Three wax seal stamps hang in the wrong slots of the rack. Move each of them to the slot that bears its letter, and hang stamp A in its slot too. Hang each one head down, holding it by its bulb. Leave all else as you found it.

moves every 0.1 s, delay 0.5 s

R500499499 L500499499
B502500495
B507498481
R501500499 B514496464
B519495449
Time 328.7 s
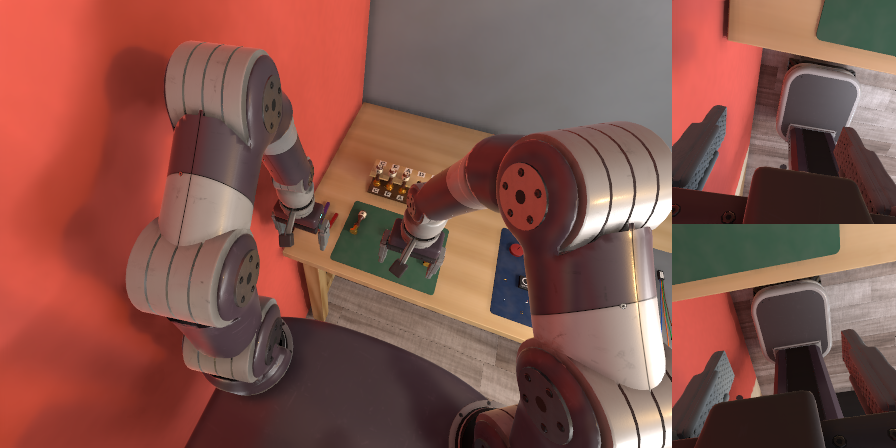C557 R538663328500600499593500464094e545548291 L480668349500600500593500463094e474548318

B522494439
B524494436
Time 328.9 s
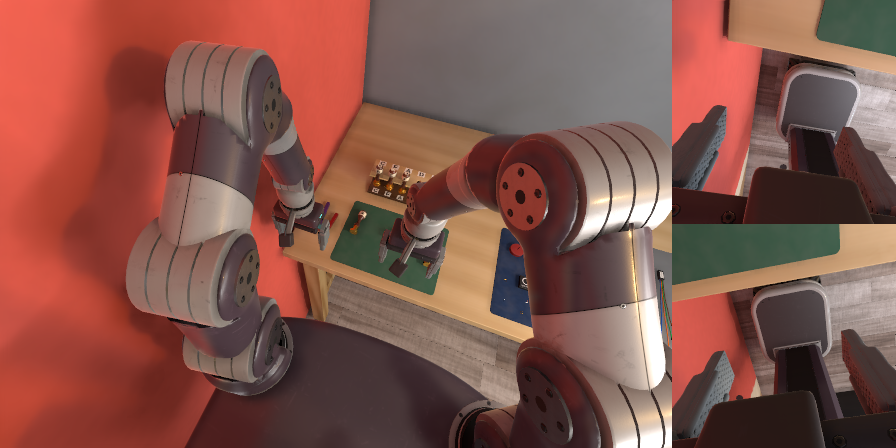C557 R538663329500600499593500464094e546548291 L480668349500600499593500463094e475548318

B523494439
B519495448
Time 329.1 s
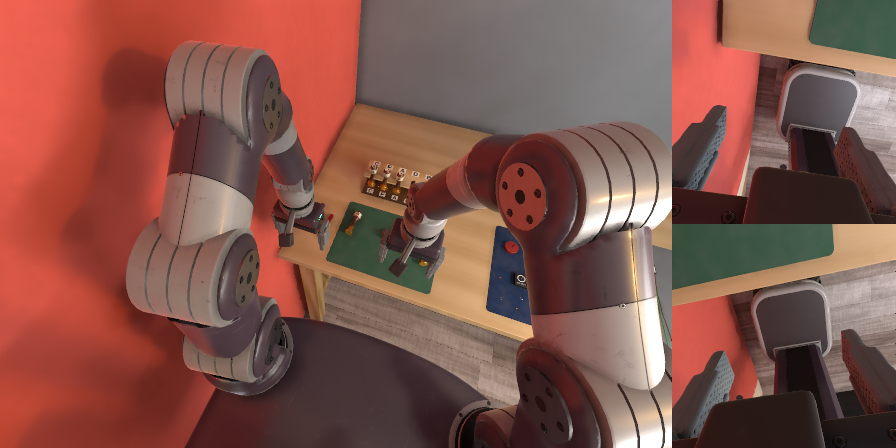C557 R538663329500600499593499464094e547548292 L481668350500600500593500463094e476548319

B514496462
B508498480
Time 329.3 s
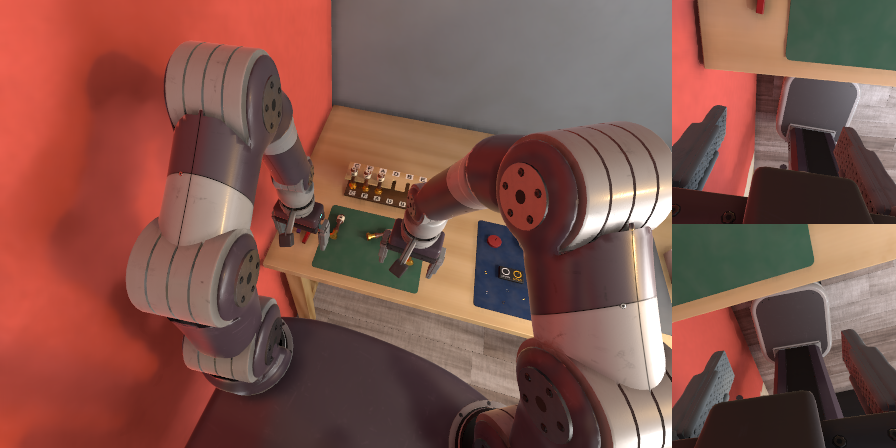C557 R538663328500600499593500464094e546548291 L480668349500600499593500463094e475548318

hold
hold
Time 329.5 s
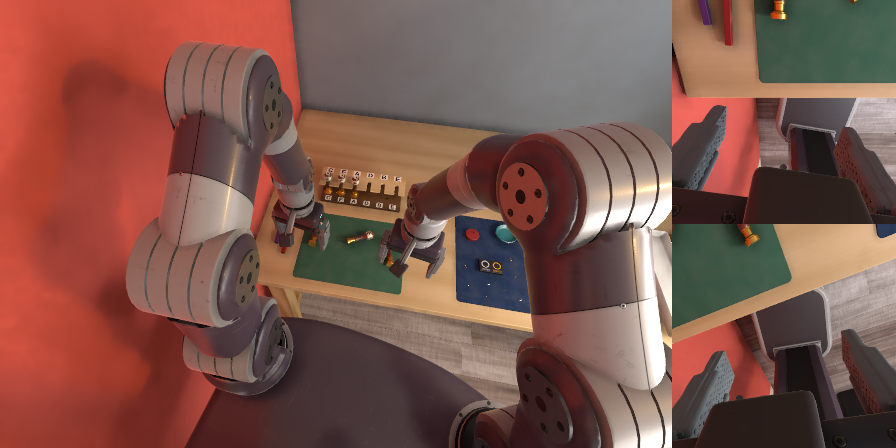C557 R538663328500600499593500464094e545548290 L480668349500600499593500463094e474548317

hold
hold
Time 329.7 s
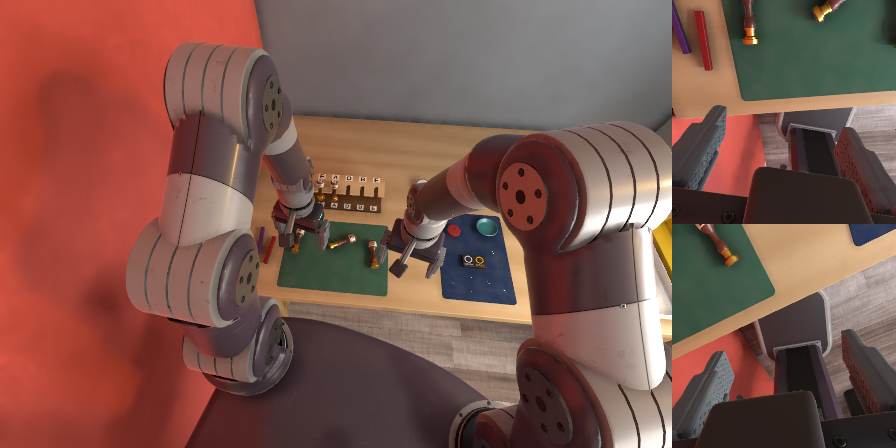C557 R537663328500600499593500464094e545548290 L480668349499600499593500463094e474548317

hold
hold
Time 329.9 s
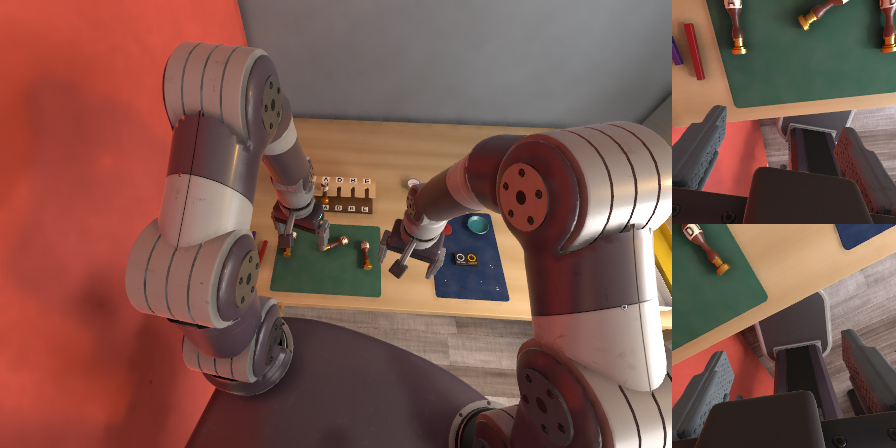C557 R537663328500600499593500464094e544547290 L479668349499600499593500463094e473548317

hold
hold
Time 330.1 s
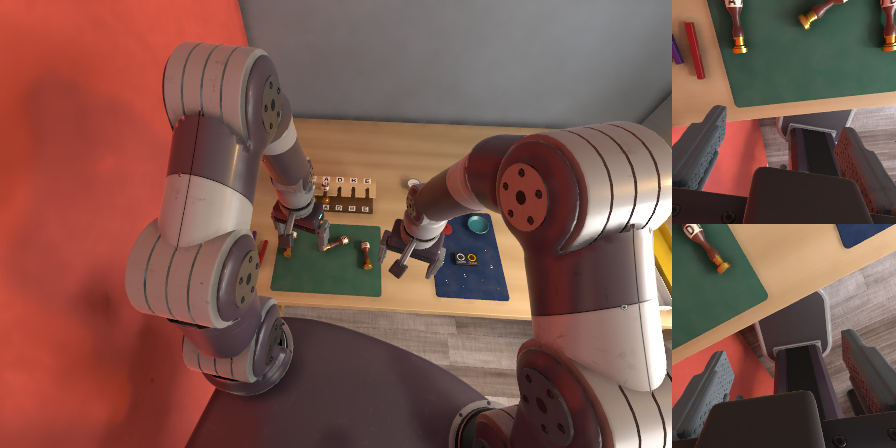C557 R538663328500600499593500464094e546548291 L480668349500600500593500463094e475548318

L499500504501499500460
L498501512502498500460
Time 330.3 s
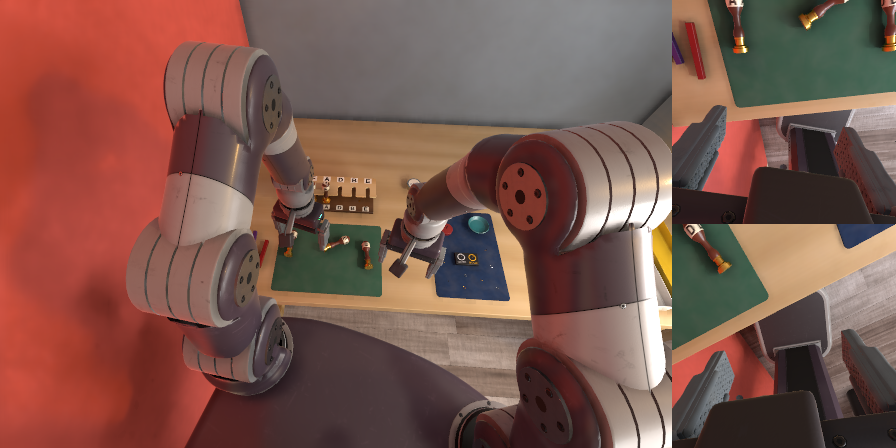C557 R538663328500600499593500464094e545548291 L480668349500600499593500463094e474548318

L497503524503496499460
L495504534505494499479
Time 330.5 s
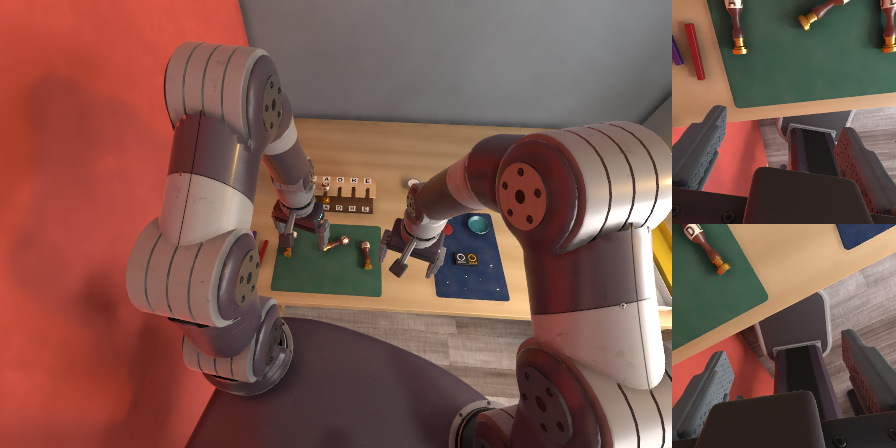C557 R538663328500600499593500464094e545548291 L480668349500600499593500463094e474548318

L494505542506493499500
L493505546507493498500
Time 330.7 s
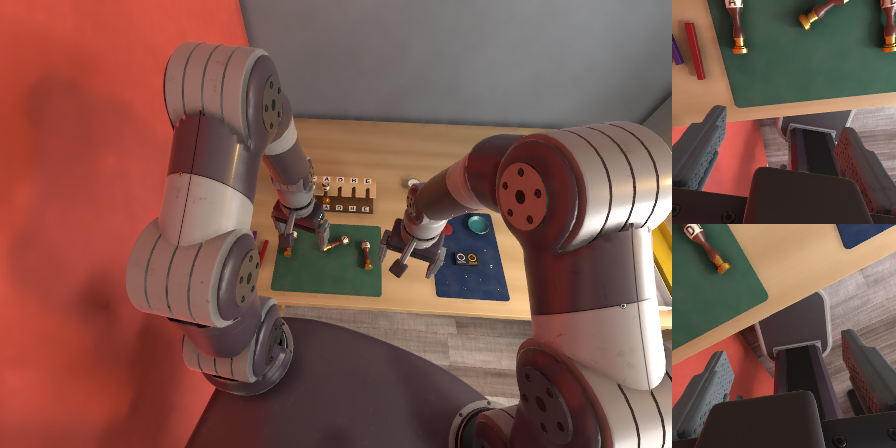C557 R538663328500600499593500464094e545548291 L480668350500600500593500464076e474548319

L493506548508492498500
L493506548508492499500
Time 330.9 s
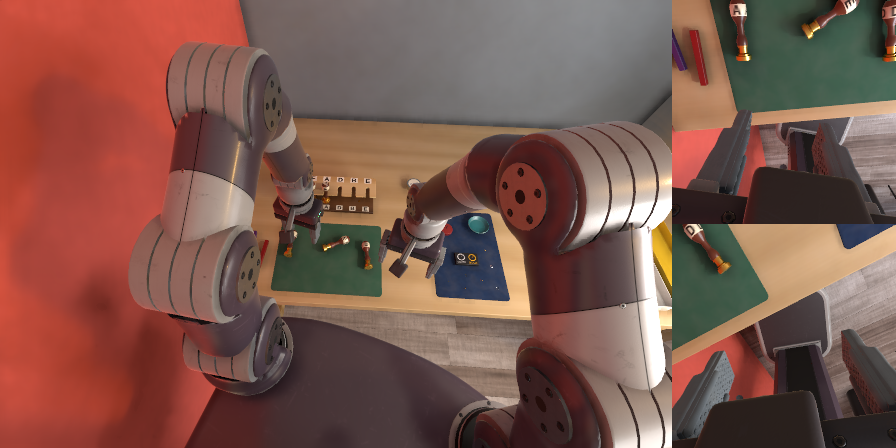C557 R538663329500600499593500464094e545548291 L479669355500600502594500466049e474549321

L493505549508492499500
L493505548508492499500
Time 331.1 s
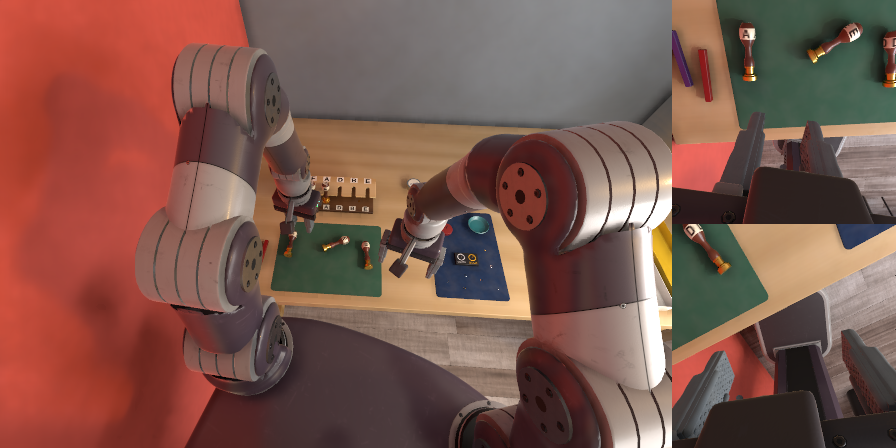C557 R538663328500600499593500464094e545548291 L478670364501600506596501471033e473552325

L493505544508493499500
L494504539507494499500
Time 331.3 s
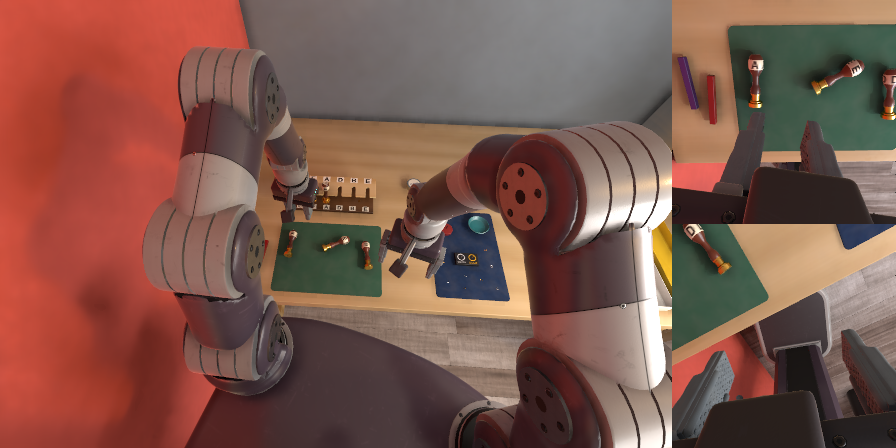C557 R538663328500600499593500464094e545548291 L476672374502599511597500477033e472556330

L496502528505495499500
L498501516504497499500
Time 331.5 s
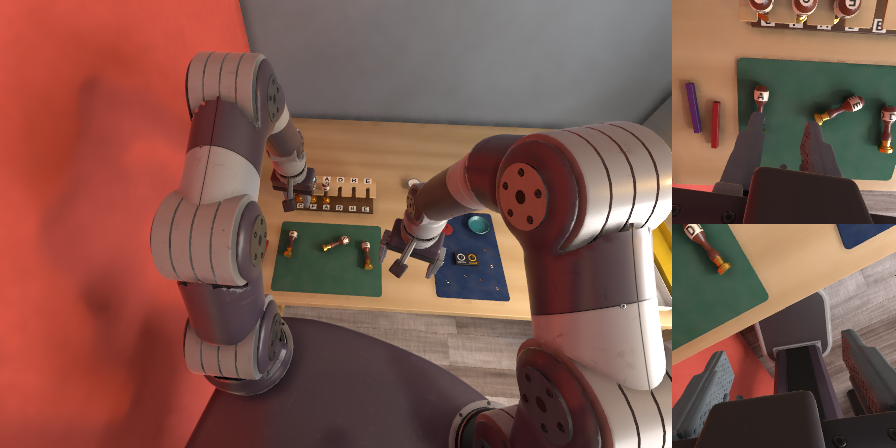C557 R538663328500600499593500464094e545548291 L475674385502599516598501483033e471560334

L500499507
hold
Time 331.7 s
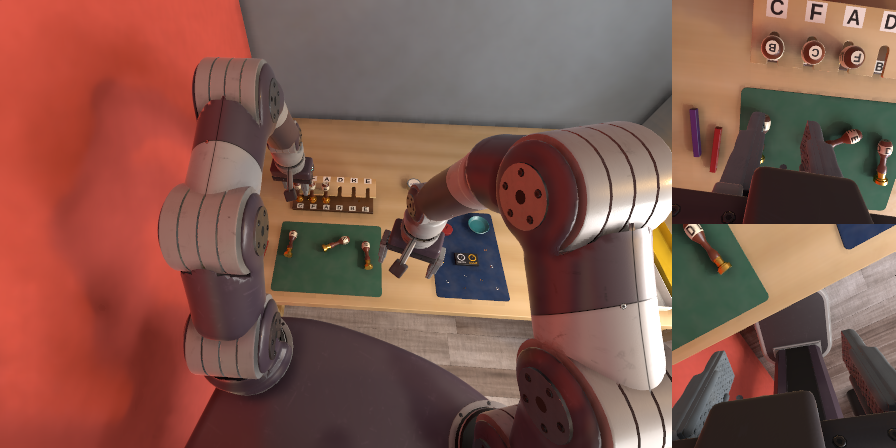C557 R538663328500600499593500464094e545548290 L473675395502598521599501488033e470564338

hold
L500499499
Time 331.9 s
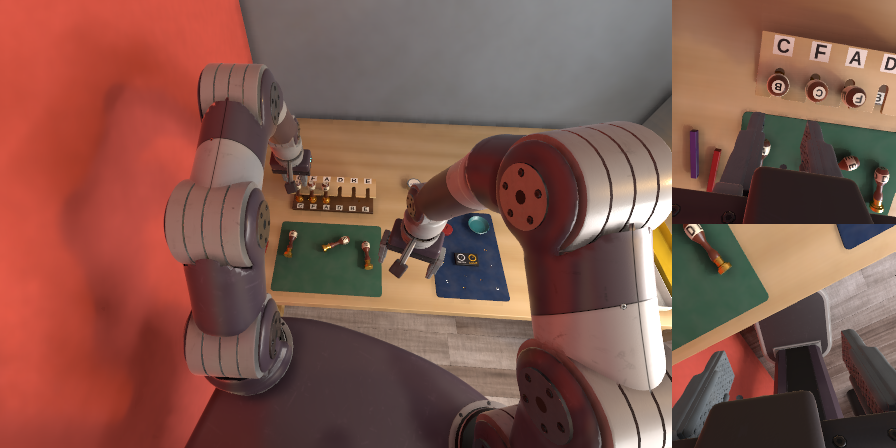C557 R538663328500600499593500464094e545548290 L472676401502597523600500492033e469567341

L500500500
L499504501
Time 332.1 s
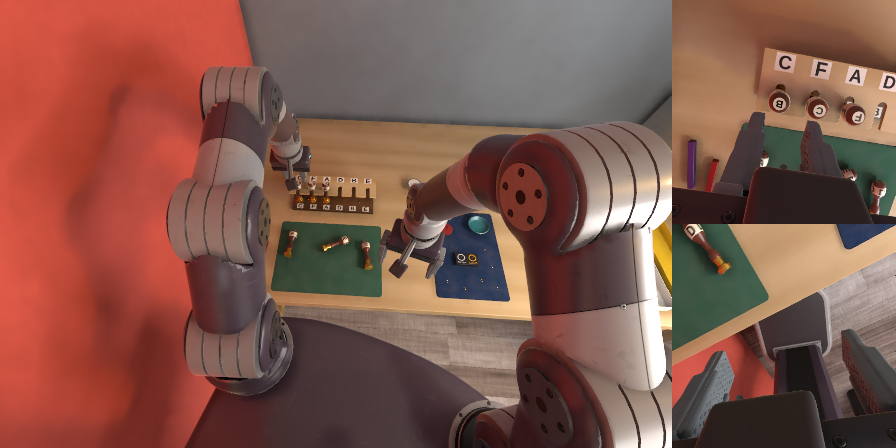C557 R538663328500600499593500464094e545548290 L472677403502597525600500493033e469568342

L498510503
L497515505
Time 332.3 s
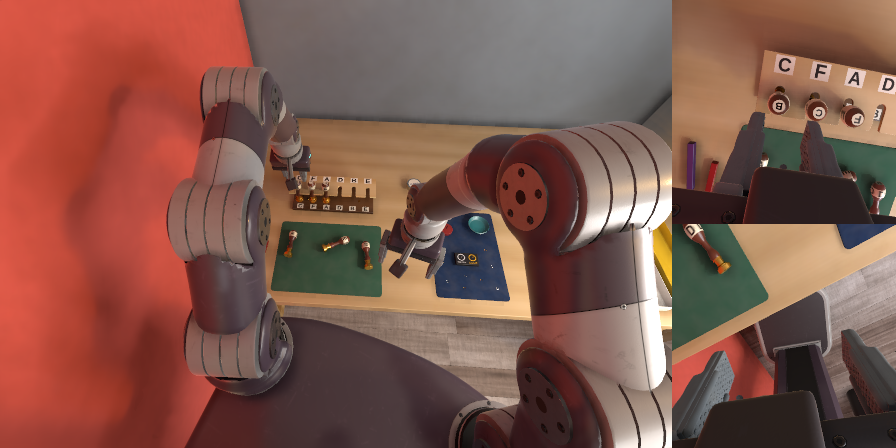C557 R538663328500600499593500464094e545548290 L472676403502597526600500493033e469568342

L498518505
L499519505
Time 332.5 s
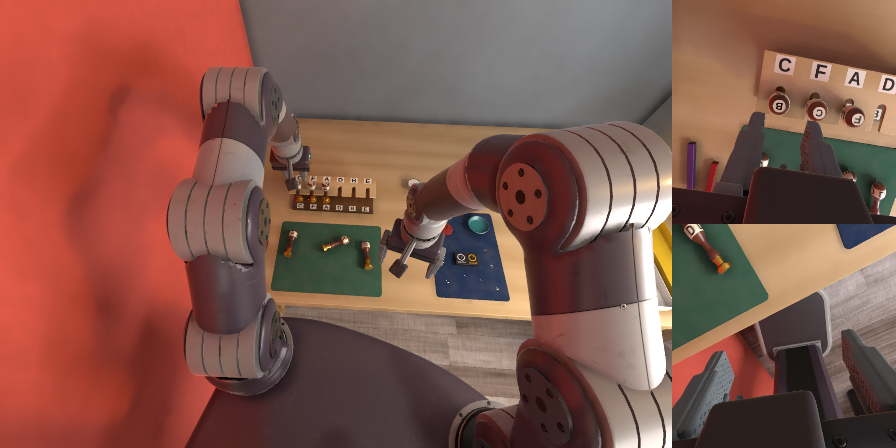C557 R538663328500600499593500464094e545548290 L472677404502597526600500493033e469568342

L500518504
L501515503
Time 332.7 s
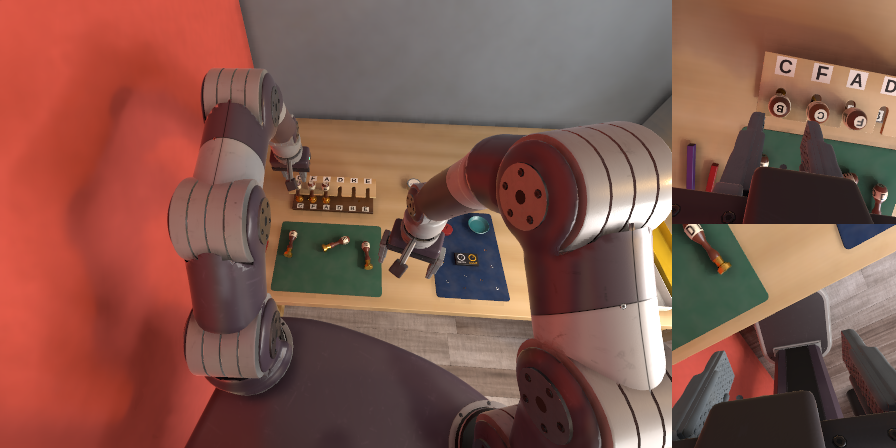C557 R538663328500600499593500464094e545548291 L471679405502597526600500493033e469570343

L501511502
L501506501
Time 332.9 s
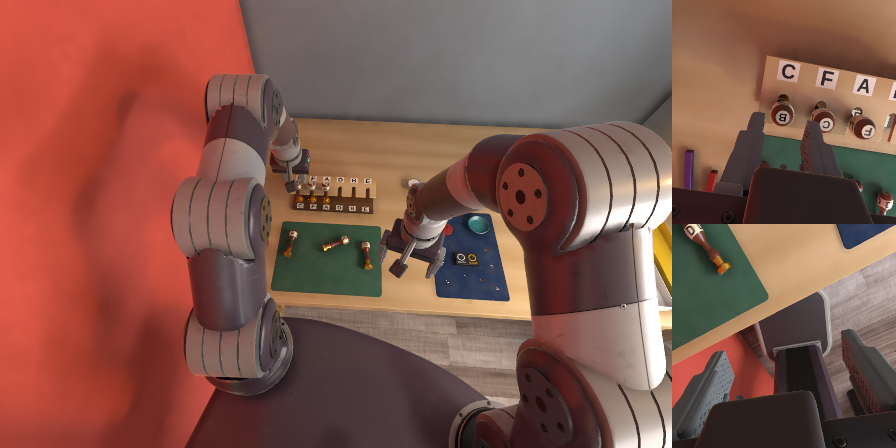C557 R538663328500600499593500464094e545548290 L470683406502597525600500493033e469574345

hold
hold
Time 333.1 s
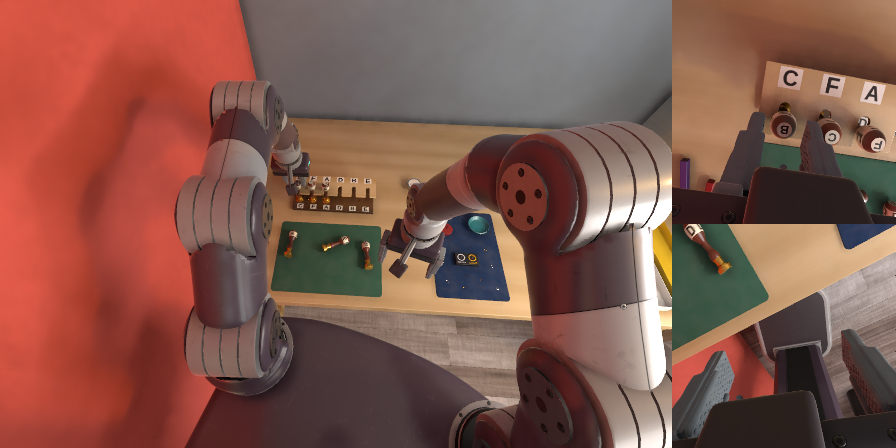C557 R538663328500600499593500464094e545548290 L470688407502597526600500493033e469577347

hold
hold
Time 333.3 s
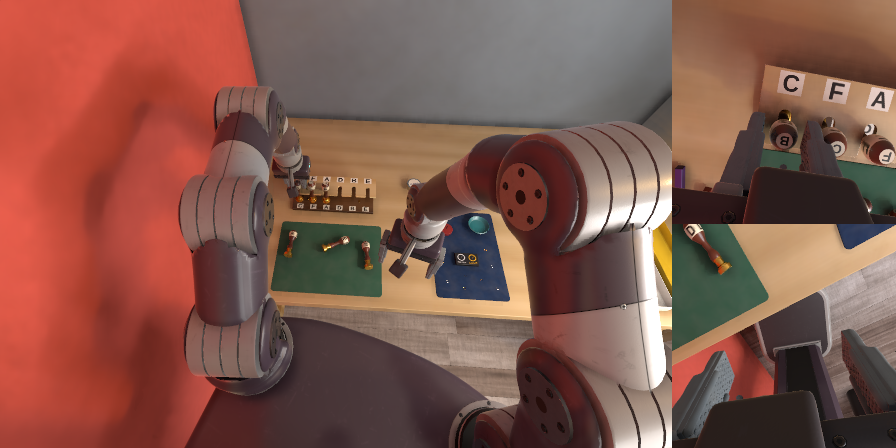C557 R538663328500600499593500464094e545548290 L470691408502597526600500493033e469580348

hold
L501498498
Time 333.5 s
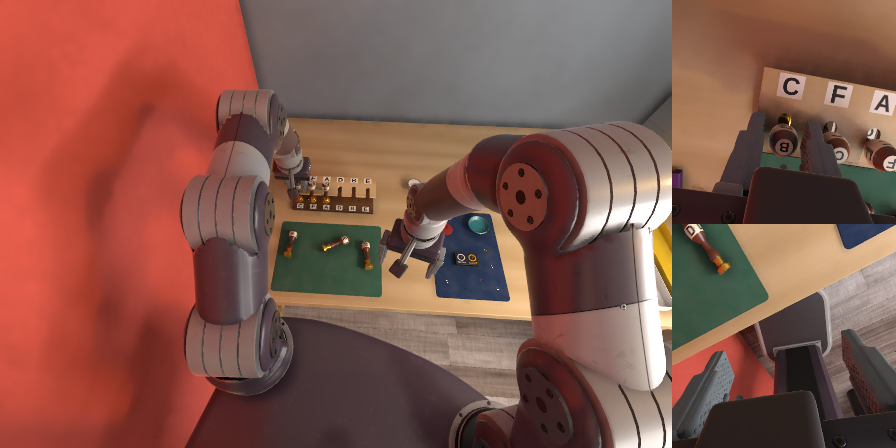C557 R538663328500600499593500464094e545548290 L471691408502597526600500493033e469581348

L501497498
L501498498500500501500
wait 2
L500498499500500500467
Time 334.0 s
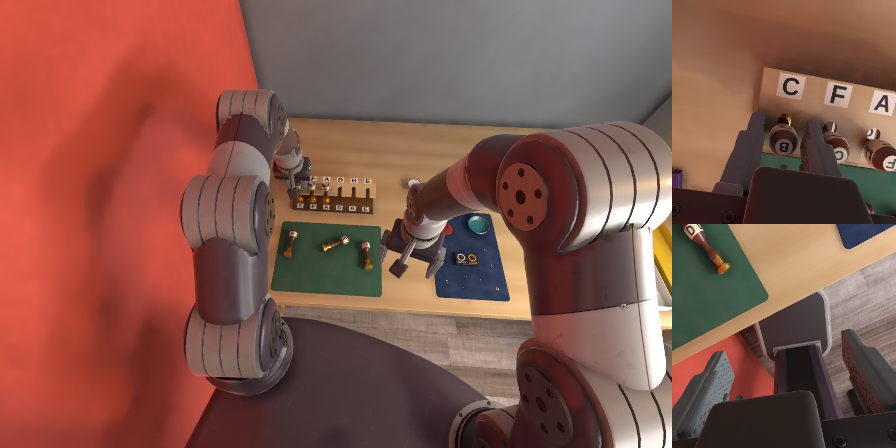C557 R538663328500600499593500464094e545548290 L471691408502597526600500493033e469580348

hold
hold
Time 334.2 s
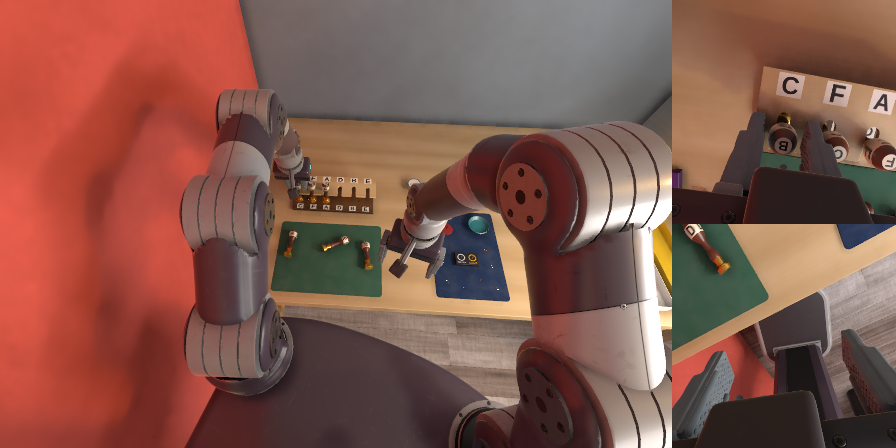C557 R538663328500600499593500464094e545548290 L471691408502597526600500493033e469580348

hold
hold
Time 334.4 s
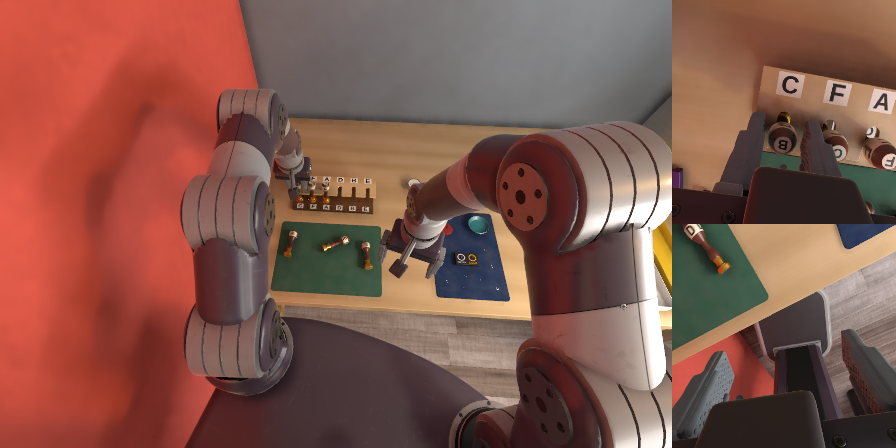C557 R538663328500600499593500464094e545548290 L471691408501597526600501493033e469580348

hold
L501496499
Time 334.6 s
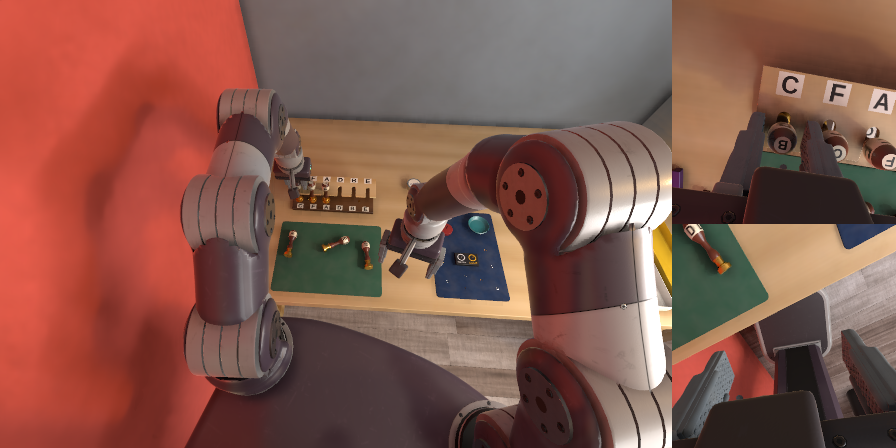C557 R538663328500600499593500464094e545548290 L471691408501597526600500493023e469580348

L500494498
L500495492
L500498486
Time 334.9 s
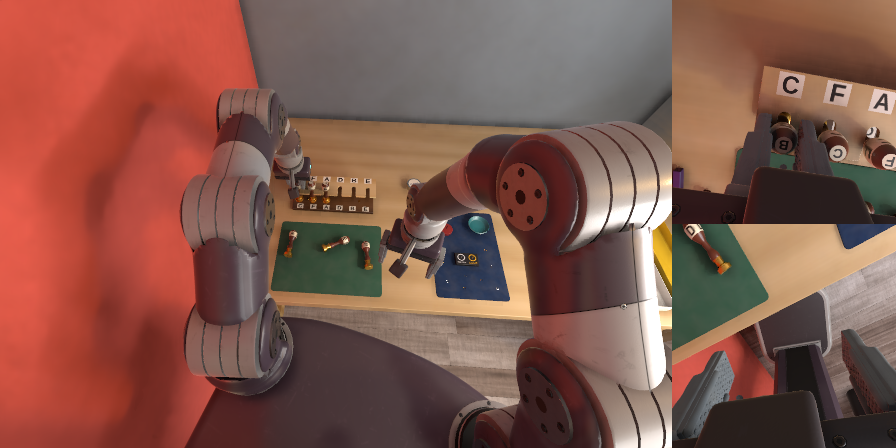C557 R538663328500600499593500464094e545548290 L471691408501597526600500493023e469580348

L499498481
L499498477
L502499478
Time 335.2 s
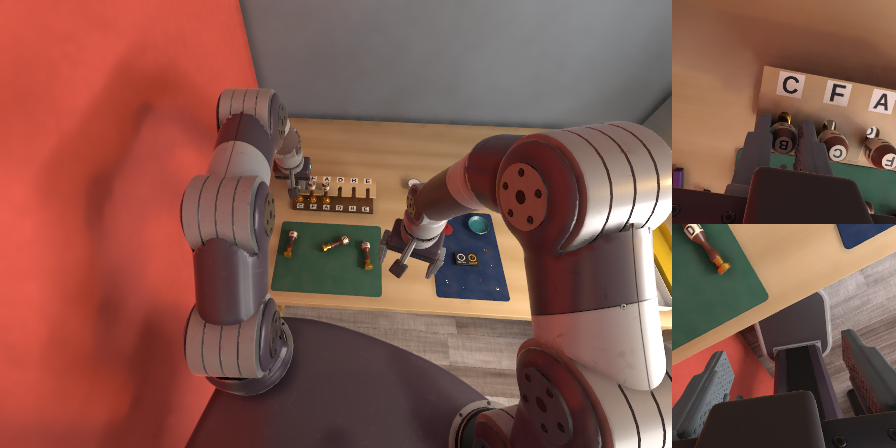C557 R538663328500600499593500464094e545548290 L471690408501597526600500493023e469579348

L508499481
L520499487
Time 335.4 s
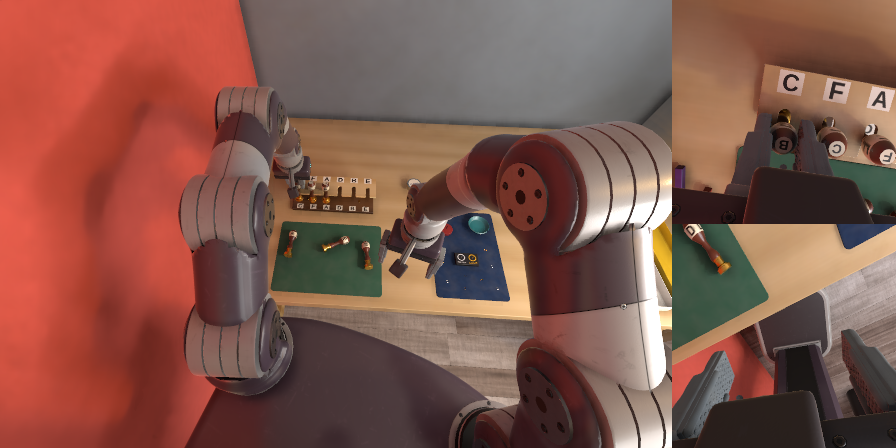C557 R538663328500600499593500464094e545548290 L471690406501597526600500493023e469578347

L533499493
L545499496
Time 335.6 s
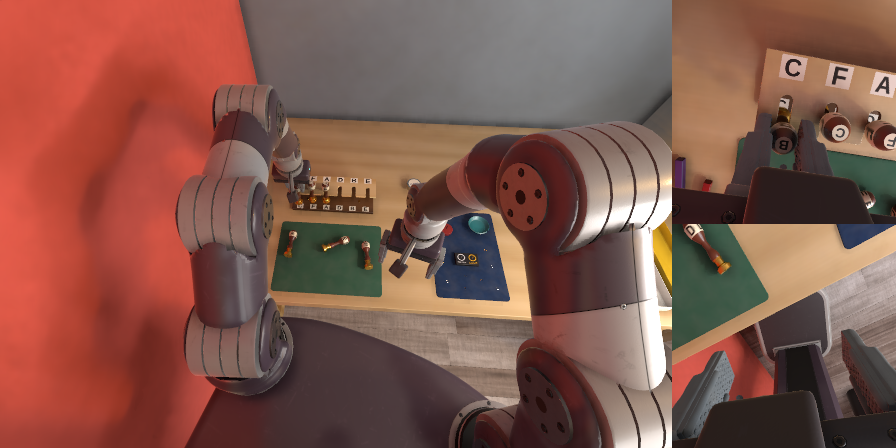C557 R538663328500600499593500464094e545548290 L470689402501597526600500493023e469575345

L553499495
L555499494
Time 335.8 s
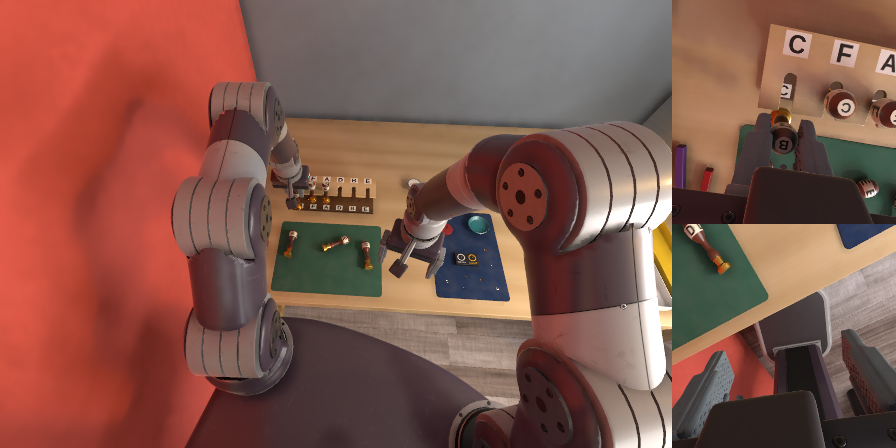C557 R538663328500600499593500464094e545548291 L471689397502597526600500493023e470574344

L554498494
L546498496
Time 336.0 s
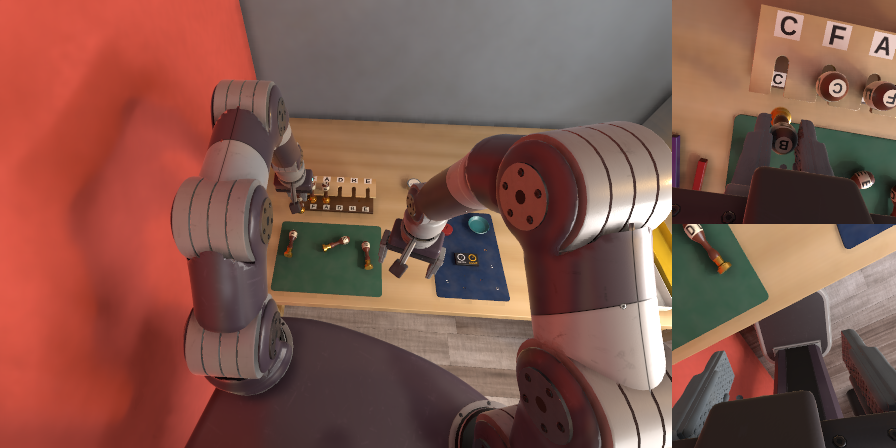C557 R538663328500600499593499464094e546548291 L476689395501597526600500493023e474574343

L536499499
L523499504
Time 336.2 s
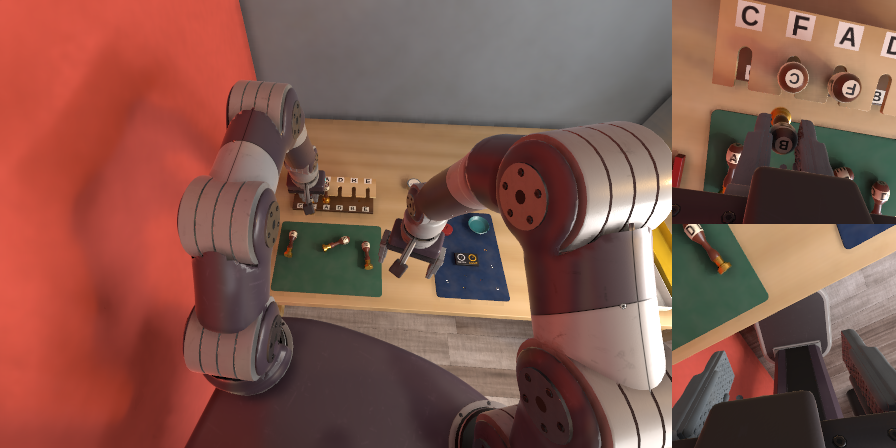C557 R538663328500600499593499464094e545548290 L486689395501597526600501493023e481574342

L511499508
L503499506
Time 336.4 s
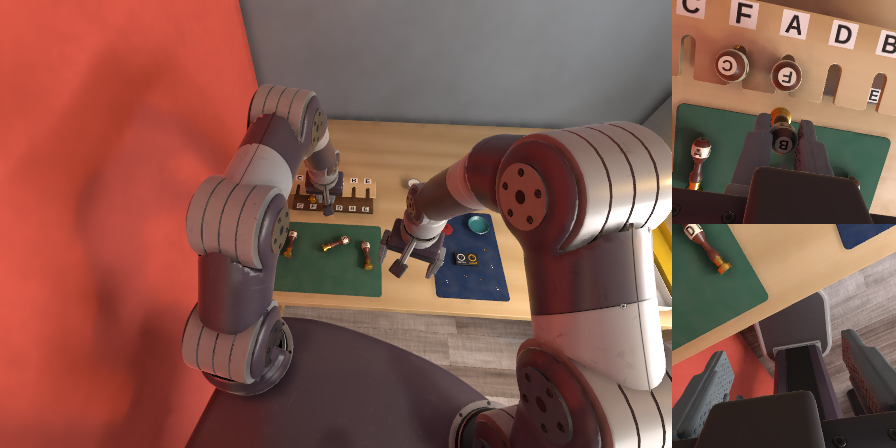C557 R538663328500600499593500464094e545548290 L498689394501597526600501493023e488576340

hold
L500498499
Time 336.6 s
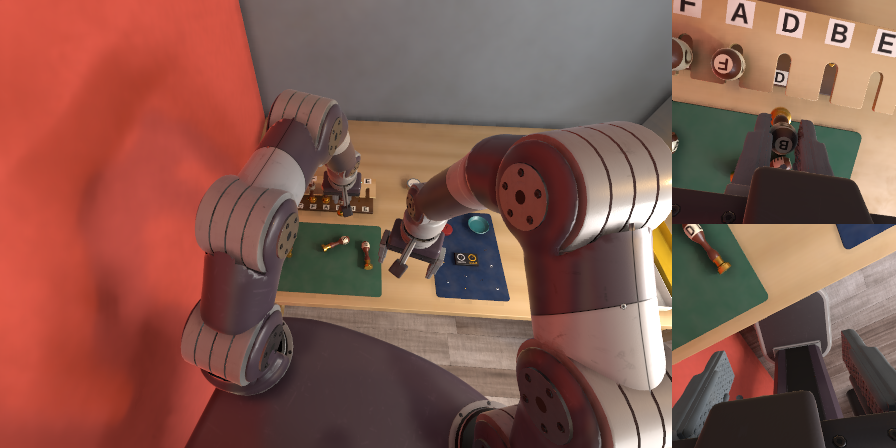C557 R538663328500600499593500464094e545548291 L507689394501597526600501493023e492577339

hold
hold
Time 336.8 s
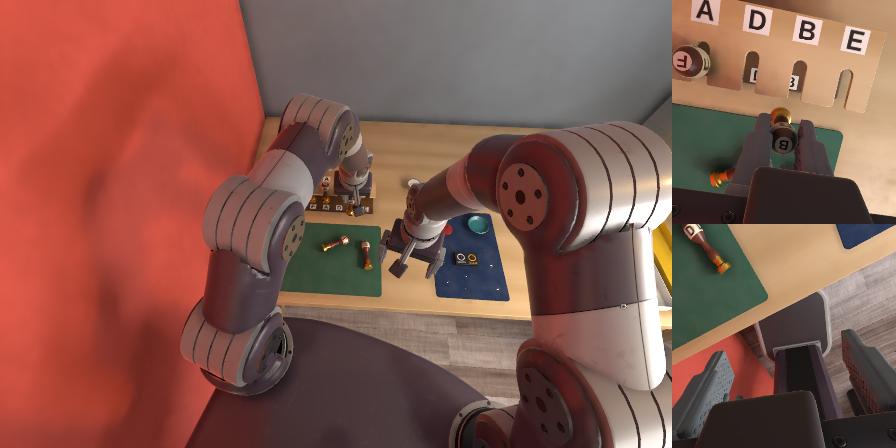C557 R538663328500600499593500464094e545548290 L511689395501597526600501493023e494579340

L501499503500500499500
L501499507
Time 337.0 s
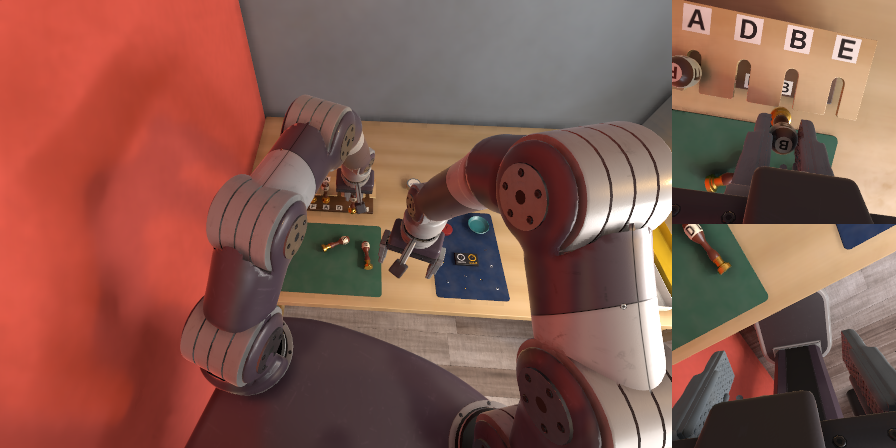C557 R538663328500600499593500464094e545548290 L512690396501597526600501493023e494579340

L501499511
L501498514
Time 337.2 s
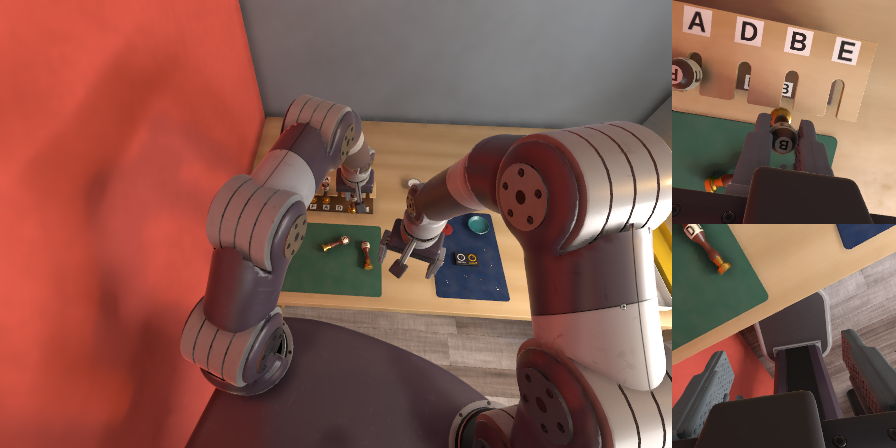C557 R538663328500600499593500464094e545548290 L512689396501597526600501493023e494579340

L501499515
L501499515
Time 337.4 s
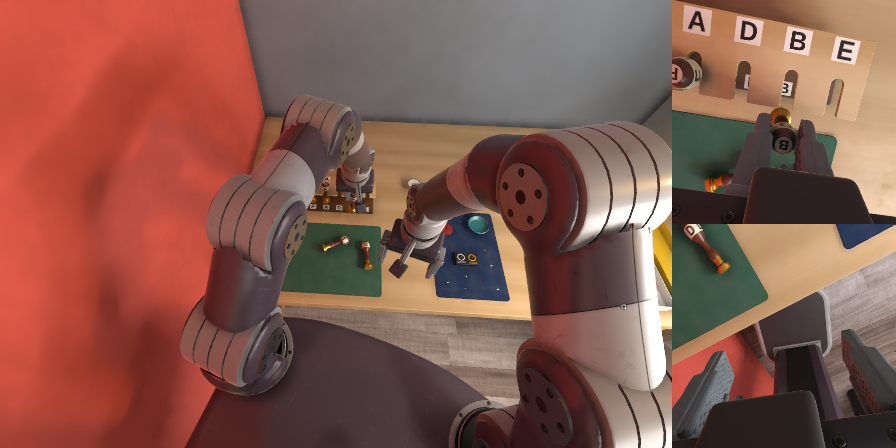C557 R538663328500600499593500464094e545548290 L512689396501597526600500493023e494579341

L501501509
L501503503
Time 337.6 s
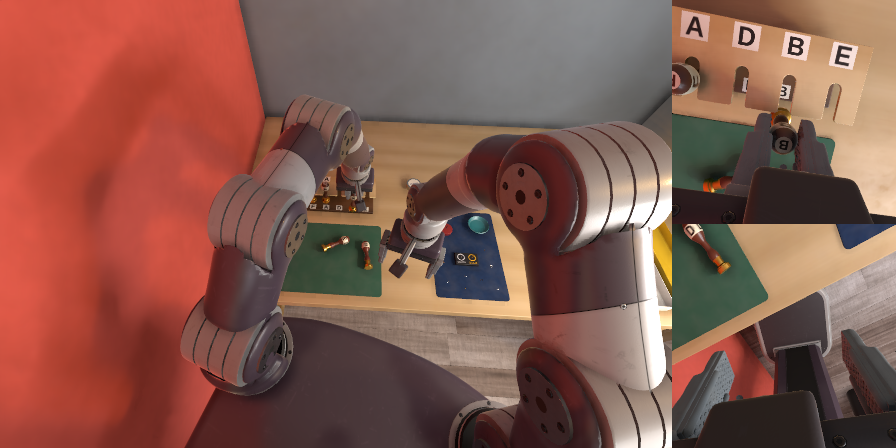C557 R538663328500600499593500464094e545548290 L512689398502597526600500493023e493580342

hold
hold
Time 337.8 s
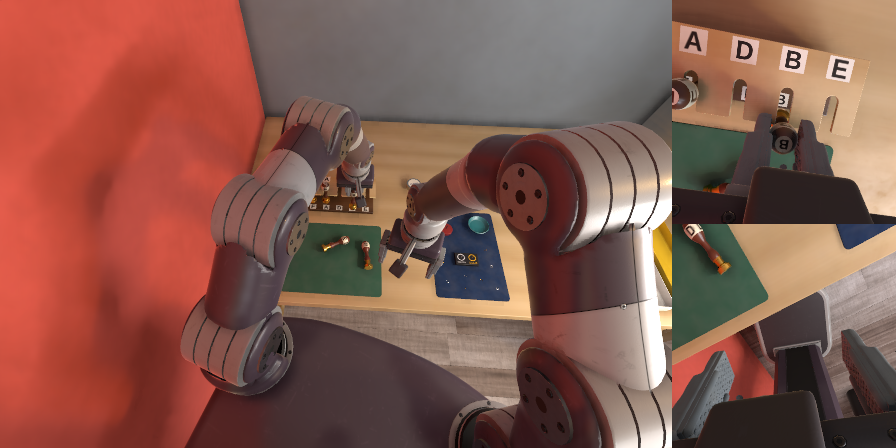C557 R538663328500600499593500464094e545548290 L512689402502597525600500493023e493582343

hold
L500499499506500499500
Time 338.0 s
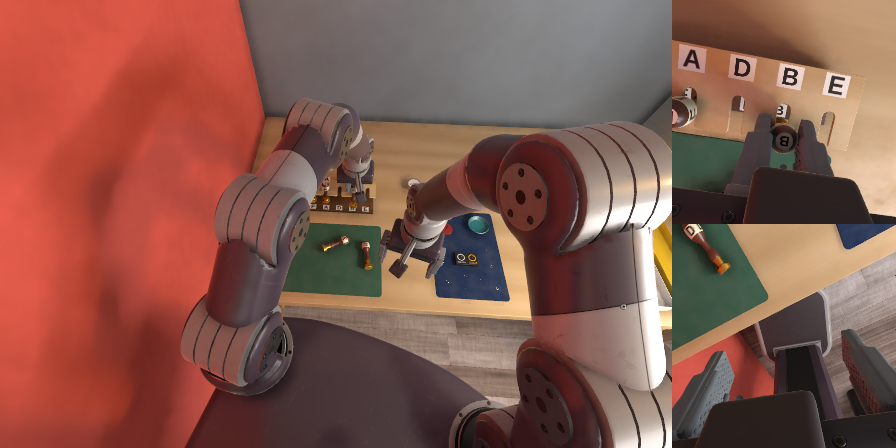C557 R538663328500600499593500464094e545548290 L512690405502597525600500493023e493584344

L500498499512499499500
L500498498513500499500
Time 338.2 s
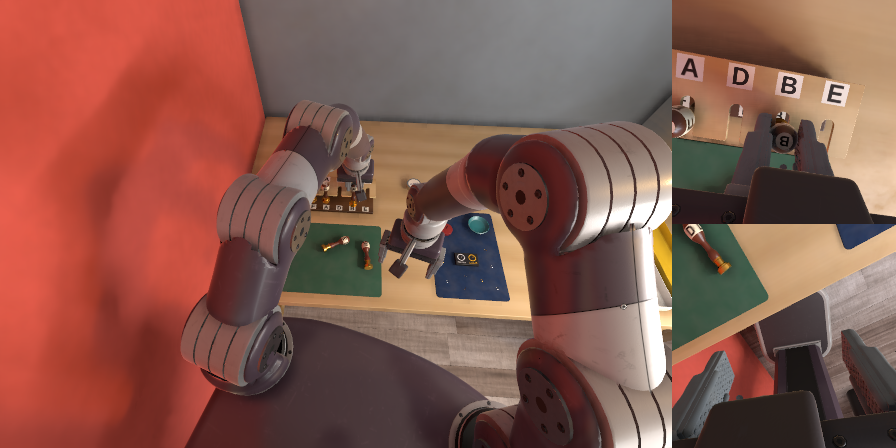C557 R538663328500600499593500464094e545548290 L512691405502597526600500493023e493584345

L501499498512500499500
L501500497507500499500
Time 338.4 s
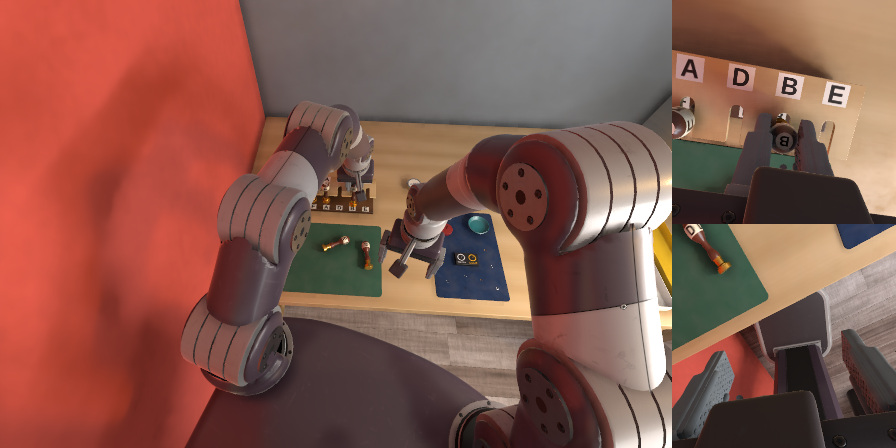C557 R538663328500600499593500464094e545548290 L513691406502597526600500493023e494584345

hold
L501500499500500500500
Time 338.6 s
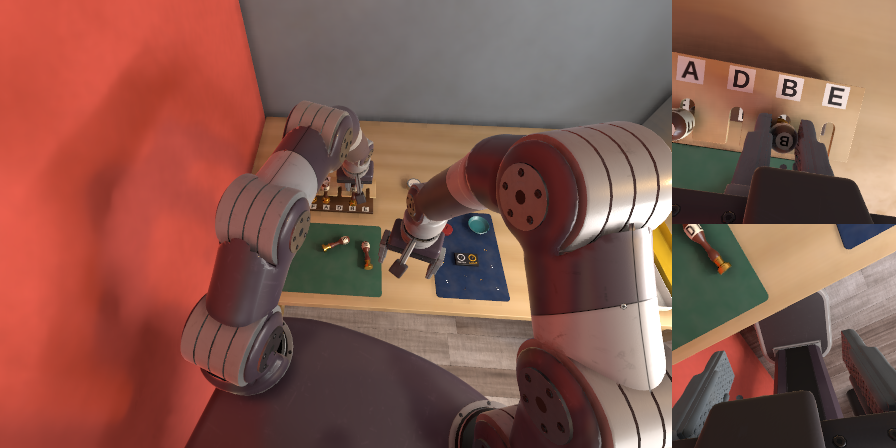C557 R538663328500600499593500464094e545548290 L512691406503594534600500493023e493583342

hold
hold
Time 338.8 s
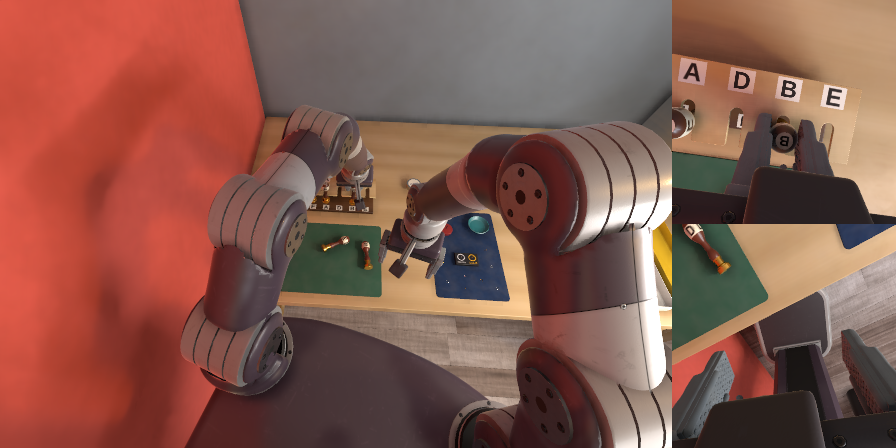C557 R538663328500600499593500464094e545548290 L512690406503590543600499493023e493585339

L500499499
hold
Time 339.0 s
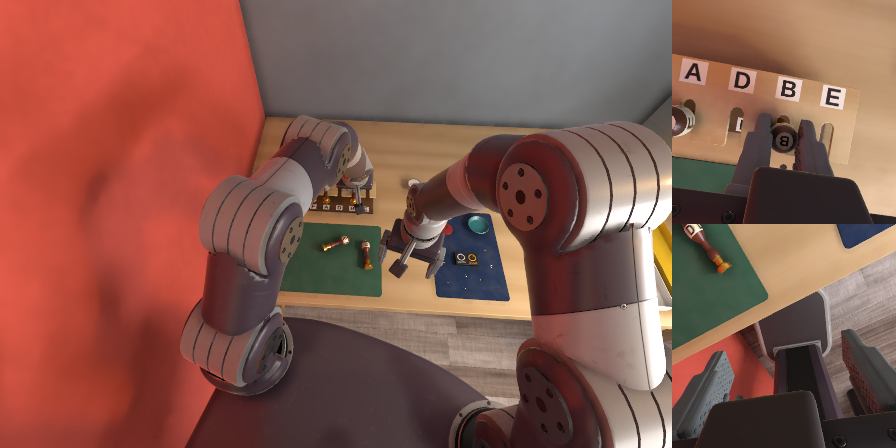C557 R538663328500600499593500464094e546548291 L513690406504589545600499493023e493585338

hold
hold
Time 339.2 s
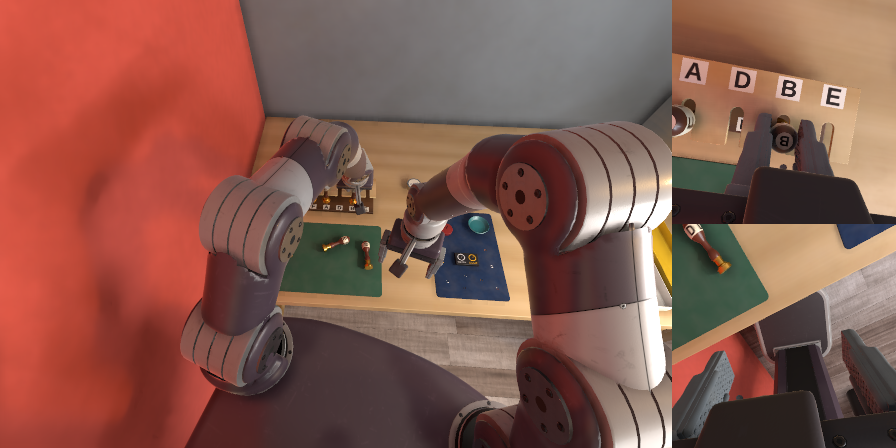C557 R538663328500600499593500464094e545548291 L513690406503590544600500493023e493585338

L501499499500500500510
hold
hold
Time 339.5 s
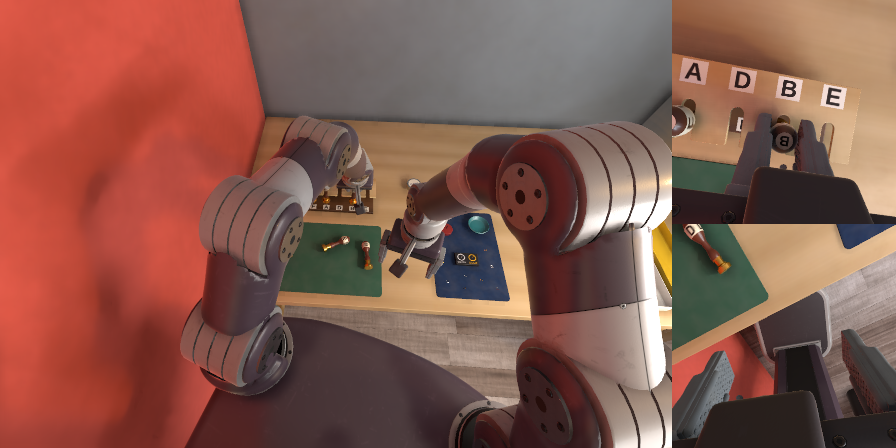C557 R538663328500600499593500464094e545548291 L513690406504589544600499493023e493585338

hold
hold
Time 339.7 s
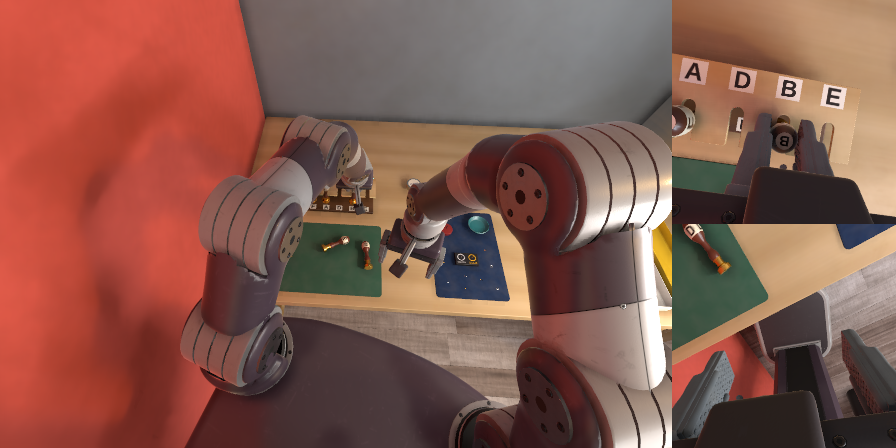C557 R538663328500600499593500464094e545548291 L512690405504590544600499493023e492585338

hold
L499499498
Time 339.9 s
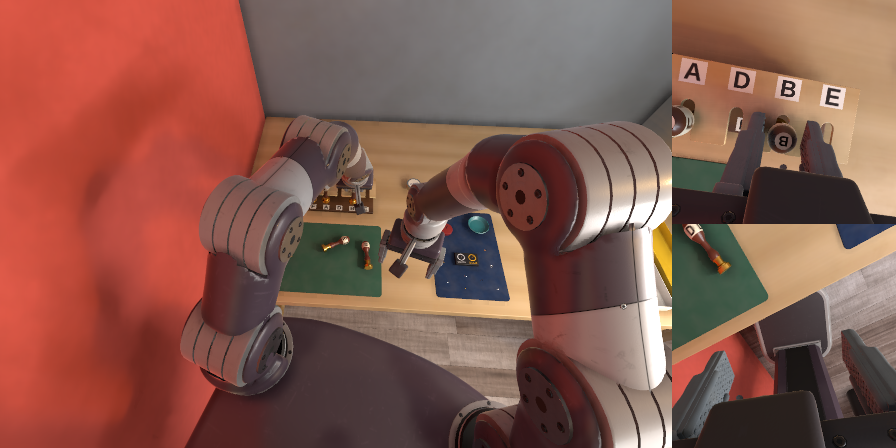C557 R538663328500600499593500464094e545548290 L513691406504590544600499493033e493585338

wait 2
L500494497
L500488493
L499482489
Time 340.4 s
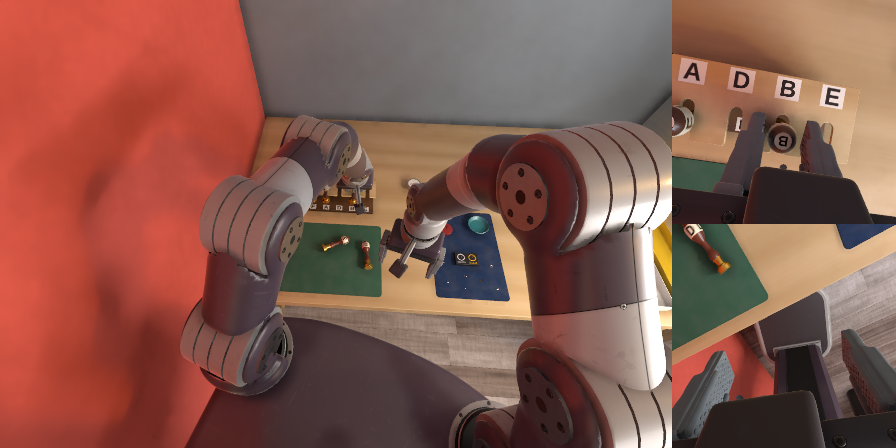C557 R538663328500600499593500464094e545548290 L512691405504590544600499493033e492585337

L498478488
L492481491499500500500
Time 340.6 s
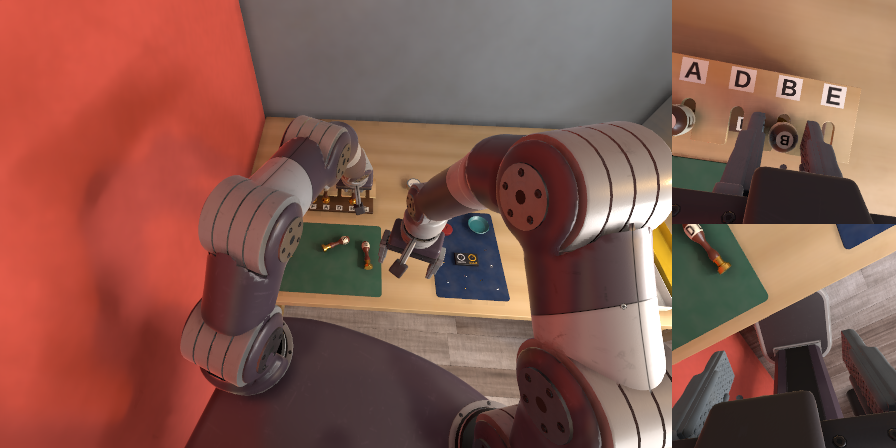C557 R538663328500600499593500464094e545548290 L512690405504590544600499493033e492585337

L484487495497500500500
L472493500495500501500
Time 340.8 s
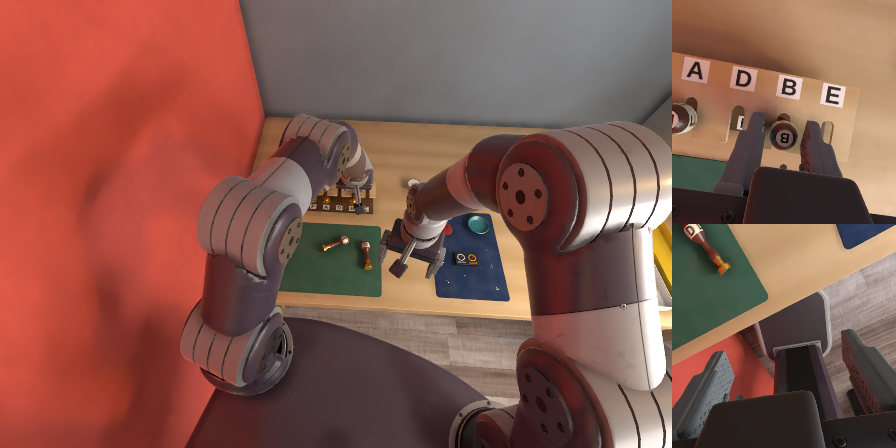C557 R538663328500600499593500464094e545548290 L512688404504590544600499493033e492583336

L461497503493500501500
L454499505491500501500
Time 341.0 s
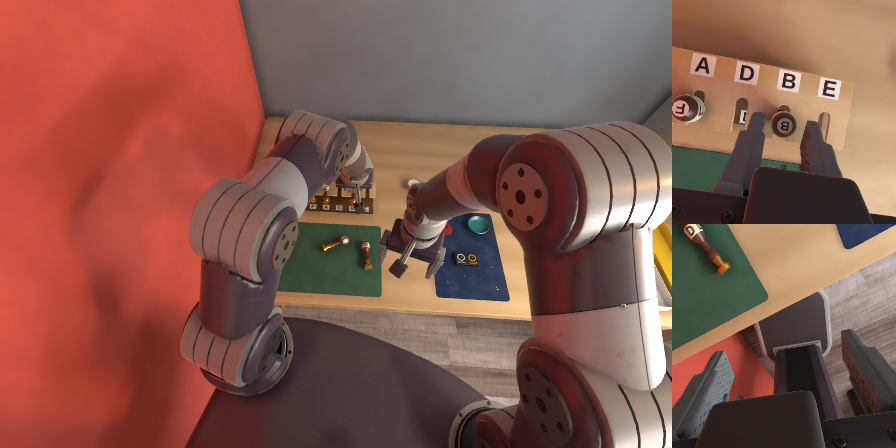C557 R538663328500600499593500464094e545548290 L512684402504589545600499493033e491579334

L453499506491500501500
L459500505492500501500
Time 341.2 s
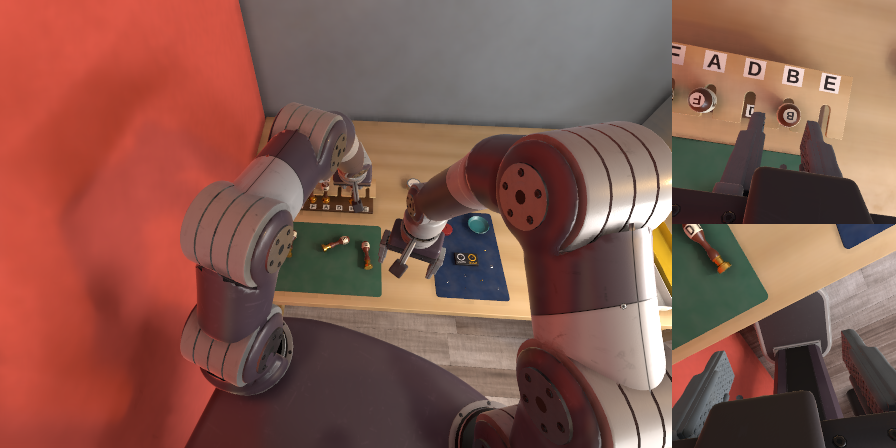C557 R538663328500600499593500464094e545548291 L509681401504590543600499493033e489575334

L469501504494500501500
L482507504
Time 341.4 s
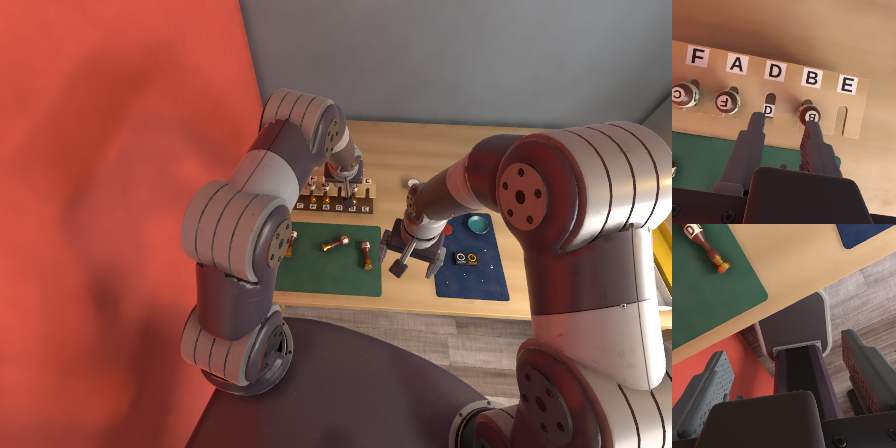C557 R538663328500600499593500464094e545548291 L500680402503592538600499493033e486571338

L493513505499500501500
L499517504
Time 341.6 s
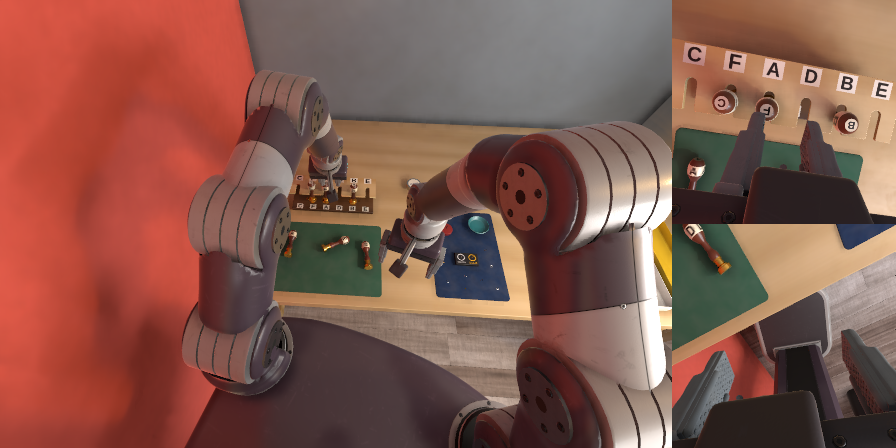C557 R538663328500600499593500464094e545548290 L490680403503595532600499493033e480569343

L500517504
L500515504
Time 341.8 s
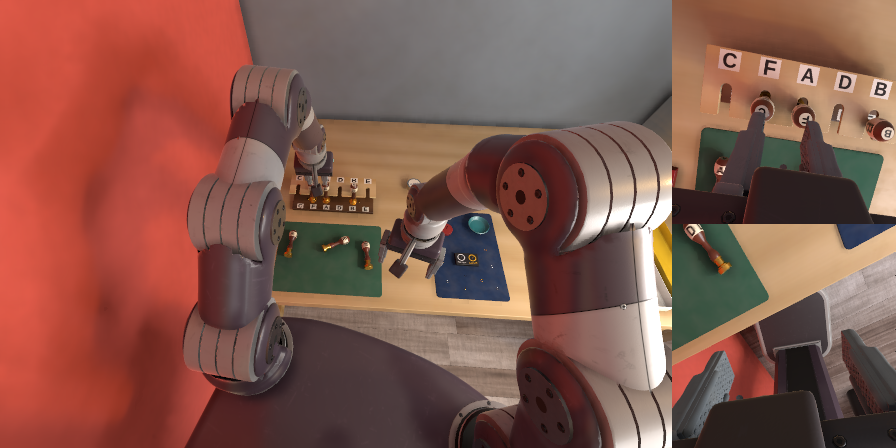C557 R538663328500600499593500464094e546548290 L483681404503596527600499493033e476570345

L500511502
L501505500
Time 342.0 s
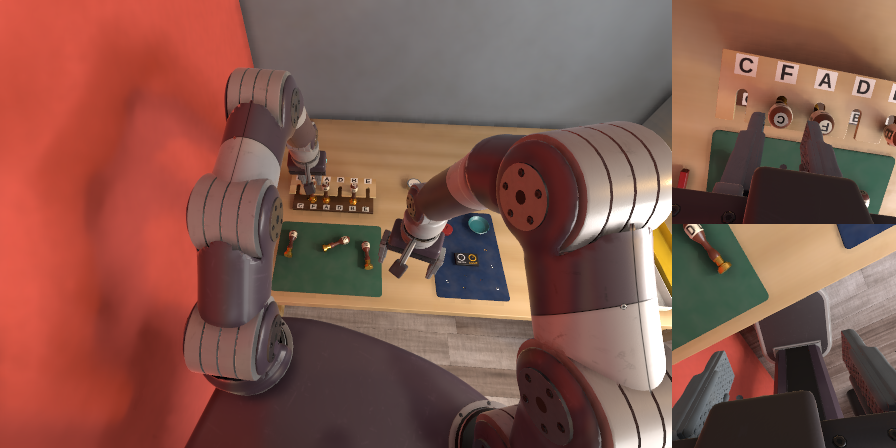C557 R538663328500600499593500464094e545548291 L481684405502597526600500493033e475573347

L501501499
hold
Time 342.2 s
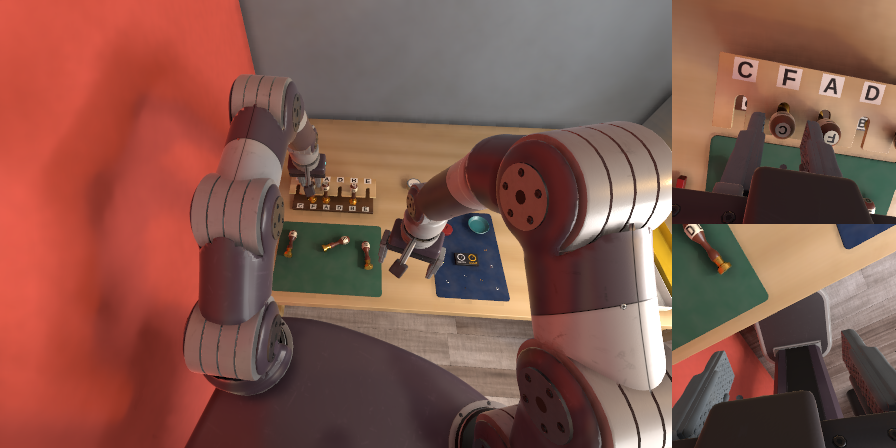C557 R538663328500600499593500464094e545548290 L481688406502597526600500493033e475576348

hold
L500498499500500500467
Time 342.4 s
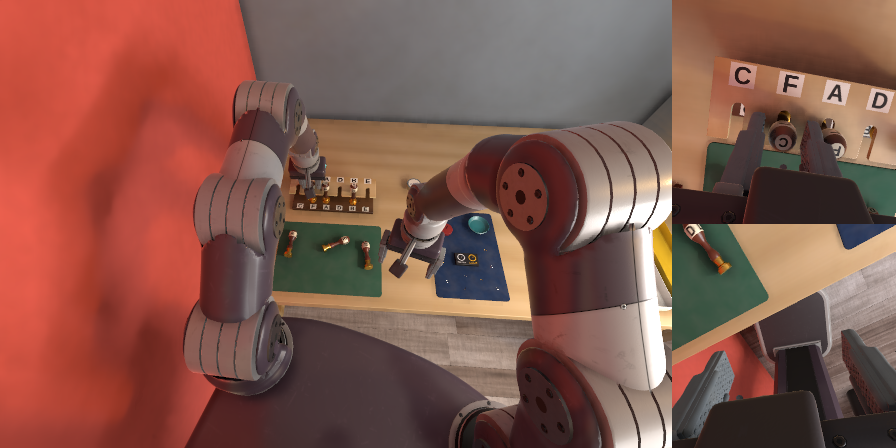C557 R538663328500600499593500464094e545548290 L481691407502597526600500493033e475579349

hold
hold
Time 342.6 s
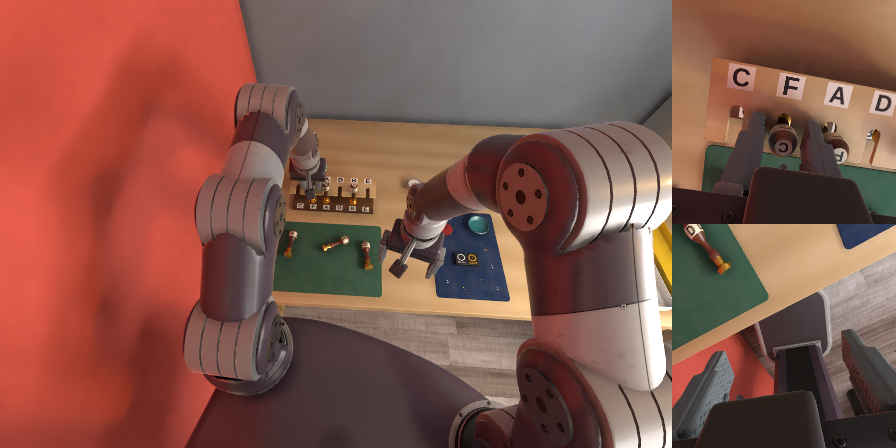C557 R538663328500600499593500464094e545548290 L481691407502597526600500493033e475579350

L501499499
hold
hold
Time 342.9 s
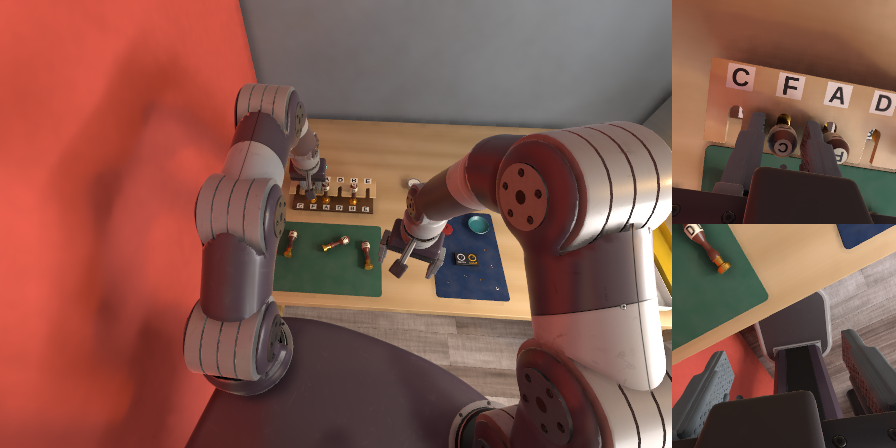C557 R538663328500600499593500464094e545548290 L481692407502597526600500493033e475579350

L501496499
L501494498
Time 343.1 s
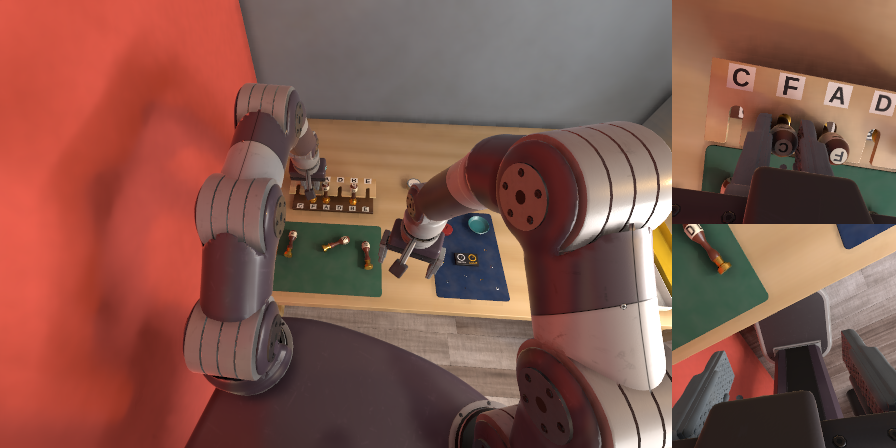C557 R538663328500600499593500464094e545548290 L481691407502597526600500493023e475579350

L500495494
L499497488
L499498483
L499498480
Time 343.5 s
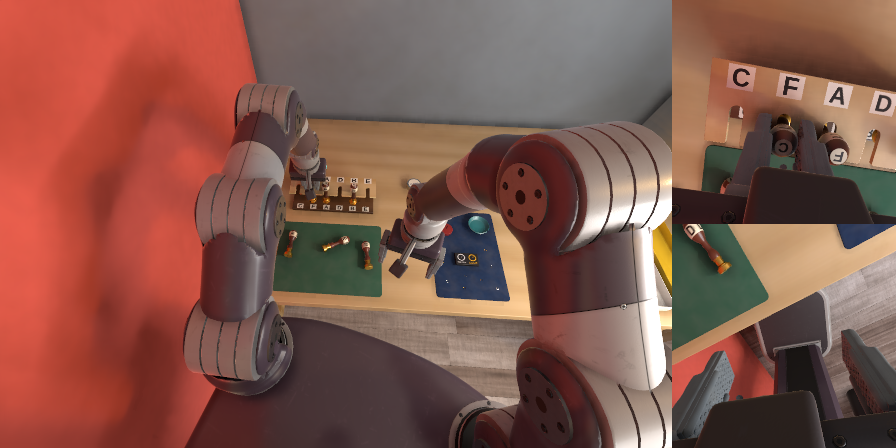C557 R538663328500600499593500464094e545548290 L481691407502597526600500493023e476579350

L498499479
L496499481
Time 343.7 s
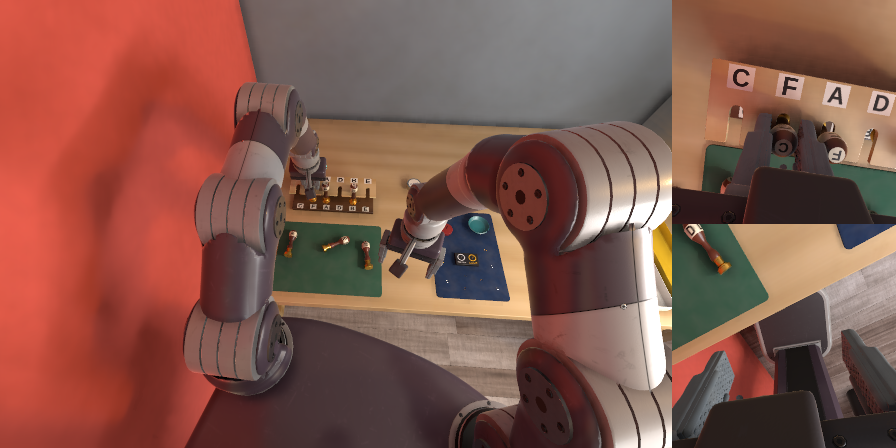C557 R538663328500600499593500464094e545548290 L481690407502597526600500493023e475578349

L490499487
L483499494
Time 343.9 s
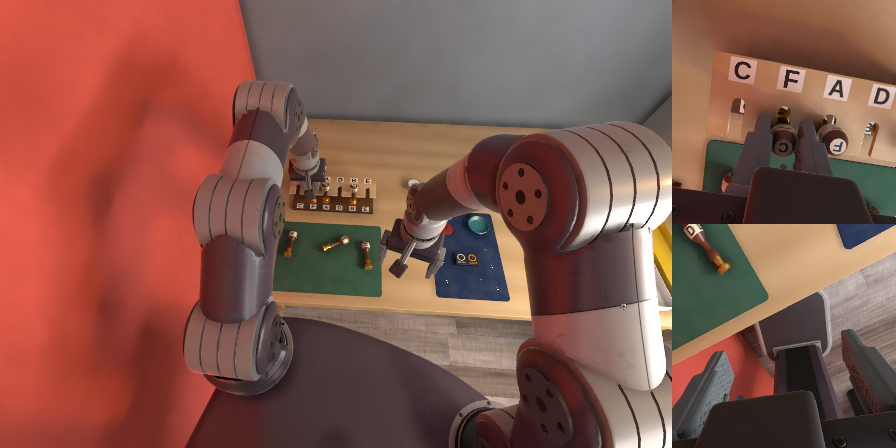C557 R538663328500600499593500464094e545548290 L481690404502597526600500493023e475576348

L479499501
L478499505
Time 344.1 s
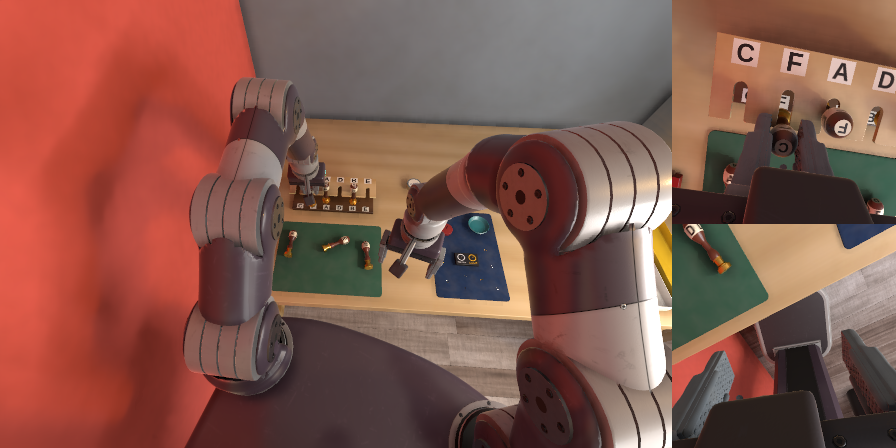C557 R538663328500600499593500464094e545548290 L481690400502597526600500493023e475574346

L486499508
L495498508
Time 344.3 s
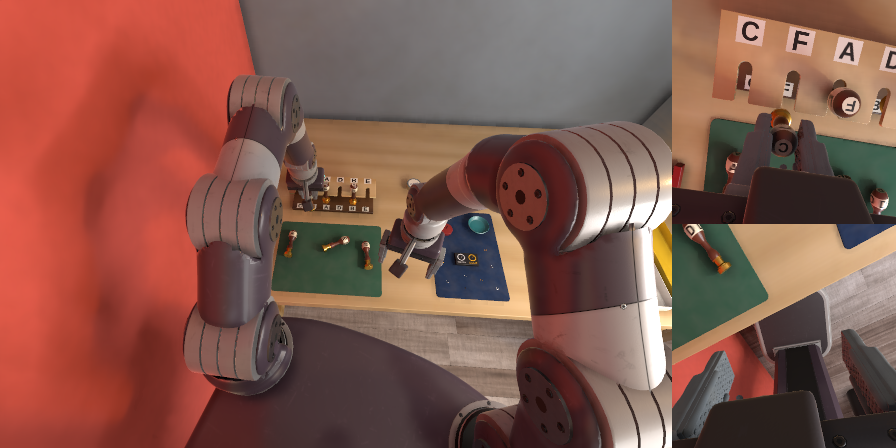C557 R538663328500600499593500464094e545548290 L479690396502597526600500493023e474573346

L499498505
hold
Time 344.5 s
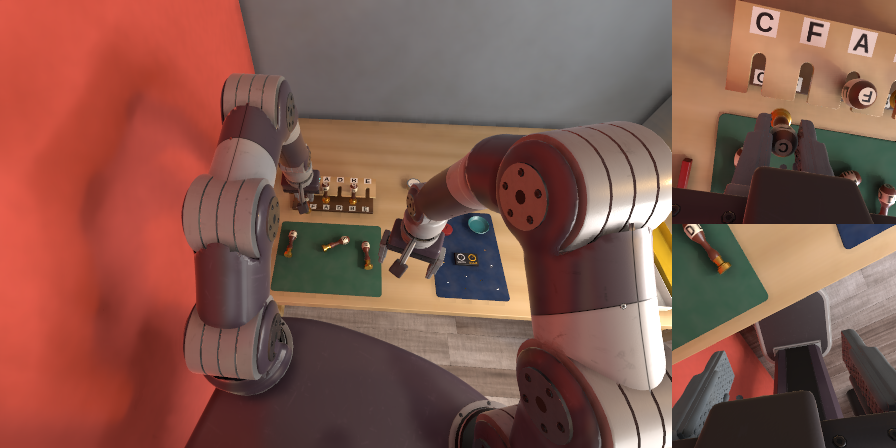C557 R538663328500600499593500464094e545548291 L475690396502597526600500493023e471573346

L500499499501500500500
hold
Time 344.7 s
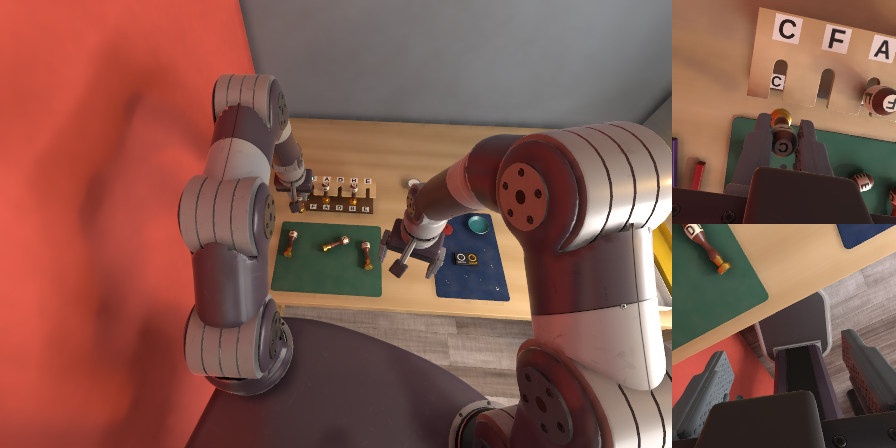C557 R538663328500600499593500464094e546548290 L471690398502597525600499493023e469574347

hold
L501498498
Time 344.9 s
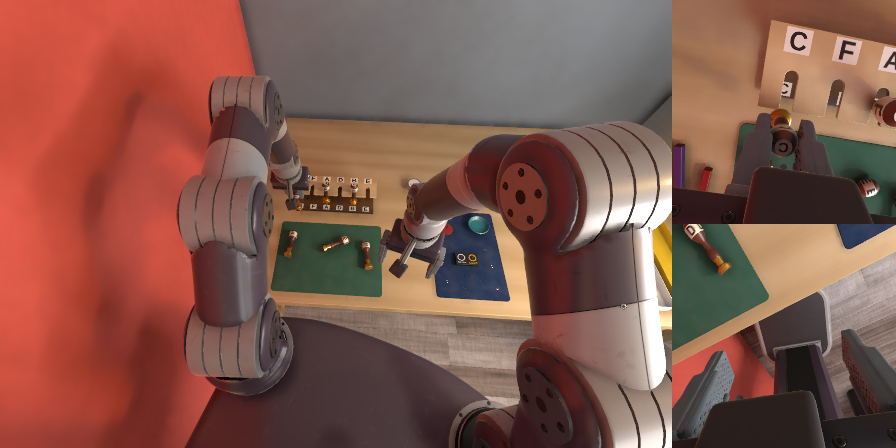C557 R538663328500600499593500464094e546548290 L470690400502597525600500493023e469574347

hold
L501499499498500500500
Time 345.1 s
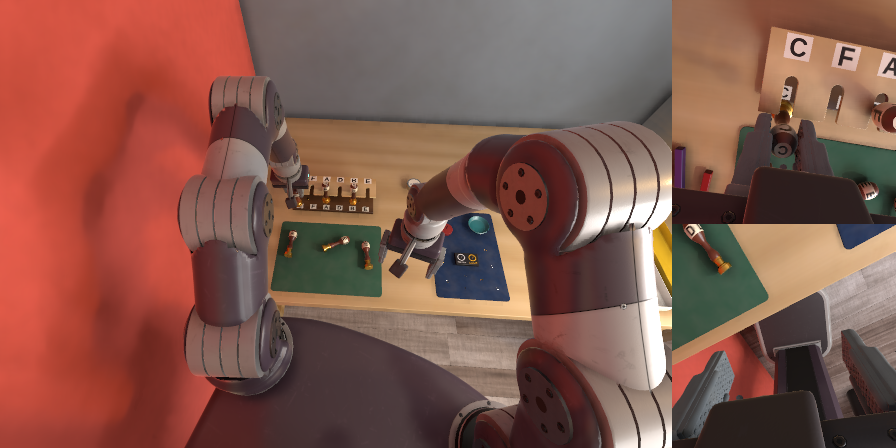C557 R538663328500600499593500464094e545548290 L470690400502597526600500493023e468574347

L501499500493500501500
L501499501490500501500
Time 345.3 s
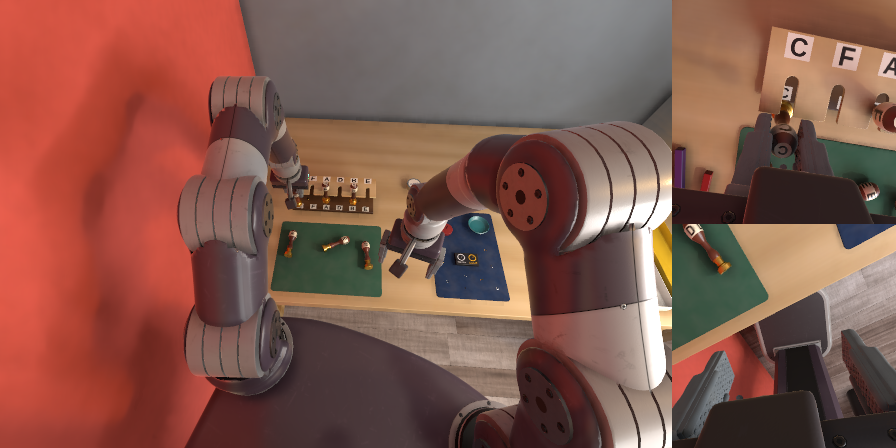C557 R538663328500600499593500464094e545548290 L470690400502596526600500493023e468574347

L502499501490500500500
L502499504493500500500
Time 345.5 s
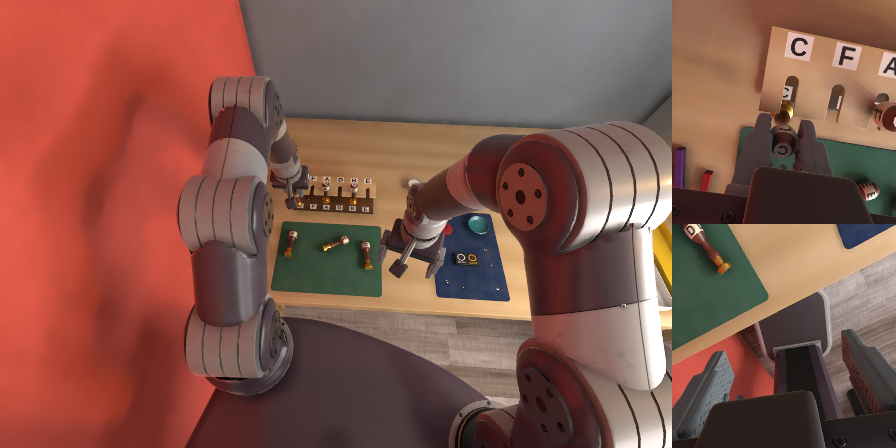C557 R538663328500600499593500464094e545548290 L470690400502596526600500493023e468574347

L502499509
L502499514
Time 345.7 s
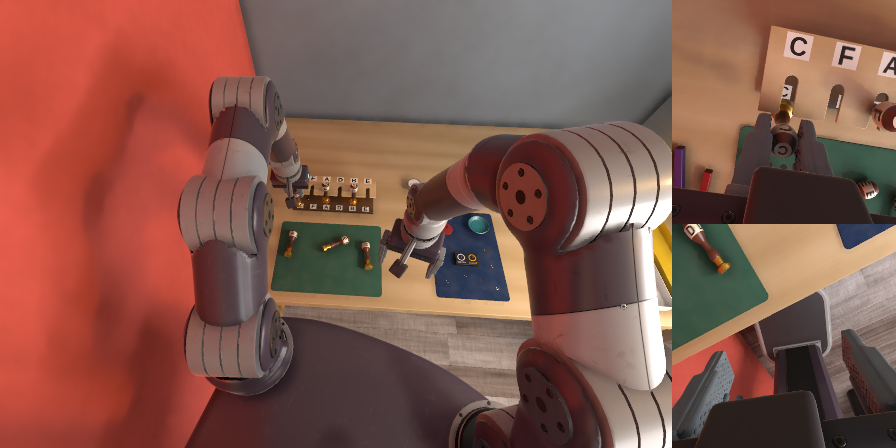C557 R538663328500600499593500464094e545548291 L470690400502598521600500493023e469575348

L502499515
L502500513
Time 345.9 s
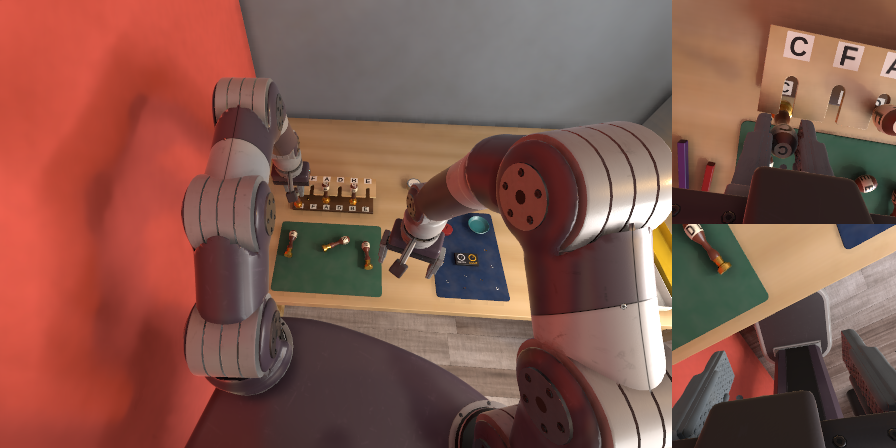C557 R538663328500600499593500464094e545548290 L470690400501599514600500493023e469577349

L502502507
L501502502
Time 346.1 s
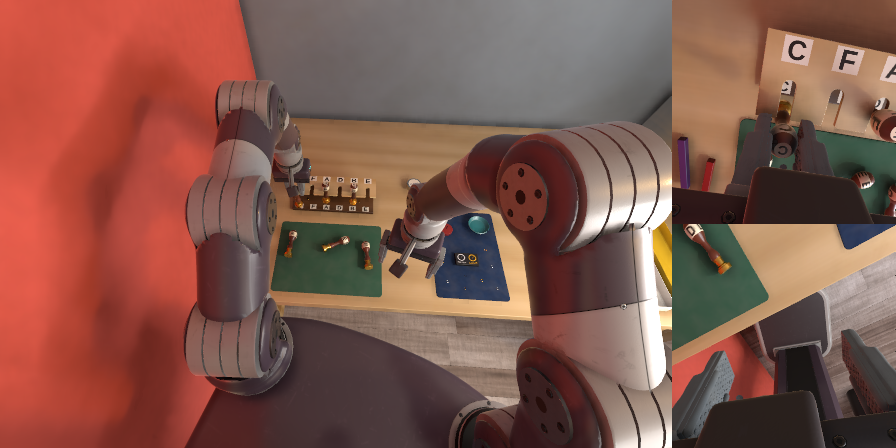C557 R538663328500600499593500464094e545548290 L471690402501599511600500493023e469579350

L501501499
hold
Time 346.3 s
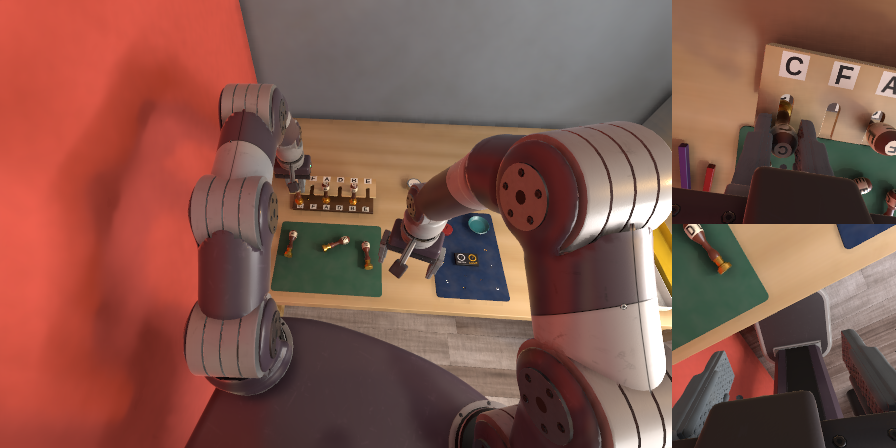C557 R538663328500600499593500464094e545548290 L471690406501599510600500493023e469581352

hold
L501499499
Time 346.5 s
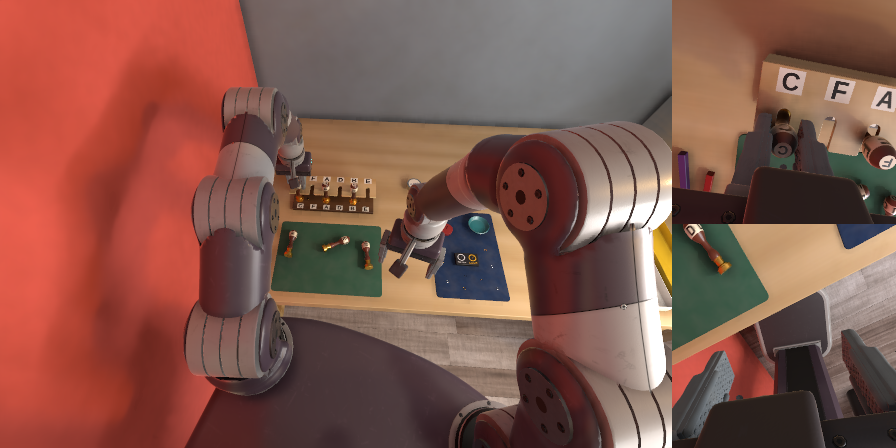C557 R538663328500600499593500464094e546548290 L471691408501599511600500493023e469583352

hold
hold
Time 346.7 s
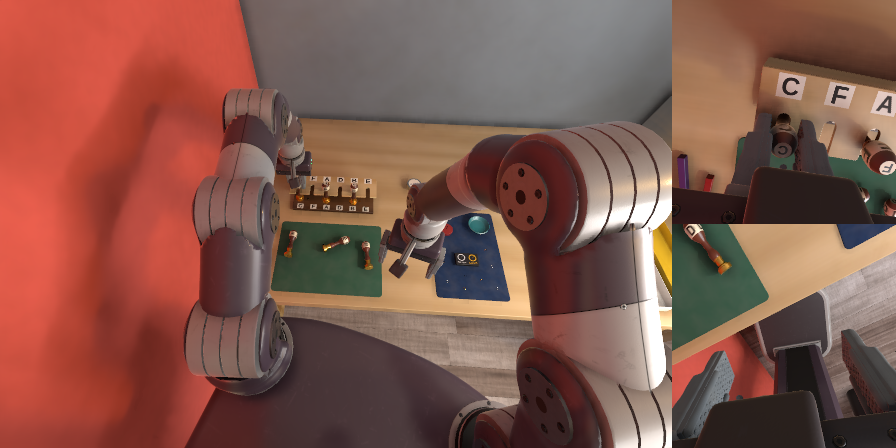C557 R538663328500600499593500464094e546548290 L471691408501599511600500493023e469583353

hold
hold
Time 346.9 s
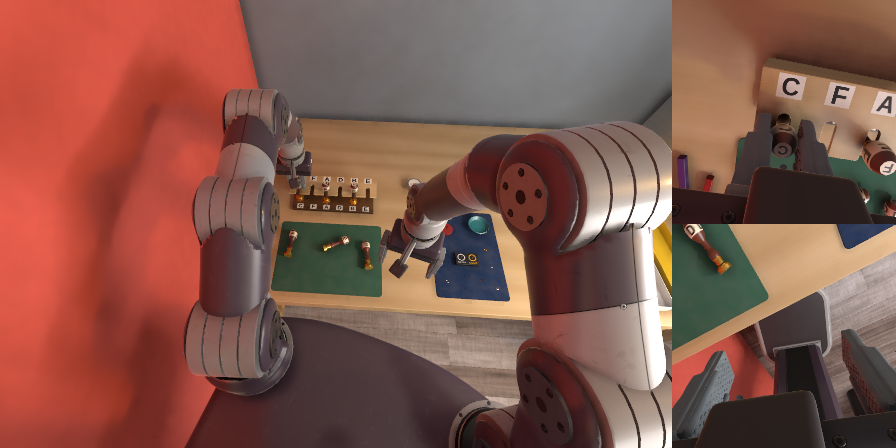C557 R538663328500600499593500464094e546548291 L471691408501599511600500493023e469583353

hold
hold
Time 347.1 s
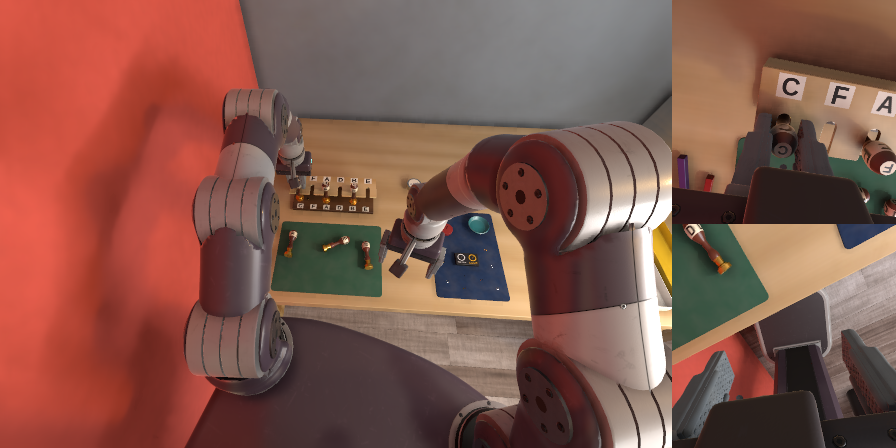C557 R538663328500600499593500464094e546548290 L471691408501599511600500493023e469583353

hold
L501498499500500500510
L501499499
hold
L500499498
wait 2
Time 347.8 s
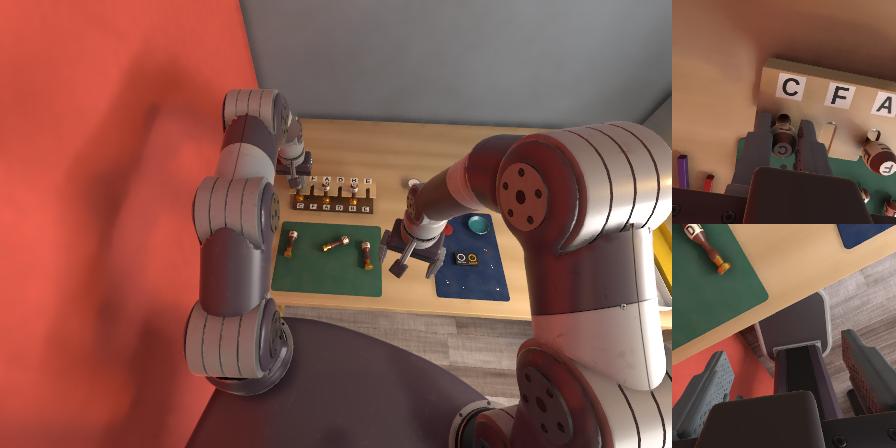C557 R538663328500600499593500464094e546548290 L471691408501599511600500493023e469583353

hold
hold
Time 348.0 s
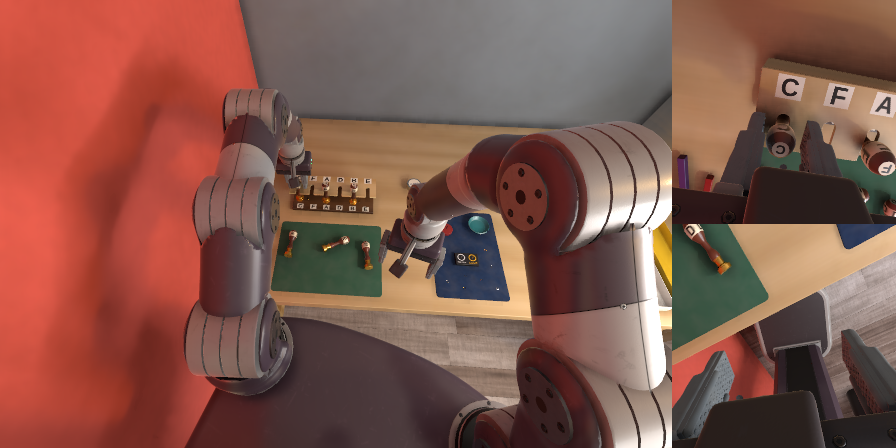C557 R538663328500600499593500464094e545548290 L471691408501599511600500493033e469583353

hold
hold
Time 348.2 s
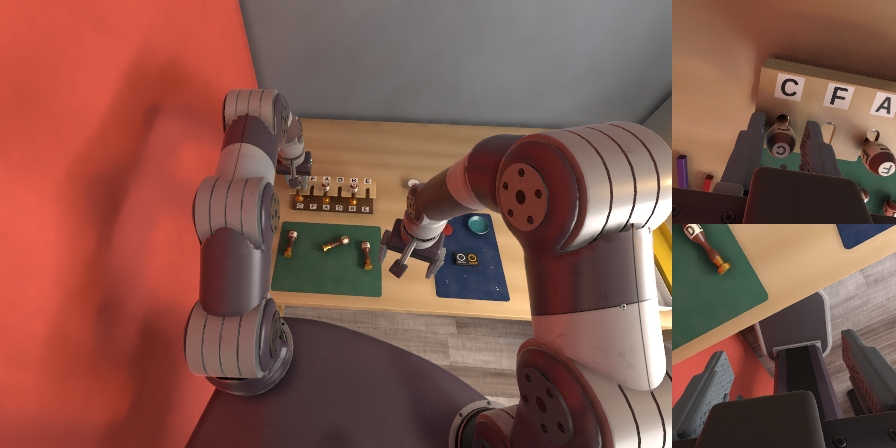C557 R538663328500600499593500464094e545548290 L471691408501599511600500493033e469583353

hold
hold
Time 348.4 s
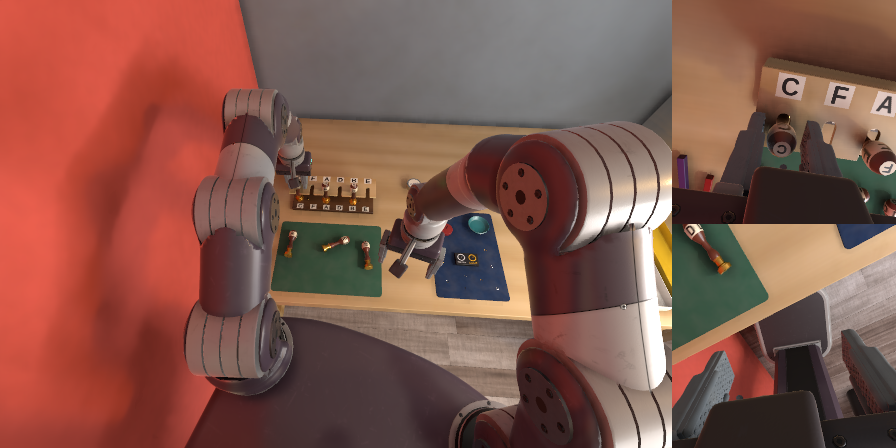C557 R538663328500600499593500464094e545548290 L471691408501599511600500493033e469583353

L501493498
L501487496
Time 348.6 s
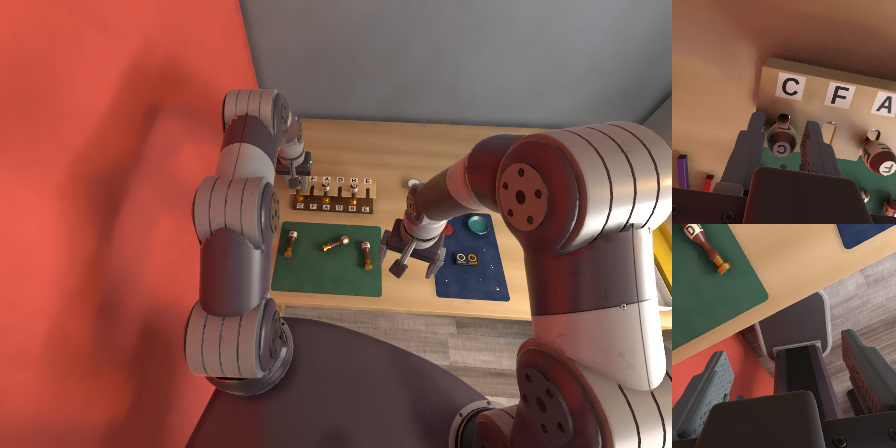C557 R538663328500600499593500464094e545548290 L471691408501599511600500493033e469583353

L501480495
L502475495
L508478495501500500500
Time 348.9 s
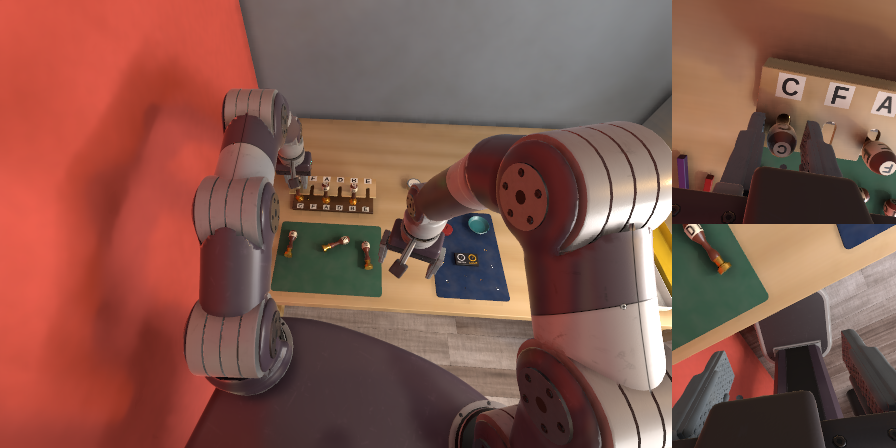C557 R538663328500600499593500464094e545548290 L471691408501599511600500493033e469583353

L516485494503500500500
L529492493505501500500
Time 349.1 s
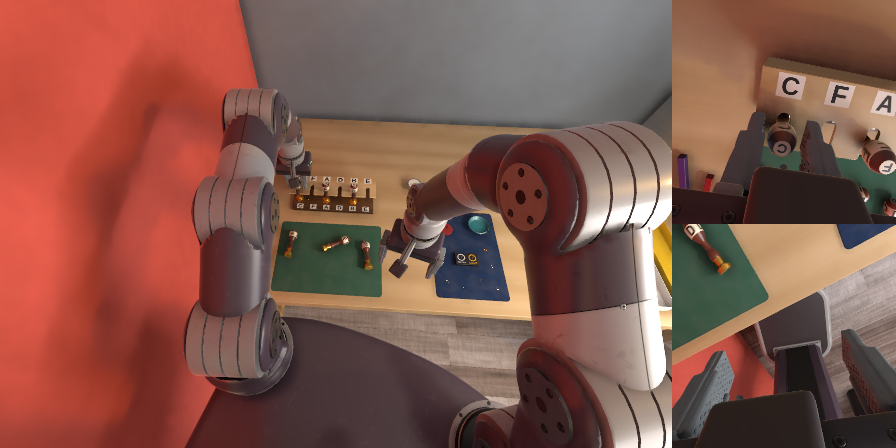C557 R538663328500600499593500464094e545548290 L471690408501599511600500493033e469581352

L538497492507501499500
L538500492508500499500
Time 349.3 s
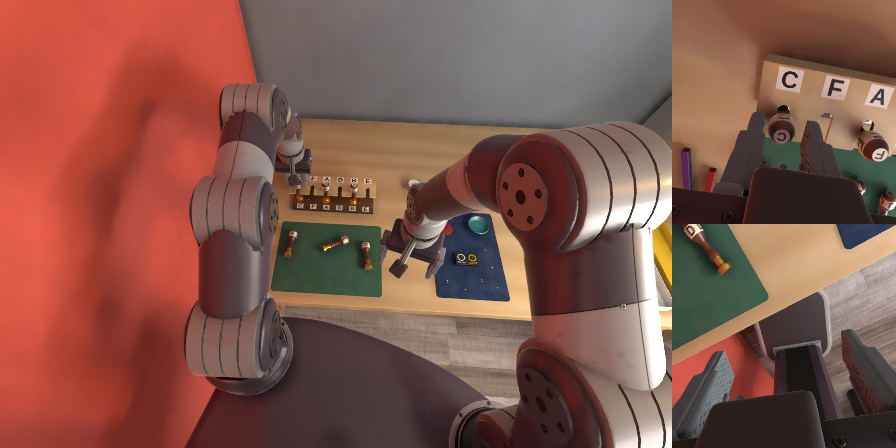C557 R538663328500600499593500464094e545548290 L471685407501599511600500493033e469577350

L531501493507500499500
L519507497
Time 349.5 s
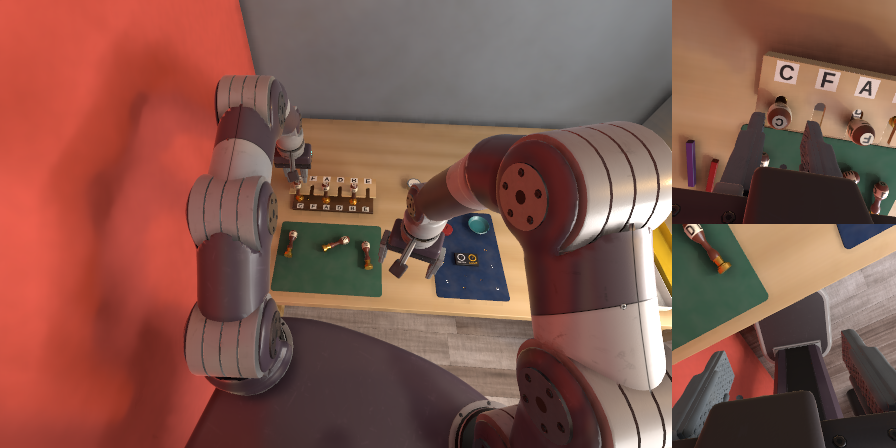C557 R538663328500600499593500464094e546548290 L473681406501599513600500493033e471573348

L509514501501500500500
L503518504
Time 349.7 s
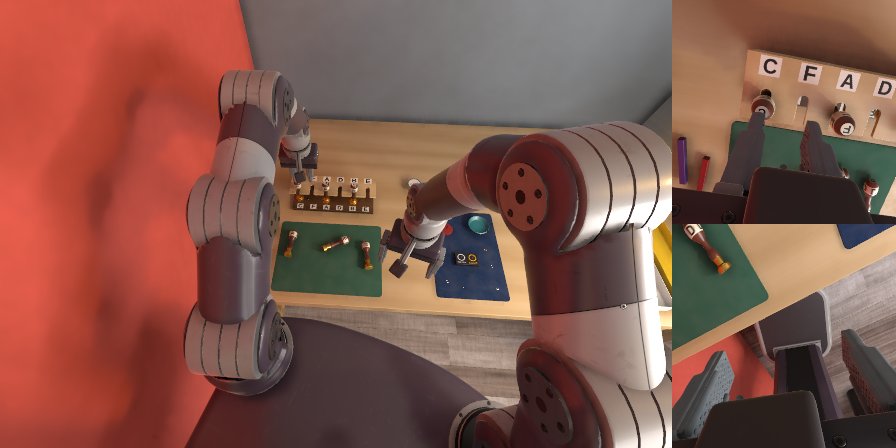C557 R538663328500600499593499464094e546548290 L480680405501599517600500493033e476571346

L501518505
L500515503
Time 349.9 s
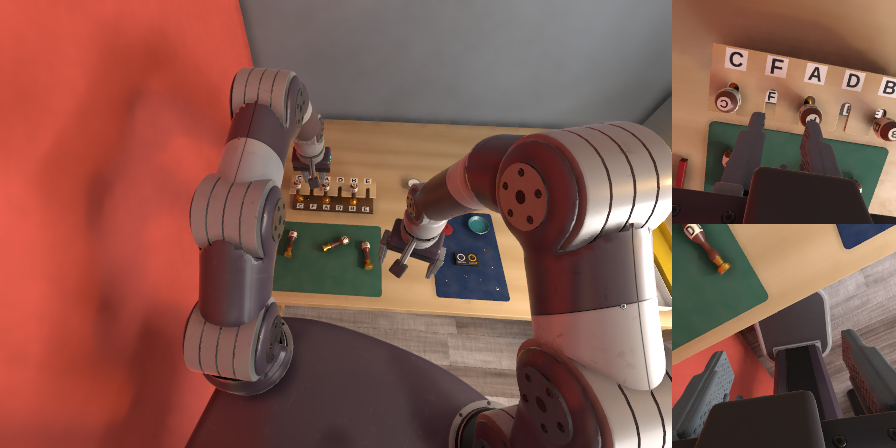C557 R538663328500600499593500464094e545548290 L488680404502597523600500493033e480570345

L500511502
L500506500
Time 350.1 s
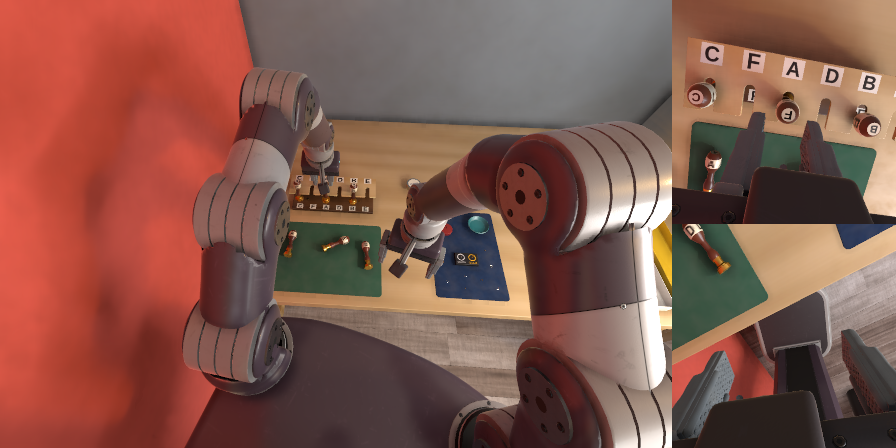C557 R538663328500600499593500464094e545548291 L491683404502597525600500493033e481573346

hold
hold
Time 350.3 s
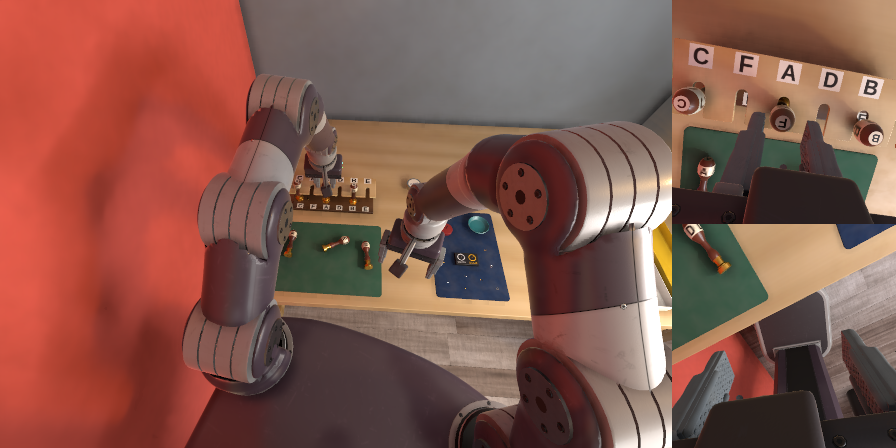C557 R538663328500600499593500464094e545548290 L492687405502597525600500493033e482577347

hold
L501499499500500500467
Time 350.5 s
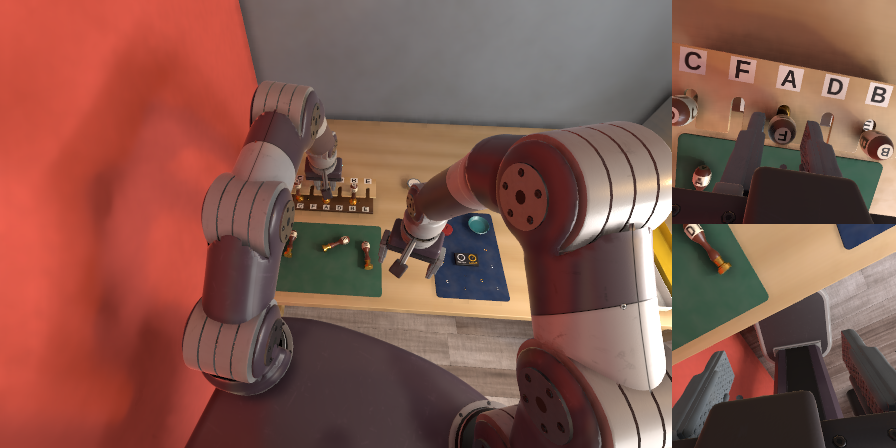C557 R538663328500600499593500464094e545548290 L492690405502597525600500493033e482579348

hold
hold
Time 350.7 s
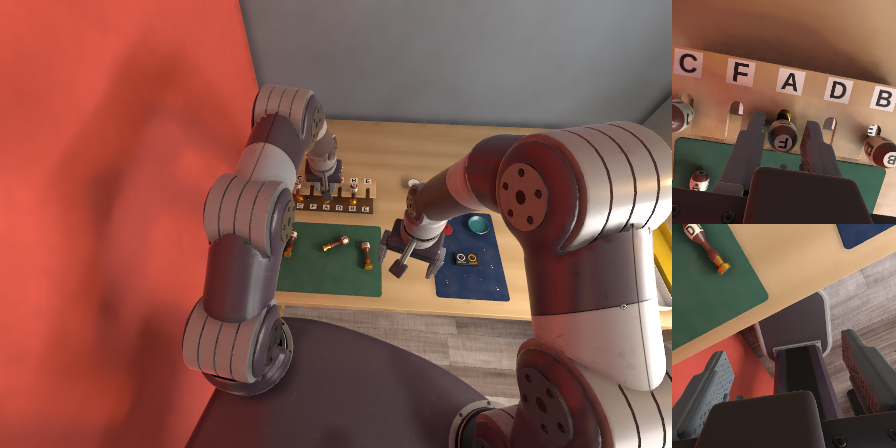C557 R538663328500600499593500464094e545548290 L492692406502597525600500493033e482580349

hold
hold
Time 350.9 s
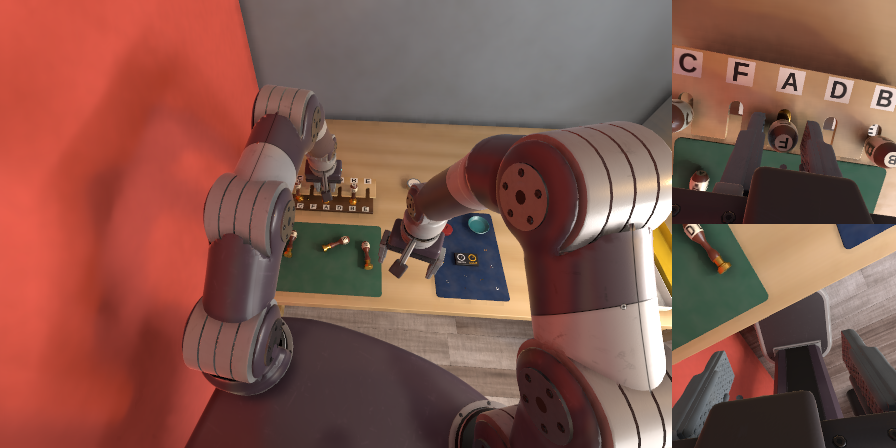C557 R538663328500600499593500464094e545548290 L492692406502597525600500493033e482580349

hold
L500496499
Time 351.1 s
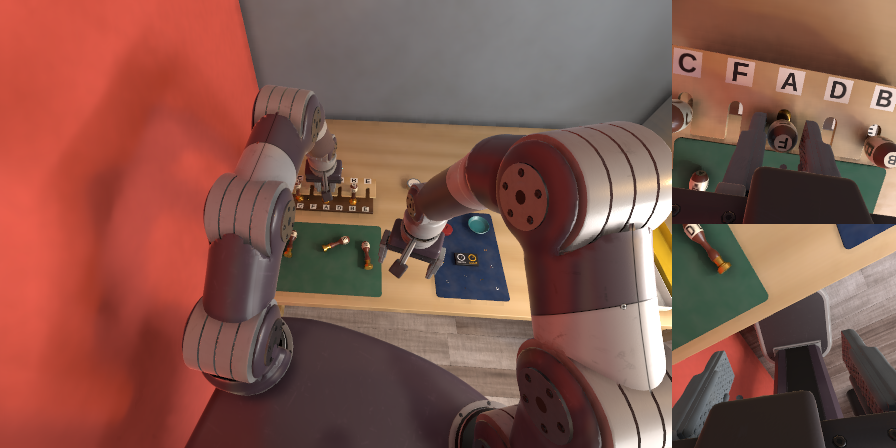C557 R538663328500600499593500464094e545548290 L492692406502597525600500493023e482580349

L500494498
L500495494
L500497489
L499498484
L499499480
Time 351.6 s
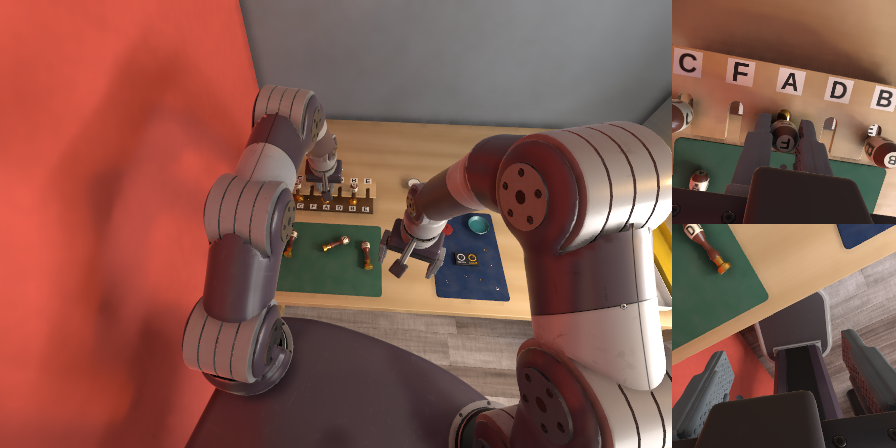C557 R538663328500600499593500464094e545548290 L492691406502597525600500493023e482580349

L498499479500500500500
L496499481
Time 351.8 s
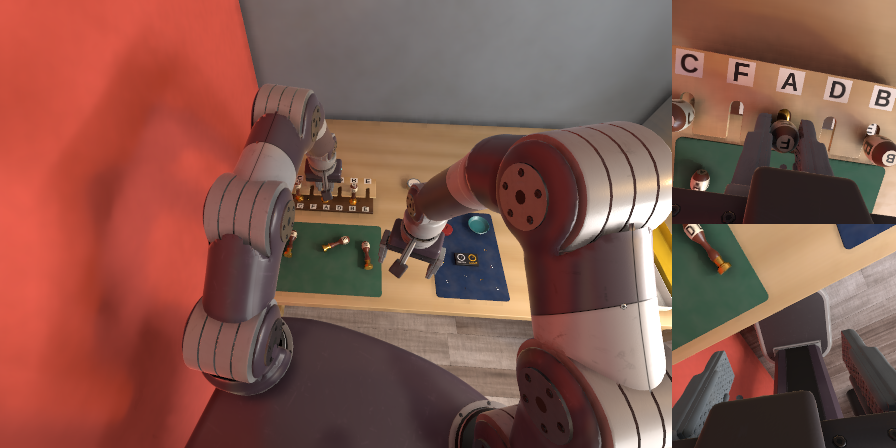C557 R538663328500600499593500464094e545548290 L491690405502597525600500493023e482578348

L489499487
L482499494
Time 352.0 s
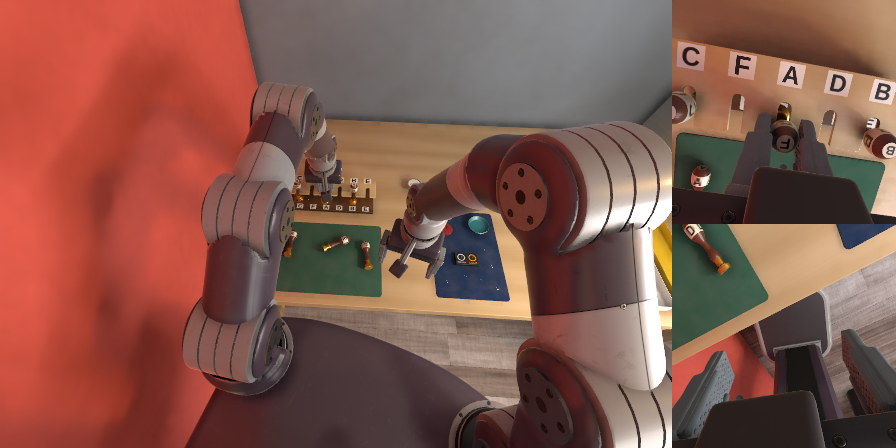C557 R538663328500600499593500464094e545548290 L491690403502597525600500493023e482577347

L478499500
L479499504
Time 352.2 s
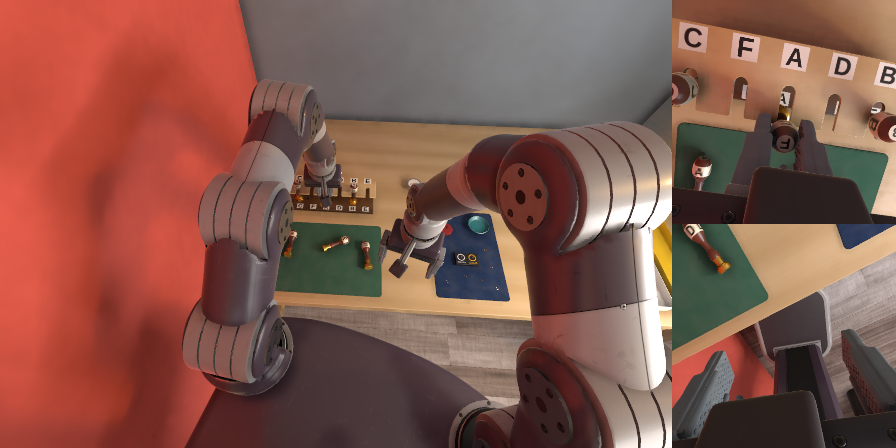C557 R538663328500600499593500464094e545548290 L491690399502597525600500493023e482575345

L487499508
L495498509
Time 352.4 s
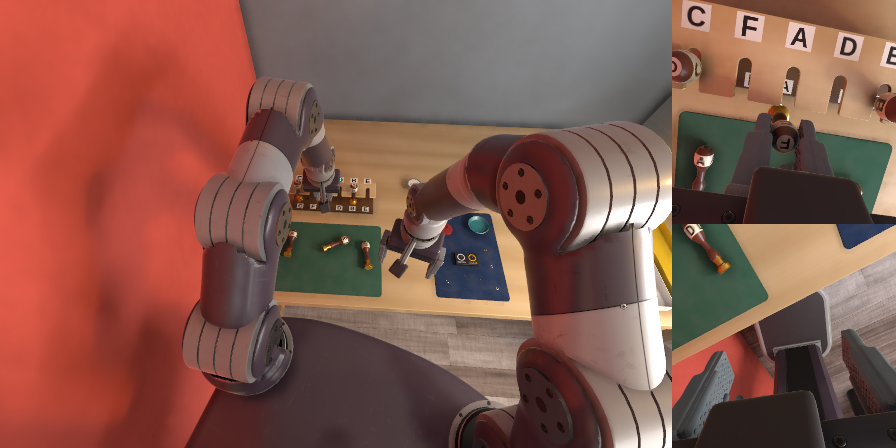C557 R538663328500600499593500464094e545548290 L490690395502597525600500492023e480574345

L499498505
L500498501
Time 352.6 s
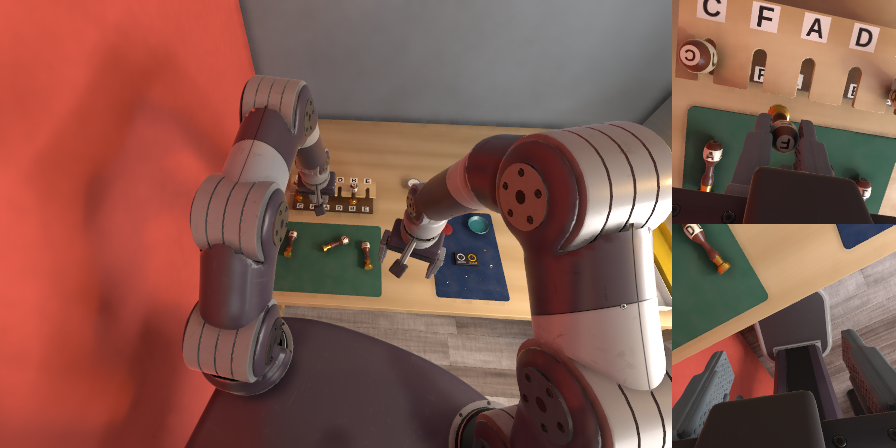C557 R538663328500600499593500464094e545548291 L485690395502597525600499492023e477573345

hold
hold
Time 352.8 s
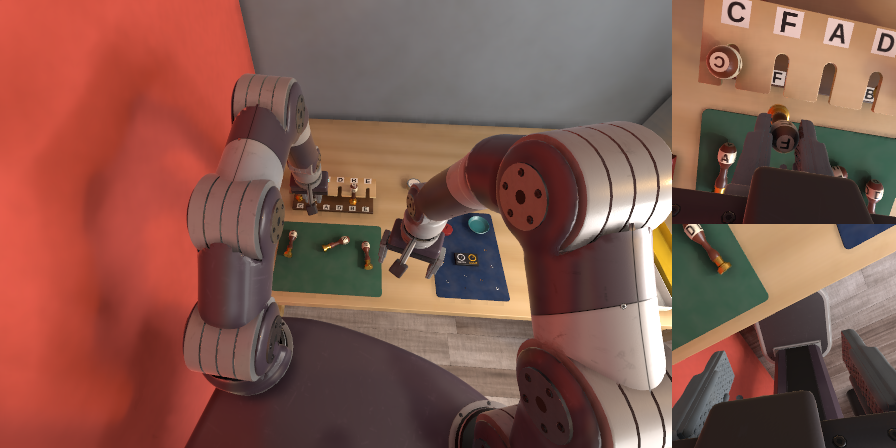C557 R538663328500600499593500464094e545548290 L481690396503597525600499492023e476574346

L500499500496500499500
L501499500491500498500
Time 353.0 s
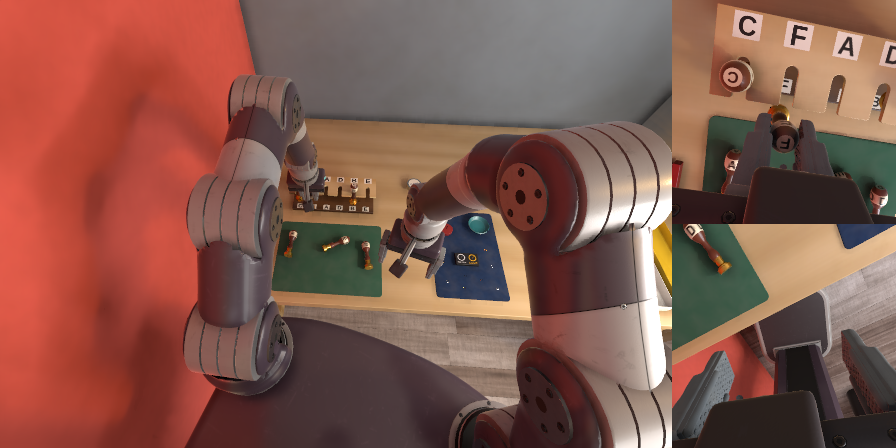C557 R538663328500600499593500464094e545548290 L481690398502597525600500492023e475574346

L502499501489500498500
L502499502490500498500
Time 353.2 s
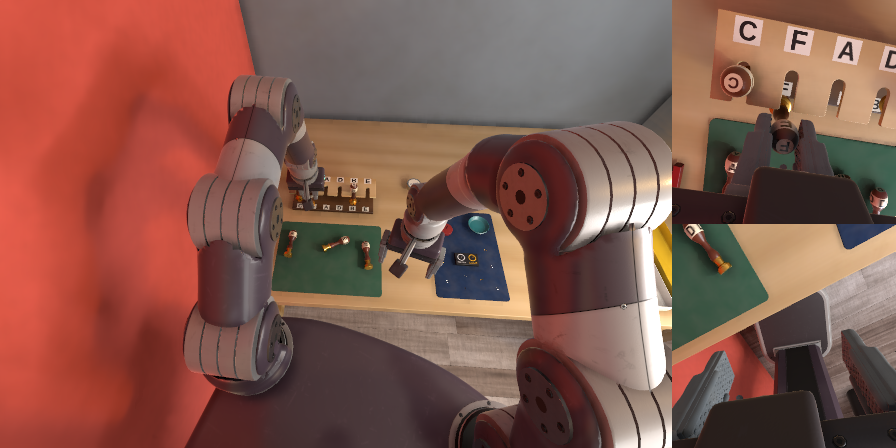C557 R538663328500600499593500464094e545548290 L480690398502597525600500493023e475574346

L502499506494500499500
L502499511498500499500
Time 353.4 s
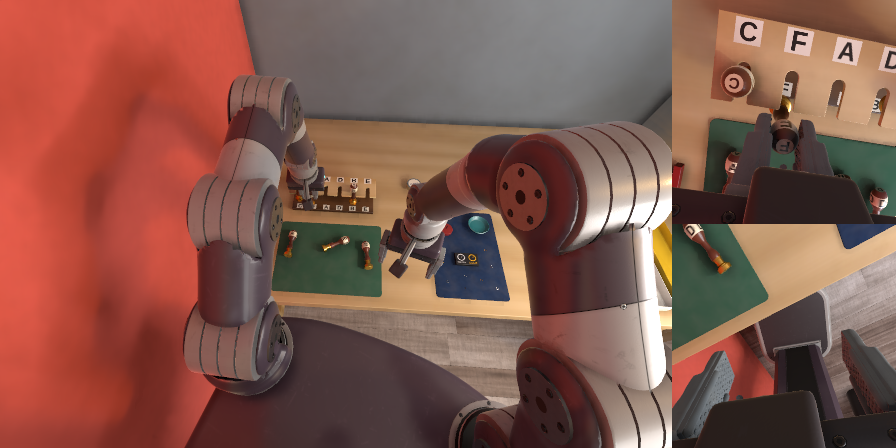C557 R538663328500600499593500464094e545548290 L480690398502597524600500492023e475575347

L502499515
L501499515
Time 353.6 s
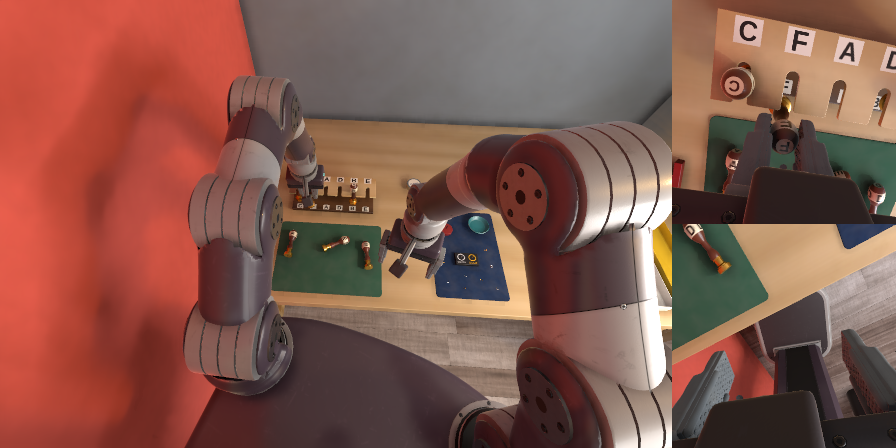C557 R538663328500600499593500464094e545548290 L480690398504599516600497493023e474576349

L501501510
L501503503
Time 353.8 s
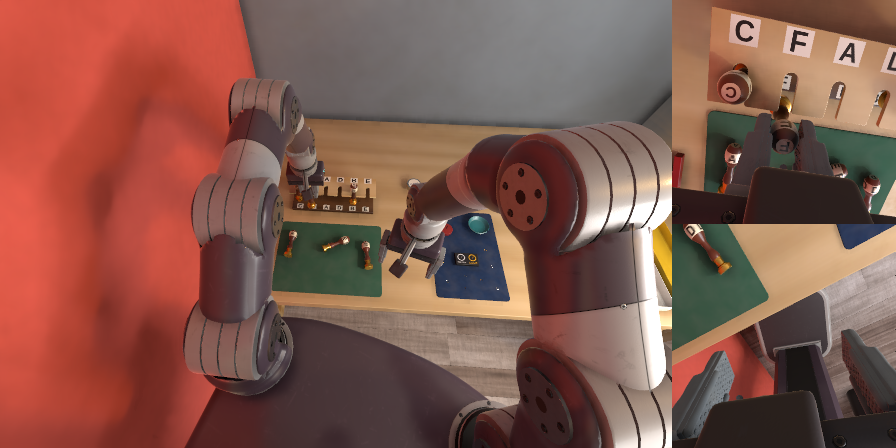C557 R538663328500600499593500464094e545548290 L481690399505599509600496493023e474578350

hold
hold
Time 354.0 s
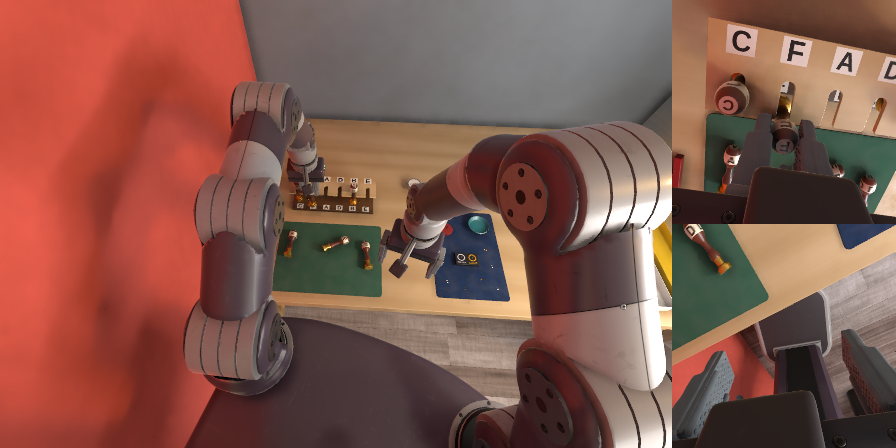C557 R538663328500600499593500464094e545548290 L481690403506600508600495493023e474581351

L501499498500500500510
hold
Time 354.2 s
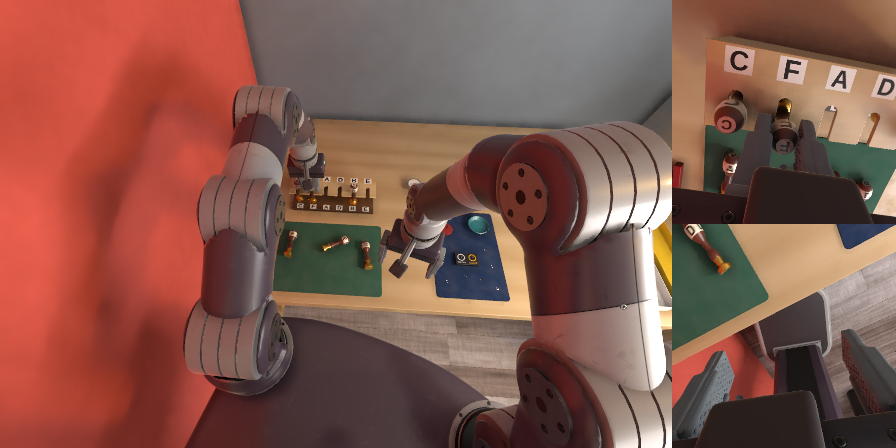C557 R538663328500600499593500464094e545548290 L481691406506600508600495493023e474583352

L501499499
hold
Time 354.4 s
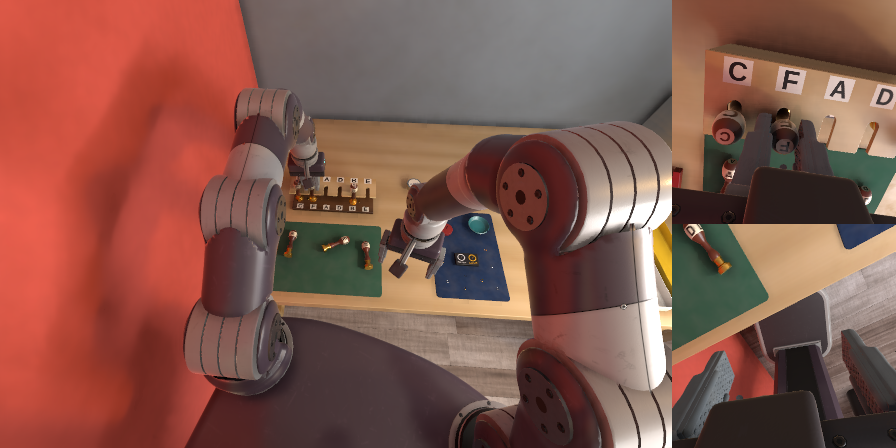C557 R538663328500600499593500464094e545548290 L481692406505599509600495493023e474583352

hold
hold
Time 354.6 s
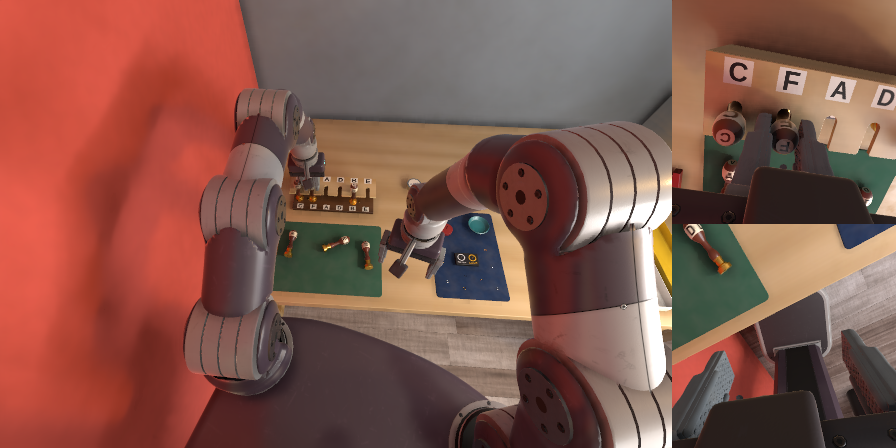C557 R538663328500600499593500464094e545548290 L481692406505599509600495493025e474583352

hold
hold
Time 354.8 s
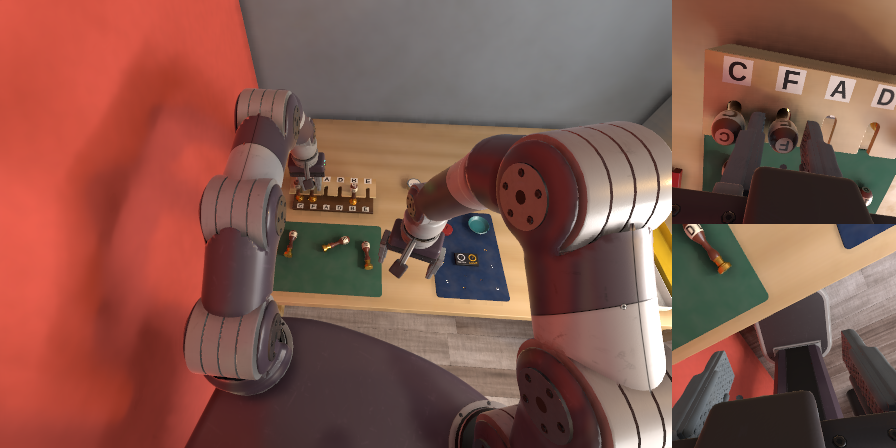C557 R538663328500600499593500464094e545548290 L481692406505599509600495493033e474583352

hold
hold
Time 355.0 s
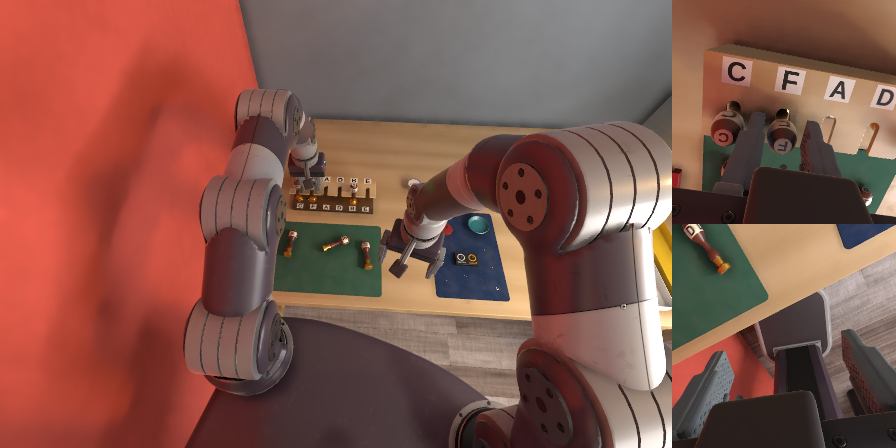C557 R538663328500600499593500464094e545548290 L481692406505599509600495493033e474583352

hold
hold
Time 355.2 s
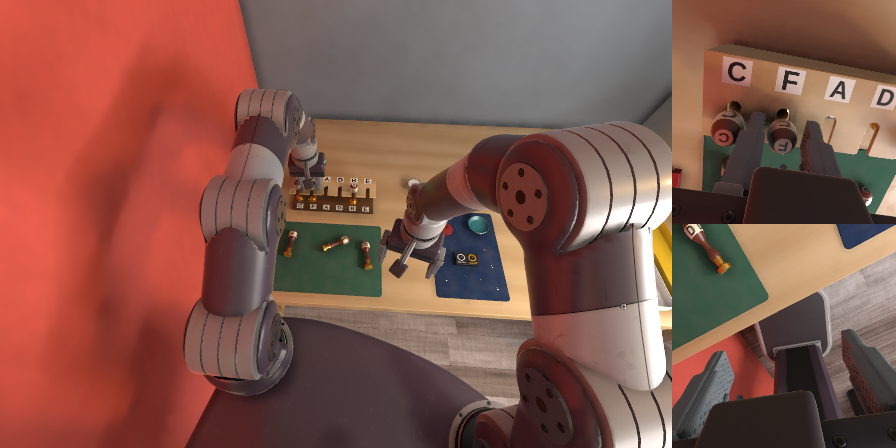C557 R538663328500600499593500464094e545548290 L481692406505599509600495493033e474583352

L500493497
L499487494
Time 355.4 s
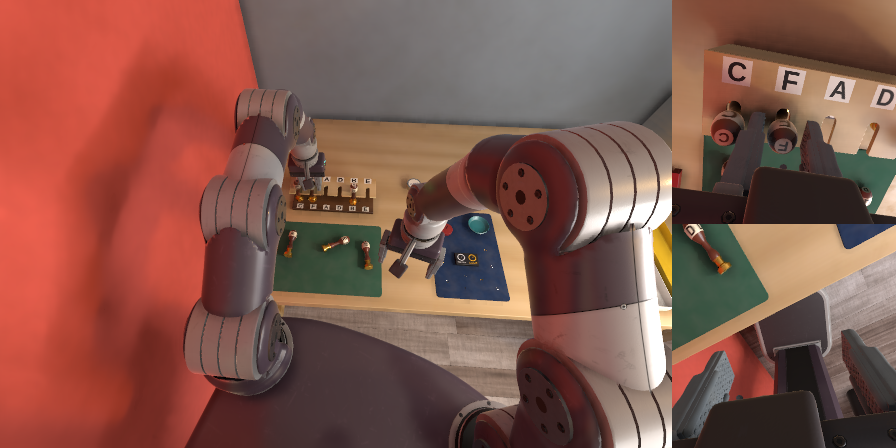C557 R538663328500600499593500464094e545548290 L481692406505599509600495493033e474583352

L497481489499501501500
L494479483496501501500
L487484474492501501500
L482493467489502502504
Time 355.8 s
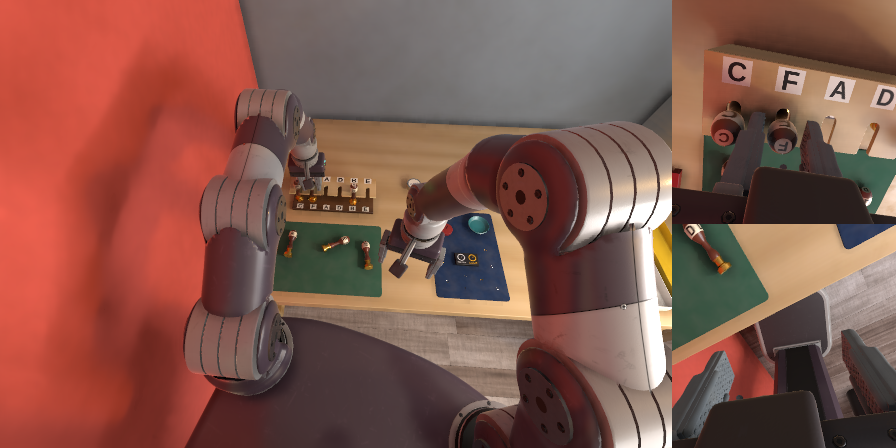C557 R538663328500600499593500464094e545548290 L481691406505599509600495493033e474582352

L480503461485503503500
L481511459483503504500
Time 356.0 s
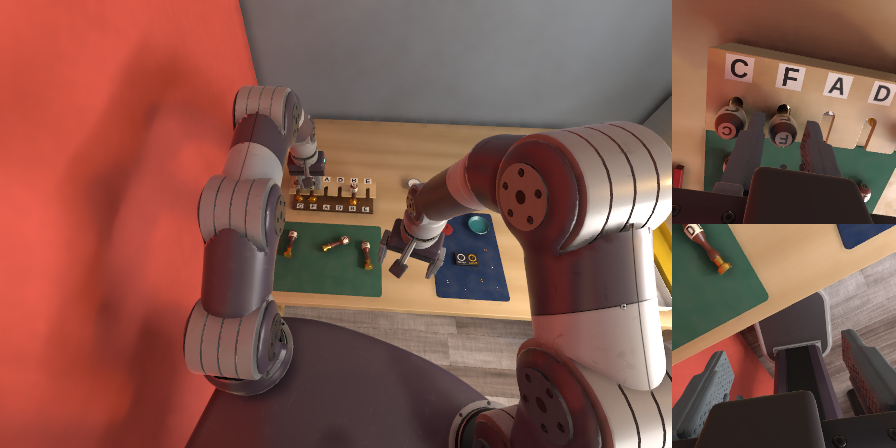C557 R538663328500600499593500464094e545548290 L481688405505599509600495493033e474579350

L484519464484503504500
L488525470485503503500
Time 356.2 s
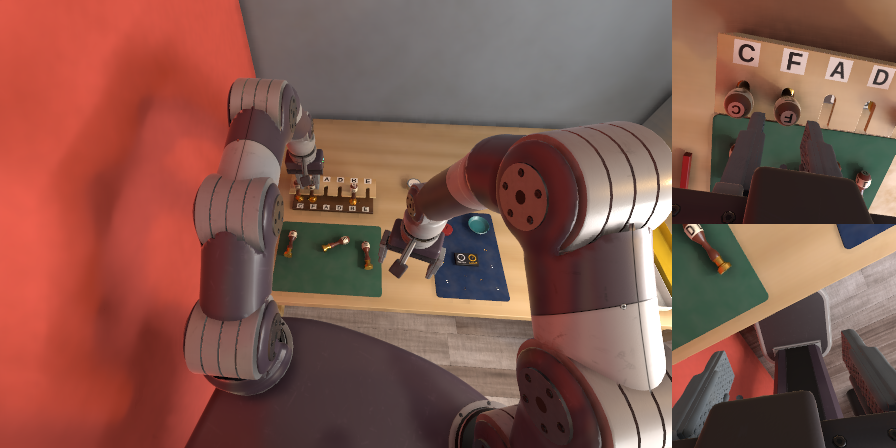C557 R538663328500600499593500464094e545548290 L479684401505600505600496492033e472575349

L490530476486503503500
L492532481486503503500
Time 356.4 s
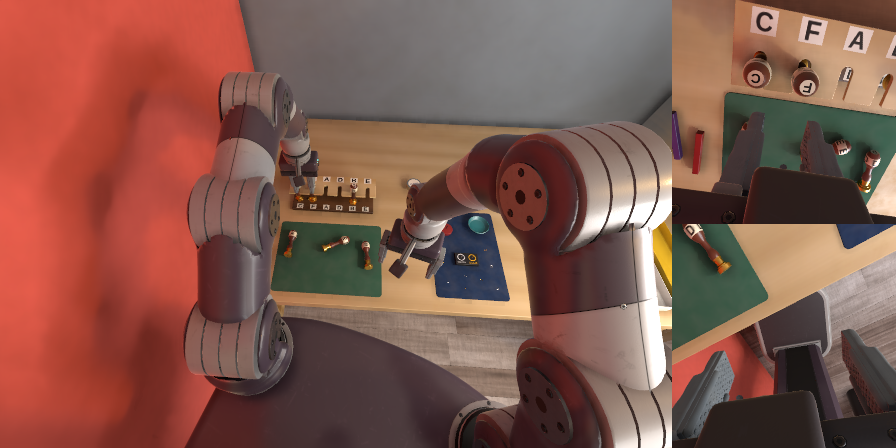C557 R538663328500600499593500464094e545548291 L475683394503600496600496491037e470574348

L495525486489502503500
L498516492494501502500
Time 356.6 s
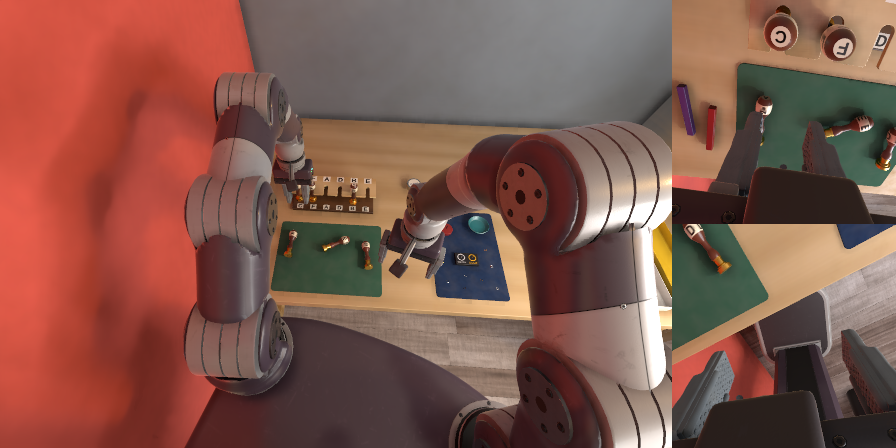C557 R538663328500600499593500464094e545548291 L471686385500599484599498489037e469577350

L499507496498501501500
L500501497
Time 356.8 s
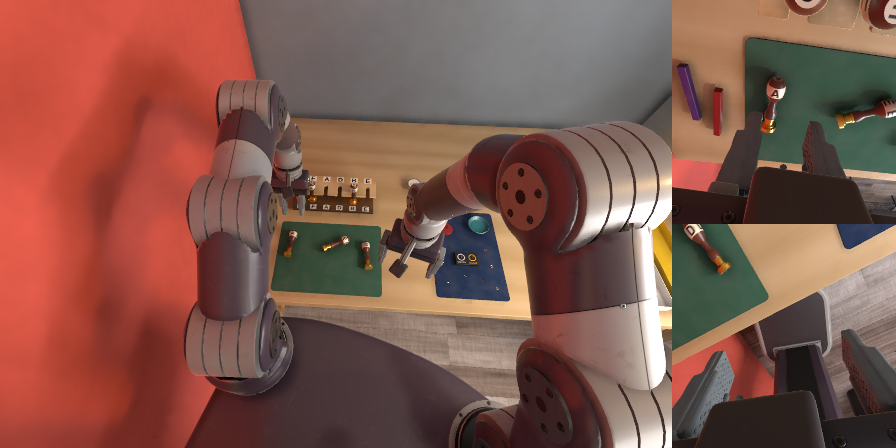C557 R538663328500600499593500464094e545548290 L468693379498596473599499487037e469583353

hold
hold
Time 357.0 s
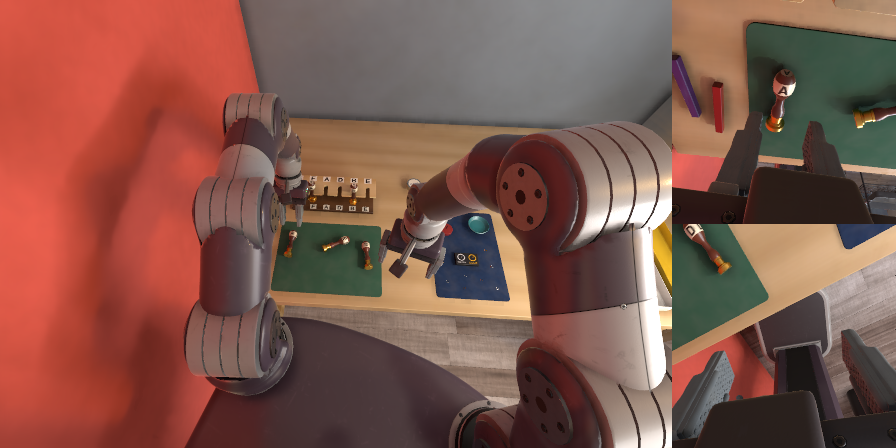C557 R538663328500600499593500464094e545548290 L467700376495593463599499485037e469591355

hold
hold
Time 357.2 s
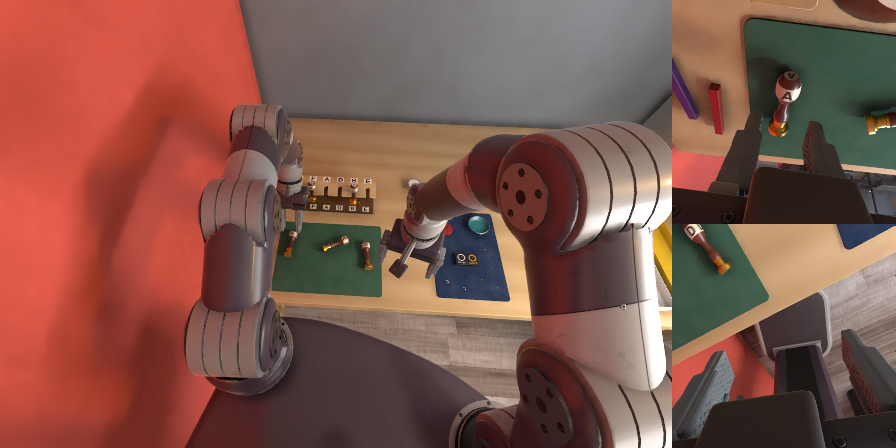C557 R538663328500600499593500464094e545548290 L466703374494591460599500485037e469594355

hold
L501499499
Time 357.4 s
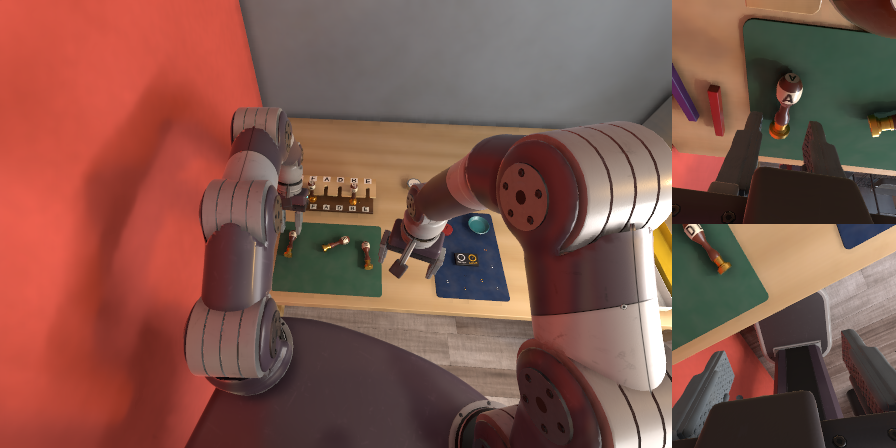C557 R538663328500600499593500464094e545548290 L466703374494591460599500484037e469594355

hold
hold
hold
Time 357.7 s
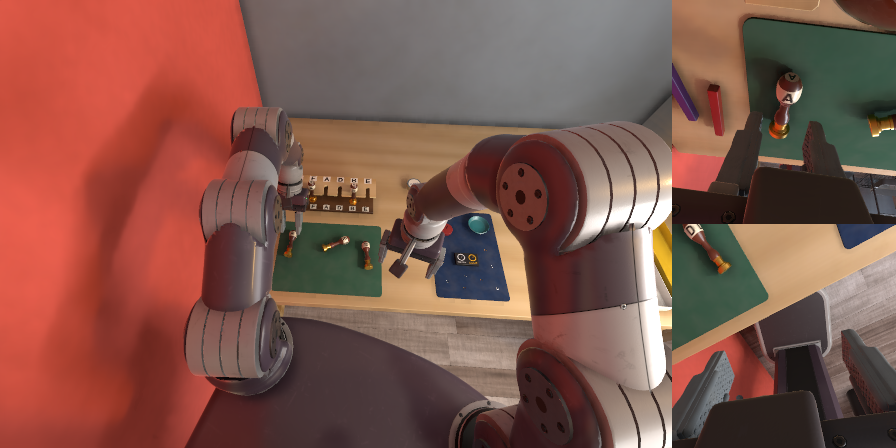C557 R538663328500600499593500464094e545548290 L466703375494591460599500484037e469593355

L501503499
L501507499
L500511500
L500514501500499500500
L501514501
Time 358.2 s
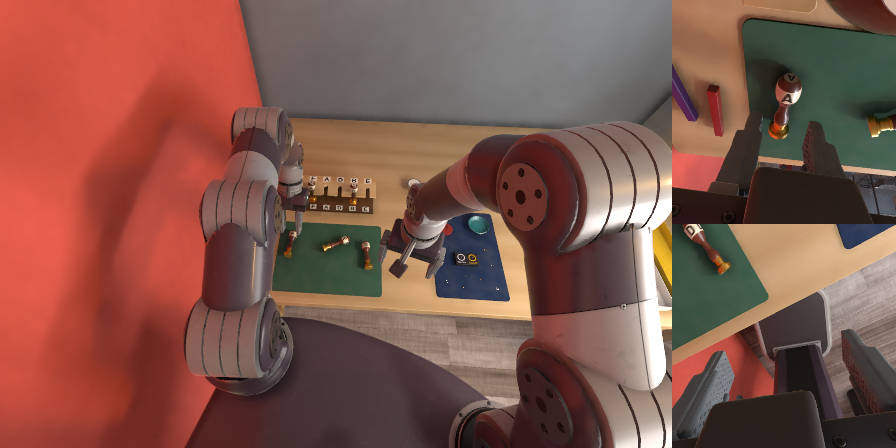C557 R538663328500600499593500464094e545548290 L466703375494591460599500484037e469594355

L501513501500500500500
L501511500
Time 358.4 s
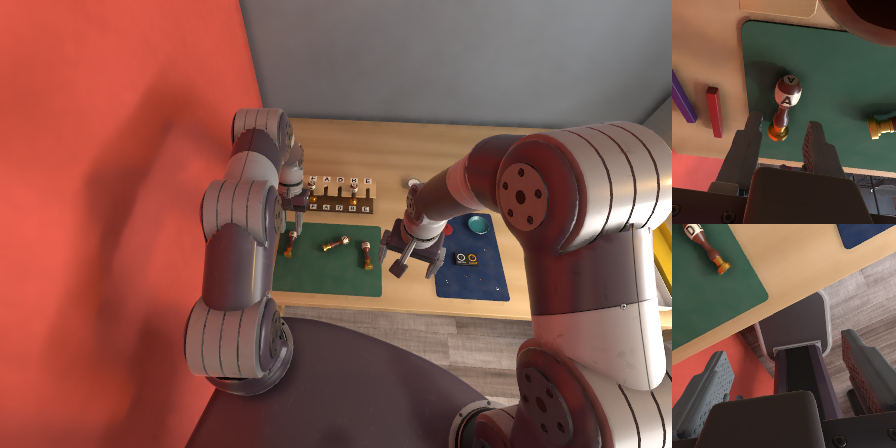C557 R538663328500600499593500464094e545548290 L466704375494591460599500485037e469595356

L500509500
L500504500
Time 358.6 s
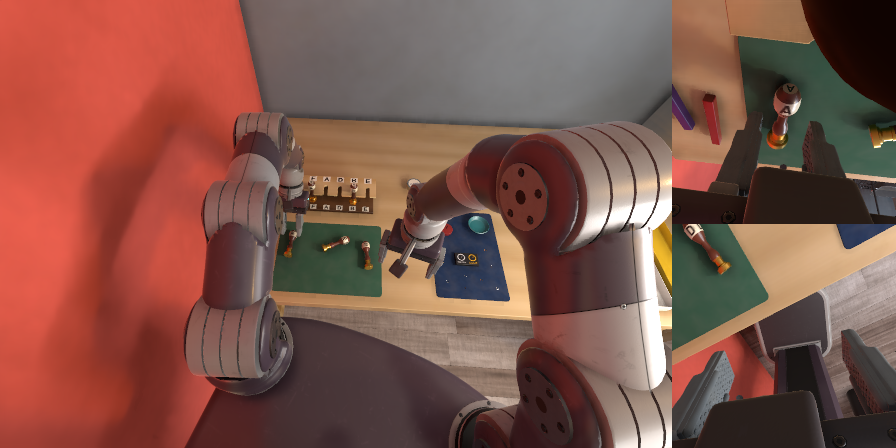C557 R538663328500600499593500464094e545548290 L466708375494591460599500485037e469599356

hold
L501499499
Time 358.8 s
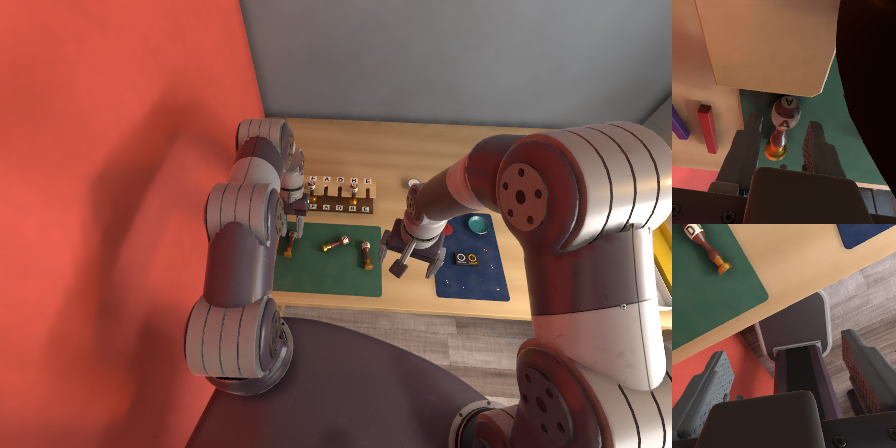C557 R538663328500600499593500464094e545548290 L466711375494591459599500485037e469602357

hold
L501499499500500500463
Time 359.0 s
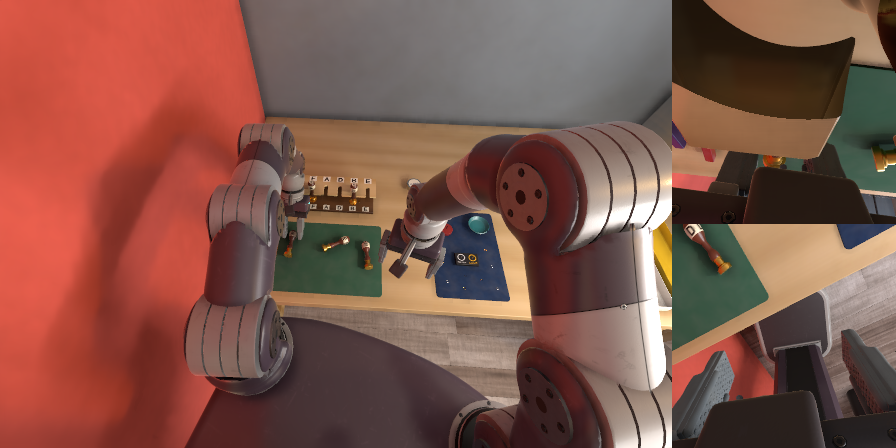C557 R538663328500600499593500464094e545548290 L466713375494591459599500485037e469604357

hold
hold
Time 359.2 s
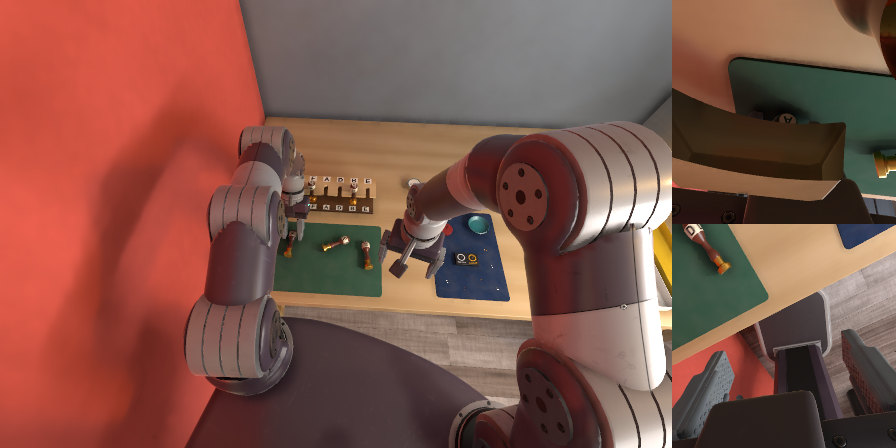C557 R538663328500600499593500464094e545548290 L466713375494591459599500485037e469605357

hold
hold
hold
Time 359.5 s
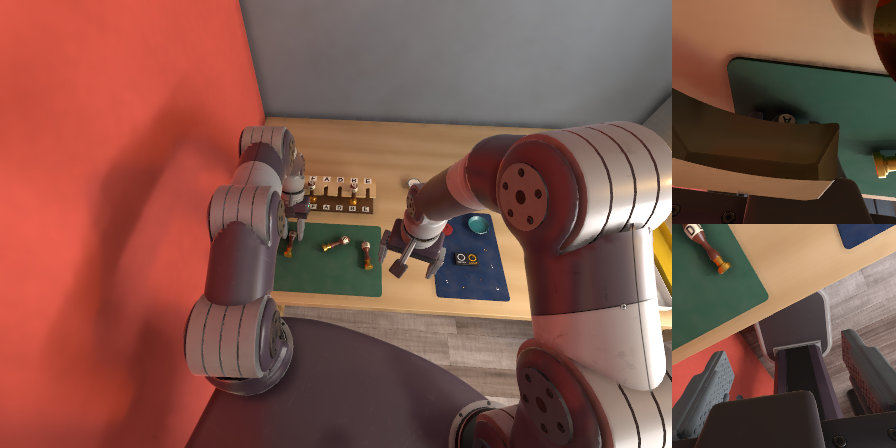C557 R538663328500600499593500464094e545548290 L466714376494591459599500485025e469605357

L500492499501500500500
L500485499503500499500
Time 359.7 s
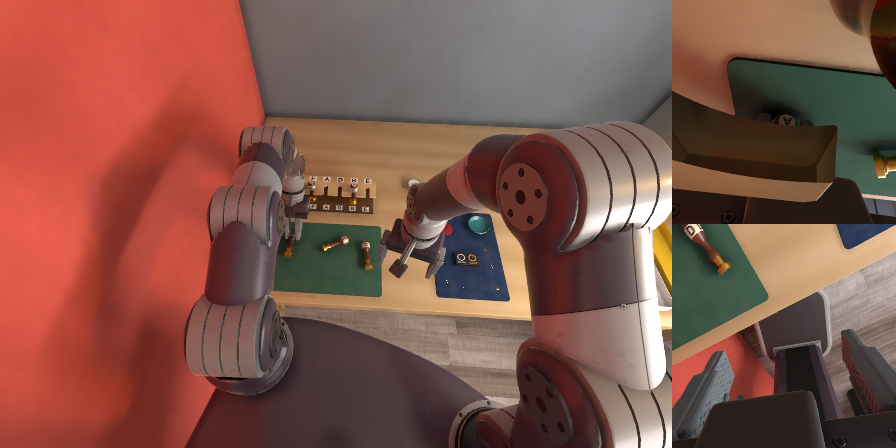C557 R538663328500600499593500464094e545548290 L466714376494591459599500485023e469605357

L502480499507500498500
L503477499511500497500
L504477500515500497500
L505479501517501497500
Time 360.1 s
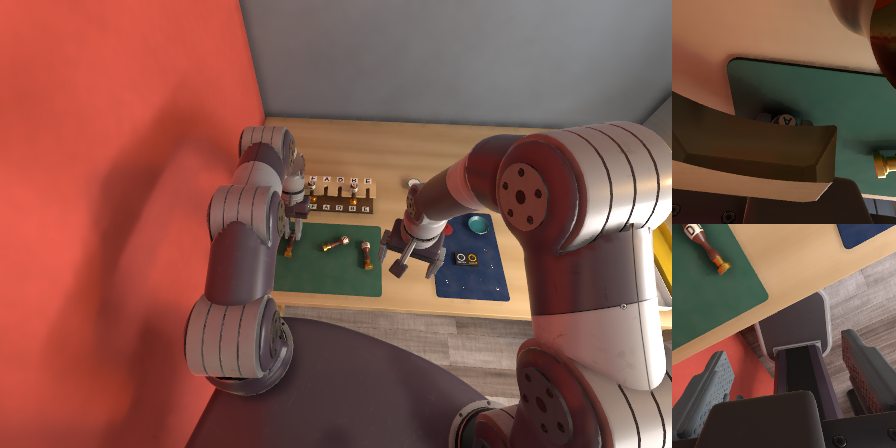C557 R538663328500600499593500464094e545548290 L466713376494591460599500485023e469603357

L506481501518501498500
L506481501518501499500
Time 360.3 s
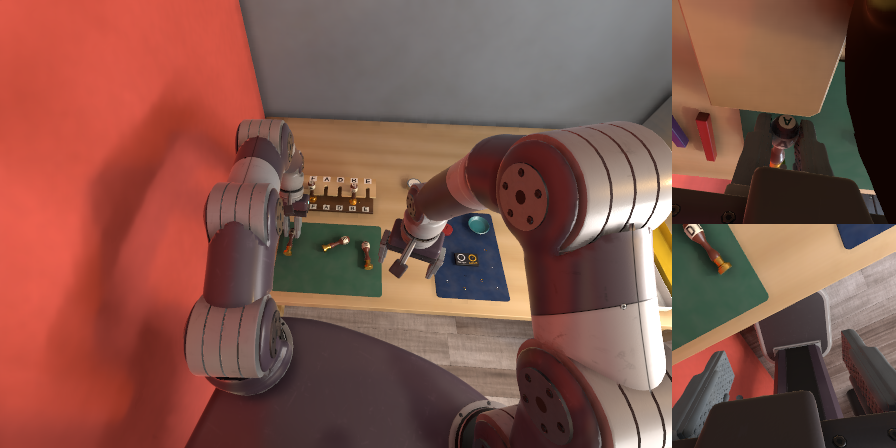C557 R538663328500600499593500464094e545548290 L467709376496593465599499485023e469597356

L506482502518501499500
L506483502518501499500
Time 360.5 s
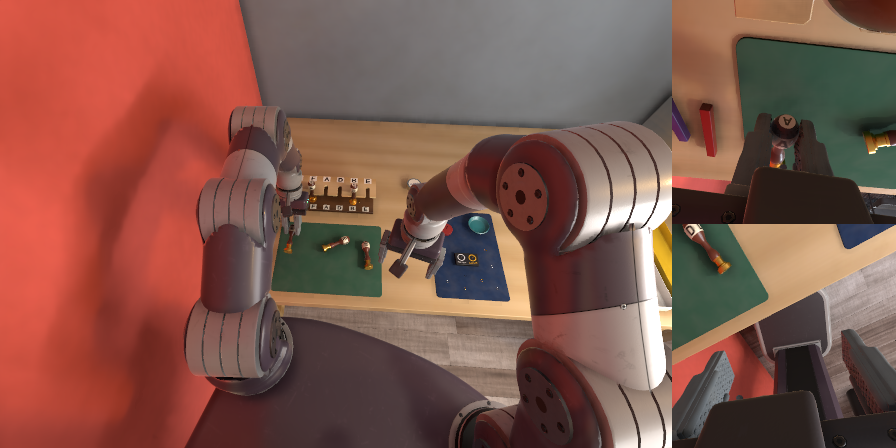C557 R538663328500600499593500464094e545548290 L467704376498597476599498485023e468588353

L507484502518500499500
Re500500499 L508486503518500499500e506486491
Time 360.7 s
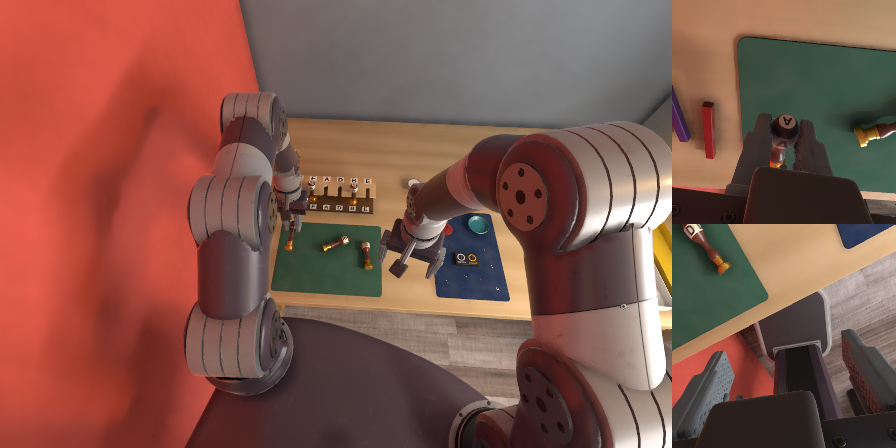C557 R538663328500600499593500464094e545548290 L469700377499599490599499483023e469580350

L510488503518501499500
L512489504518501498500
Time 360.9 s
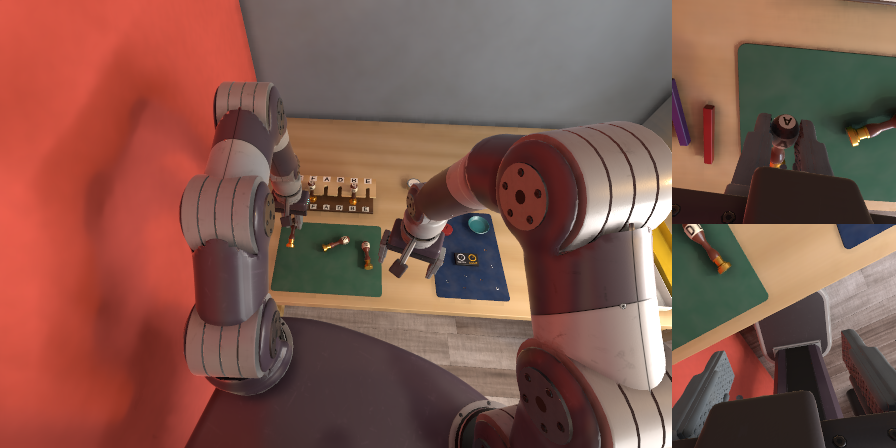C557 R538663328500600499593500464094e545548291 L470696378500600504598500483023e469574346

L513491505519500497500
L514493505519501496500
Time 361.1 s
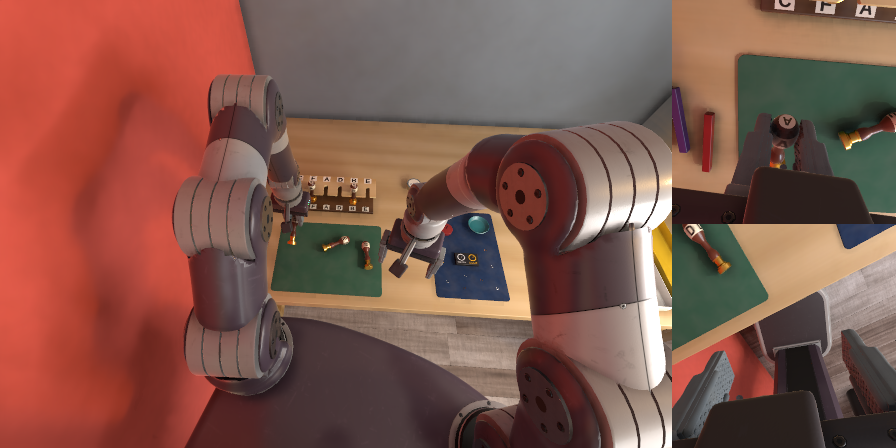C557 R538663328500600499593500464094e545548291 L471693378501598517598502483023e470570343

L515495506519502496500
L517497506519502495500
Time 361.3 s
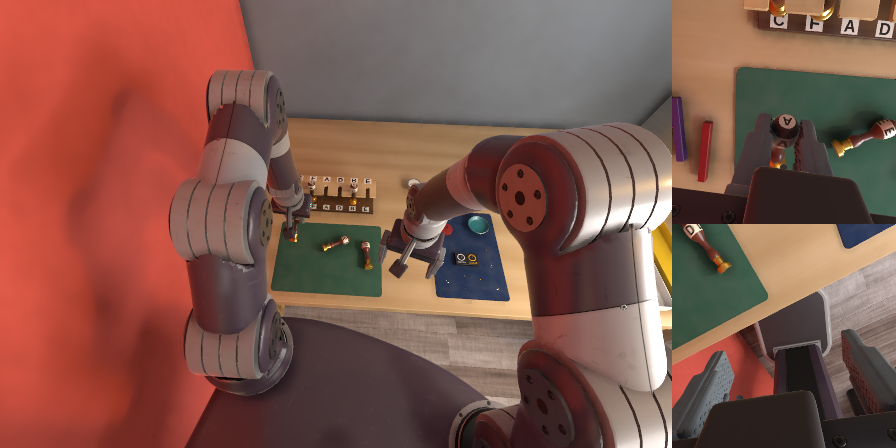C557 R538663328500600499593500464094e545548290 L474691379502595531598504482023e471568341

L517498508519502494500
L516499509519503494500
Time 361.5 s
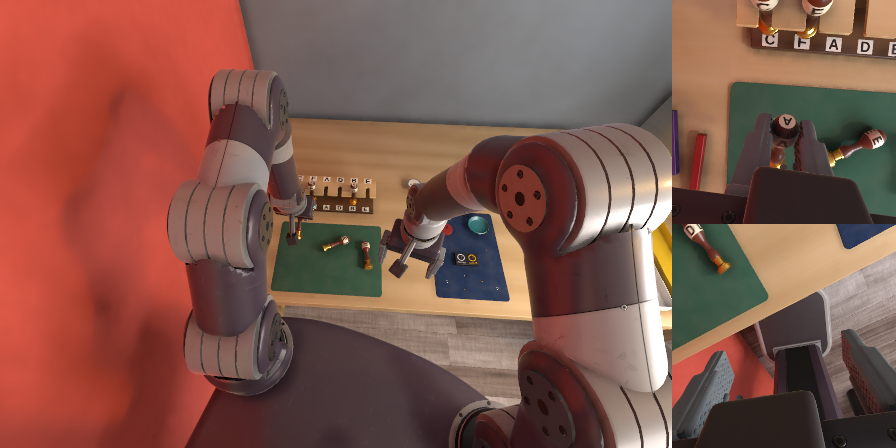C557 R538663328500600499593500464094e545548290 L476689381504590544598504483023e473568340

L513500510518503495500
L512500511518503495500
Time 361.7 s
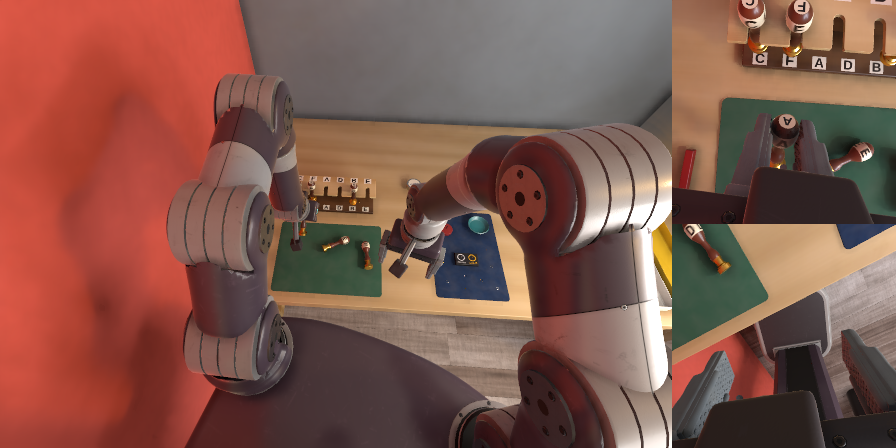C557 R538663328500600499593500464094e545548290 L480688382508583556598503482023e475571340

L512501517517502496500
L511502522515502496500
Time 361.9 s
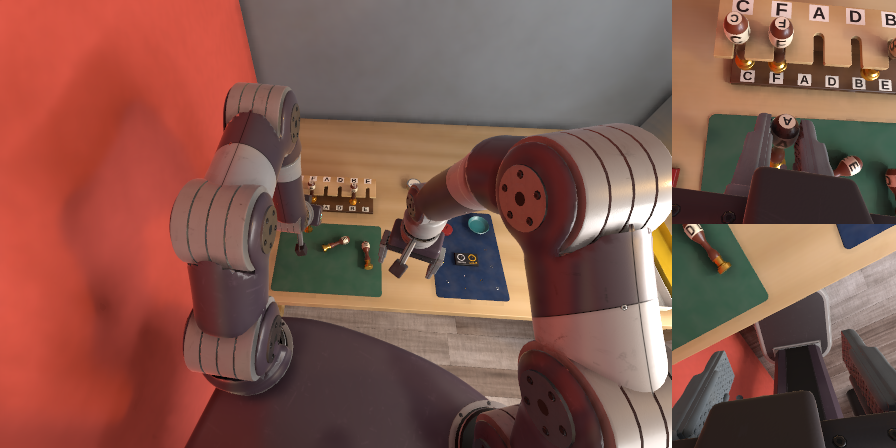C557 R538663328500600499593500464094e545548290 L483688384512574567598501481023e476575341

L508501521512502497500
L504501516508501498500
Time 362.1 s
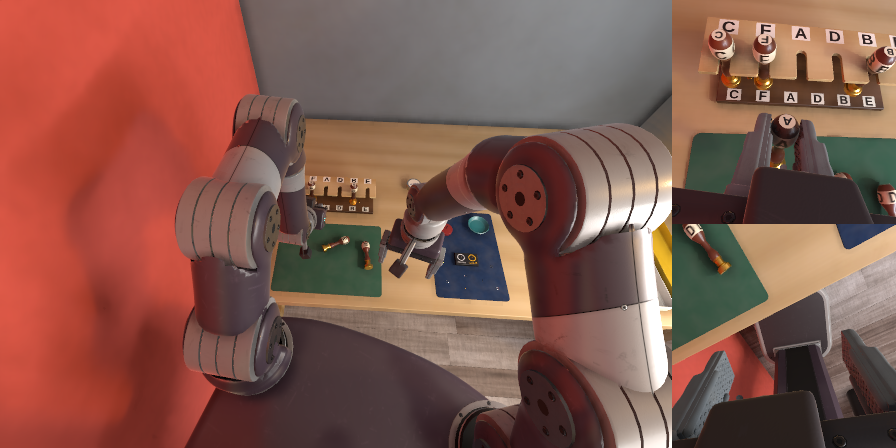C557 R538663328500600499593500464094e545548290 L486688386516564576598500479023e477581342

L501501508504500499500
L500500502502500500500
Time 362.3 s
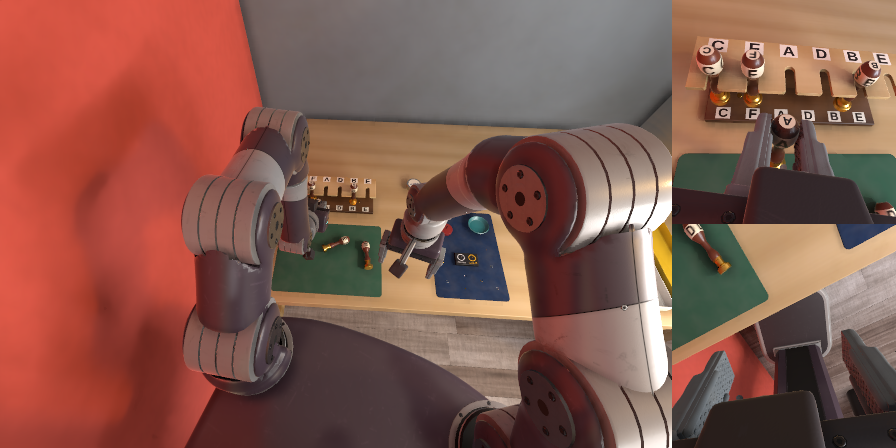C557 R538663328500600499593500464094e545548290 L489688390519553583597500477023e479588343

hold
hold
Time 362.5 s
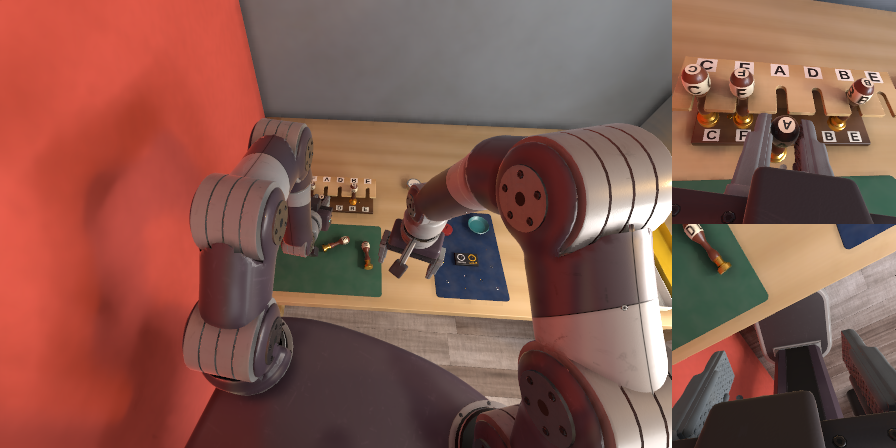C557 R538663328500600499593500464094e545548290 L491688395522544587597500476023e479593344

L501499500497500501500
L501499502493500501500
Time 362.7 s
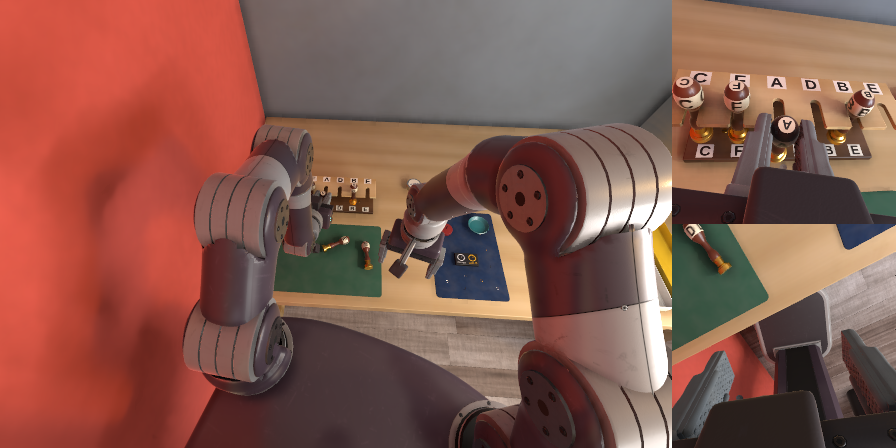C557 R538663328500600499593500464094e545548290 L491689397522541588597499476023e479595345

L502499502490500502500
L502499501488500503500
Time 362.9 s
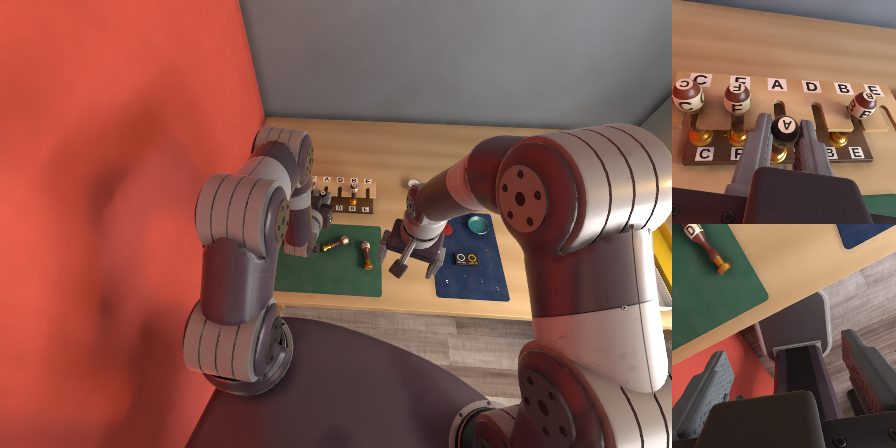C557 R538663328500600499593500464094e545548290 L491689397522541589597500476023e478596345

L502498502490500503500
L502499502492500502500
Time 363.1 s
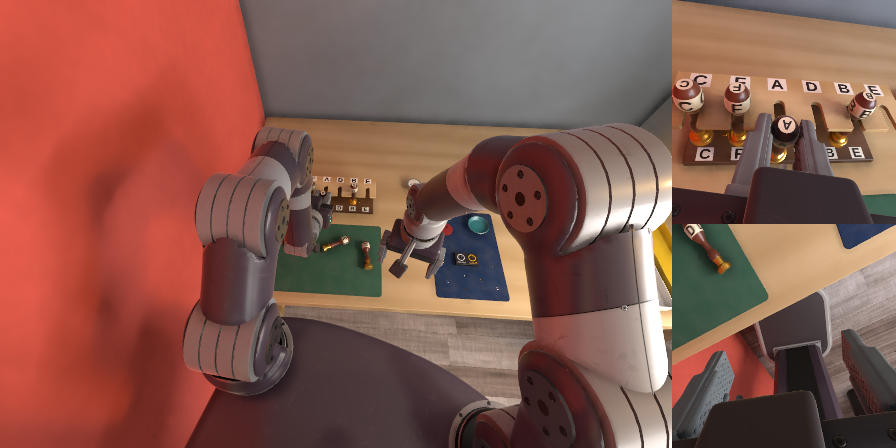C557 R538663328500600499593500464094e545548290 L491689397522542588597500476023e479595345

L502499507495500501500
L501499512
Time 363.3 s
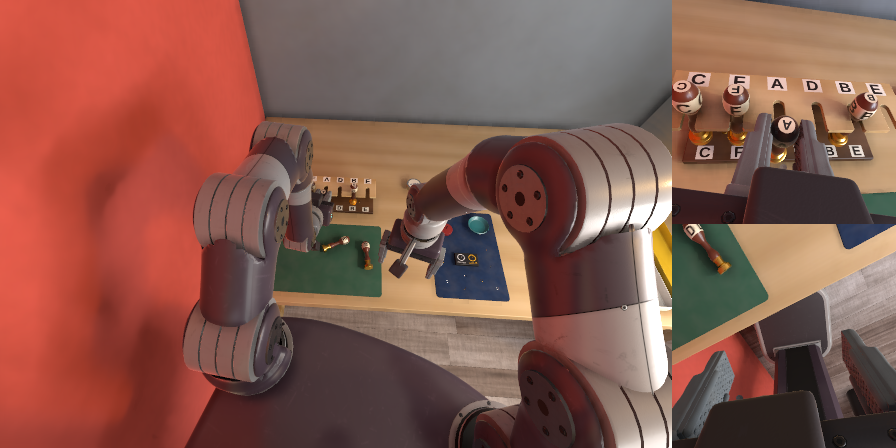C557 R538663328500600499593500464094e545548290 L491689398522549584597499476023e479591345

L501499515
L501499515
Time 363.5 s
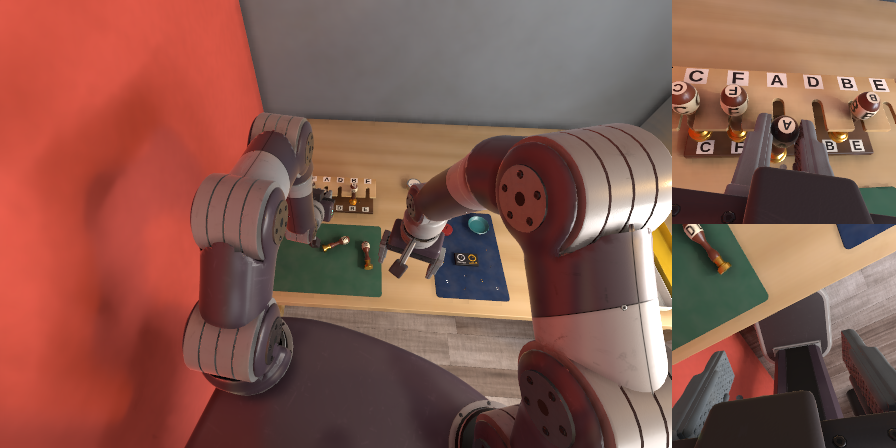C557 R538663328500600499593500464094e545548290 L492689399520556580597500476023e479587345

L501501509
L501503502
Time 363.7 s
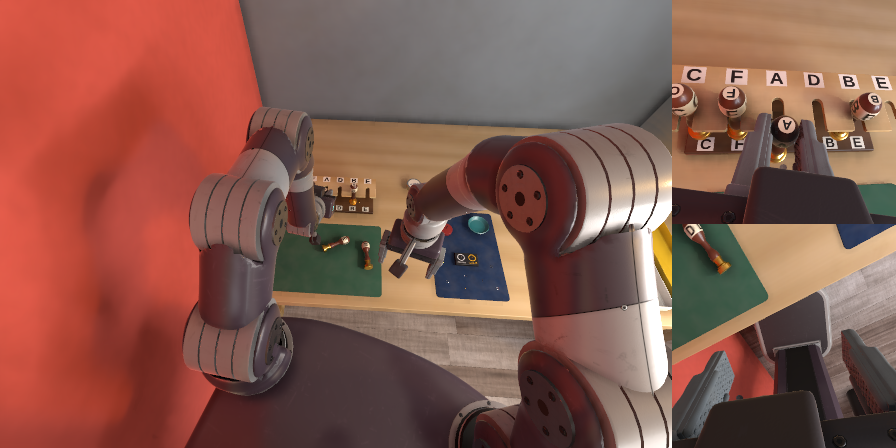C557 R538663328500600499593500464094e545548290 L492689400520560578597500476023e479585345

hold
hold
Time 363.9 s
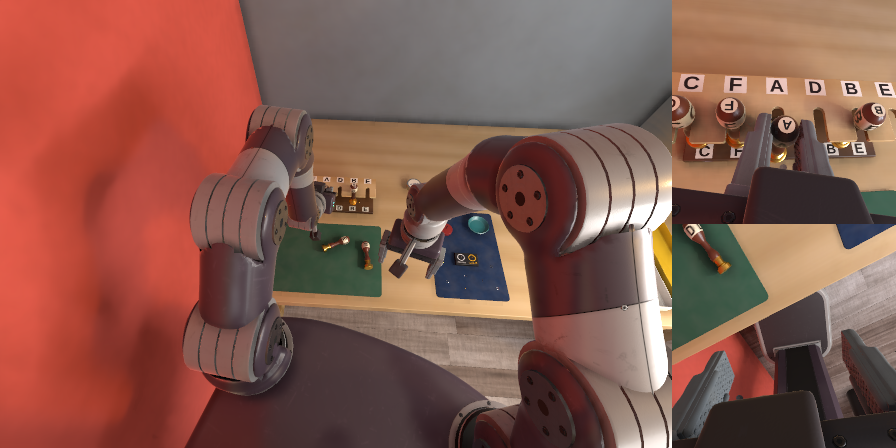C557 R538663328500600499593500464094e545548290 L492689404520560578597500476023e479586345

L501499499500500500510
L501499499500500500509
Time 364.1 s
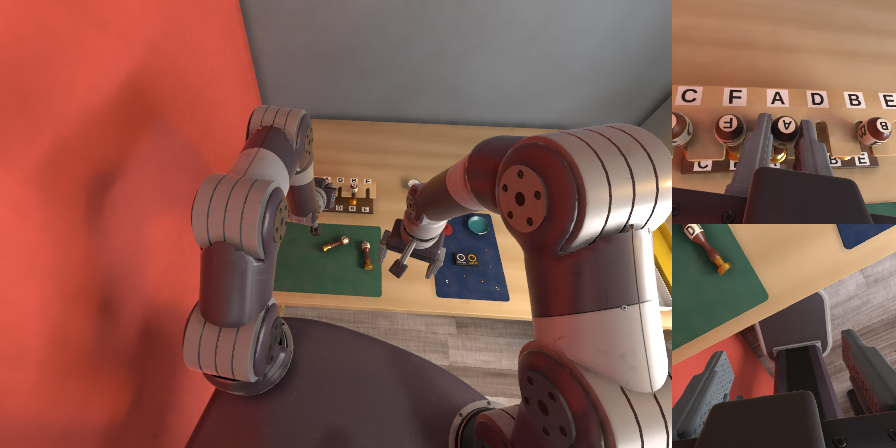C557 R538663328500600499593500464094e545548290 L492690406520560578597500476023e479587346

hold
hold
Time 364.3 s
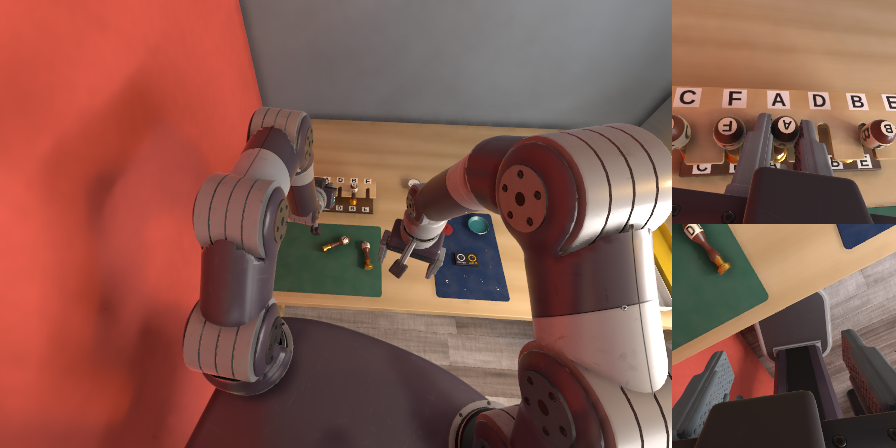C557 R538663328500600499593500464094e545548290 L492690406520560578597500476023e479587346

L500499498
L499496495
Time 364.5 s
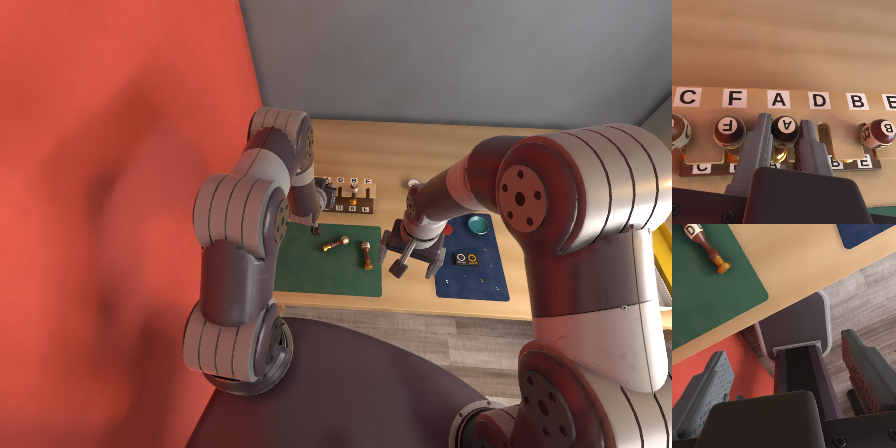C557 R538663328500600499593500464094e545548290 L492690406519560578597500476025e479587346

L498492490
L497487484
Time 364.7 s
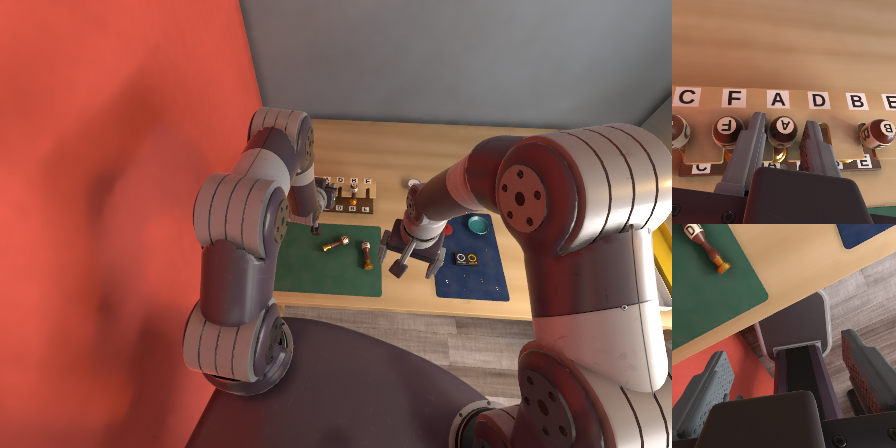C557 R538663328500600499593500464094e545548290 L492691406520560578597500476032e479587346

L495484479500500500528
L494479477
L495474476
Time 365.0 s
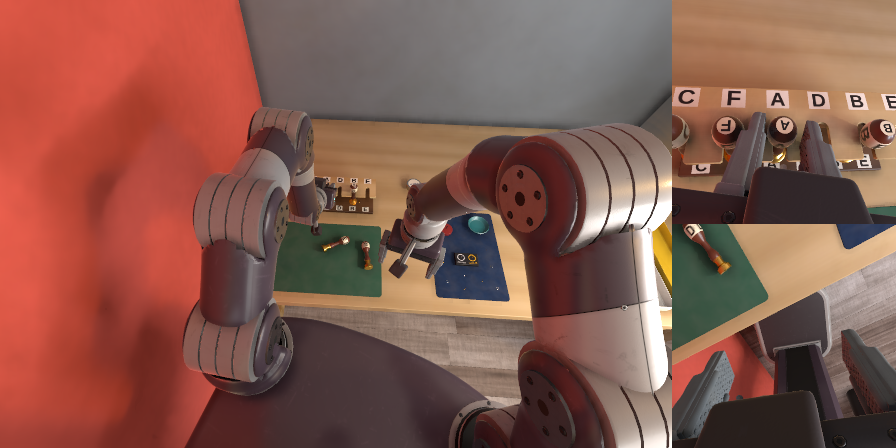C557 R538663328500600499593500464094e545548290 L492691406520560578597500476032e479587346

L495469474
L494465472
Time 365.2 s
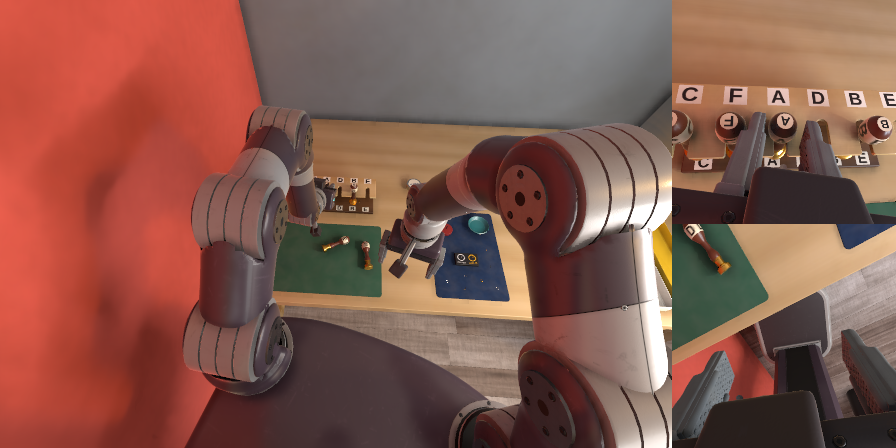C557 R538663328500600499593500464094e545548290 L492688404520560578597500476032e478584345

L494466474
L495471478
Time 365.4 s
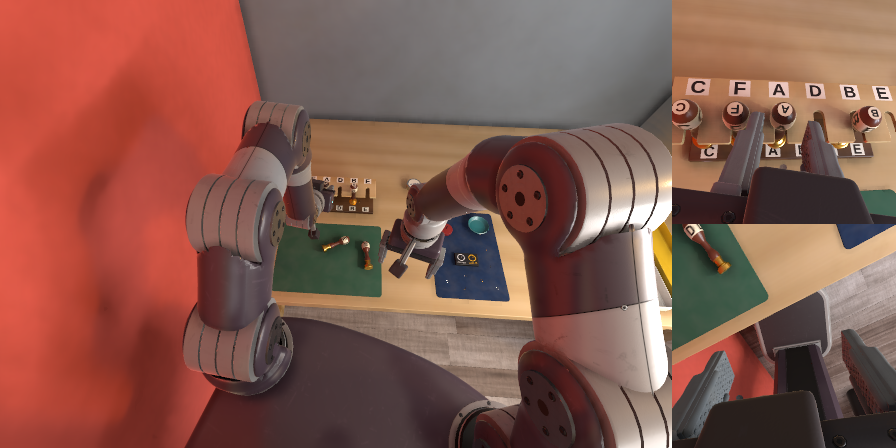C557 R538663328500600499593500464094e545548290 L490685399520560578597500476059e477579342

L496479484
L498487490
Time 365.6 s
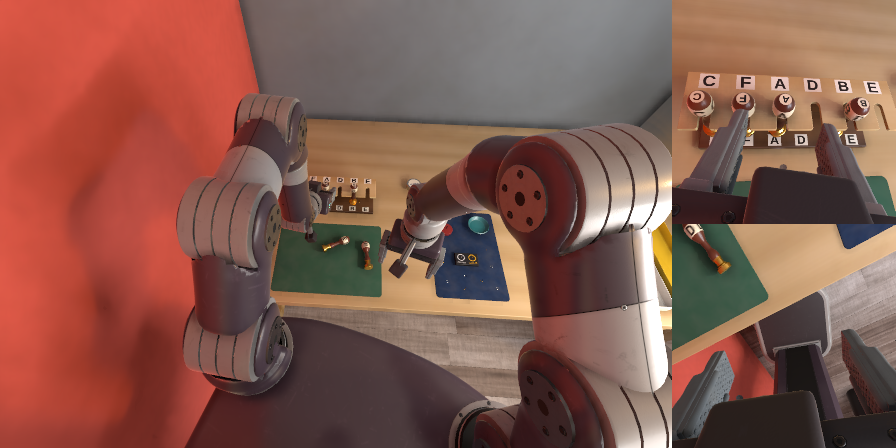C557 R538663328500600499593500464094e545548290 L489679394520560578597499476060e477573338

L499494495
L500497498
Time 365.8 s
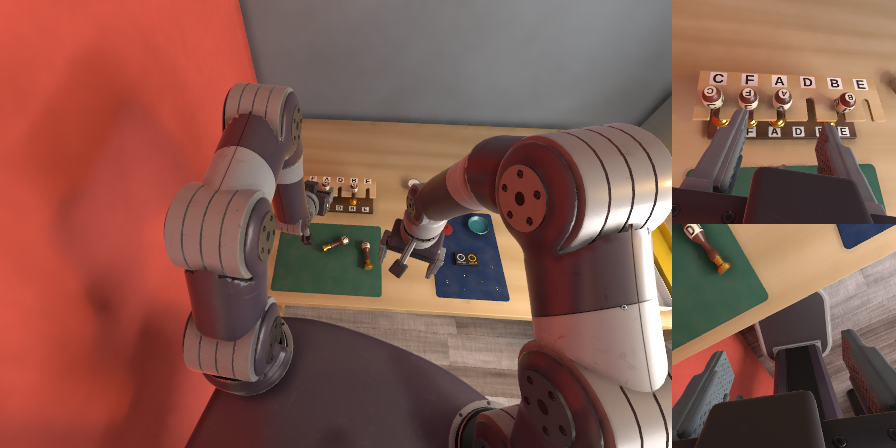C557 R538663328500600499593500464094e545548290 L488671388520560578597499476060e475565333

hold
hold
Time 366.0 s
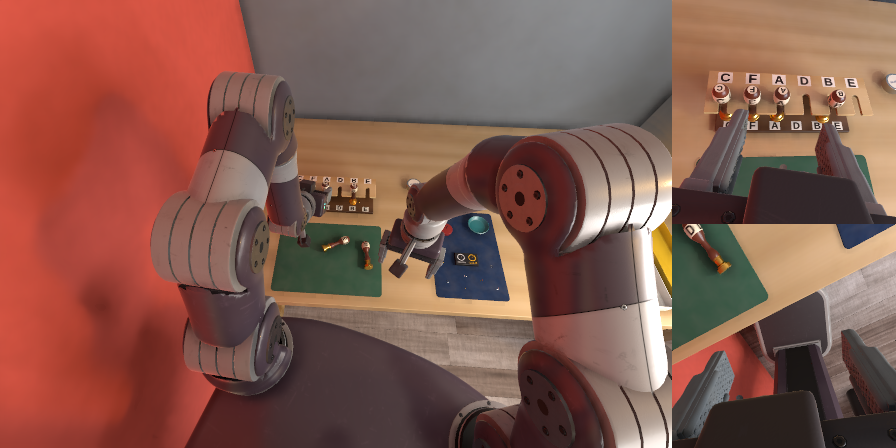C557 R538663328500600499593500464094e545548291 L487665384520560578597499476060e474561330

hold
hold
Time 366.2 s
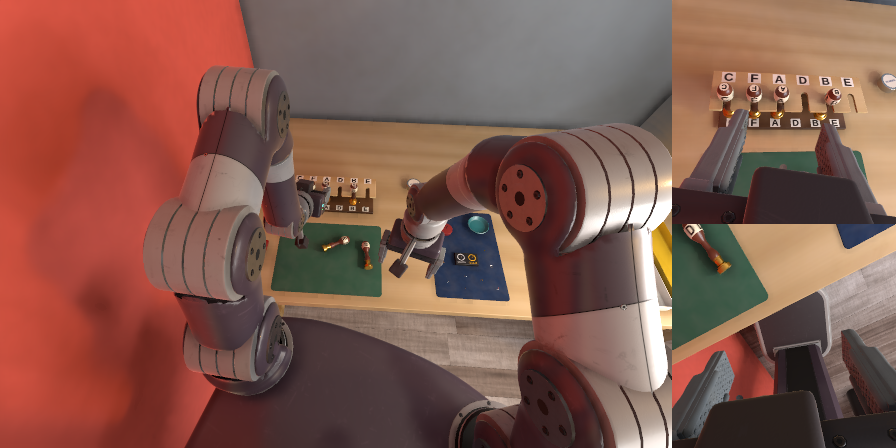C557 R538663328500600499593500464094e545548291 L486663382520560578597499476060e474559329

hold
hold
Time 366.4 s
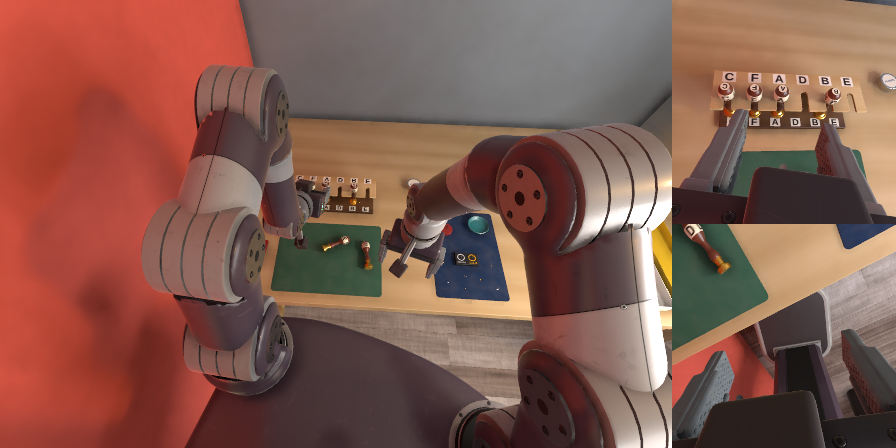C557 R538663328500600499593500464094e545548291 L486663382520560578597499476060e474559328

hold
hold
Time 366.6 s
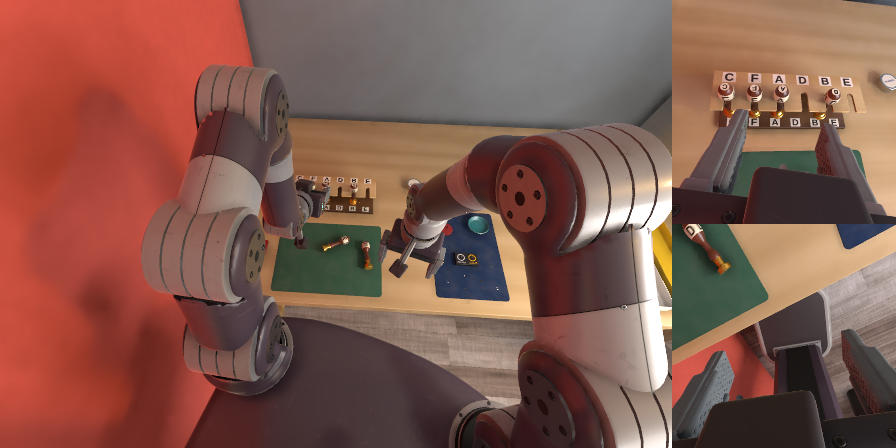C557 R538663328500600499593500464094e545548291 L486663382520560578597499476060e474559328

hold
hold
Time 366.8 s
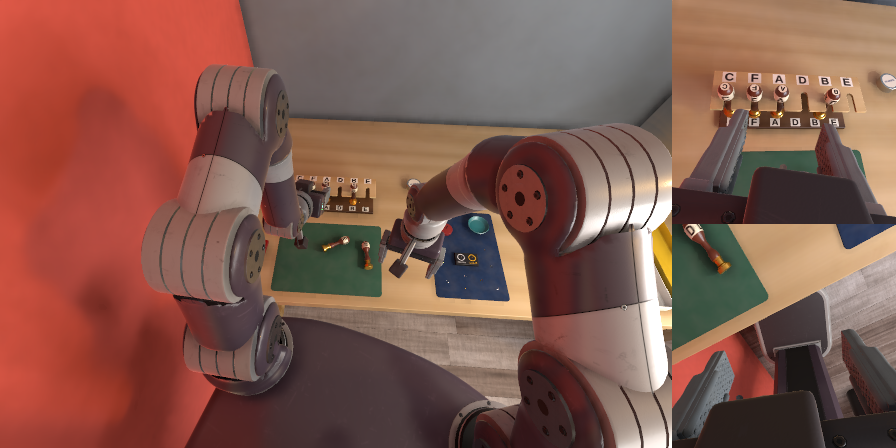C557 R538663328500600499593500464094e545548291 L486663382520560578597499476060e474559328

hold
hold
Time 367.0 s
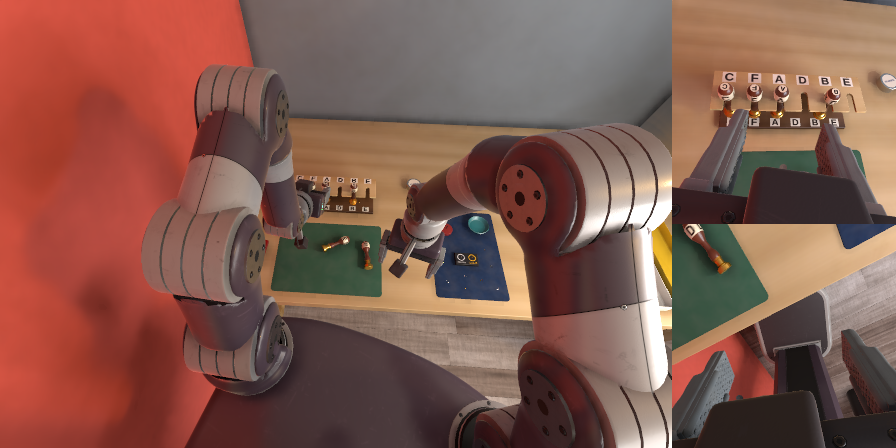C557 R538663328500600499593500464094e545548291 L486663382520560578597499476060e474559328

done
